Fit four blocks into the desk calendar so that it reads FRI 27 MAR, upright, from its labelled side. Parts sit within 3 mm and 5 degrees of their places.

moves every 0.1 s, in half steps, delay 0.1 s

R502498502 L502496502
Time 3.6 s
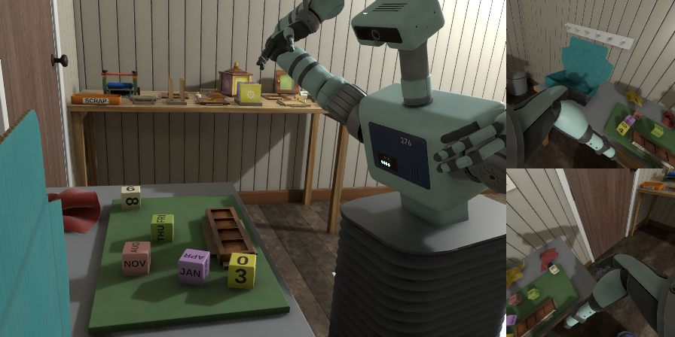C518 R514516512474560424430543558081t513490603i518589604m503590605e521514592 L565535384426554540544493590081t513510603i518411604m503411605e664560377

hold
R502500496500496498500
R503504486500492492500
R505510478499488488500e494500492
R510514468499484482500e491500489
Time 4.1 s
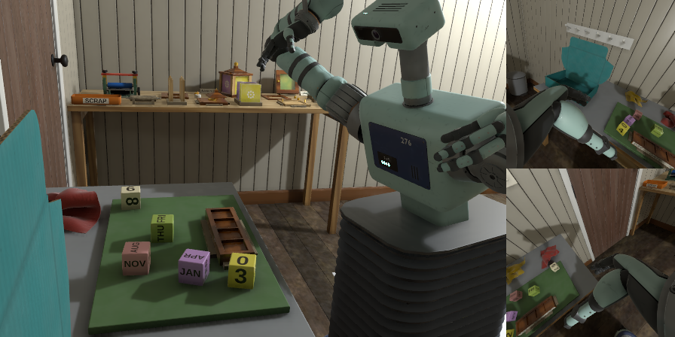C518 R514518510479561424430545555081t513490603i518589604m503590605e520514591 L565535384426554540544493590081t513510603i518411604m503411605e664560377

R514518459497480476500e485502485
R519520451492476467500e483504483
R527520441488474459500e479506481
R536516436483474451500e477508477
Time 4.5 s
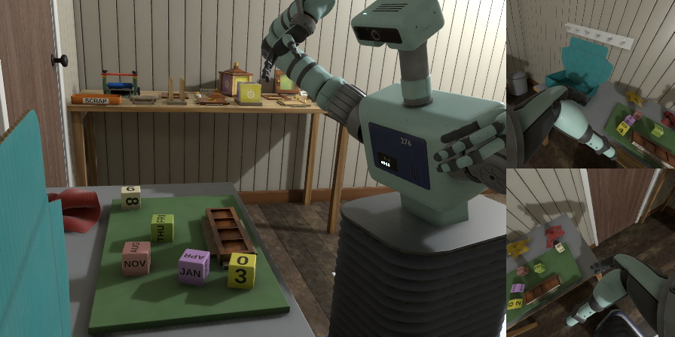C518 R519522499505560420434562542081t513490603i518589604m503590605e517514587 L565535384426554540544493590081t513510603i518411604m503411605e664560377

R540510428477476441500e475512475
R540498422470480430500e473514472
R538482420464488422500e471520472
R527464417463500412500e472520470
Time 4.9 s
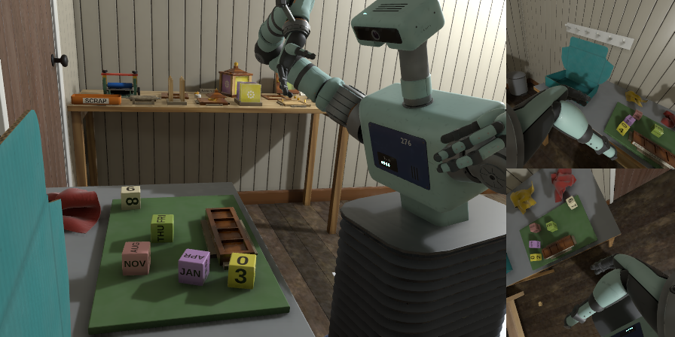C518 R528523482542532415466592518081t513490603i518589604m503590605e511516581 L565535384426554540544493590081t513510603i518411604m503411605e664560377

R505450414461510402500e470524466
R471440412462522394500e470528466
R431442416464536388500e470534466
R388448420466548388500e470538464
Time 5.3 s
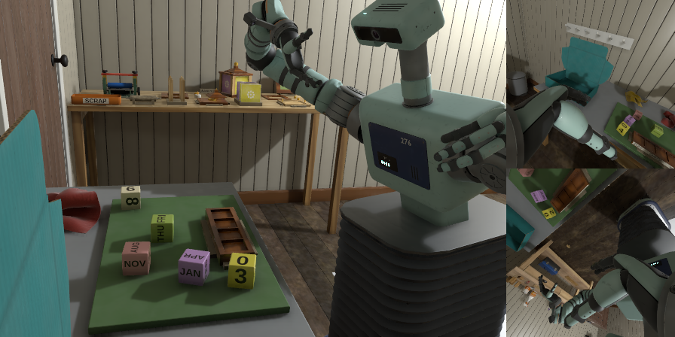C518 R526510462533476409541591490081t513490603i518589604m503590605e505522573 L565535384426554540544493590081t513510603i518411604m503411605e664560377

R348454429464556394500e470542460
R313472444465566404500e470550462
R294508461475576410500e472552460
R301550477487574411500
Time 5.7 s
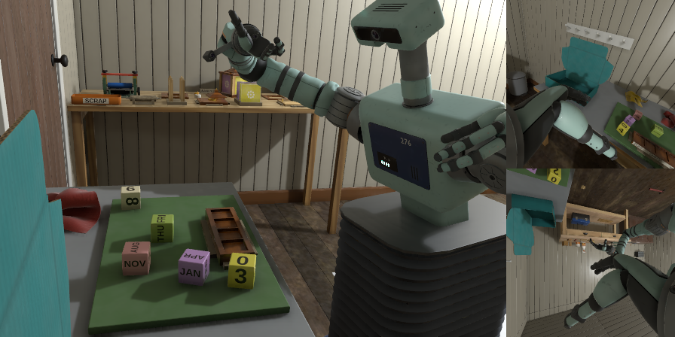C518 R487502447463453420577533445081t513490603i518589604m503590605e499530564 L565535384426554540544493590081t513510603i518411604m503411605e664560377

R327586484499566410500e477558451
R361612486507556408500e481554445
R403628485513544409500e485554441
R445626479515530413500e488552435
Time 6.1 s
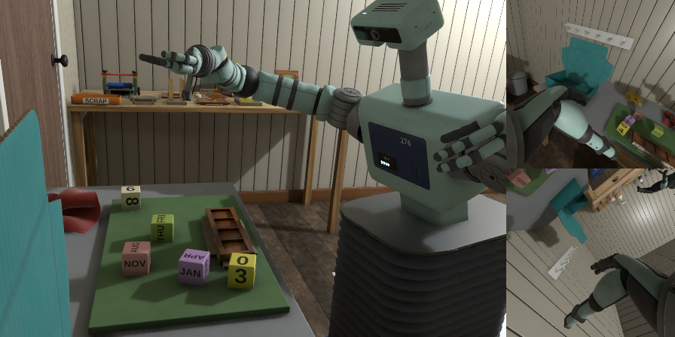C518 R450525443414500450550489414081t513490603i518589604m503590605e494542553 L565535384426554540544493590081t513510603i518411604m503411605e664560377

R484618471515518417500e493548438
R512612469514510421500e497544440
R532600470514502427500e501540446
R543588474514496435500e505538450
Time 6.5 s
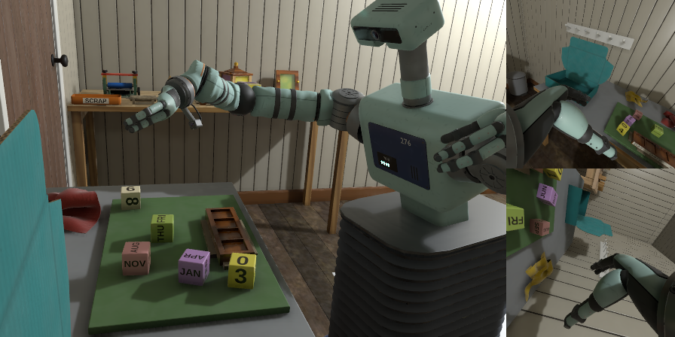C518 R448553437427557463527475407081t513490603i518589604m503590605e494551541 L565535384426554540544493590081t513510603i518411604m503411605e664560377

R549572479513494443500e506534456
R551556485511492453500e506528462
R545544488508490462500e506524470
R536530492508492470500e505518474
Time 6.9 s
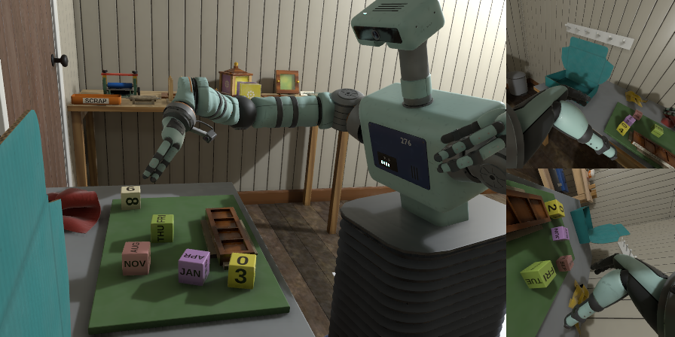C518 R459570432458585467522474406081t513490603i518589604m503590605e495558534 L565535384426554540544493590081t513510603i518411604m503411605e664560377

R528518496505494480500
R516506499501496490500
R506500500500498496500
hold
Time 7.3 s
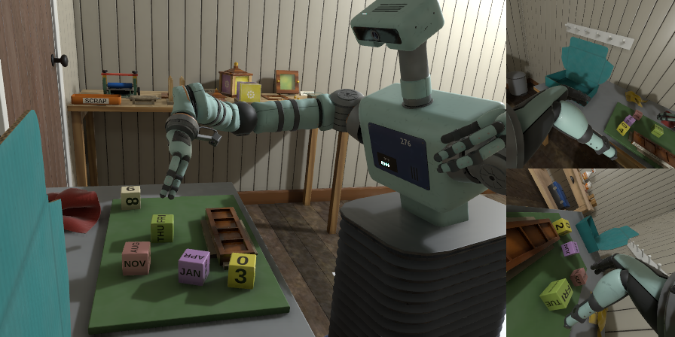C518 R465574431471590468523474406081t513490603i518589604m503590605e495559532 L565535384426554540544493590081t513510603i518411604m503411605e664560377

hold
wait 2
R502494506
R502492506
hold
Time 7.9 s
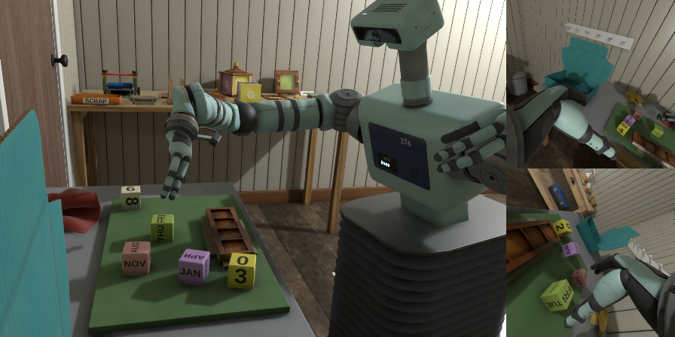C518 R465574431471590468523474406081t513490603i518589604m503590605e495559532 L565535384426554540544493590081t513510603i518411604m503411605e664560377

hold
hold
R500520498t500505501i500495501m500495500
R498546494t500510501i500490501m500489500
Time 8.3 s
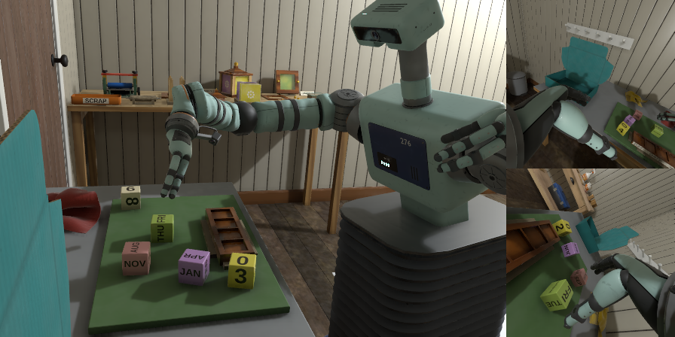C518 R465576431471590468523474406081t513490604i518588605m503589605e495560532 L565535384426554540544493590081t513510603i518411604m503411605e664560377

R494560492t500511501i500488501m500488500
R495560490t500508500i500494500m500488500
R496548492t500505500i500496500m500495500
R498532496t500505500i500496500m500495500
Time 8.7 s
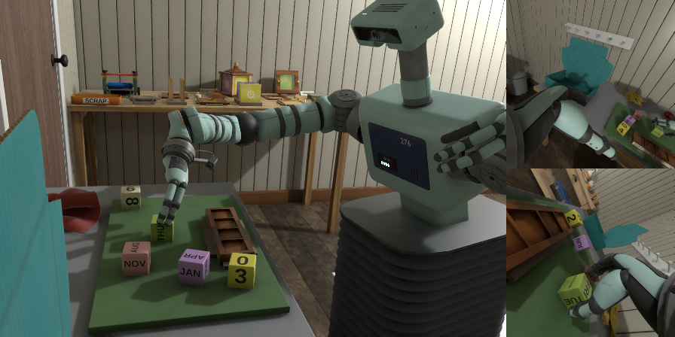C518 R463589428471590468523474406062t513502604i518577605m503575605e497567529 L565535384426554540544493590081t513510603i518411604m503411605e664560377

R500514500t500505500i500496500m500496500
Ri500496500m500497500
Rt500505500
Rt500502500m500498500
Rt500506500i500494500m500492500
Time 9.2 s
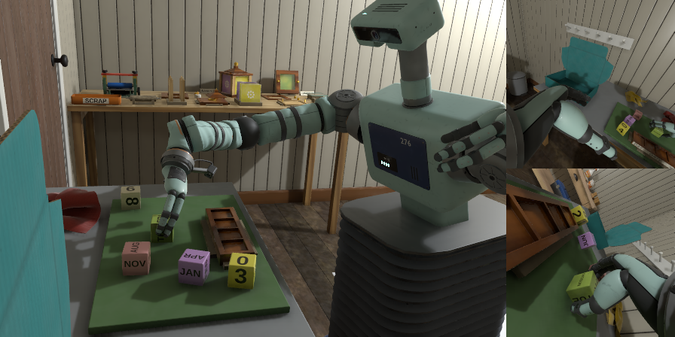C518 R463591428471590468523474406052t513508605i518572605m504572605e497568529 L565535384426554540544493590081t513510603i518411604m503411605e664560377

Rt500511500i500489500m500488500
Ri500489500
Rt500504500i500495500m500495500
Rm500498499
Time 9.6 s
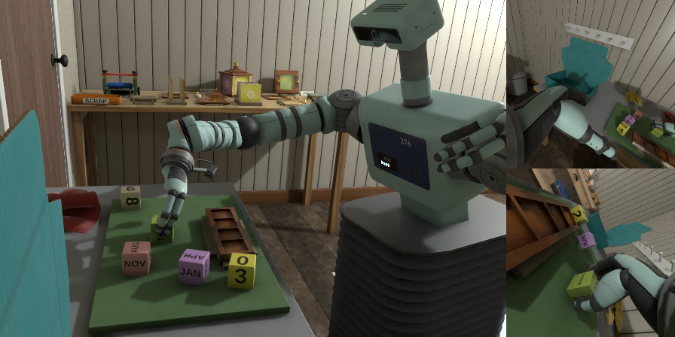C518 R463591428471590468523474406038t513513605i518564606m503564606e497568529 L565535384426554540544493590081t513510603i518411604m503411605e664560377

Rt500510498i500494498m500496498
Rt501519496i500489497m500494498
Rt501521495i500487497m500493498
R502484504t501522495m500492498
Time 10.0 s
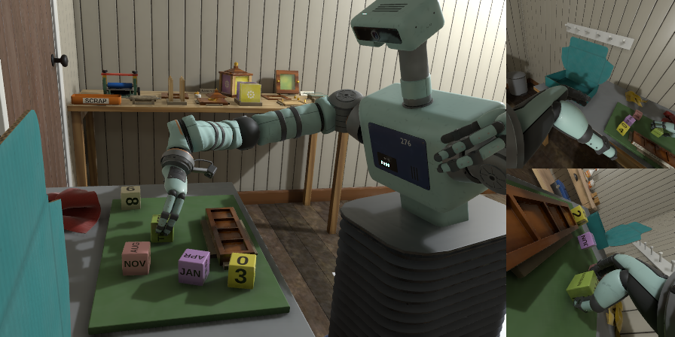C518 R463591428471590468523474406036t513514604i518563605m503563605e497568529 L565535384426554540544493590081t513510603i518411604m503411605e664560377

R502470502
R502460502i499487497
R502460504t502521495
R502472504
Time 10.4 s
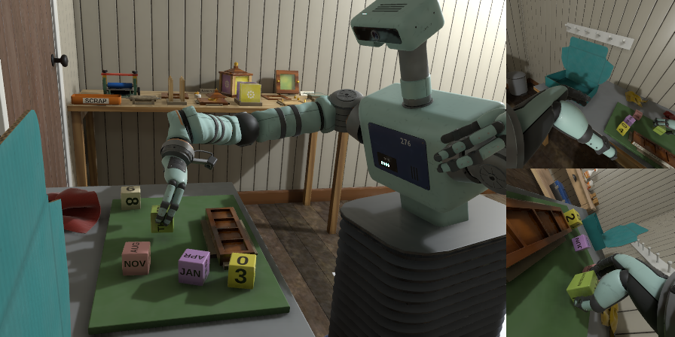C518 R463584428471590468523474406036t513514604i518563605m503563605e497565529 L565535384426554540544493590081t513510603i518411604m503411605e664560377

hold
hold
hold
hold
R501500512500506500500
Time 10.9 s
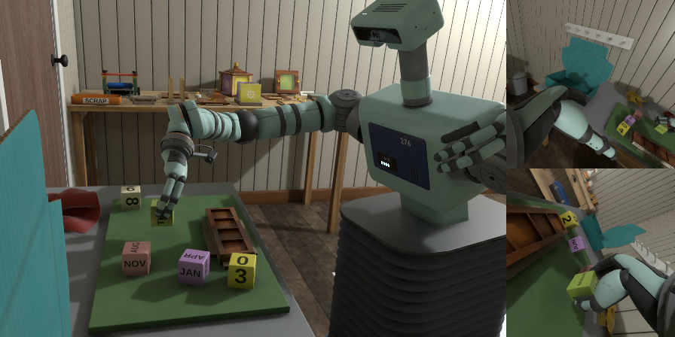C518 R463583428471590468523474406036t513514604i517563605m503563605e497564528 L565535384426554540544493590081t513510603i518411604m503411605e664560377

R503504524502514500500
R506504536502520500500
R508500542502524500500
R507500548504528500500
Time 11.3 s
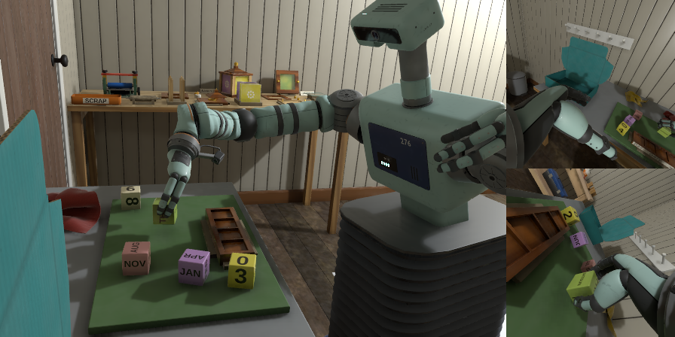C518 R464585435467591474509476403036t513514604i517563605m503563605e495564537 L565535384426554540544493590081t513510603i518411604m503411605e664560377

R507498550504530500500
R507500548502528500500
R508504542502526502500e498494532
R506516534502520502500
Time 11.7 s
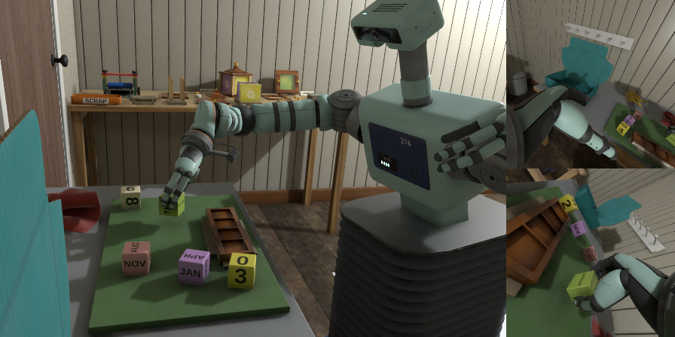C518 R465586445461591484488478403036t513514604i517563605m503563605e494563546 L565535384426554540544493590081t513510603i518411604m503411605e664560377

R505524524502514500500
R501526514
R502520506t500516497i500490499m500494499
R502510502500500500500t500505500i500497500m500498500
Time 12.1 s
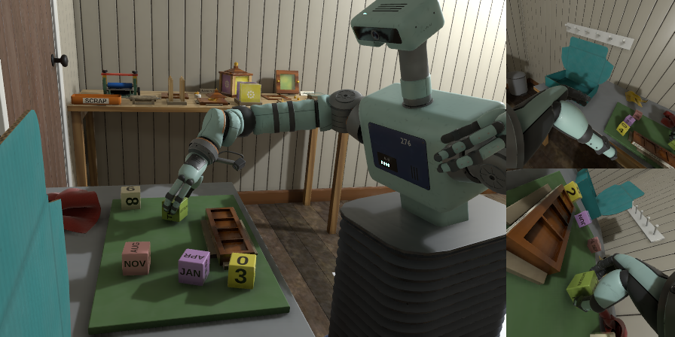C518 R465591448460591487482479404036t513514604i517563605m503563605e495565549 L565535384426554540544493590081t513510603i518411604m503411605e664560377

R502500502t500499500i500501500m500501500
Rm500501500
Rt501498500i500502500m500502500
Rt501498500i500502500m500502500
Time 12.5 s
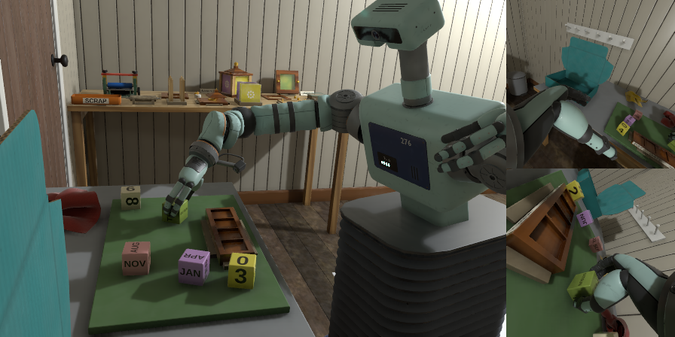C518 R465592448460591487482479404040t513512605i517565605m503565605e495566549 L565535384426554540544493590081t513510603i518411604m503411605e664560377

Ri500502500
Rt500498500
Rt500499500
Rt499500500m500501500
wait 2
R504472504t500495500i500506500m501506500
R506452506498500496500
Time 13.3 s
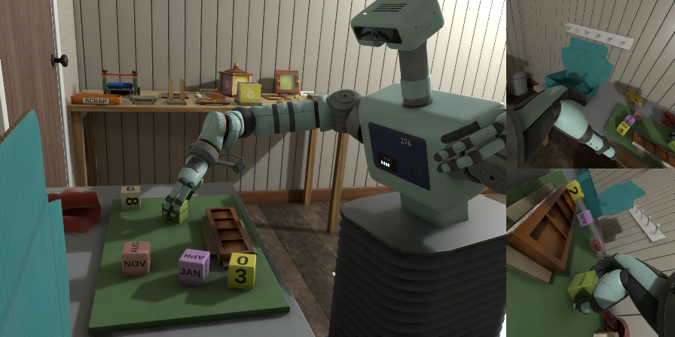C518 R465591448460591488482479404044t513511605i518567605m503567605e494564549 L565535384426554540544493590081t513510603i518411604m503411605e664560377

R502456508495500484500t500496500
R496470508491500473500
R492476508488500467500t500496500i500504500m500504500
R490482507488500463500
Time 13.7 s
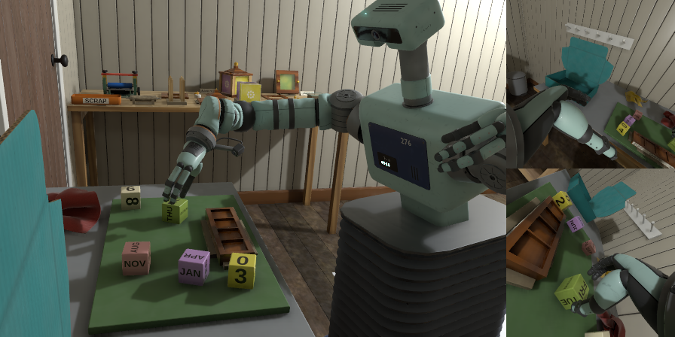C518 R465583449473595483478477405054t513506605i518572605m504573605e494561550 L565535384426553540544493590081t513510603i518411604m503411605e664560377

R490484505488500463500t500497500
R492484506490500465500i500501500
R490486507490500465500
R488486507490500463500
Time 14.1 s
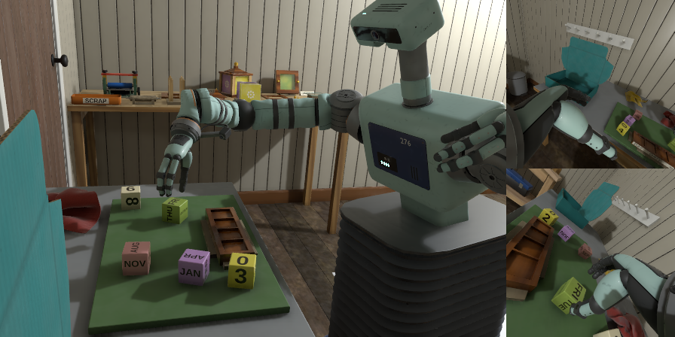C518 R464580450500597475472476407060t513503605i518576605m504576605e494561549 L565535384426554540544493590081t513510603i518411604m503411605e664560377

R488488507492500464500
R488488505492500464500
R488490505494500464500
R488490505494498464500
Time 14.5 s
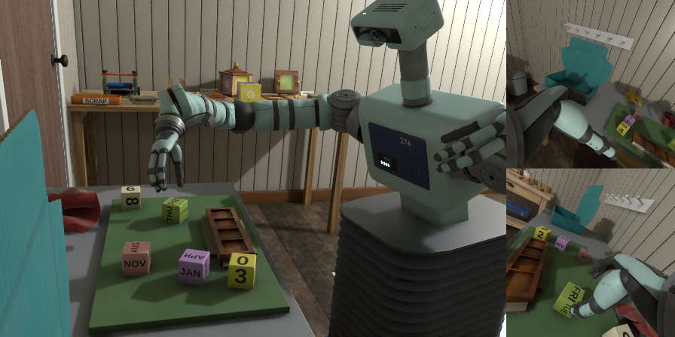C518 R461578451528591469466480408060t513503605i518576605m504576605e494561545 L565535384426554540544493590081t513510603i518411604m503411605e664560377

R486492507494498468500
R488496505496500472500
R492502504497500478500
R498508502499500486500
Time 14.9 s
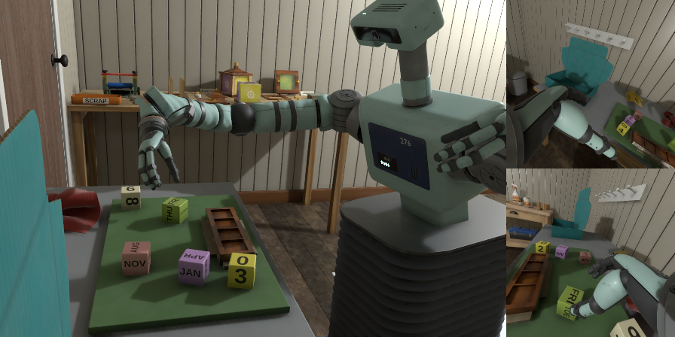C518 R459577451549580466462485409060t513503605i518576605m504576605e495562539 L565535384426554540544493590081t513510603i518411604m503411605e664560377

R502506502498500492500
hold
hold
R502498502
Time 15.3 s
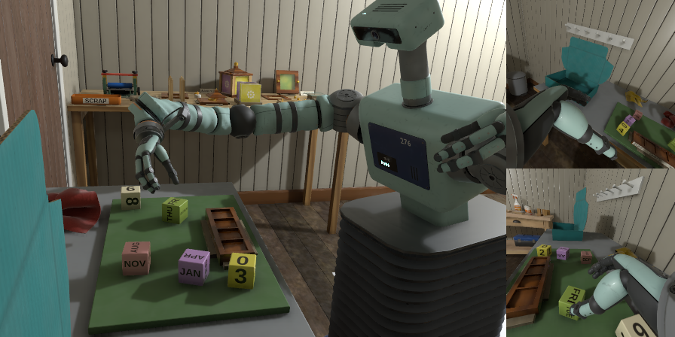C518 R459579451553577466462486409060t513503605i518576605m504576605e495562538 L565535384426554540544493590081t513510603i518411604m503411605e664560377

hold
hold
R508514500
R514532497
R516540495
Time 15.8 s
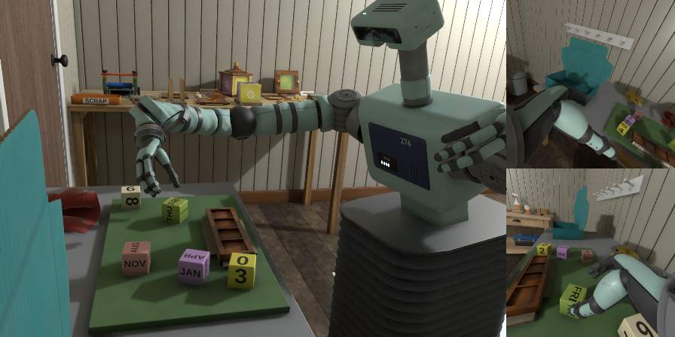C518 R460582450553577466462486409060t513503605i518576605m504576605e495565538 L565535384426554540544493590081t513510603i518411604m503411605e664560377

R518542495t500502500i500497500m500497500
R516532497i500498500m500499500
R510520499t500509500i500494500m500497500
R506510500t500503500i500498500m500497500
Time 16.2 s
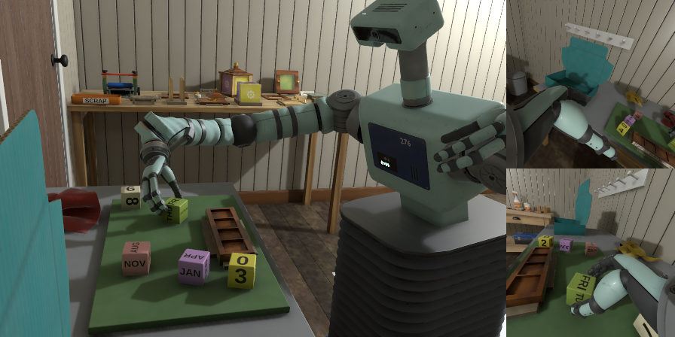C518 R463590449553577466462486409056t513505605i518573605m504574605e496570539 L565535384426554540544493590081t513510603i518411604m503411605e664560377

Rt500507500i500495500
Rt500499500i500501500
Rt500501500i500497500m500498500
Rt500505500i500493500m500492500
Rt500506500i500492500m500491500
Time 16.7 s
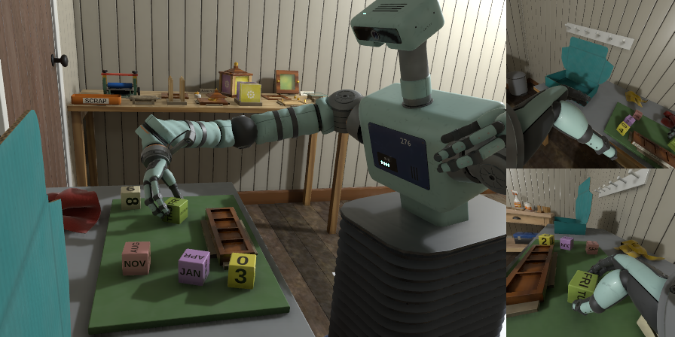C518 R463591449553577466462486409047t513510605i518568605m504570605e496570539 L565535384426554540544493590081t513510603i518411604m503411605e664560377

Ri500497500m500498500
Rt500500499i500499500m500499500
Rt500499500m500495500
Rt500506499i500494499m500496499
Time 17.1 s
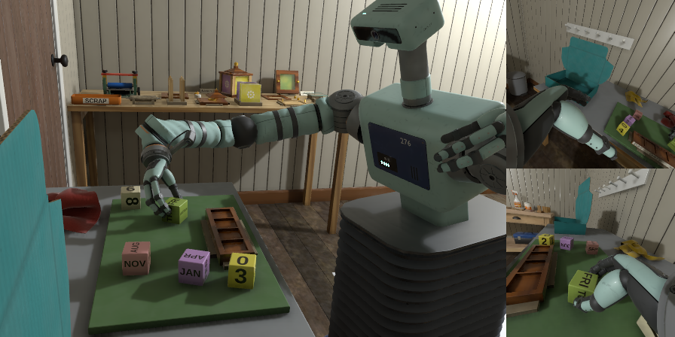C518 R463591449553577466462486409040t513513604i518565605m504565606e496570539 L565535384426554540544493590081t513510603i518411604m503411605e664560377

Rt501515497i500490498m500494498
R502494502t501522495i500487497m500495498
R502484502m500494499
R502472502t502521496i499487498m500493499
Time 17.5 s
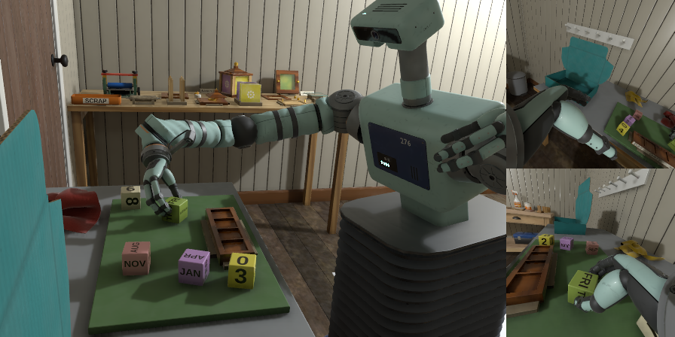C518 R463590449553577466462486409035t512515604i518562605m504563605e496570539 L565535384426554540544493590081t513510603i518411604m503411605e664560377

R502462504
R502460504m500492498
R502472502
hold
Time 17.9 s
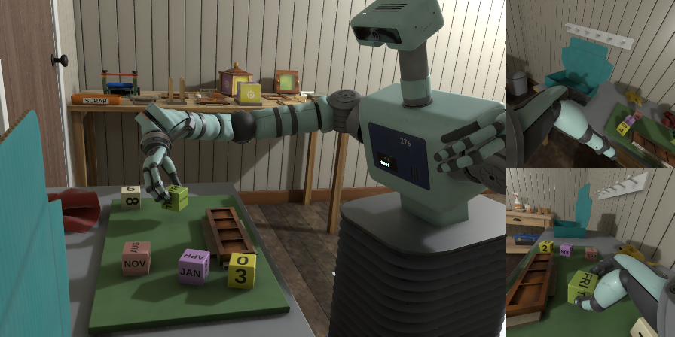C518 R463583449553578466462486409035t513515605i517562605m504563605e495566539 L565535384426554540544493590081t513510603i518411604m503411605e664560377

hold
hold
R508494498498500508500
R516492493495498518500
R523492487493496526500e501504512
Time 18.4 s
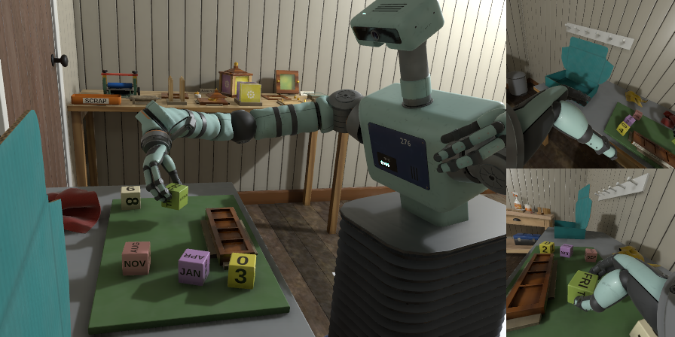C518 R464583448550579465463484409035t513515605i517562605m504563605e495567541 L565535384426554540544493590081t513510603i518411604m503411605e664560377

R527490481490496530500e501506512
R529490480488494533500e501510510
R529492480490494536500
R529490478492494536500
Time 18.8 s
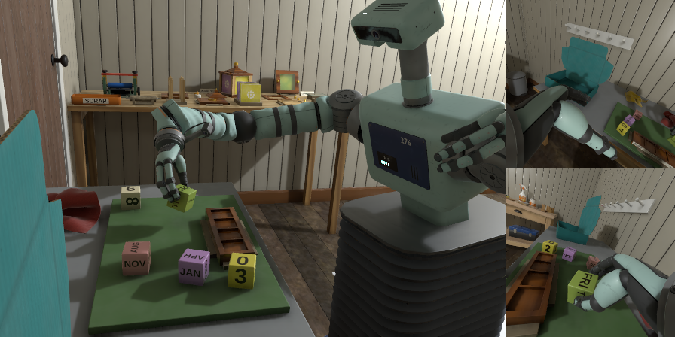C518 R469582443531587461472469409035t513515605i517562605m504563605e495568544 L565535384426554540544493590081t513510603i518411604m503411605e664560377

R531490478492492536500
R531490478494492536500
R531492478496492536500
R531492478498492536500
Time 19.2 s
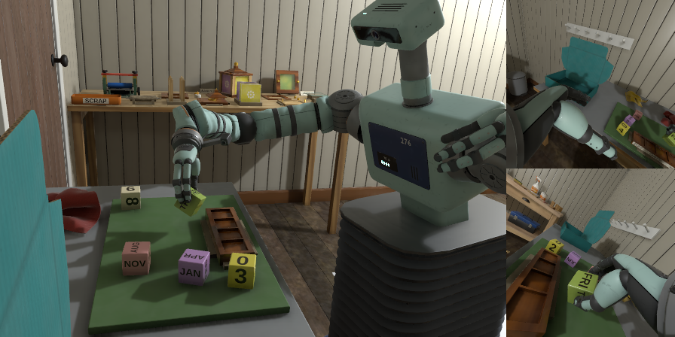C518 R474580438509590458487459410035t513515605i517562605m504563605e495569544 L565535384426554540544493590081t513510603i518411604m503411605e664560377

R531492480498494536500
R531492480498494536500t500521495i500487497m500493498
R531494478500492538500
R529494478502492538500
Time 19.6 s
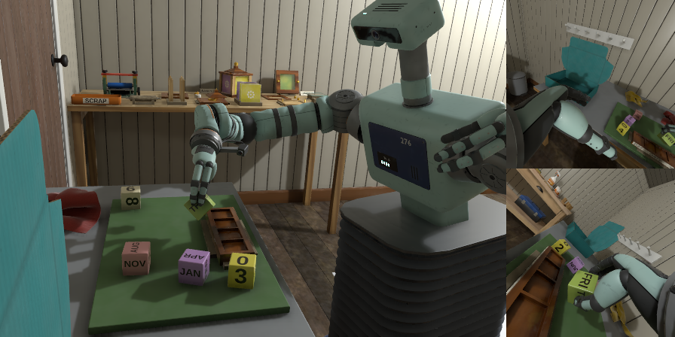C518 R480580432485589457504457410035t513515604i517562605m504563605e496569541 L565535384426554540544493590081t513510603i518411604m503411605e664560377

R531496478504494536500
R531496478506494536500
R529496478506494536500
R531498478508496535500
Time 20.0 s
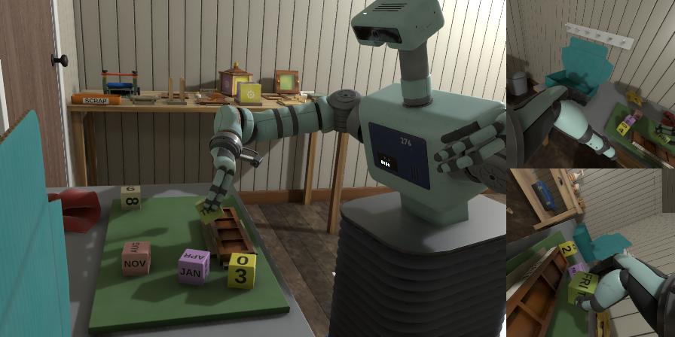C518 R486579426462583458521464409035t512515604i517562605m504563605e496568536 L565535384426554540544493590081t513510603i518411604m503411605e664560377

R531500478510496535500
R529500478510496537500
R529504476510496535500
R531504476510496533500
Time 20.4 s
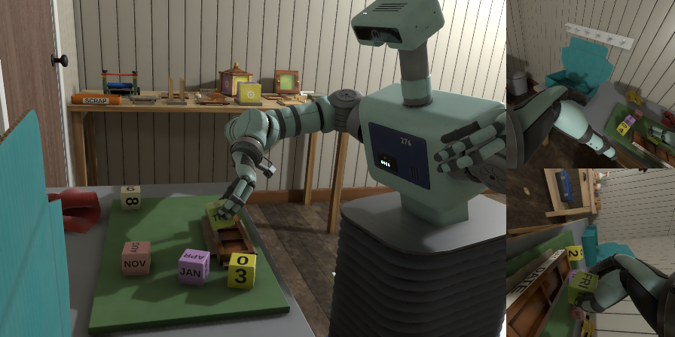C518 R492580421442572463532478408035t512515604i517562605m504563605e498567528 L565535384426554540544493590081t513510603i518411604m503411605e664560377

R531508478508498529500
R527514479507500518500
R521516483505500510500t502520495
R513512491502500506500
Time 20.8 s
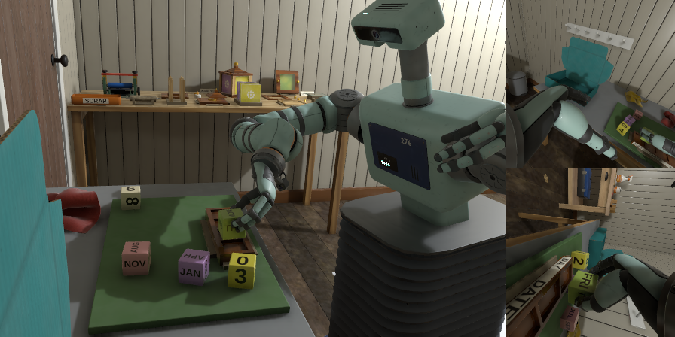C518 R497583415430563466536490407035t512515604i517562605m504563605e500568520 L565535384426554540544493590081t513510603i518411604m503411605e664560377

R506506498
hold
R500498504
hold
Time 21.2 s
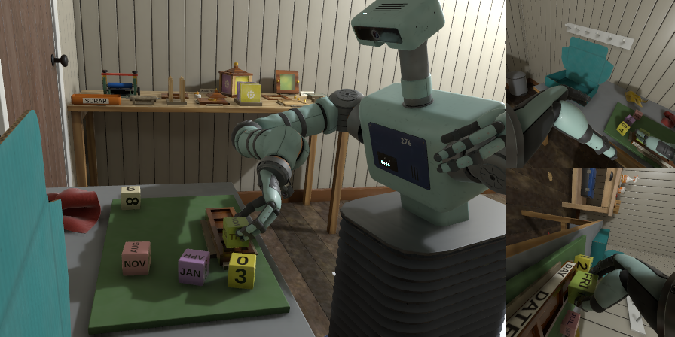C518 R498584414429562467536491407035t512515604i517562605m504563605e501569520 L565535384426554540544493590081t513510603i518411604m503411605e664560377

hold
hold
R498496504495500490500
R496496504489502481500
R498502504491502485500
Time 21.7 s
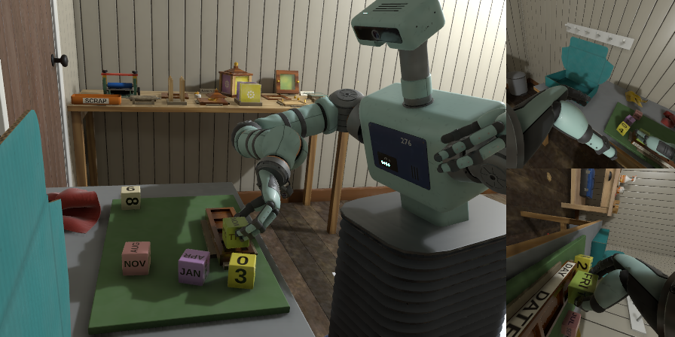C518 R498584415432565465535487407035t512515604i517562605m504563605e500571521 L565535384426553540544493590081t513510603i518411604m503411605e664560377

R500506504
R498504504500500500500
R498502504502500504500
R500502504506500508500
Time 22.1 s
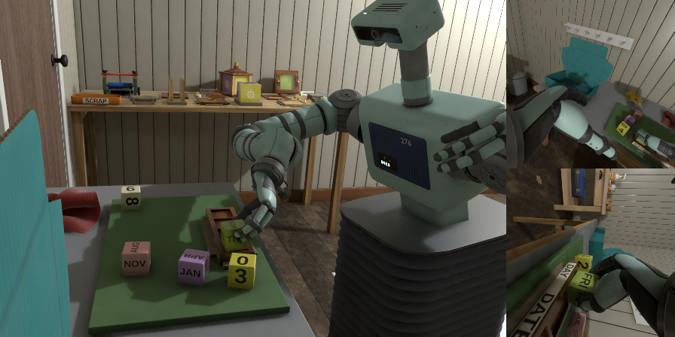C518 R497586415434566464534483407035t512515604i517562605m504563605e501572522 L565535384426554540544493590081t513510603i518411604m503411605e664560377

R504502502507500510500
R506504500505500510500
R506502500504500508500
hold
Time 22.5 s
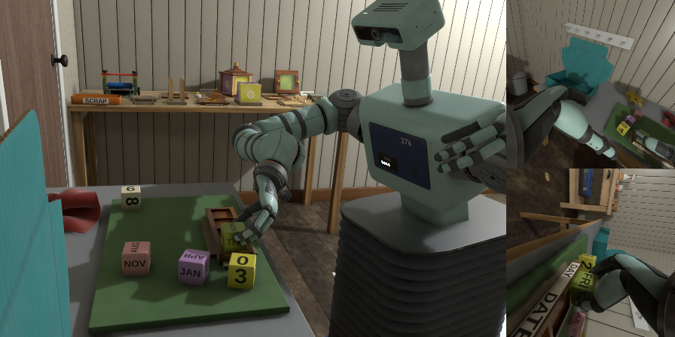C518 R498587415430563467535490407035t512515604i517562605m504563605e501572520 L565535384426554540544493590081t513510603i518411604m503411605e664560377

hold
Rt502516497i500490498m500495499
R502498502t501505500i500497500m500498500
Rt500499500i500501500m500501500
Rt500499500m500501500
R502498502t500499500i500502500m500502500
Rt500498500i500502500m500503500
R502492502t500498500i500503500m500503500
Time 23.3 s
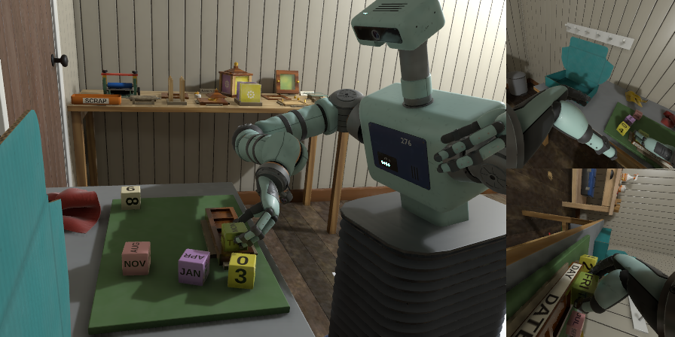C518 R498588415429563467535491407040t511512604i517565605m503565605e501572520 L565535384426554540544493590081t513510603i518411604m503411605e664560377

R510474503t501493500i500508500m500508500
R516458501500500498500t501494500
R514454495501502488500m500505500
R509456488497506476500t501499500i500501500m500501500
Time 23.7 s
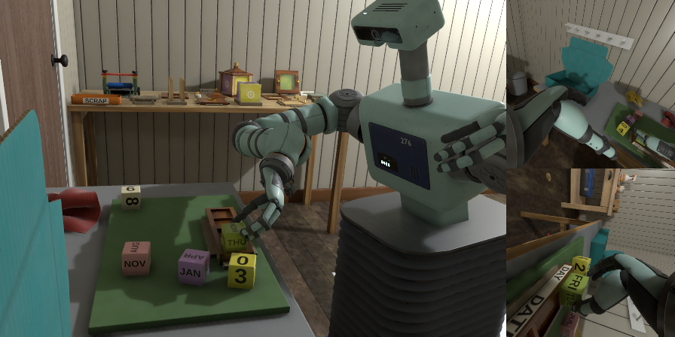C518 R500581414431565468534490406053t512506605i517572605m503572605e501567518 L565535384426554540544493590081t513510603i518411604m503411605e664560377

R505464484498506470500t500497500i500504500m500503500
R501472484498508466500
R499478482498508466500t500497500
R499482480500508466500
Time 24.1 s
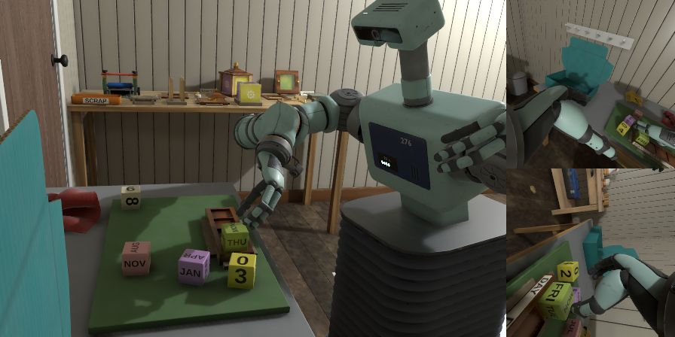C518 R501575409448580470525481405059t512504605i517576606m503575605e502563513 L565535384426554540544493590081t513510603i518411604m503411605e664560377

R499482480500510466500
R497484480500510468500
R497488478502510468500
R497492476504512468500
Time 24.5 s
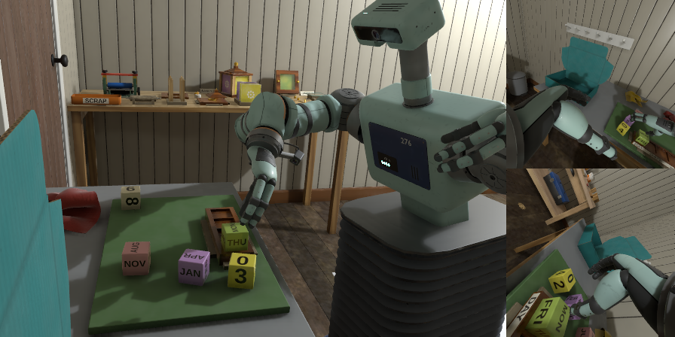C518 R501573404469592475512477403060t512503605i517576605m503575605e505560507 L565535384426554540544493590081t513510603i518411604m503411605e664560377

R495494478504512468500
R495496478504512468500
R497500480504510472500
R499504482503508478500
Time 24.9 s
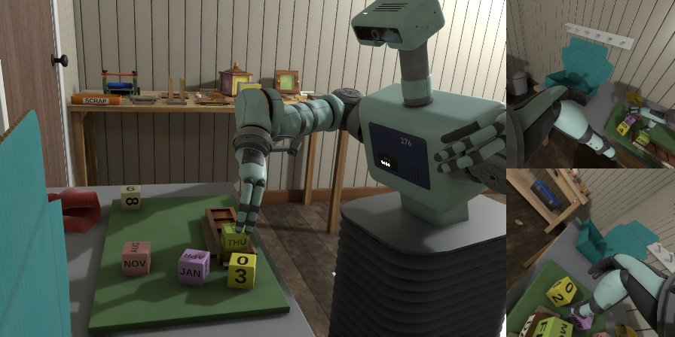C518 R501573399490598480498480402060t512503605i517576605m503575605e510557500 L565535384426554540544493590081t513510603i518411604m503411605e664560377

R499510486503508482500
R499514490503506488500
R500510496
hold
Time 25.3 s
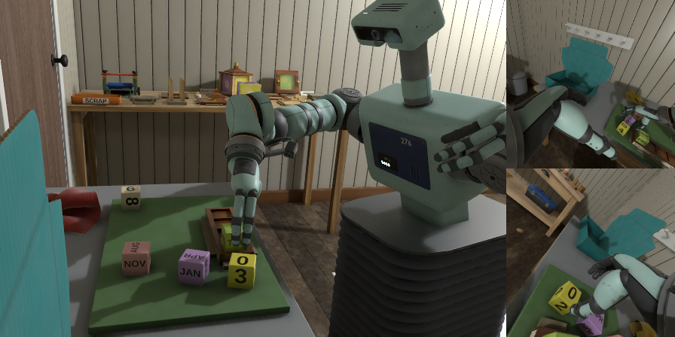C518 R501577396499599483492483402060t512503605i517576605m503575605e513556496 L565535384426554540544493590081t513510603i518411604m503411605e664560377

R502498504500500500500
hold
hold
R502516502
R502536500
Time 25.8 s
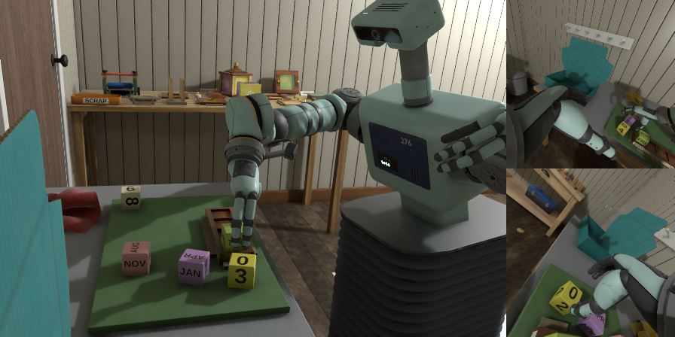C518 R501579396499599483492483402060t512503605i517576605m503575605e513557496 L565535384426554540544493590081t513510603i518411604m503411605e664560377

R500544498
R500546500t500503500i500498500m500497500
R502536500t500502500i500499500m500499500
R502524502t501509500i500495500m500497499
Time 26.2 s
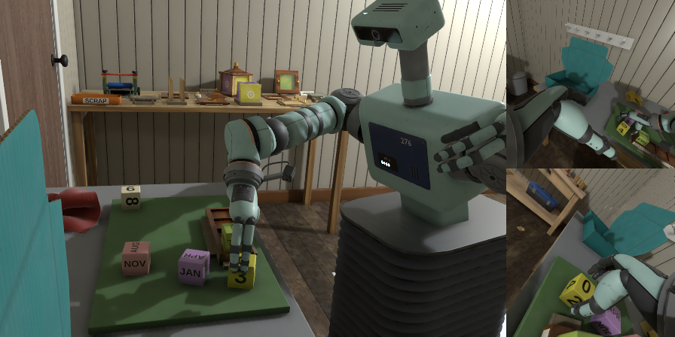C518 R501589395499599483492483402057t513505605i517575605m503574605e514563496 L565535384426554540544493590081t513510603i518411604m503411605e664560377

R502510502t500502500i500497500m500498500
Rt500506500i500496500m500497500
Rt500498500i500499500m500499500
R502496504t500502500i500498500m500498500
Rt500506500i500493500m500493500
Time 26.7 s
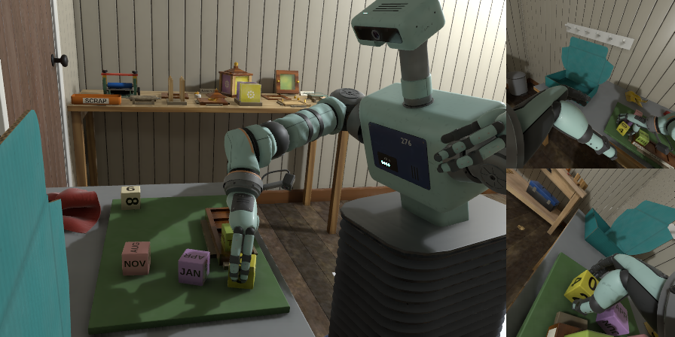C518 R501590394499599483492483402050t513509605i517571605m503571605e514564496 L565535384426554540544493590081t513510603i518411604m503411605e664560377

Ri500492500m500491500
Ri500497500m500498500
Rt501513498i500493499m500496499
Rt501520496i500489498m500495499
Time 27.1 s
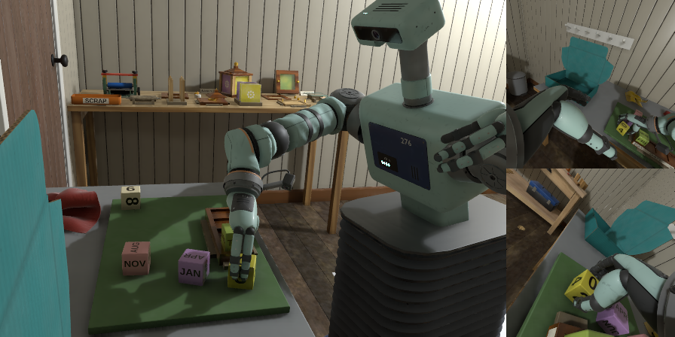C518 R501590395499599483492483402038t513515605i517565605m503566605e514564496 L565535384426554540544493590081t513510603i518411604m503411605e664560377

R502494504t501520495i500487497m500493498
R502484504t501519495i500486497m500491498
R502472504t501519495i500486497
R502462502
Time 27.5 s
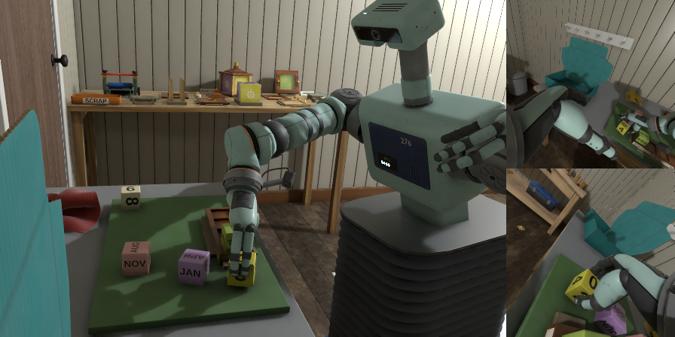C518 R500588395499599483492483402035t513516604i518564605m503564605e514563496 L565535384426554540544493590081t513510603i518411604m503411605e664560377

R502458502t501520495
R502472504
R502486504
hold
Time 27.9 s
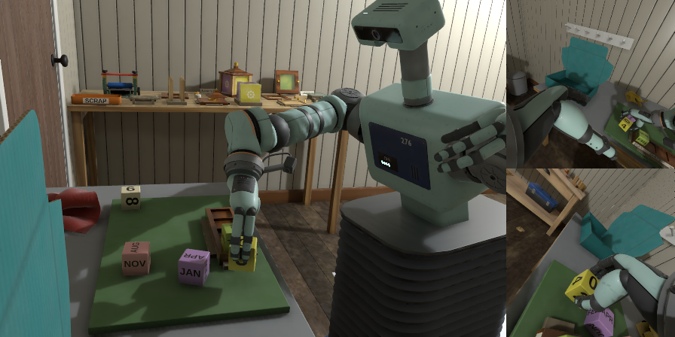C518 R501582395499599483492483402035t513516604i518564605m503564605e514559495 L565535384426554540544493590081t513510603i518411604m503411605e664560377

hold
R502490504500508500500
R502480506500516500500
R501472512502524498500
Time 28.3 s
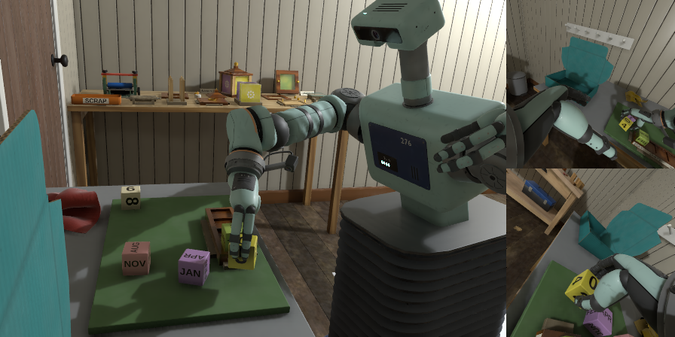C518 R500581395498599483486483402035t513516604i518564605m503564605e514558496 L565535384426554540544493590081t513510603i518411604m503411605e664560377

R499470518504532498500e492474506
R497470522504534498500
R496472528502536498500
R496474530502536500500
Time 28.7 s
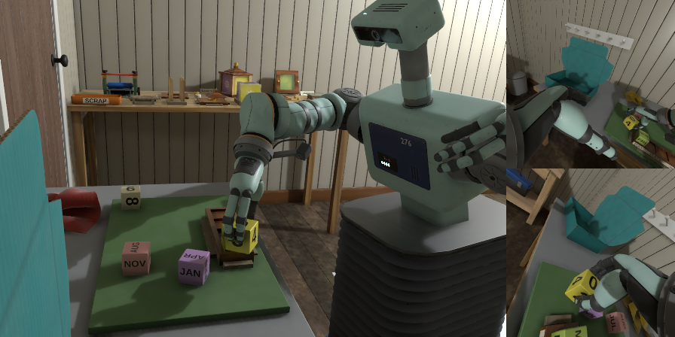C518 R500575399495599487461486409035t513516604i518564605m503564605e511554498 L565535384426553540544493590081t513510603i518411604m503411605e664560377

R496476532502536500500
R496478534502536500500
R494480534502536500500
R496484534502536500500
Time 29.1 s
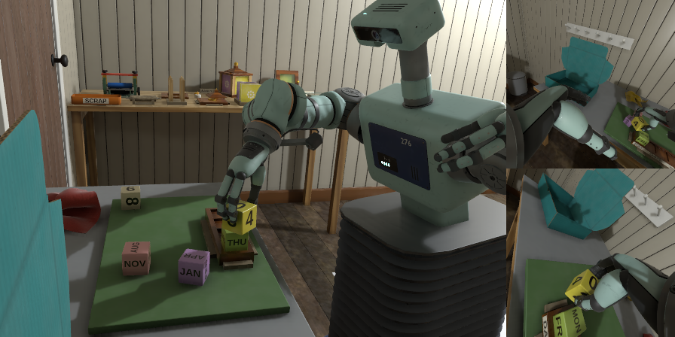C518 R498571406492599490438487423035t513516604i518564605m503564605e509550501 L565535384426554540544493590081t513510603i518411604m503411605e664560377

R496488536502536500500
R494490538502536500500
R494492538502536500500
R496496536502536502500
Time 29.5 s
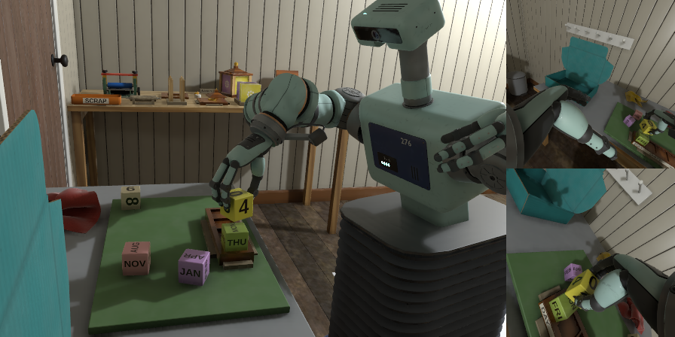C518 R497569414489599493419487443035t513516604i518564605m503564605e508547502 L565535384426554540544493590081t513510603i518411604m503411605e664560377

R496502536502538502500
R494508536500538502500
R494516534500534502500
R496534532500528502500
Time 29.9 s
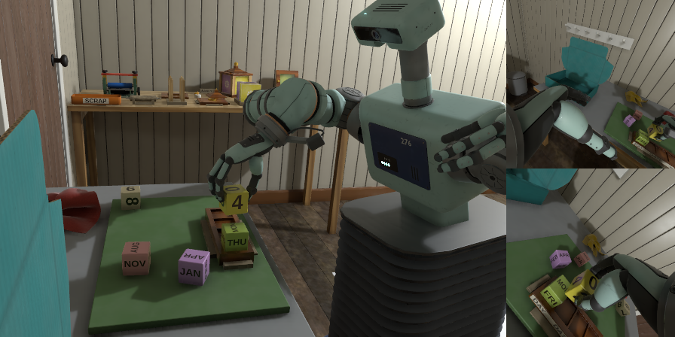C518 R495572421486599497407486467035t513516604i518564605m503564605e508546503 L565535384426554540544493590081t513510603i518411604m503411605e664560377

R498548528500520502500
R499546518500510500500
R500536508
R502520504
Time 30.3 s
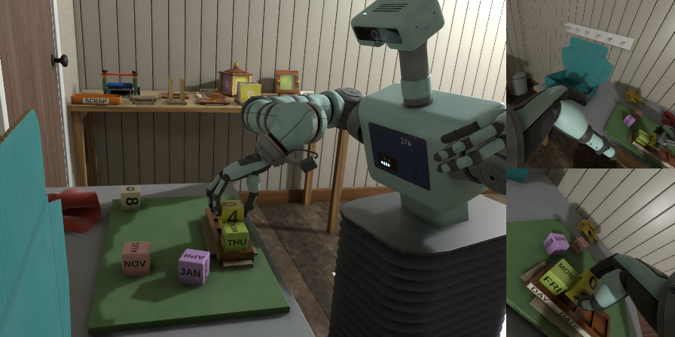C518 R494582425485599498404485477035t513516604i518564605m503564605e506551504 L565535384426554540544493590081t513510603i518411604m503411605e664560377

R502506504
R502500502
R502498502
hold
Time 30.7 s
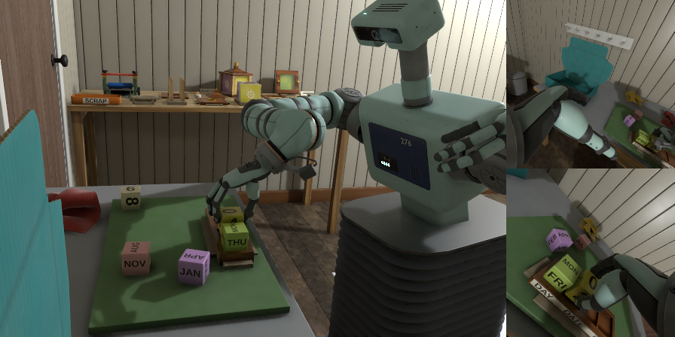C518 R494584425485599498404485476035t513516604i518564605m503564605e506552504 L565535384426554540544493590081t513510603i518411604m503411605e664560377

hold
R502496506492500506500
R502498508483500509500
R502504508488500507500
R502506506
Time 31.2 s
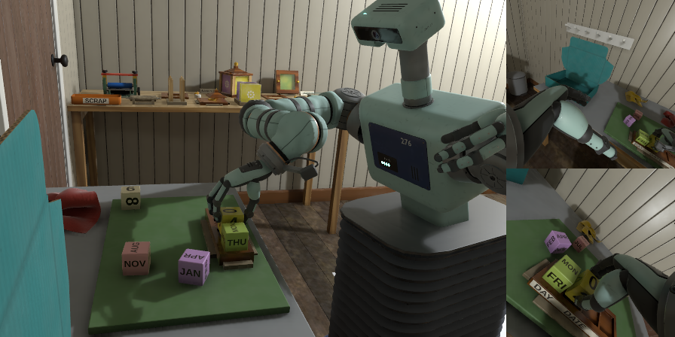C518 R494584425481598491405480478035t513516604i518564605m503564605e505554507 L565535384426554540544493590081t513510603i518411604m503411605e664560377

R502504504
R504502506502500498500
R502502504506500494500
R500502500510500493500
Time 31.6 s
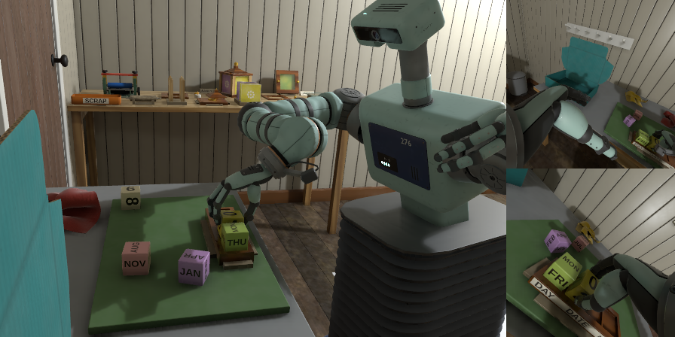C518 R494586426482598492405480478035t513516604i518564605m503564605e505554507 L565535384426554540544493590081t513510603i518411604m503411605e664560377

R500502498510500495500
R498500500508500496500
R500498502504500496500
hold
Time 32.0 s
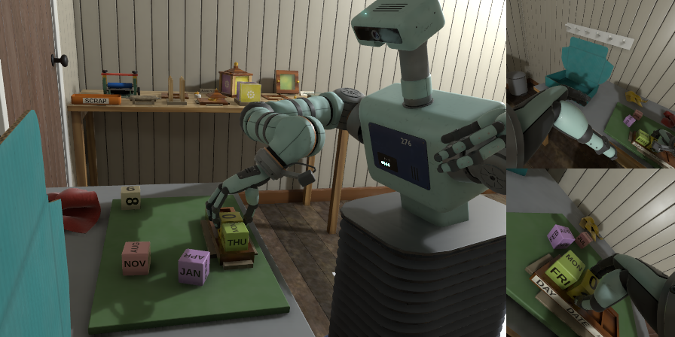C518 R494587425486599499404486476035t513516604i518564605m503564605e506554505 L565535384426553540544493590081t513510603i518411604m503411605e664560377

hold
R500498502t501510498i499493499m500496499
Rt500501500i500500501m500499500
Rt500499500i500501500m500501500
Rt500499500i500502500m500502500
Rt500499500i500502500m500503500
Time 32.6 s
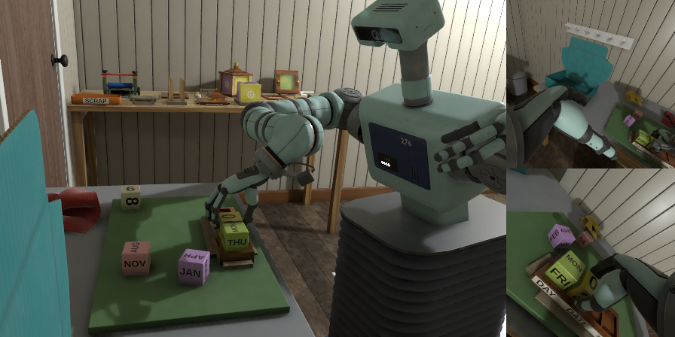C518 R494587425486599499404487476040t513514604i517566605m503566605e506554505 L565535384426554540544493590081t513510603i518411604m503411605e664560377

R502496502t500498500i500502500
hold
Rt500498500m500499500
R500484500t500494500i500504500m500504500
R500462496t500494500i500505500m500505500
R499450488494504502500i500505500
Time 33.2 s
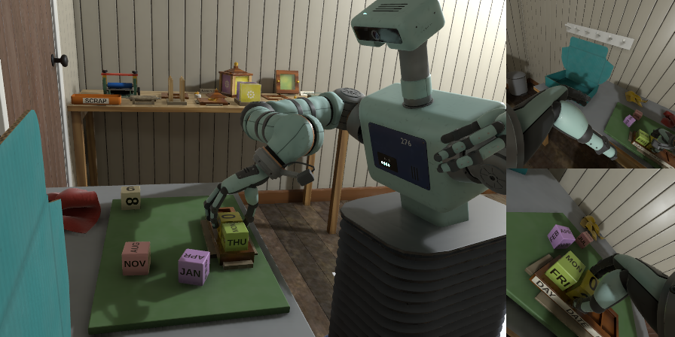C518 R494585424486599499404486476046t513510605i517569605m503568605e507552504 L565535384426554540544493590081t513510603i518411604m503411605e664560377

R491448477484512505500
R488458469478518505500t500496500i500504500m500504500
R486470467474522505500t500496500
R486480467470522504500i500503500
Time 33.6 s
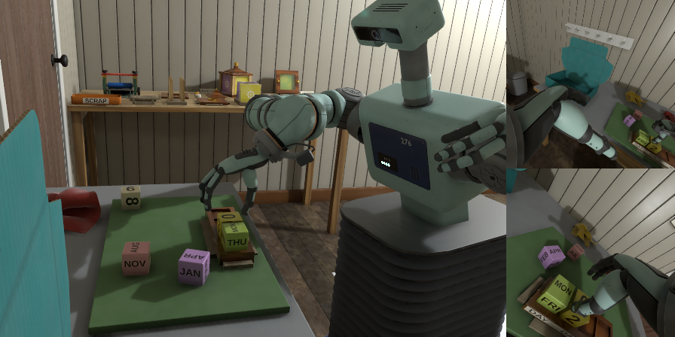C518 R491575418483598488402482489055t513505604i518574605m503573605e510548499 L565535384426554540544493590081t513510603i518411604m503411605e664560377

R486486465470522504500
R484492465470520502500
R484496465470520500500e523500477
R486500467470518500500e523500477
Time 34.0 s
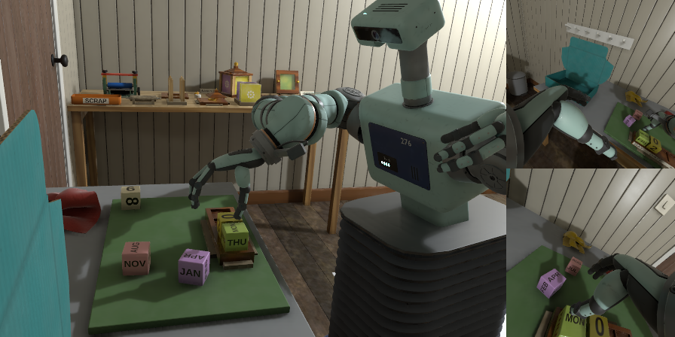C518 R487573409478593470402480509059t513503604i518575605m503575605e515548494 L565535384426554540544493590081t513510603i518411604m503411605e664560377

R488504471472516498500
R487512475478514499500
R489518479486508499500
R493516486492504500500
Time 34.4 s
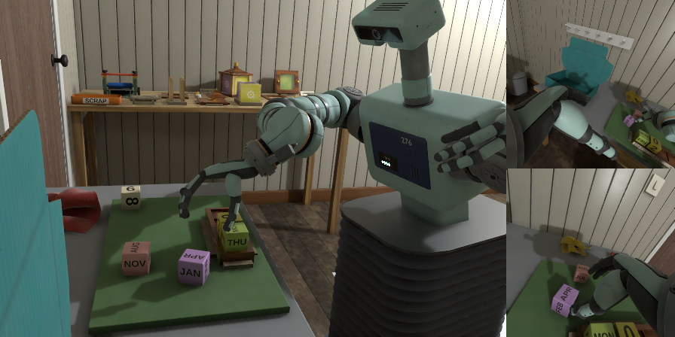C518 R484575401475586456404484524060t513503604i518575605m503575605e520550489 L565535384426554540544493590081t513510603i518411604m503411605e664559377

R498506496
hold
hold
R502498504
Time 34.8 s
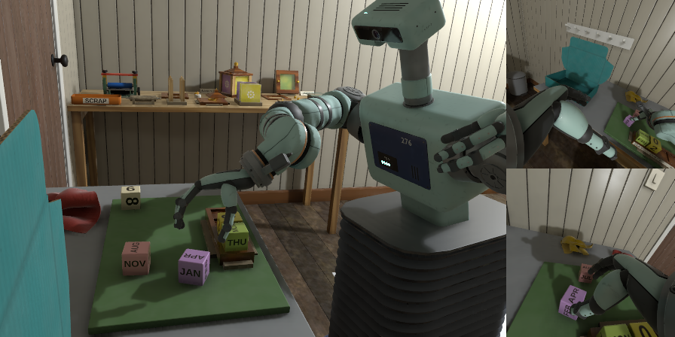C518 R483577400474585455404485525060t513503604i518575605m503575605e521550489 L565535384426554540544493590081t513510603i518411604m503411605e664559377

R502502504
R498516500
R496532496
R496542494
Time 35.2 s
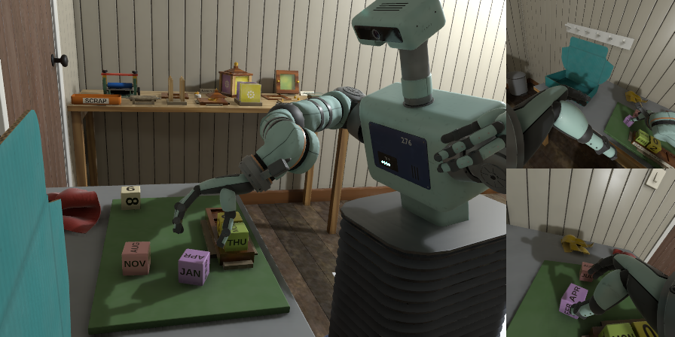C518 R483582399475585455404485526060t513503604i518575605m503575605e522552488 L565535384426554540544493590081t513510603i518411604m503411605e664559377

R496544492t500503500i500497500m501497500
R496536494i500498500m501499500
R498524498t500510500i500494500m500497500
R500510502t500501500i500499500m500499500
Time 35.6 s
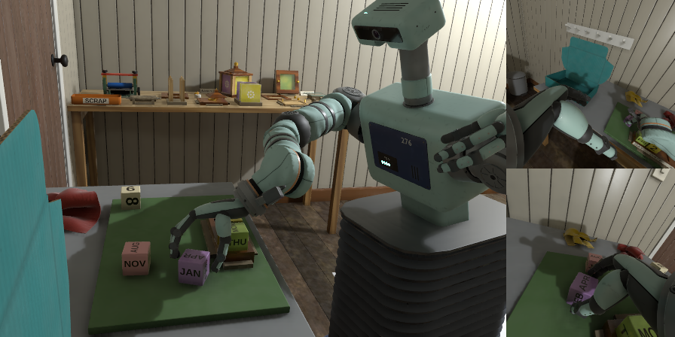C518 R481590396474585455404485525054t513506605i517573605m504574605e525556485 L565535384426554540544493590081t513510603i518411604m503411605e664559377

Rt500509500i500494500m500496500
Rt500498500i500501500m500499500
Rt500502500i500498500m500498500
Rt500504500i500494500m500493500
Rt500505500i500489500m500489500
Ri500495500m500490500
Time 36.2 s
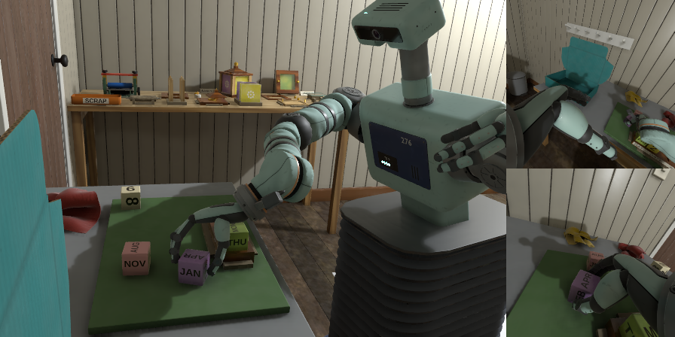C518 R481591396475585455404485525043t513512605i517567605m504568605e526556485 L565535384426554540544493590081t513510603i518411604m503411605e664559377

Rt500504500i500498500m500495500
Ri500497500m500501500
Rt501513498i500492498m500498499
Rt501520495i500487497m500495498
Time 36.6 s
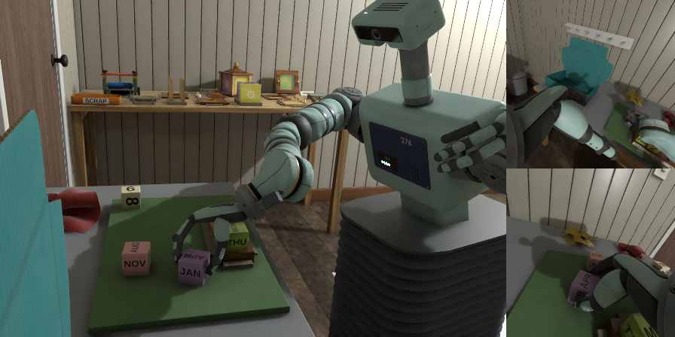C518 R481591396474585455404485525038t513513605i518563606m503564606e526556485 L565535384426554540544493590081t513510603i518411604m503411605e664559377

R502494504t501521495i500486497m500493498
R502484504t501521495i500485497m500492498
R502472506
R502462506t502521495
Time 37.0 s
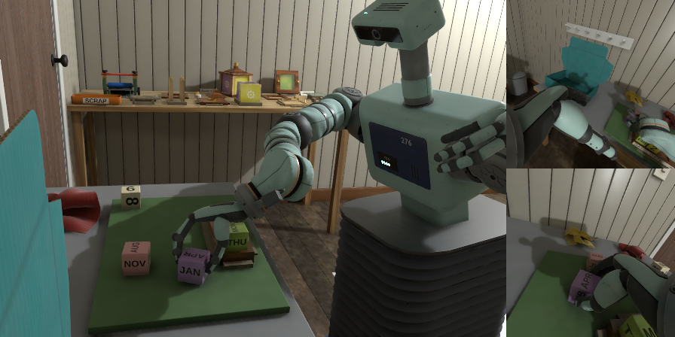C518 R481589396474585455404485525035t512515604i518562605m503563605e525555485 L565535384426554540544493590081t513510603i518411604m503411605e664559377

R504458504
R504472504
hold
hold
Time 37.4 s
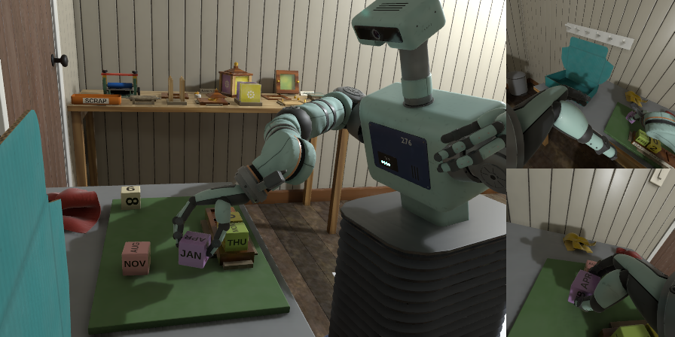C518 R482583396475585455404485525035t512515604i518562605m503563605e525553485 L565535384426554540544493590081t513510603i518411604m503411605e664559377

hold
hold
hold
R502496506
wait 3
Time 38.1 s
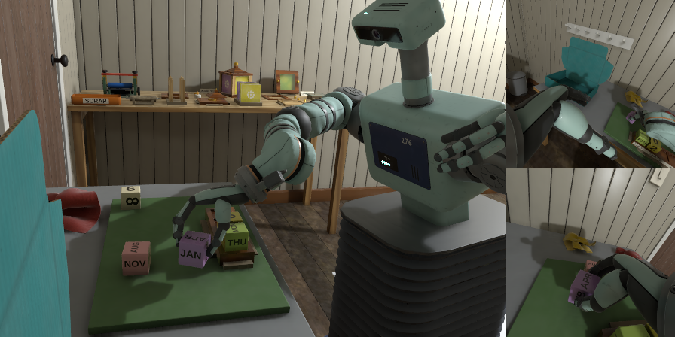C518 R481583396475585455404485525035t512515604i518562605m503563605e525553485 L565535384426554540544493590081t513510603i518411604m503411605e664559377

R497498522500492500500e467500524
R490500541502484498500
R481502559502476496500
R476502571502470496500t503521495i499486497
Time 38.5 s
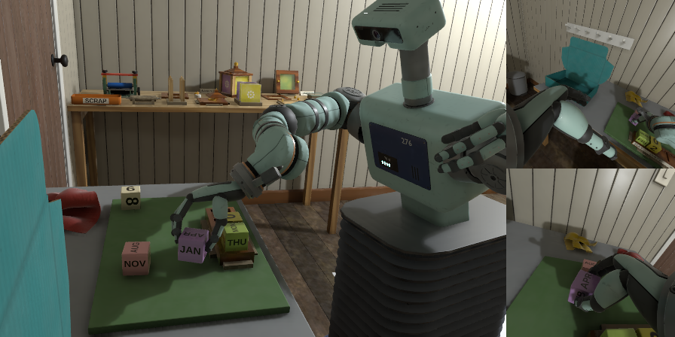C518 R479584404480586453402486515035t512515605i518562605m503563605e513554496 L565535384426553540544493590081t513510603i518411604m503411605e664559377

R474500579502466498500
R474498581502464498500
R474496581502464496500e450504607
R474496581500464496500e460502608
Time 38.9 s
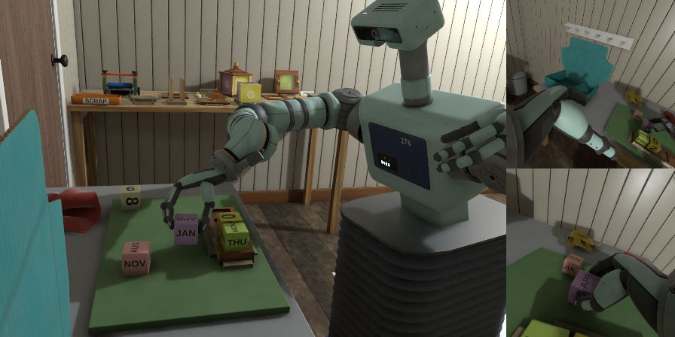C518 R473584420494587451402487489035t513515605i518562605m503562605e499556520 L565535384426553540544493590081t513510603i518411604m503411605e664560377

R473496583498462498500e470506607
R473496583496464498500e480506603
R474500581496466498500
R474504577496468498500
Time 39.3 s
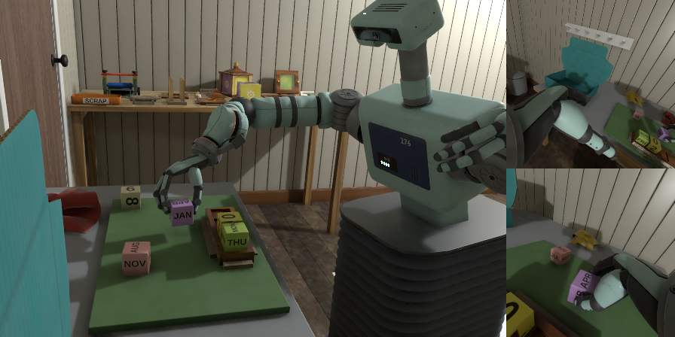C518 R468585438509586450408488463035t513515605i518562605m503562605e494557543 L565535384426553540544493590081t513510603i518411604m503411605e664560377

R478512565496476498500
R483520551498488500500
R490522532498494500500
R497520516t501516497i499489498m500495499
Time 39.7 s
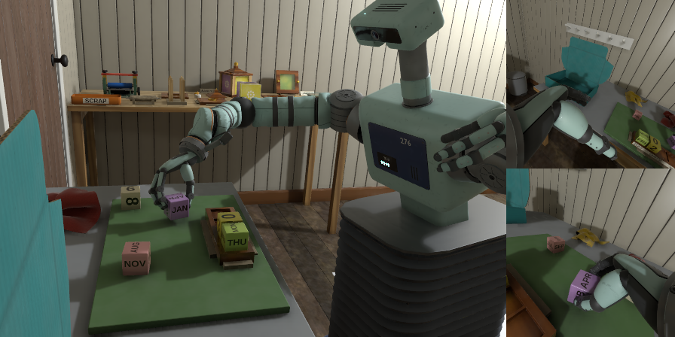C518 R464589449515585450413487452035t513515605i518562605m503562605e494560555 L565535384426554540544493590081t513510603i518411604m503411605e664560377

R500512506t500506499i500496499m500498499
Rt500499500i500501500m500501500
R502498502t500499500i500501500
Rt500499500i500502500m500502500
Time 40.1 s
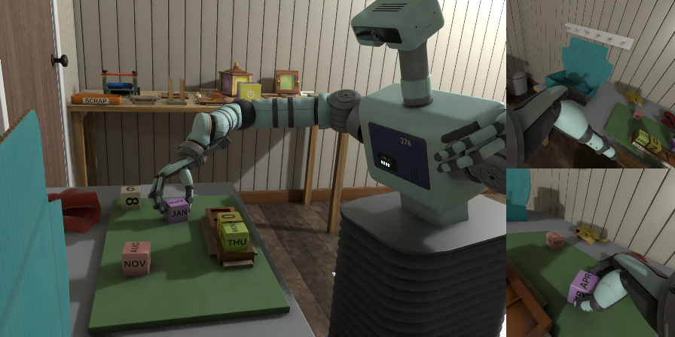C518 R464591449516585450413488452039t513512605i518564605m503564605e494561555 L565535384426554540544493590081t513510603i518411604m503411605e664560377

Rt500498500i500502500m500503500
Rt500497500i500503500m500503500
hold
Rt500499500i500502500
Rt500501500
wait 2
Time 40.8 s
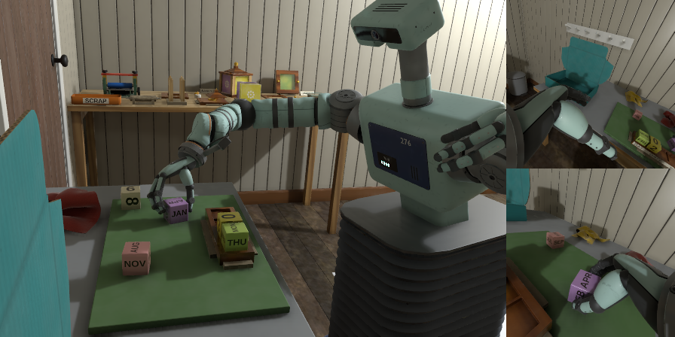C518 R464591449516585450413488452043t513511605i518567605m503567605e494561555 L565535384426554540544493590081t513510603i518411604m503411605e664560377

Rt499501500
hold
R500496500
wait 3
R504474506t500495500i500506500m500506500
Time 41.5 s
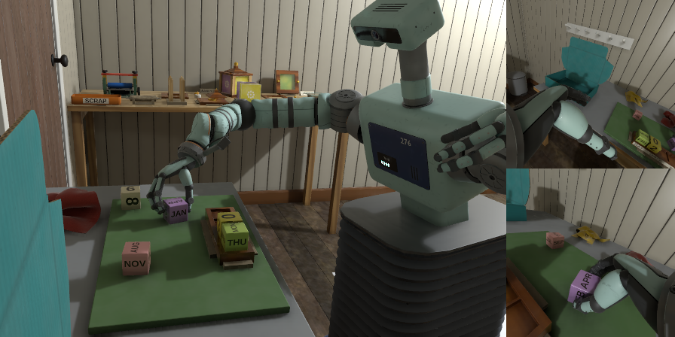C518 R464591449516585450413488452043t512511605i518567605m503567605e494561555 L565535384426554540544493590081t513510603i518411604m503411605e664560377

R504452508504500504500
R504456504511500513500
R508472500519502521500i500501500
R510480497525502525500t500496500i500503500m500504500
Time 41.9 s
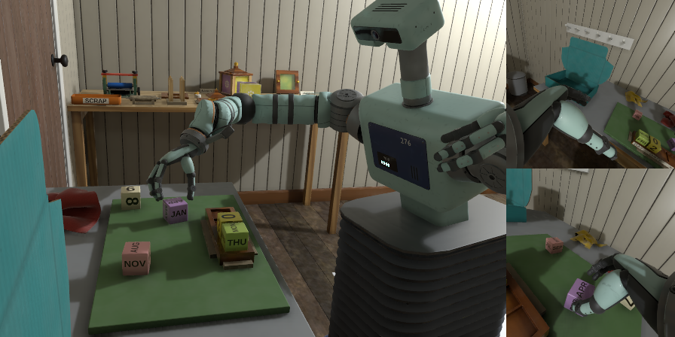C518 R465583450507590456414484452053t512507605i518573605m503572605e494555554 L565535384426554540544493590081t513510603i518411604m503411605e664560377

R508482496527500528500
R508484494527500528500
R510486495527500526500
R510486495527500526500
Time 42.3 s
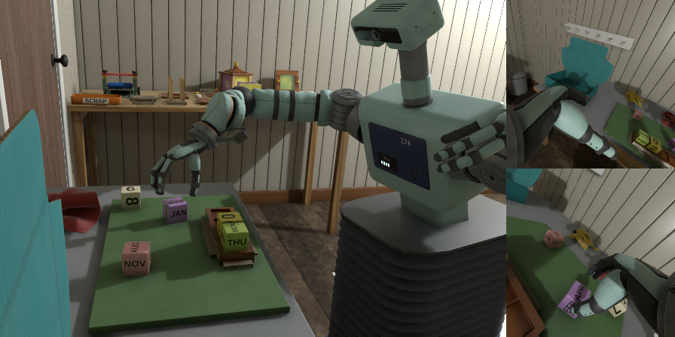C518 R466581449488596476418477448059t512504605i518575605m503576605e494550547 L565535384426554540544493590081t513510603i518411604m503411605e664560377

R510488493529500526500
R510490493529500526500e504474456
R510490493529500524500
R510490493529500524500
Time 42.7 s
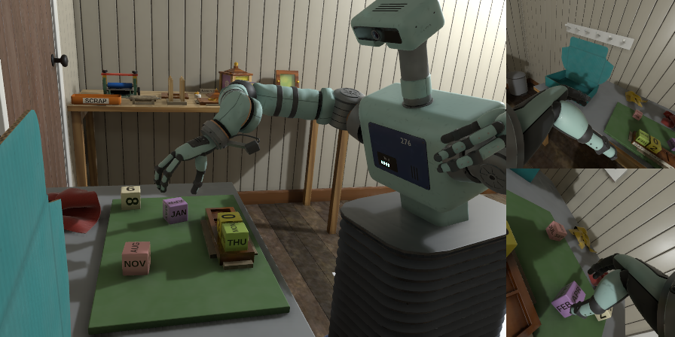C518 R467579447469595497423473442059t512504605i518575605m503576605e494544538 L565535384426554540544493590081t513510603i518411604m503411605e664560377

R512492493529500524500
R512492493531500522500
R511492491531500522500
R511492491531500522500
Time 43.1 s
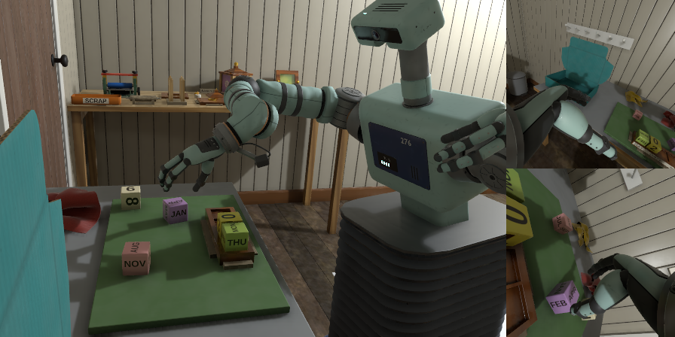C518 R469578446453587518428475436059t512504605i518575605m503576605e497541527 L565535384426554540544493590081t513510603i518411604m503411605e664560377

R513496491531502520500
R513496491527502520500
R510498493523500517500
R506504496519500511500
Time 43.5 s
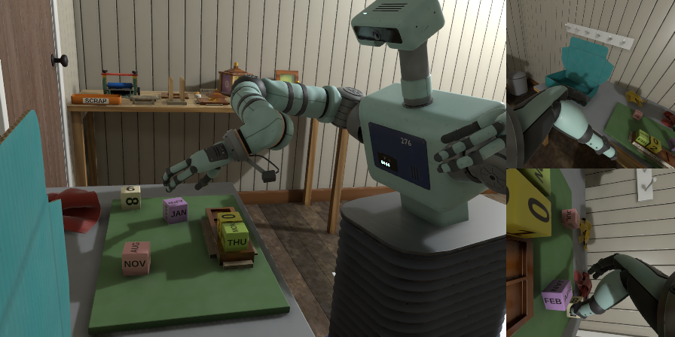C518 R470577444442573536431479431059t512504605i518575605m503576605e500540518 L565535384426554540544493590081t513510603i518411604m503411605e664560377

R502508500514502509500
R500506502
R502500502502500502500
R502498504
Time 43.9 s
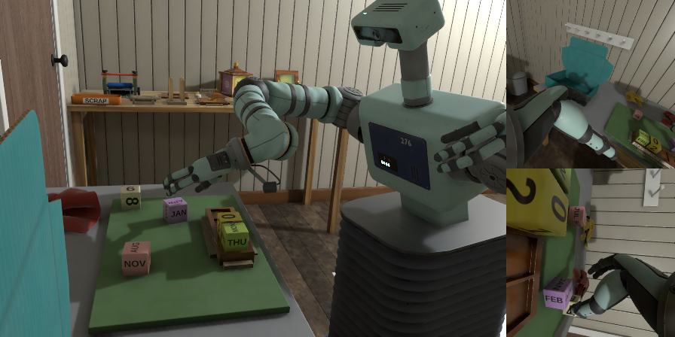C518 R470578443439568541431480430059t512504605i518575605m503576605e501541515 L565535384426554540544493590081t513510603i518411604m503411605e664560377

hold
hold
hold
R494516508500502500500
R485534511500504500500
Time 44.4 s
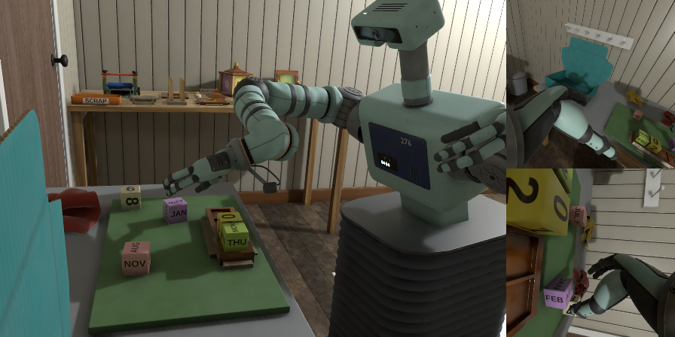C518 R470580444439568542431480431059t512504605i518575605m503576605e501542515 L565535384426553540544493590081t513510603i518411604m503411605e664560377

R483542513e498520502
R483542515500502500500t500502500i500498500m500497500
R487534513i500499500m500499500
R493524510t501509500i500495500m500497500
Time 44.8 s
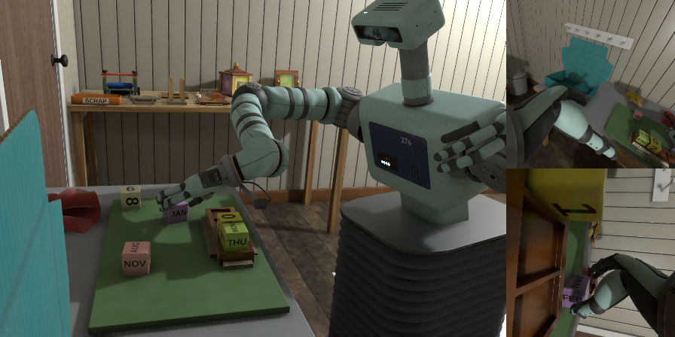C518 R466590446440568543429481432057t512505605i518574605m503574605e500546516 L565535384426554540544493590081t513510603i518411604m503411605e664560377

R498510506t501500500i499500500m500499500
Rt500507500i500495500m500496500
Rt500498500i500499500m500498500
Rt500504500i500495500m500495500
Rt500508500i500491500m500491500
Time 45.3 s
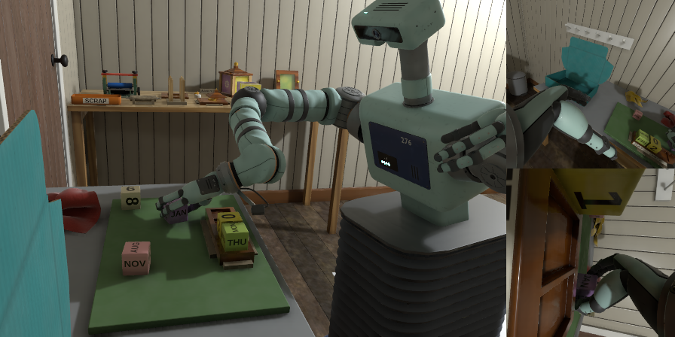C518 R465591447440568543429481432049t513509605i518570606m503571605e500547516 L565535384426554540544493590081t513510603i518411604m503411605e664560377

Rt500501500i500499500m500499500
Rt500508499i500495499m500498500
Rt501515497i500491498m500497499
Rt501521495i500486497m500492498
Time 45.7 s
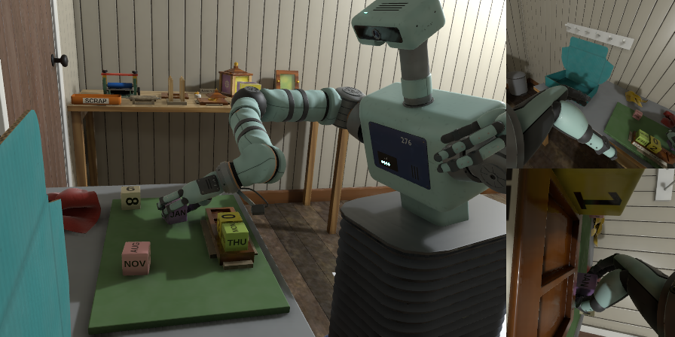C518 R465591447440568543429481432038t513515604i518565605m503567605e500547516 L565535384426554540544493590081t513510603i518411604m503411605e664560377

R500490502m500493499
R500478502t501519496i499486498m500492499
R502466504
R502458504
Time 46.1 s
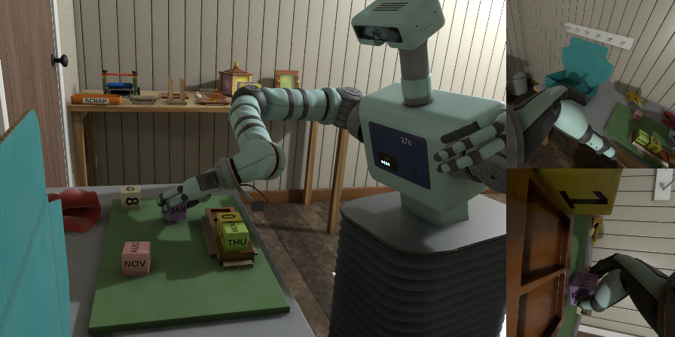C518 R465588447440568543429481432036t513516604i517564605m503565605e500545517 L565535384426554540544493590081t513510603i518411604m503411605e664560377

R502464502t502520495
R502482502
R502494502
hold
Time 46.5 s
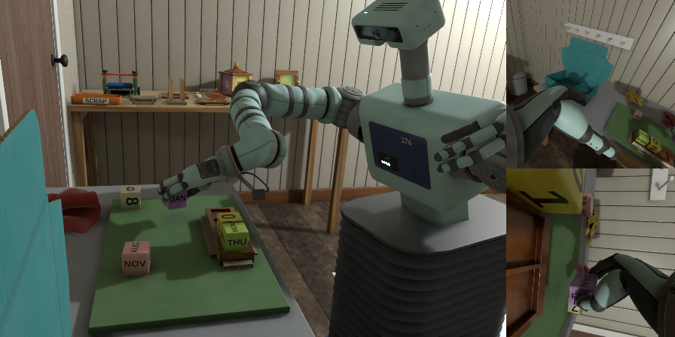C518 R465583447440568543429481432036t513516604i517564605m503564605e500543517 L565535384426554540544493590081t513510603i518411604m503411605e664560377

hold
R504494504500498492500
R508492504501496482500
R510492503501494474500
R510490503500492468500
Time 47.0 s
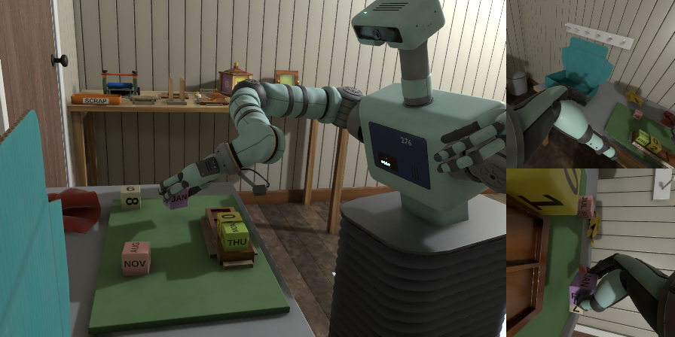C518 R466583447446573542429488430036t513516604i517564605m503565605e499542519 L565535384426554540544493590081t513510603i518411604m503411605e664560377

R512488503500490466500
R512488505500490466500
R512490505498488466500
R510490503496488464500
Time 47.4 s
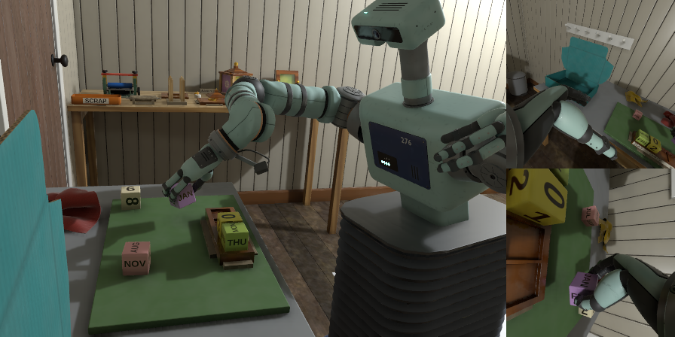C518 R469582447463584539434506425036t513516604i517564605m503565605e498541523 L565535384426554540544493590081t513510603i518411604m503411605e664560377

R510490505496488464500t500520495
R512490505494486466500
R512490503494486468500
R512490505492486467500
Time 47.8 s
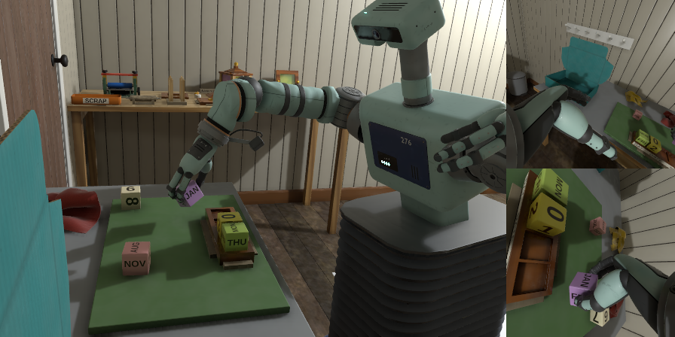C518 R472581447484593533446520418036t513516604i517564605m503565605e497542525 L565535384426554540544493590081t513510603i518411604m503411605e664560377

R512490505490486465500
R512492505490486467500
R512494505490486467500
R512494505488484467500
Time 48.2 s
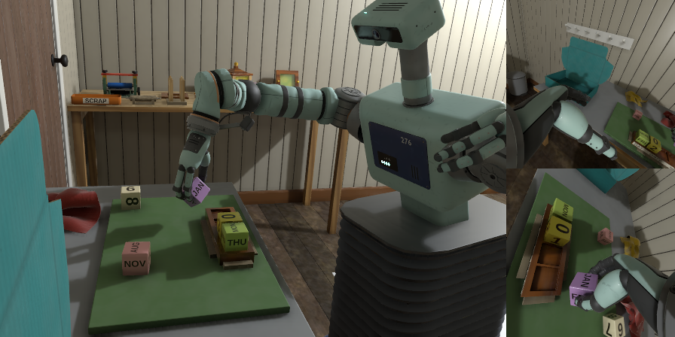C518 R475579447505597526461525411036t512516604i517564605m503565605e496545528 L565535384426554540544493590081t513510603i518411604m503411605e664560377

R512494505486484469500
R512494505486486469500
R514496505484486469500
R514496503484486471500
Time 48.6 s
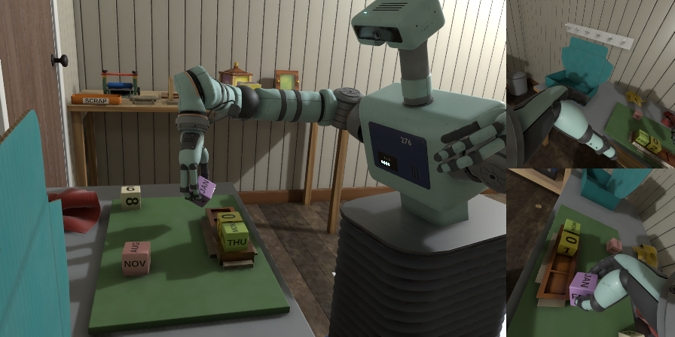C518 R479579447526595517478523405036t512516604i517564605m503565605e496550529 L565535384426554540544493590081t513510603i518411604m503411605e664560377

R512498505482486471500
R514500505480486471500
R514500505480488471500
R512500505479488473500
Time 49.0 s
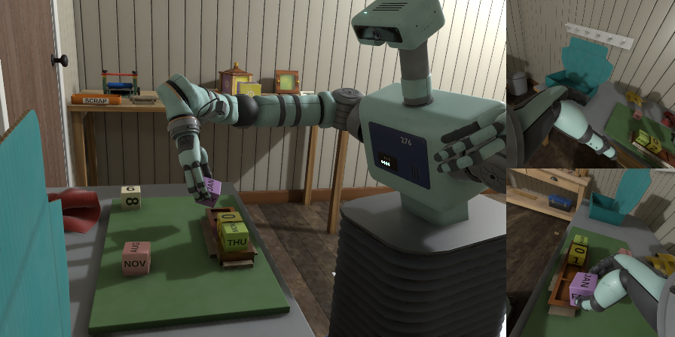C518 R482579447545589507493512401036t512516604i517564605m503565605e496556529 L565535384426554540544493590081t513510603i518411604m503411605e664560377

R512504505477488473500
R514506505477488475500
R514508505479490477500
R512510505481492479500e509542490
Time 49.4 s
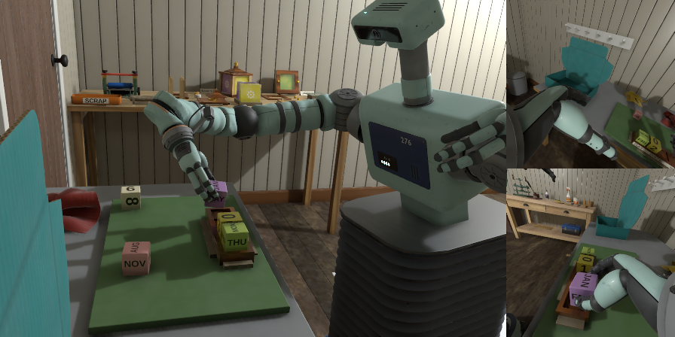C518 R485580447562578498503495400036t512516604i517564605m503565605e497564529 L565535384426554540544493590081t513510603i518411604m503411605e664560377

R510510505485494485500e509540488
R508512504489496489500e509530490
R506508502e509518490
R504504502498500498500e507512490
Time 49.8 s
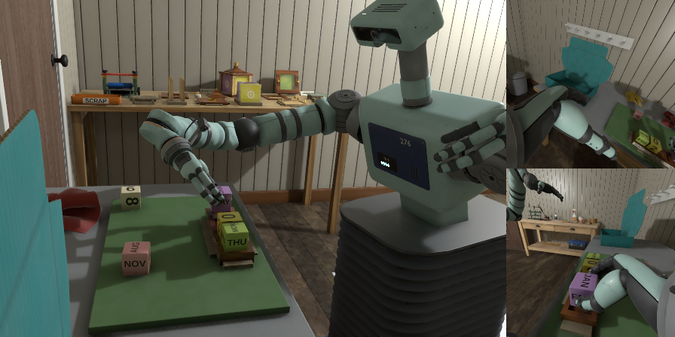C518 R487583447570571493506485401036t512516604i517564605m503565605e498571528 L565535384426554540544493590081t513510603i518411604m503411605e664560377

R502502502
hold
hold
hold
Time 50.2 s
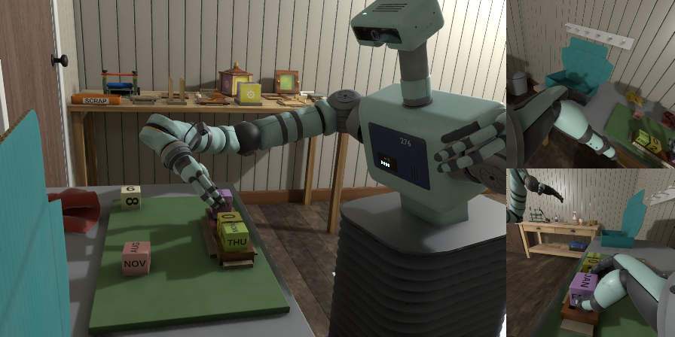C518 R487584447571570493506484401036t512516604i517564605m503565605e499572528 L565535384426554540544493590081t513510603i518411604m503411605e664560377

R506496506492500506500
R508494508485500509500
R506498506490500505500
R504500504494500504500
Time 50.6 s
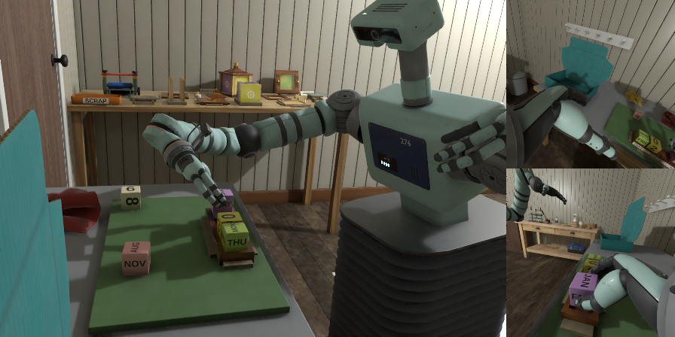C518 R487584447568573488506478403036t512516604i517564605m503565605e499575531 L565535384426554540544493590081t513510603i518411604m503411605e664560377

R502504504
R502508504
R504506506500500498500
R506502506502500498500t502520495
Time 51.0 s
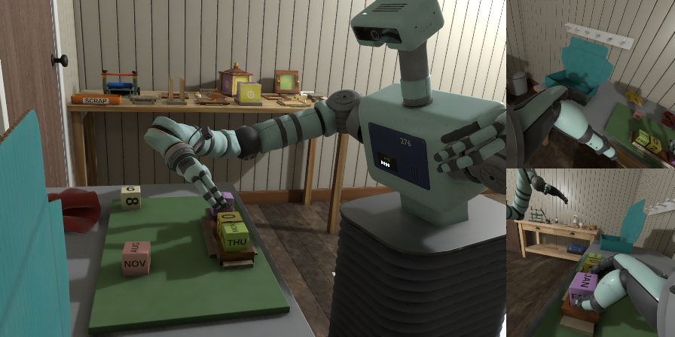C518 R488585448567573487506477403036t512516604i517564605m503565605e499576532 L565535384426554540544493590081t513510603i518411604m503411605e664560377

R502500504506500496500
R500502502510500493500
R500504500510500493500
R500504500508500496500
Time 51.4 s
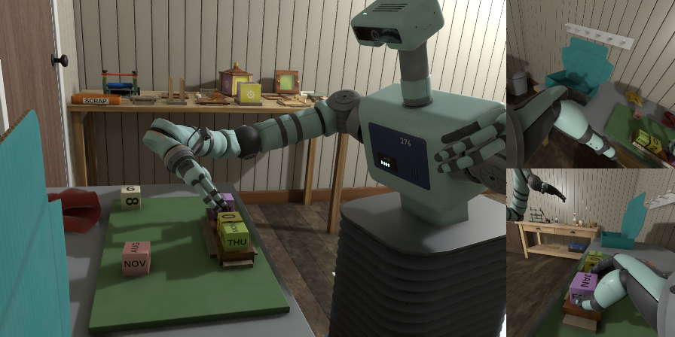C518 R488586448571570491506483402036t512516604i517564605m503565605e499575530 L565535384426554540544493590081t513510603i518411604m503411605e664560377

R500500500504500498500
R502498502
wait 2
R502498502t501510498i500493499m500496499
Rt500501500i500500501m500499500
Rt500499500i500501500m500501500
R502498502t500499500i500502500m500502500
Rt500498500i500502499m500503500
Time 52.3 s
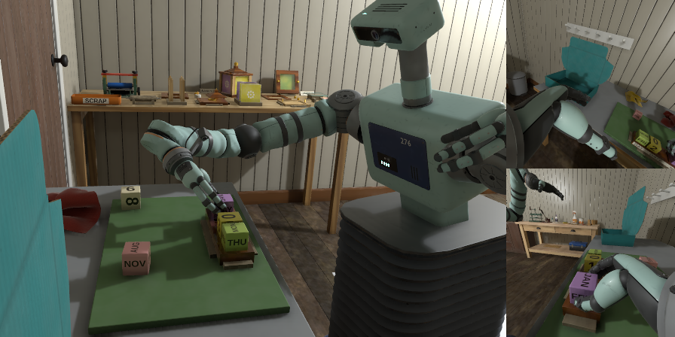C518 R487587447571570493505484401040t513514604i517566606m503566605e499574529 L565535384426554540544493590081t513510603i518411604m503411605e664560377

Ri500502500
Rt500498500i500502500
R500492502t500496500i500503500m500502500
R490474505t500493500i500505500m500504500
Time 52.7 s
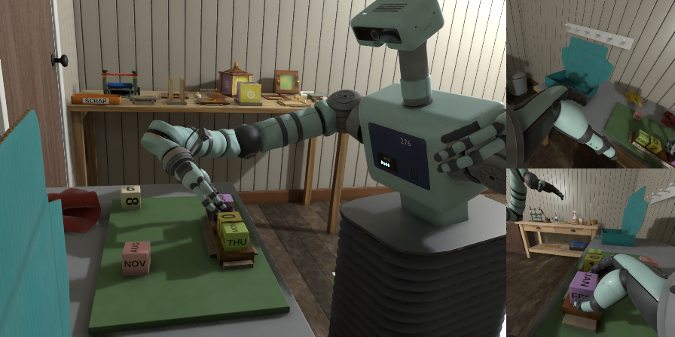C518 R487587447571570493505484401044t513512604i517568605m503569605e499574528 L565535384426554540544493590081t513510603i518411604m503411605e664560377

R479454509500500502500
R467440514497500512500t500496500e497460480
R459436518493500524500m500502500
R461446520490500532500t500496500i500503500m501504500
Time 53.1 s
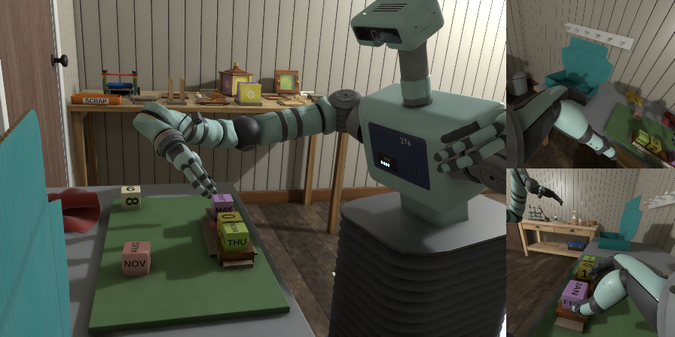C518 R480575449564576491507482402053t512506604i518572606m503572605e498566526 L565535384426554540544493590081t513510603i518411604m503411605e664560377

R463458522490500536500t500497500i500503500
R463466522490500536500
R461472522490500536500m500501500
R459478522492498538500
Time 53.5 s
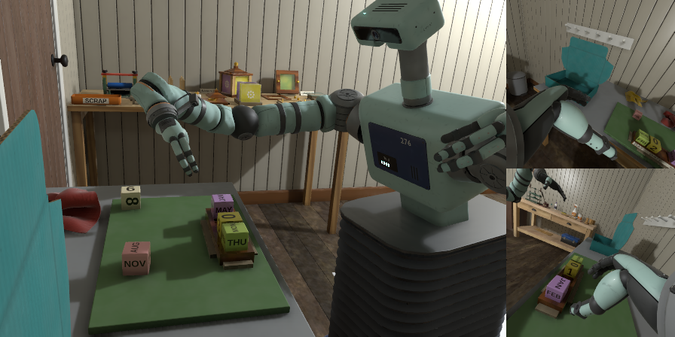C518 R470568453542590485512478403059t512504604i518575606m504576605e496560529 L565535384426554540544493590081t513510603i518411604m503411605e664560377

R459482522492498538500
R459486522492500538500
R457492524492500538500
R457498524494498536500
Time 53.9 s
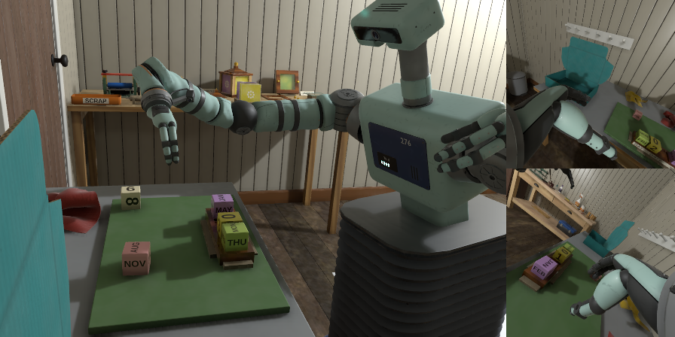C518 R459566458515597479520477405059t512503604i518575606m504576605e495558533 L565535384426553540544493590081t513510603i518411604m503411605e664560377

R459502524496498538500
R459506522496498538500
R461514522496498536500
R463524520496500534500
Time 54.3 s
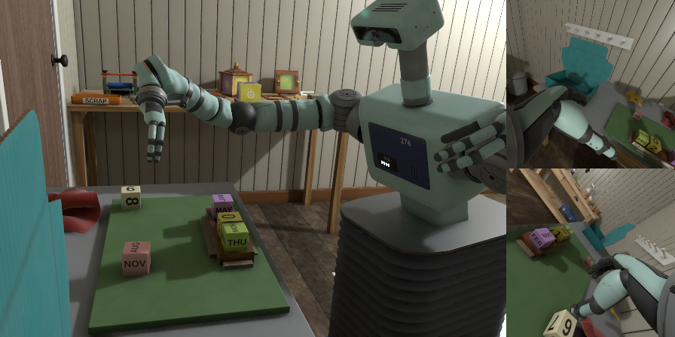C518 R449569462488596476528480406059t512503604i518575606m504576605e495561537 L565535384426554540544493590081t513510603i518411604m503411605e664560377

R463528518496500530500
R469532514499500520500
R481534509499500510500
R492520506
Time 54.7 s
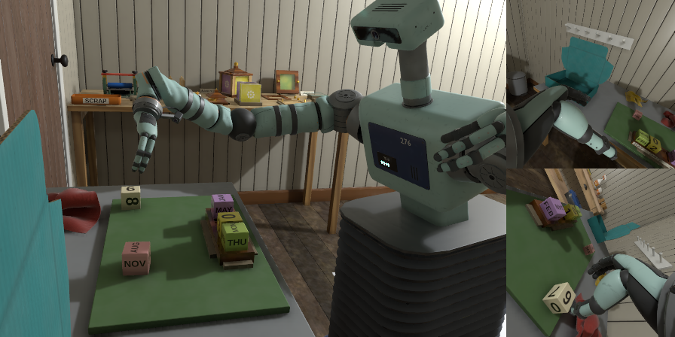C518 R441576464473593475531484406059t512503604i518575606m504576605e495566539 L565535384426554540544493590081t513510603i518411604m503411605e664560377

R498504504500500502500
hold
hold
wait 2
R500516498
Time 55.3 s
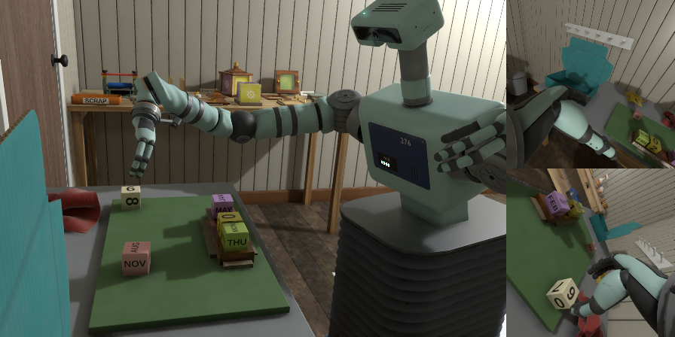C518 R441577465472593475531484406059t512503604i518575606m504576605e495566539 L565535384426554540544493590081t513510603i518411604m503411605e664560377

R498536496
R496546496
R494548496t500503500i500498500m500497500
R496536496i500499500m500499500
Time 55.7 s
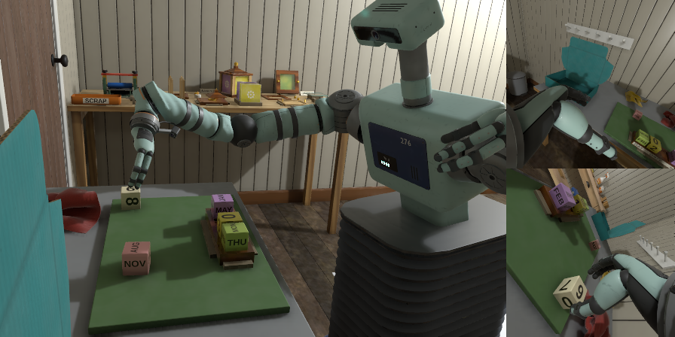C518 R439586463472593475531484406059t512503604i518575606m504576605e496571538 L565535384426554540544493590081t513510603i518411604m503411605e664560377

R498524498t501510500i500495500m500497500
R502512502t500502500i500497500m500498500
Rt500507500i500495500m500497500
R502496502t500497500i501500500m500499500
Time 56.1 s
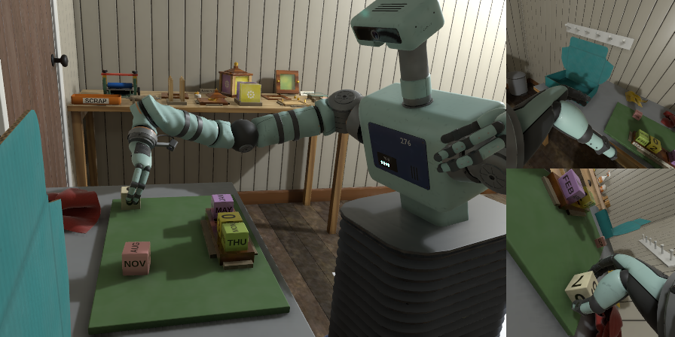C518 R439591462472593475531484406050t513509605i518571606m504573605e497573537 L565535384426554540544493590081t513510603i518411604m503411605e664560377

Rt500502500i500498500m500497500
Rt500504500i500494500m500492500
Rt500509500i500489500m500488500
Rt500503500i500498500m500499500
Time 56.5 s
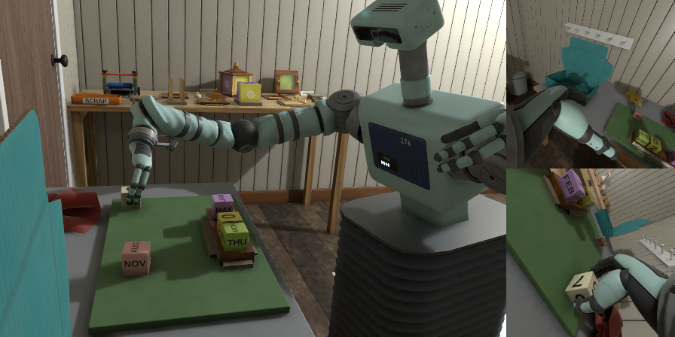C518 R439591462472593475531484406040t513513605i518565606m504565605e497572537 L565535384426554540544493590081t513510603i518411604m503411605e664560377

Rt500510498i500495499m500498499
Rt501517496i499491498m500497498
R502494504t501520495i499487497m500494498
R502484502m500494499
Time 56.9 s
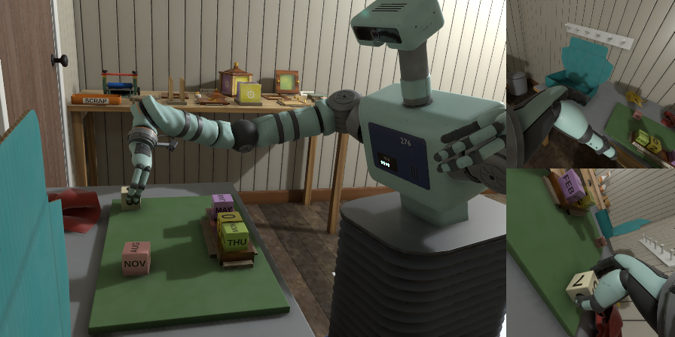C518 R439591462472593475531484406035t513517604i517564605m504565605e497572537 L565535384426554540544493590081t513510603i518411604m503411605e664560377

R502472502t501519496i500485497m500492499
R502462504i500486497
R502458504
R502472502t502520495m500494498
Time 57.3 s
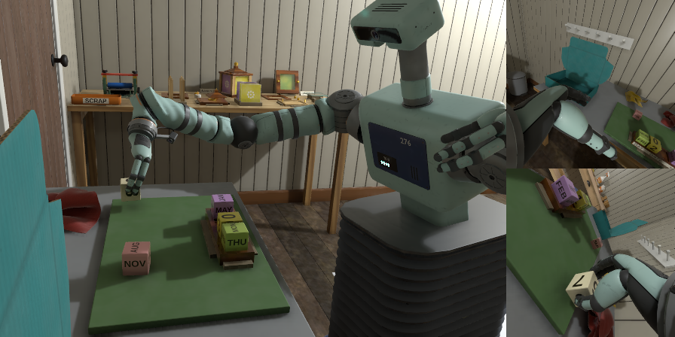C518 R439583463472593475531484406035t513516604i518563605m504564605e496568537 L565535384426554540544493590081t513510603i518411604m503411605e664560377

hold
hold
R521500491500504500500
R543504480500510500500
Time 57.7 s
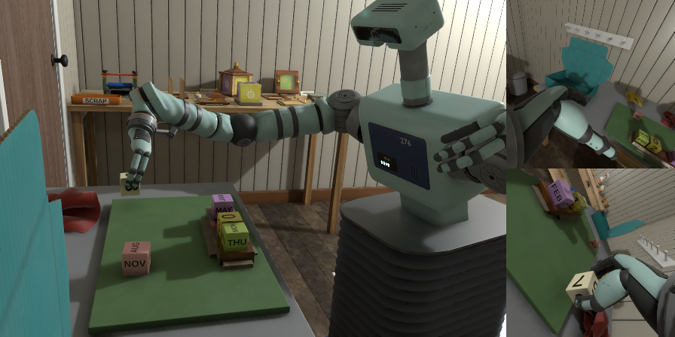C518 R440583461472593475530484406035t513516604i518563605m503564605e496569537 L565535384426554540544493590081t513510603i518411604m503411605e664560377

R564504471500514502500
R576500464502518502500
R580500462502518502500
R576502462500516502500
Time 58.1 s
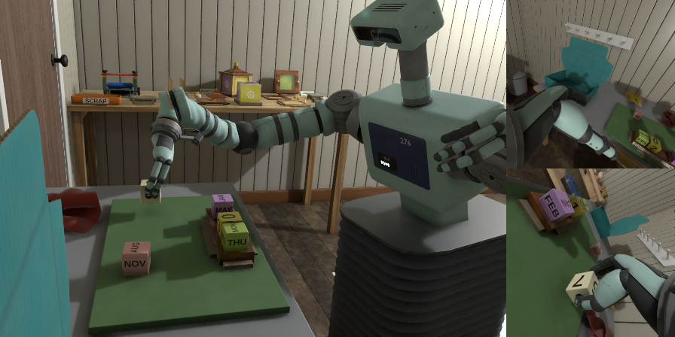C518 R456584454467592481518486403035t513516604i518563605m503564605e498576541 L565535384426554540544493590081t513510603i518411604m503411605e664560377

R562514469500512500500
R543526480500508500500
R523526491
R508520498t501515497i500490498m500495499
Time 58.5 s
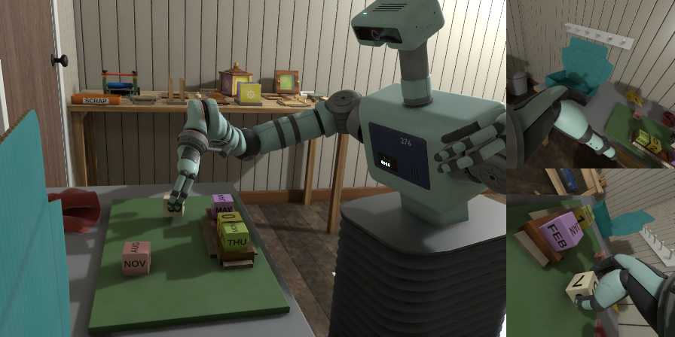C518 R465589448465592483511486402035t513516604i518563605m503564605e499581541 L565535384426554540544493590081t513510603i518411604m503411605e664560377

R504510502t500505500i500497500m500498500
Rt500499500i500501500m500501500
Rt500499500
R500498504t500499500i500502500m500502500
Rt500498500i500502500m500503500
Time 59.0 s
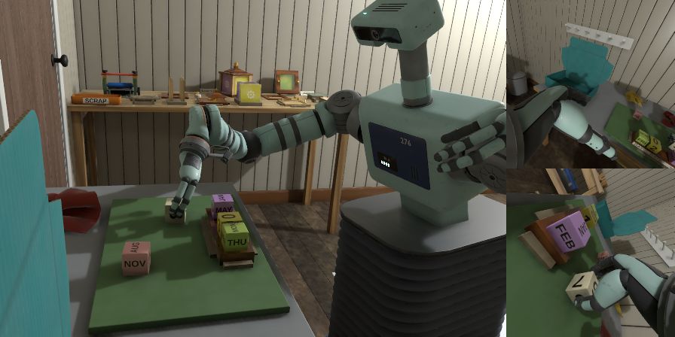C518 R466591448465592483511486402039t512514605i518565605m503566605e500582541 L565535384426554540544493590081t513510603i518411604m503411605e664560377

Ri500502500
Rm500501500
Rt500498500m500499500
Rt500499500m500499500
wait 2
R506474504t500495500i500506500m500506500
R508456508496502500500
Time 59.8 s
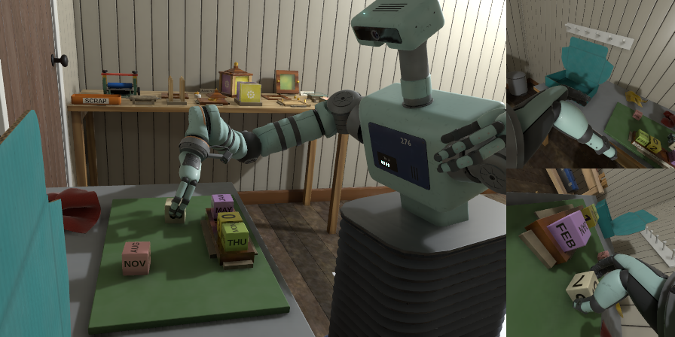C518 R466590449465592483511486402043t512511605i518567605m503567605e499581541 L565535384426554540544493590081t513510603i518411604m503411605e664560377

R505462510488512495500
R503476510482520493500i500501500m500501500
R502486508478524491500t500496500i500503500m500504500
R502490506476524491500i500503500
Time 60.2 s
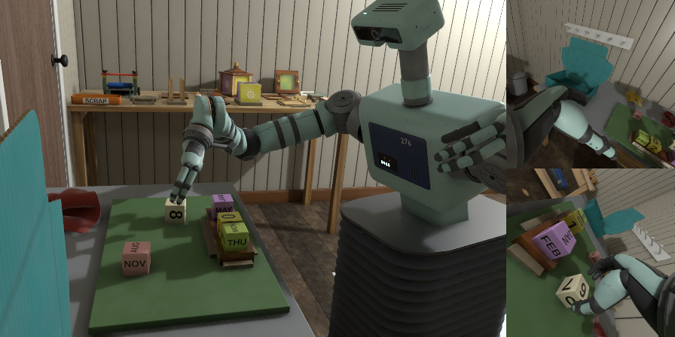C518 R467584450466591478500477403053t512507605i518572605m503572605e499582545 L565535384426554540544493590081t513510603i518411604m503411605e664560377

R502490506477524489500m500503500
R502492508477526489500
R502492508477526489500
R500492508477524487500
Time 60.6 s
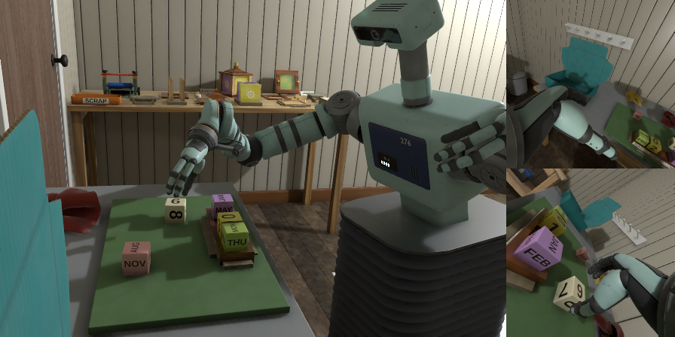C518 R467582451469589468479460411059t512504605i518575605m503576605e502588547 L565535384426554540544493590081t513510603i518411604m503411605e664560377

R500492506477524487500
R502492506477524485500
R502492508479524485500
R502492508479524485500
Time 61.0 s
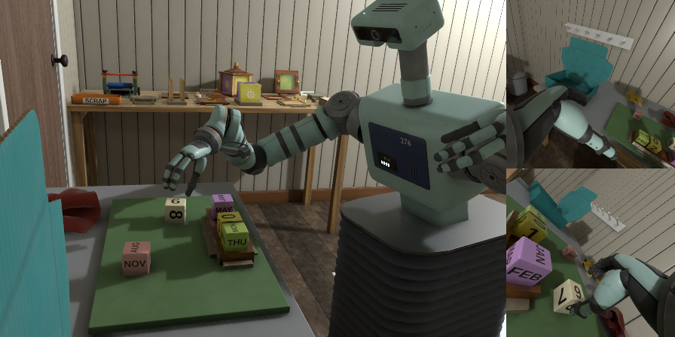C518 R467581451472586458458449425059t512504605i518575605m503576605e506595547 L565535384426554540544493590081t513510603i518411604m503411605e664560377

R500492508479524483500
R502494506479522483500
R500494508479522483500
R500492508479522481500
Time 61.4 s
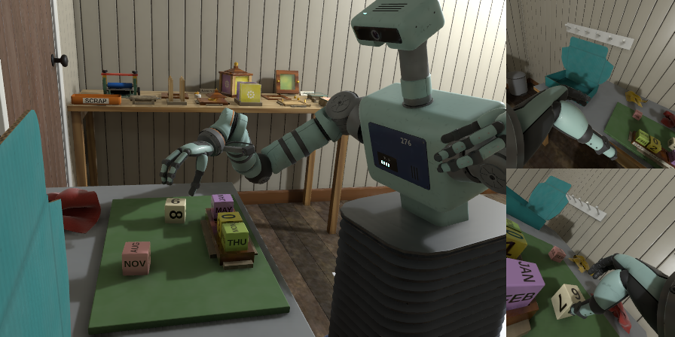C518 R467580452475582449439446442059t512504605i518575605m503576605e511601545 L565535384426554540544493590081t513510603i518411604m503411605e664560377

R500492508479522479500
R502494508479522479500
R502494508481522479500
R500492508481520479500
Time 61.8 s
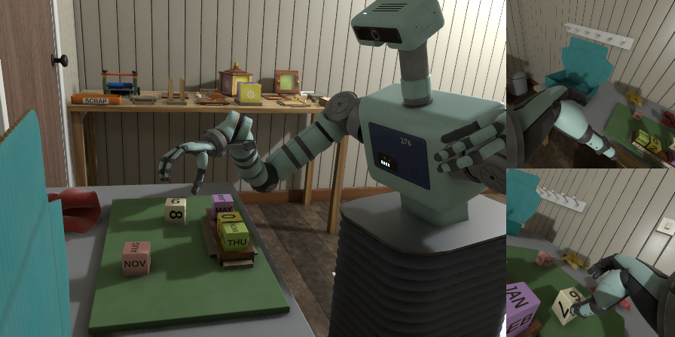C518 R467579453479577440422449463059t512504605i518575605m503576605e515606540 L565535384426554540544493590081t513510603i518411604m503411605e664560377

R500494508481520479500
R499494510481520477500
R499494510481520477500
R499494510481518475500
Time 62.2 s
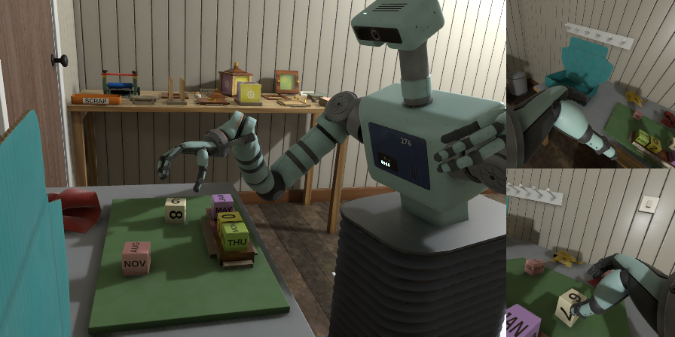C518 R466578455482571432410460483059t512504605i518575605m503576605e520610534 L565535384426554540544493590081t513510603i518411604m503411605e664560377

R499496510483518475500
R500496508483518475500e509502480
R498498508485516477500e498498494
R498500508487512479500e500498496
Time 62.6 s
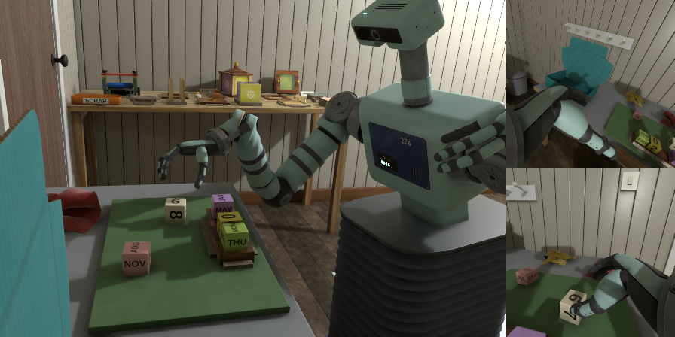C518 R466577456486565425403478500059t512504605i518575605m503576605e522610530 L565535384426554540544493590081t513510603i518411604m503411605e664560377

R500504504491510483500e502500496
R500506500493506488500
R500504500
hold
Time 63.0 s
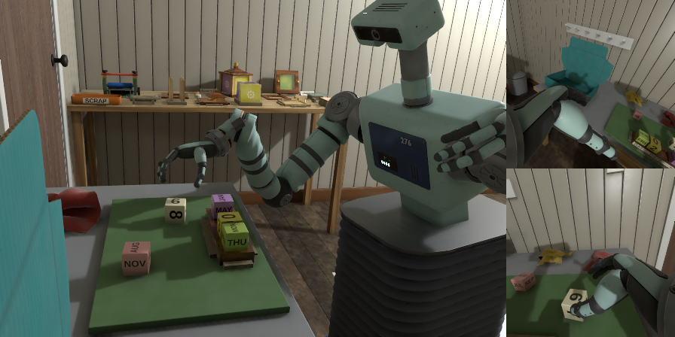C518 R466579456488561422401489507059t512504605i518575605m503576605e523611530 L565535384426554540544493590081t513510603i518411604m503411605e664560377

hold
R502496502500502500500e496498506
Re496498506
hold
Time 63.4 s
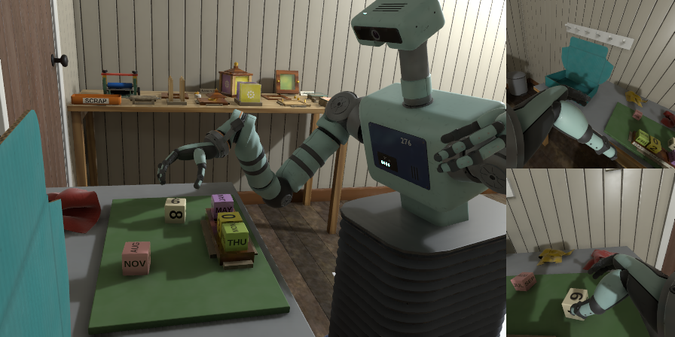C518 R466579456488561422401490508059t512504605i518575605m503576605e523610530 L565535384426554540544493590081t513510603i518411604m503411605e664560377

R500500502
R498516494500498500500
R497532486
R497538482500498500500
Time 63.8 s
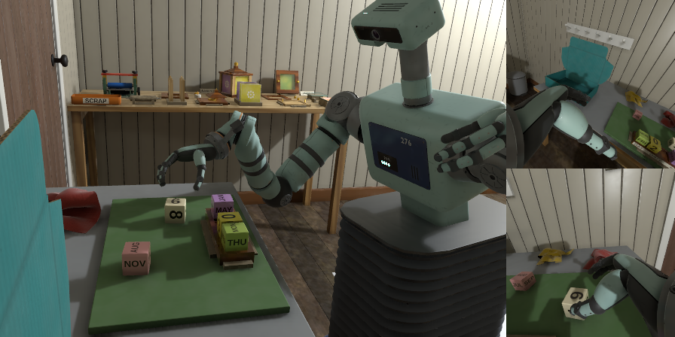C518 R465582455488561422401489507059t512504605i518575605m503576605e524611531 L565535384426554540544493590081t513510603i518411604m503411605e664560377

R497540482t500502500i500497500m500497500
R499534486m500499500
R498522492t501509500i500493500m500497500
R500510496t501500500i500499500m500499500
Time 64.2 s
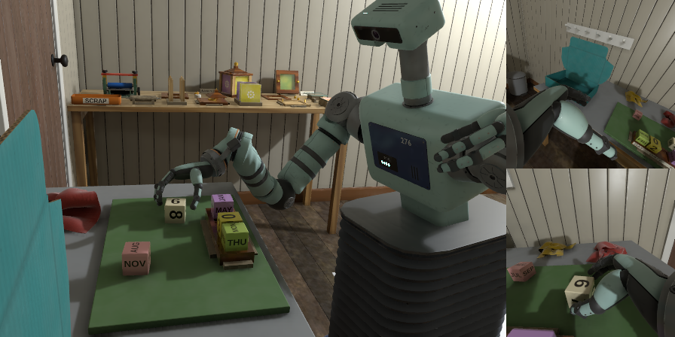C518 R465590450489561422401490506056t512505605i518573605m503574605e526613532 L565535384426554540544493590081t513510603i518411604m503411605e664560377

Rt501507500i500494500m500496500
Rt500498500i500501500m500498500
Rt500501500i500497500m500498500
Rt499505500i500495500m500493500
Rt500510500i500495500m500488500
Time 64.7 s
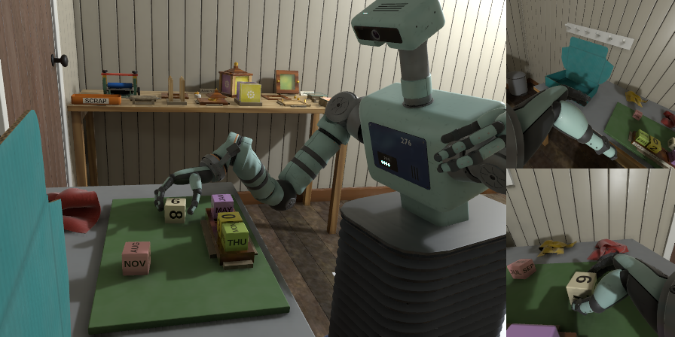C518 R465591450489561422401490506049t513509605i518569605m503571605e526614532 L565535384426554540544493590081t513510603i518411604m503411605e664560377

Ri500495500
Rt500504500i500495500m500495500
Rt500498500i500498500m500501500
Rt500508498i500496499m500497499
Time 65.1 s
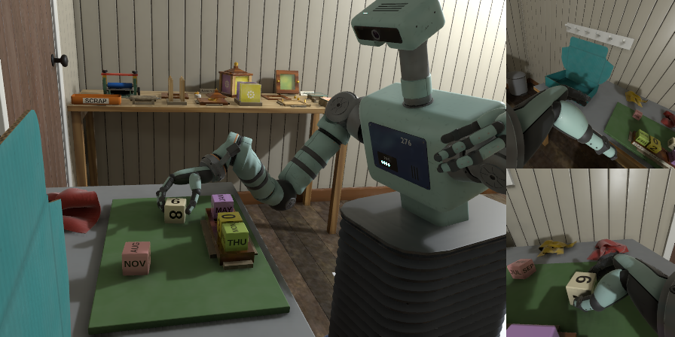C518 R465591450489561422401490506038t513513605i518563605m503563606e526613532 L565535384426554540544493590081t513510603i518411604m503411605e664560377

Rt501517496i500492498m500495498
R502494502t502523495i499489498m500492498
R500484502i499488498
R500472502i499487498m500491498
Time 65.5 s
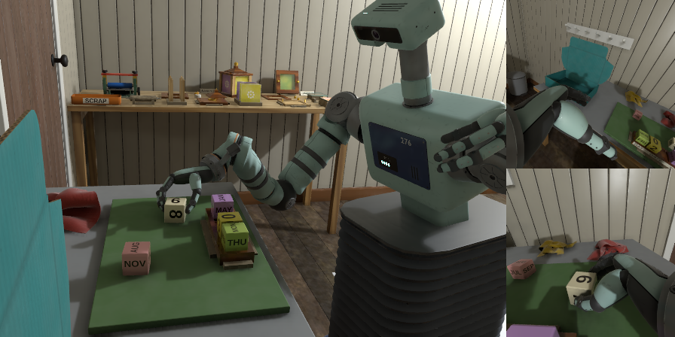C518 R464590450489561422401490506035t513516604i517563605m503563605e526613531 L565535384426554540544493590081t513510603i518411604m503411605e664560377

R502462502
R502458504t501521495
R502472504
hold
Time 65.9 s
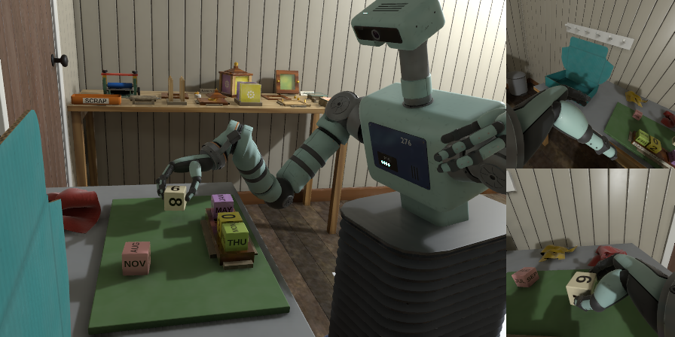C518 R465583450489561422401490506035t513515605i517563605m503563605e524610528 L565535384426554540544493590081t513510603i518411604m503411605e664560377

hold
hold
R502490500506500504500
R504482500516500507500
R508476496526500509500e477474483
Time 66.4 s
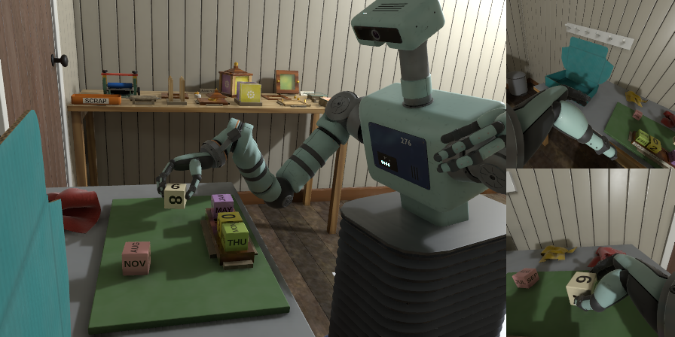C518 R465582450488564424401487506035t513515605i517563605m503563605e522609527 L565535384426554540544493590081t513510603i518411604m503411605e664560377

R512474493530500510500e469464482
R515474491534500510500e469460482
R519474491535500512500e475460475
R523478489535500512500e486466465
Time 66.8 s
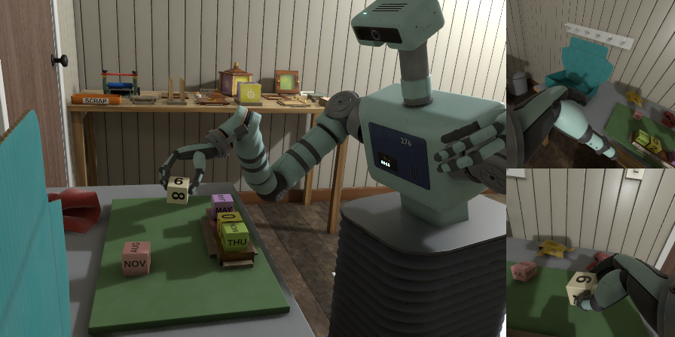C518 R467578448482579441402479502035t513515605i517563605m503563605e516601522 L565535384426554540544493590081t513510603i518411604m503411605e664560377

R523480487536500508500e486462467
R523482485536498508500e484458471
R523484487536498508500e483456473
R525484487536498506500t500521495m501492498e488458469
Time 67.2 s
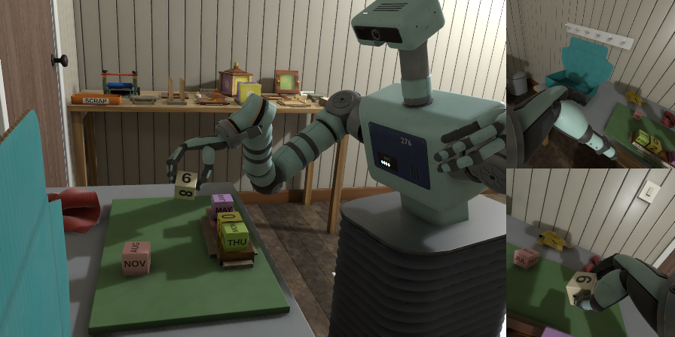C518 R472575446476590465404472494035t513515605i517563605m503563605e513592515 L565535384426554540544493590081t513510603i518411604m503411605e664560377

R525484485536498506500e500464460
R525486485538498506500e511470455
R525488485538498504500
R525490485536496502500
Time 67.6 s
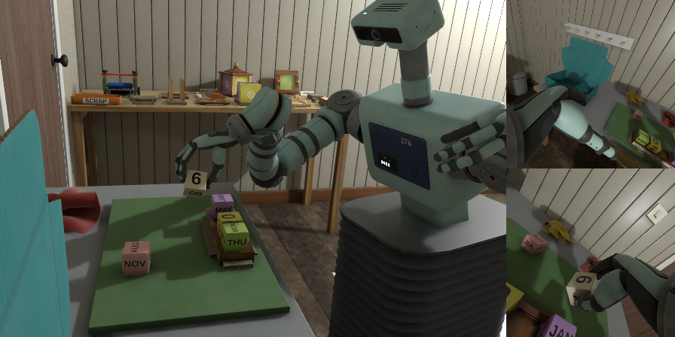C518 R477573443472596492406471484035t512515605i517563605m503563605e516586505 L565535384426554540544493590081t513510603i518411604m503411605e664560377

R525490485536496502500
R525492485536498504500
R525494485536498502500
R525496485536498500500e520470465
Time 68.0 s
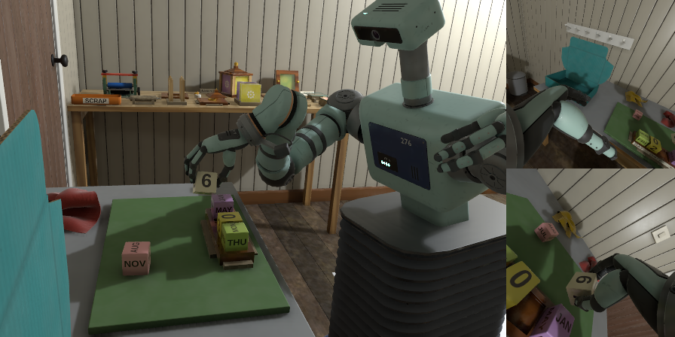C518 R482572440470594518407475475035t512515605i517563605m503563605e522581495 L565535384426554540544493590081t513510603i518411604m503411605e664560377

R527500485536498500500e520470467
R527504485536498498500e532478464
R527510485536498498500e538484464
R527526487530500500500
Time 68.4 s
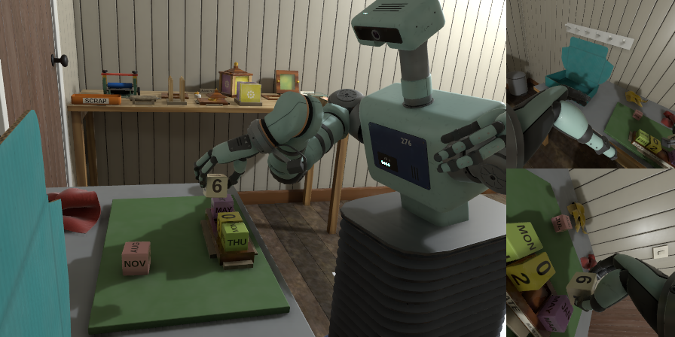C518 R487573437470585544407484467035t512515605i517563605m503563605e529576487 L565535384426554540544493590081t513510603i518411604m503411605e664560377

R525540489522500499500
R516540493
R508534498e494506508
R504522502e490502507
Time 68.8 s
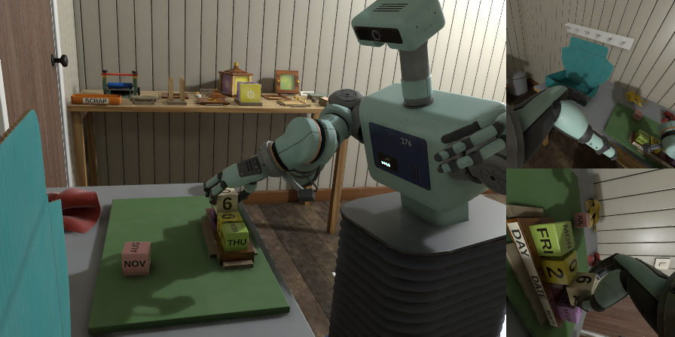C518 R491581434471578555407489465035t512515605i517563605m503563605e532578487 L565535384426554540544493590081t513510603i518411604m503411605e664559377

R502508504e492498504
R502500504500500498500
R502498504
hold
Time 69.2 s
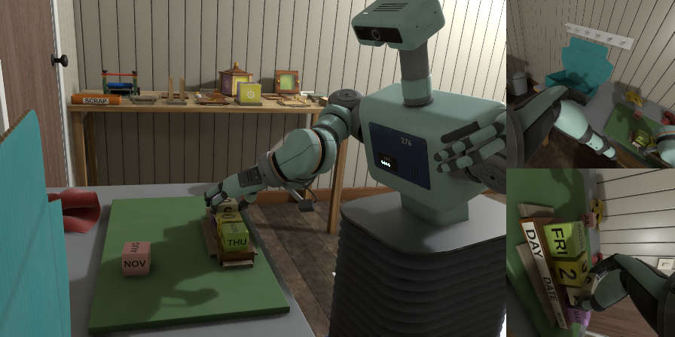C518 R492584434471578555407490465035t512515605i517563605m503563605e531579487 L565535384426554540544493590081t513510603i518411604m503411605e664559377

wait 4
R502496504
hold
hold
R504496506489502509500
R506498508481504515500
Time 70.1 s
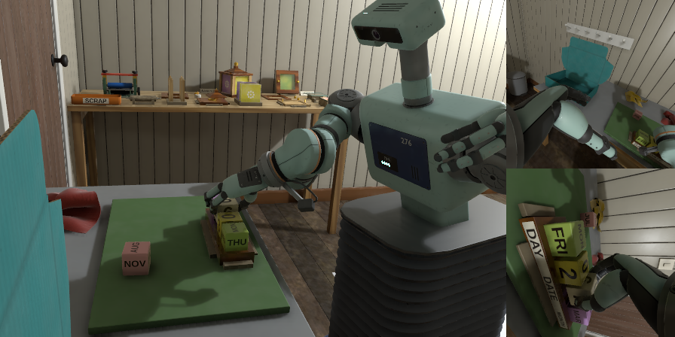C518 R492584435469579553407486466035t512515605i517563605m503563605e531580488 L565535384426554540544493590081t513510603i518411604m503411605e664559377

R504504506485504509500
R502506504e490500507
R504504506e494500504
R504502508502500498500e502504500
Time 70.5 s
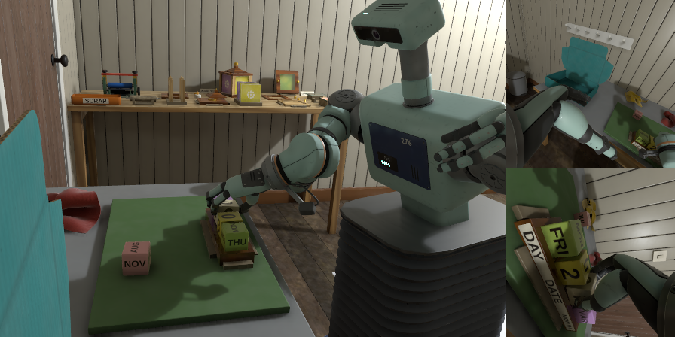C518 R492585435467581548407480469035t512515605i517563605m503563605e530583490 L565535384426554540544493590081t513510603i518411604m503411605e664559377

R502502504508500496500
R500502500512500495500
R500502500510500493500t502521495i500487497
R500502500506500494500
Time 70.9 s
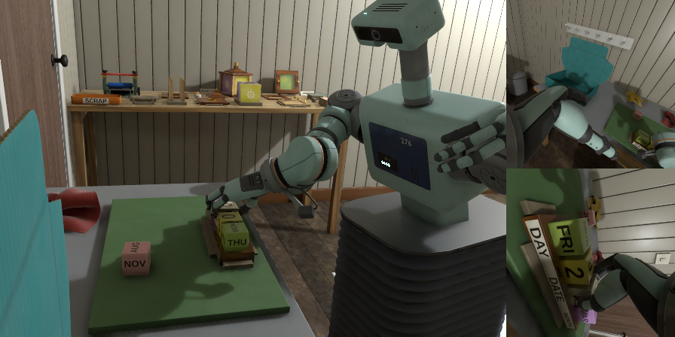C518 R492586435470579554406486468035t512515605i517563605m503563605e531581488 L565535384426554540544493590081t513510603i518411604m503411605e664560377

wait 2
Rt502516497i500491498m500494498
Rt500505499i500497499m500498499
Rt500499500i500501500m500501500
Rt500499500i500501500m500501500
Rt500498500i500502500m500502500
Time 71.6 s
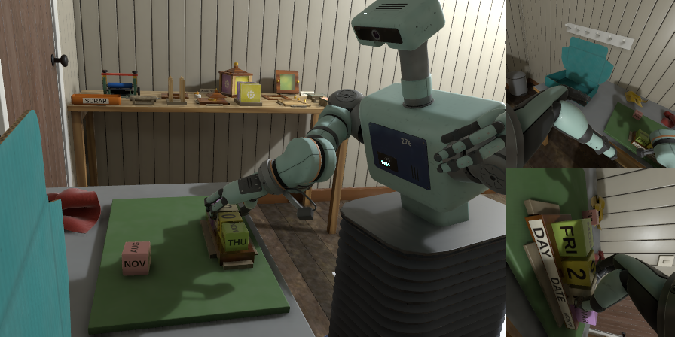C518 R492587435471578555406488468038t512514605i518564605m503564605e531581488 L565535384426554540544493590081t513510603i518411604m503411605e664560377

Rt500498500i500502500m500502500
Rt500497500i500503500m500503500
Ri500502500m500502500
R502492502t500498500i500503500m500503500
R504474496t500495500i500506500m500506500
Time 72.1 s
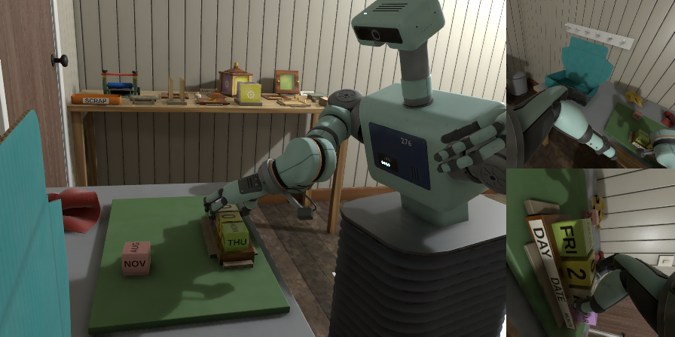C518 R492586435471578555406488468044t512510605i518567605m503568605e532581488 L565535384426554540544493590081t513510603i518411604m503411605e664560377

R506454492498500500500m500505500
R506444496486498499500
R506444502472496498500i500501500
R502452508466494496500
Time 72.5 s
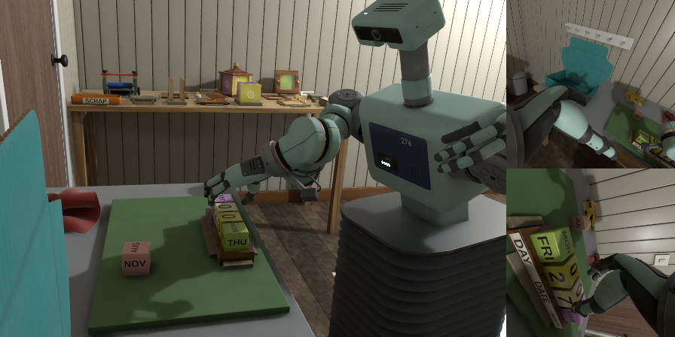C518 R493576433471584545406485468054t512506605i518573605m503572605e532577486 L565535384426553540544493590081t513510603i518411604m503411605e664560377

R499458512464494496500t501497500i500502500m500503500
R499460512464496496500t501492500i500508500m500508500e475504519
R499460512464496496500t500487500i500511501m500513500e467498522
R499460512464496496500i500510500e465496526
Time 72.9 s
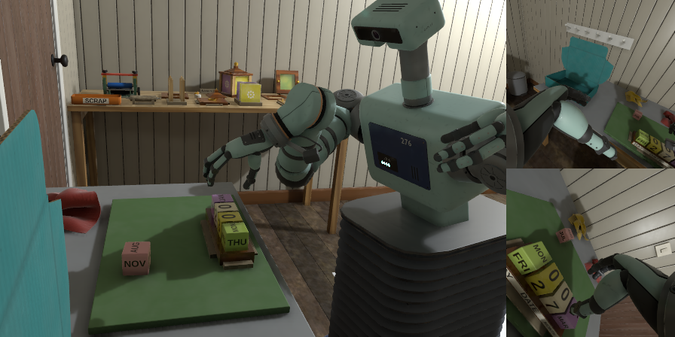C518 R492568434473594519407479469068t513499605i518580606m503579605e527579490 L565535384426553540544493590081t513510603i518411604m503411605e664560377

R499462514464496496500i500506500e462494528
R499462512464496494500
R499462510464496494500
R499466510466496494500
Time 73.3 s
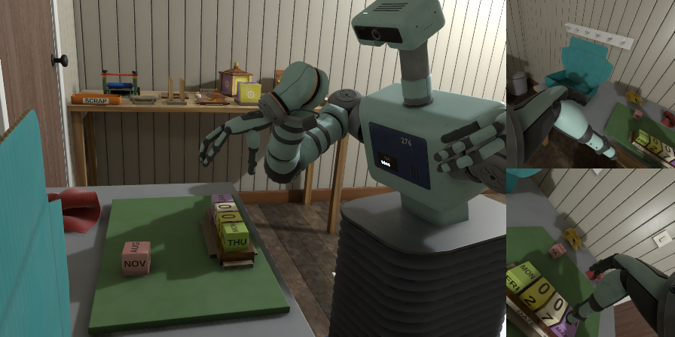C518 R492560435476597491407475472080t512493604i518585606m503586605e521579495 L565535384426554540544493590081t513510603i518411604m503411605e664560377

R500470508470496494500
R500474506478498497500
R500480506484498497500e481494517
Re481492515
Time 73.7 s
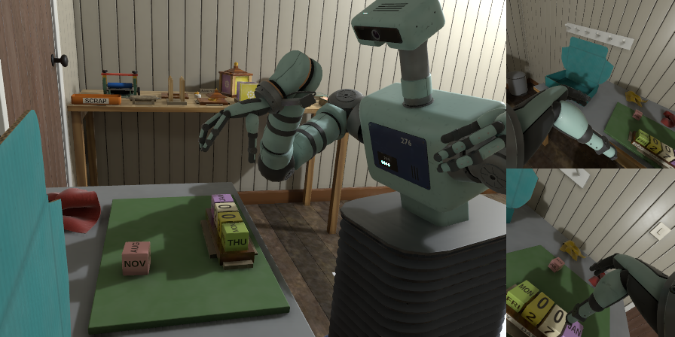C518 R492555435480594473407473475080t512493604i518586605m503586605e518578498 L565535384426553540544493590081t513510603i518411604m503411605e664560377

hold
R502496502498500500500
hold
R502496504500500500500
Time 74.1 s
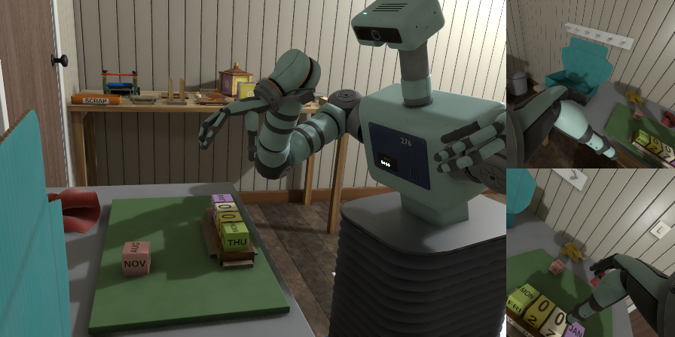C518 R491555435480594472407473475080t512493604i518586605m503586605e517578499 L565535384426554540544493590081t513510603i518411604m503411605e664560377

hold
hold
hold
hold
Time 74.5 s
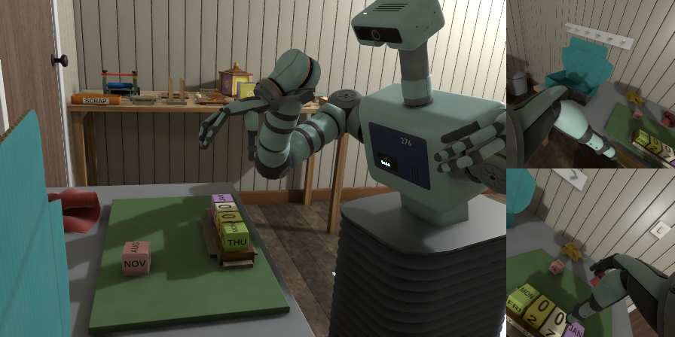C518 R491555435480594472407473475080t512493604i518586605m503586605e517578499 L565535384426554540544493590081t513510603i518411604m503411605e664560377

hold
hold
hold
hold
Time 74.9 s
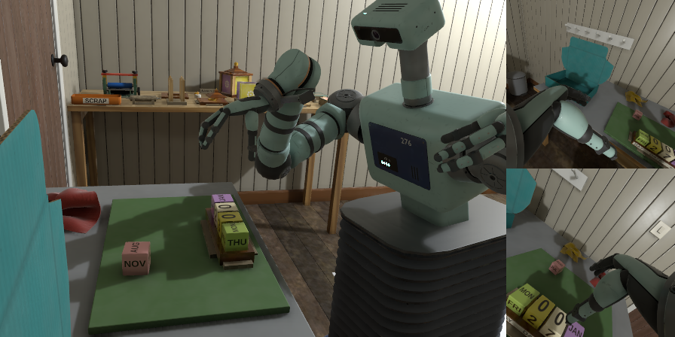C518 R491555435480594472407473475080t512493604i518586605m503586605e517578499 L565535384426554540544493590081t513510603i518411604m503411605e664560377

done
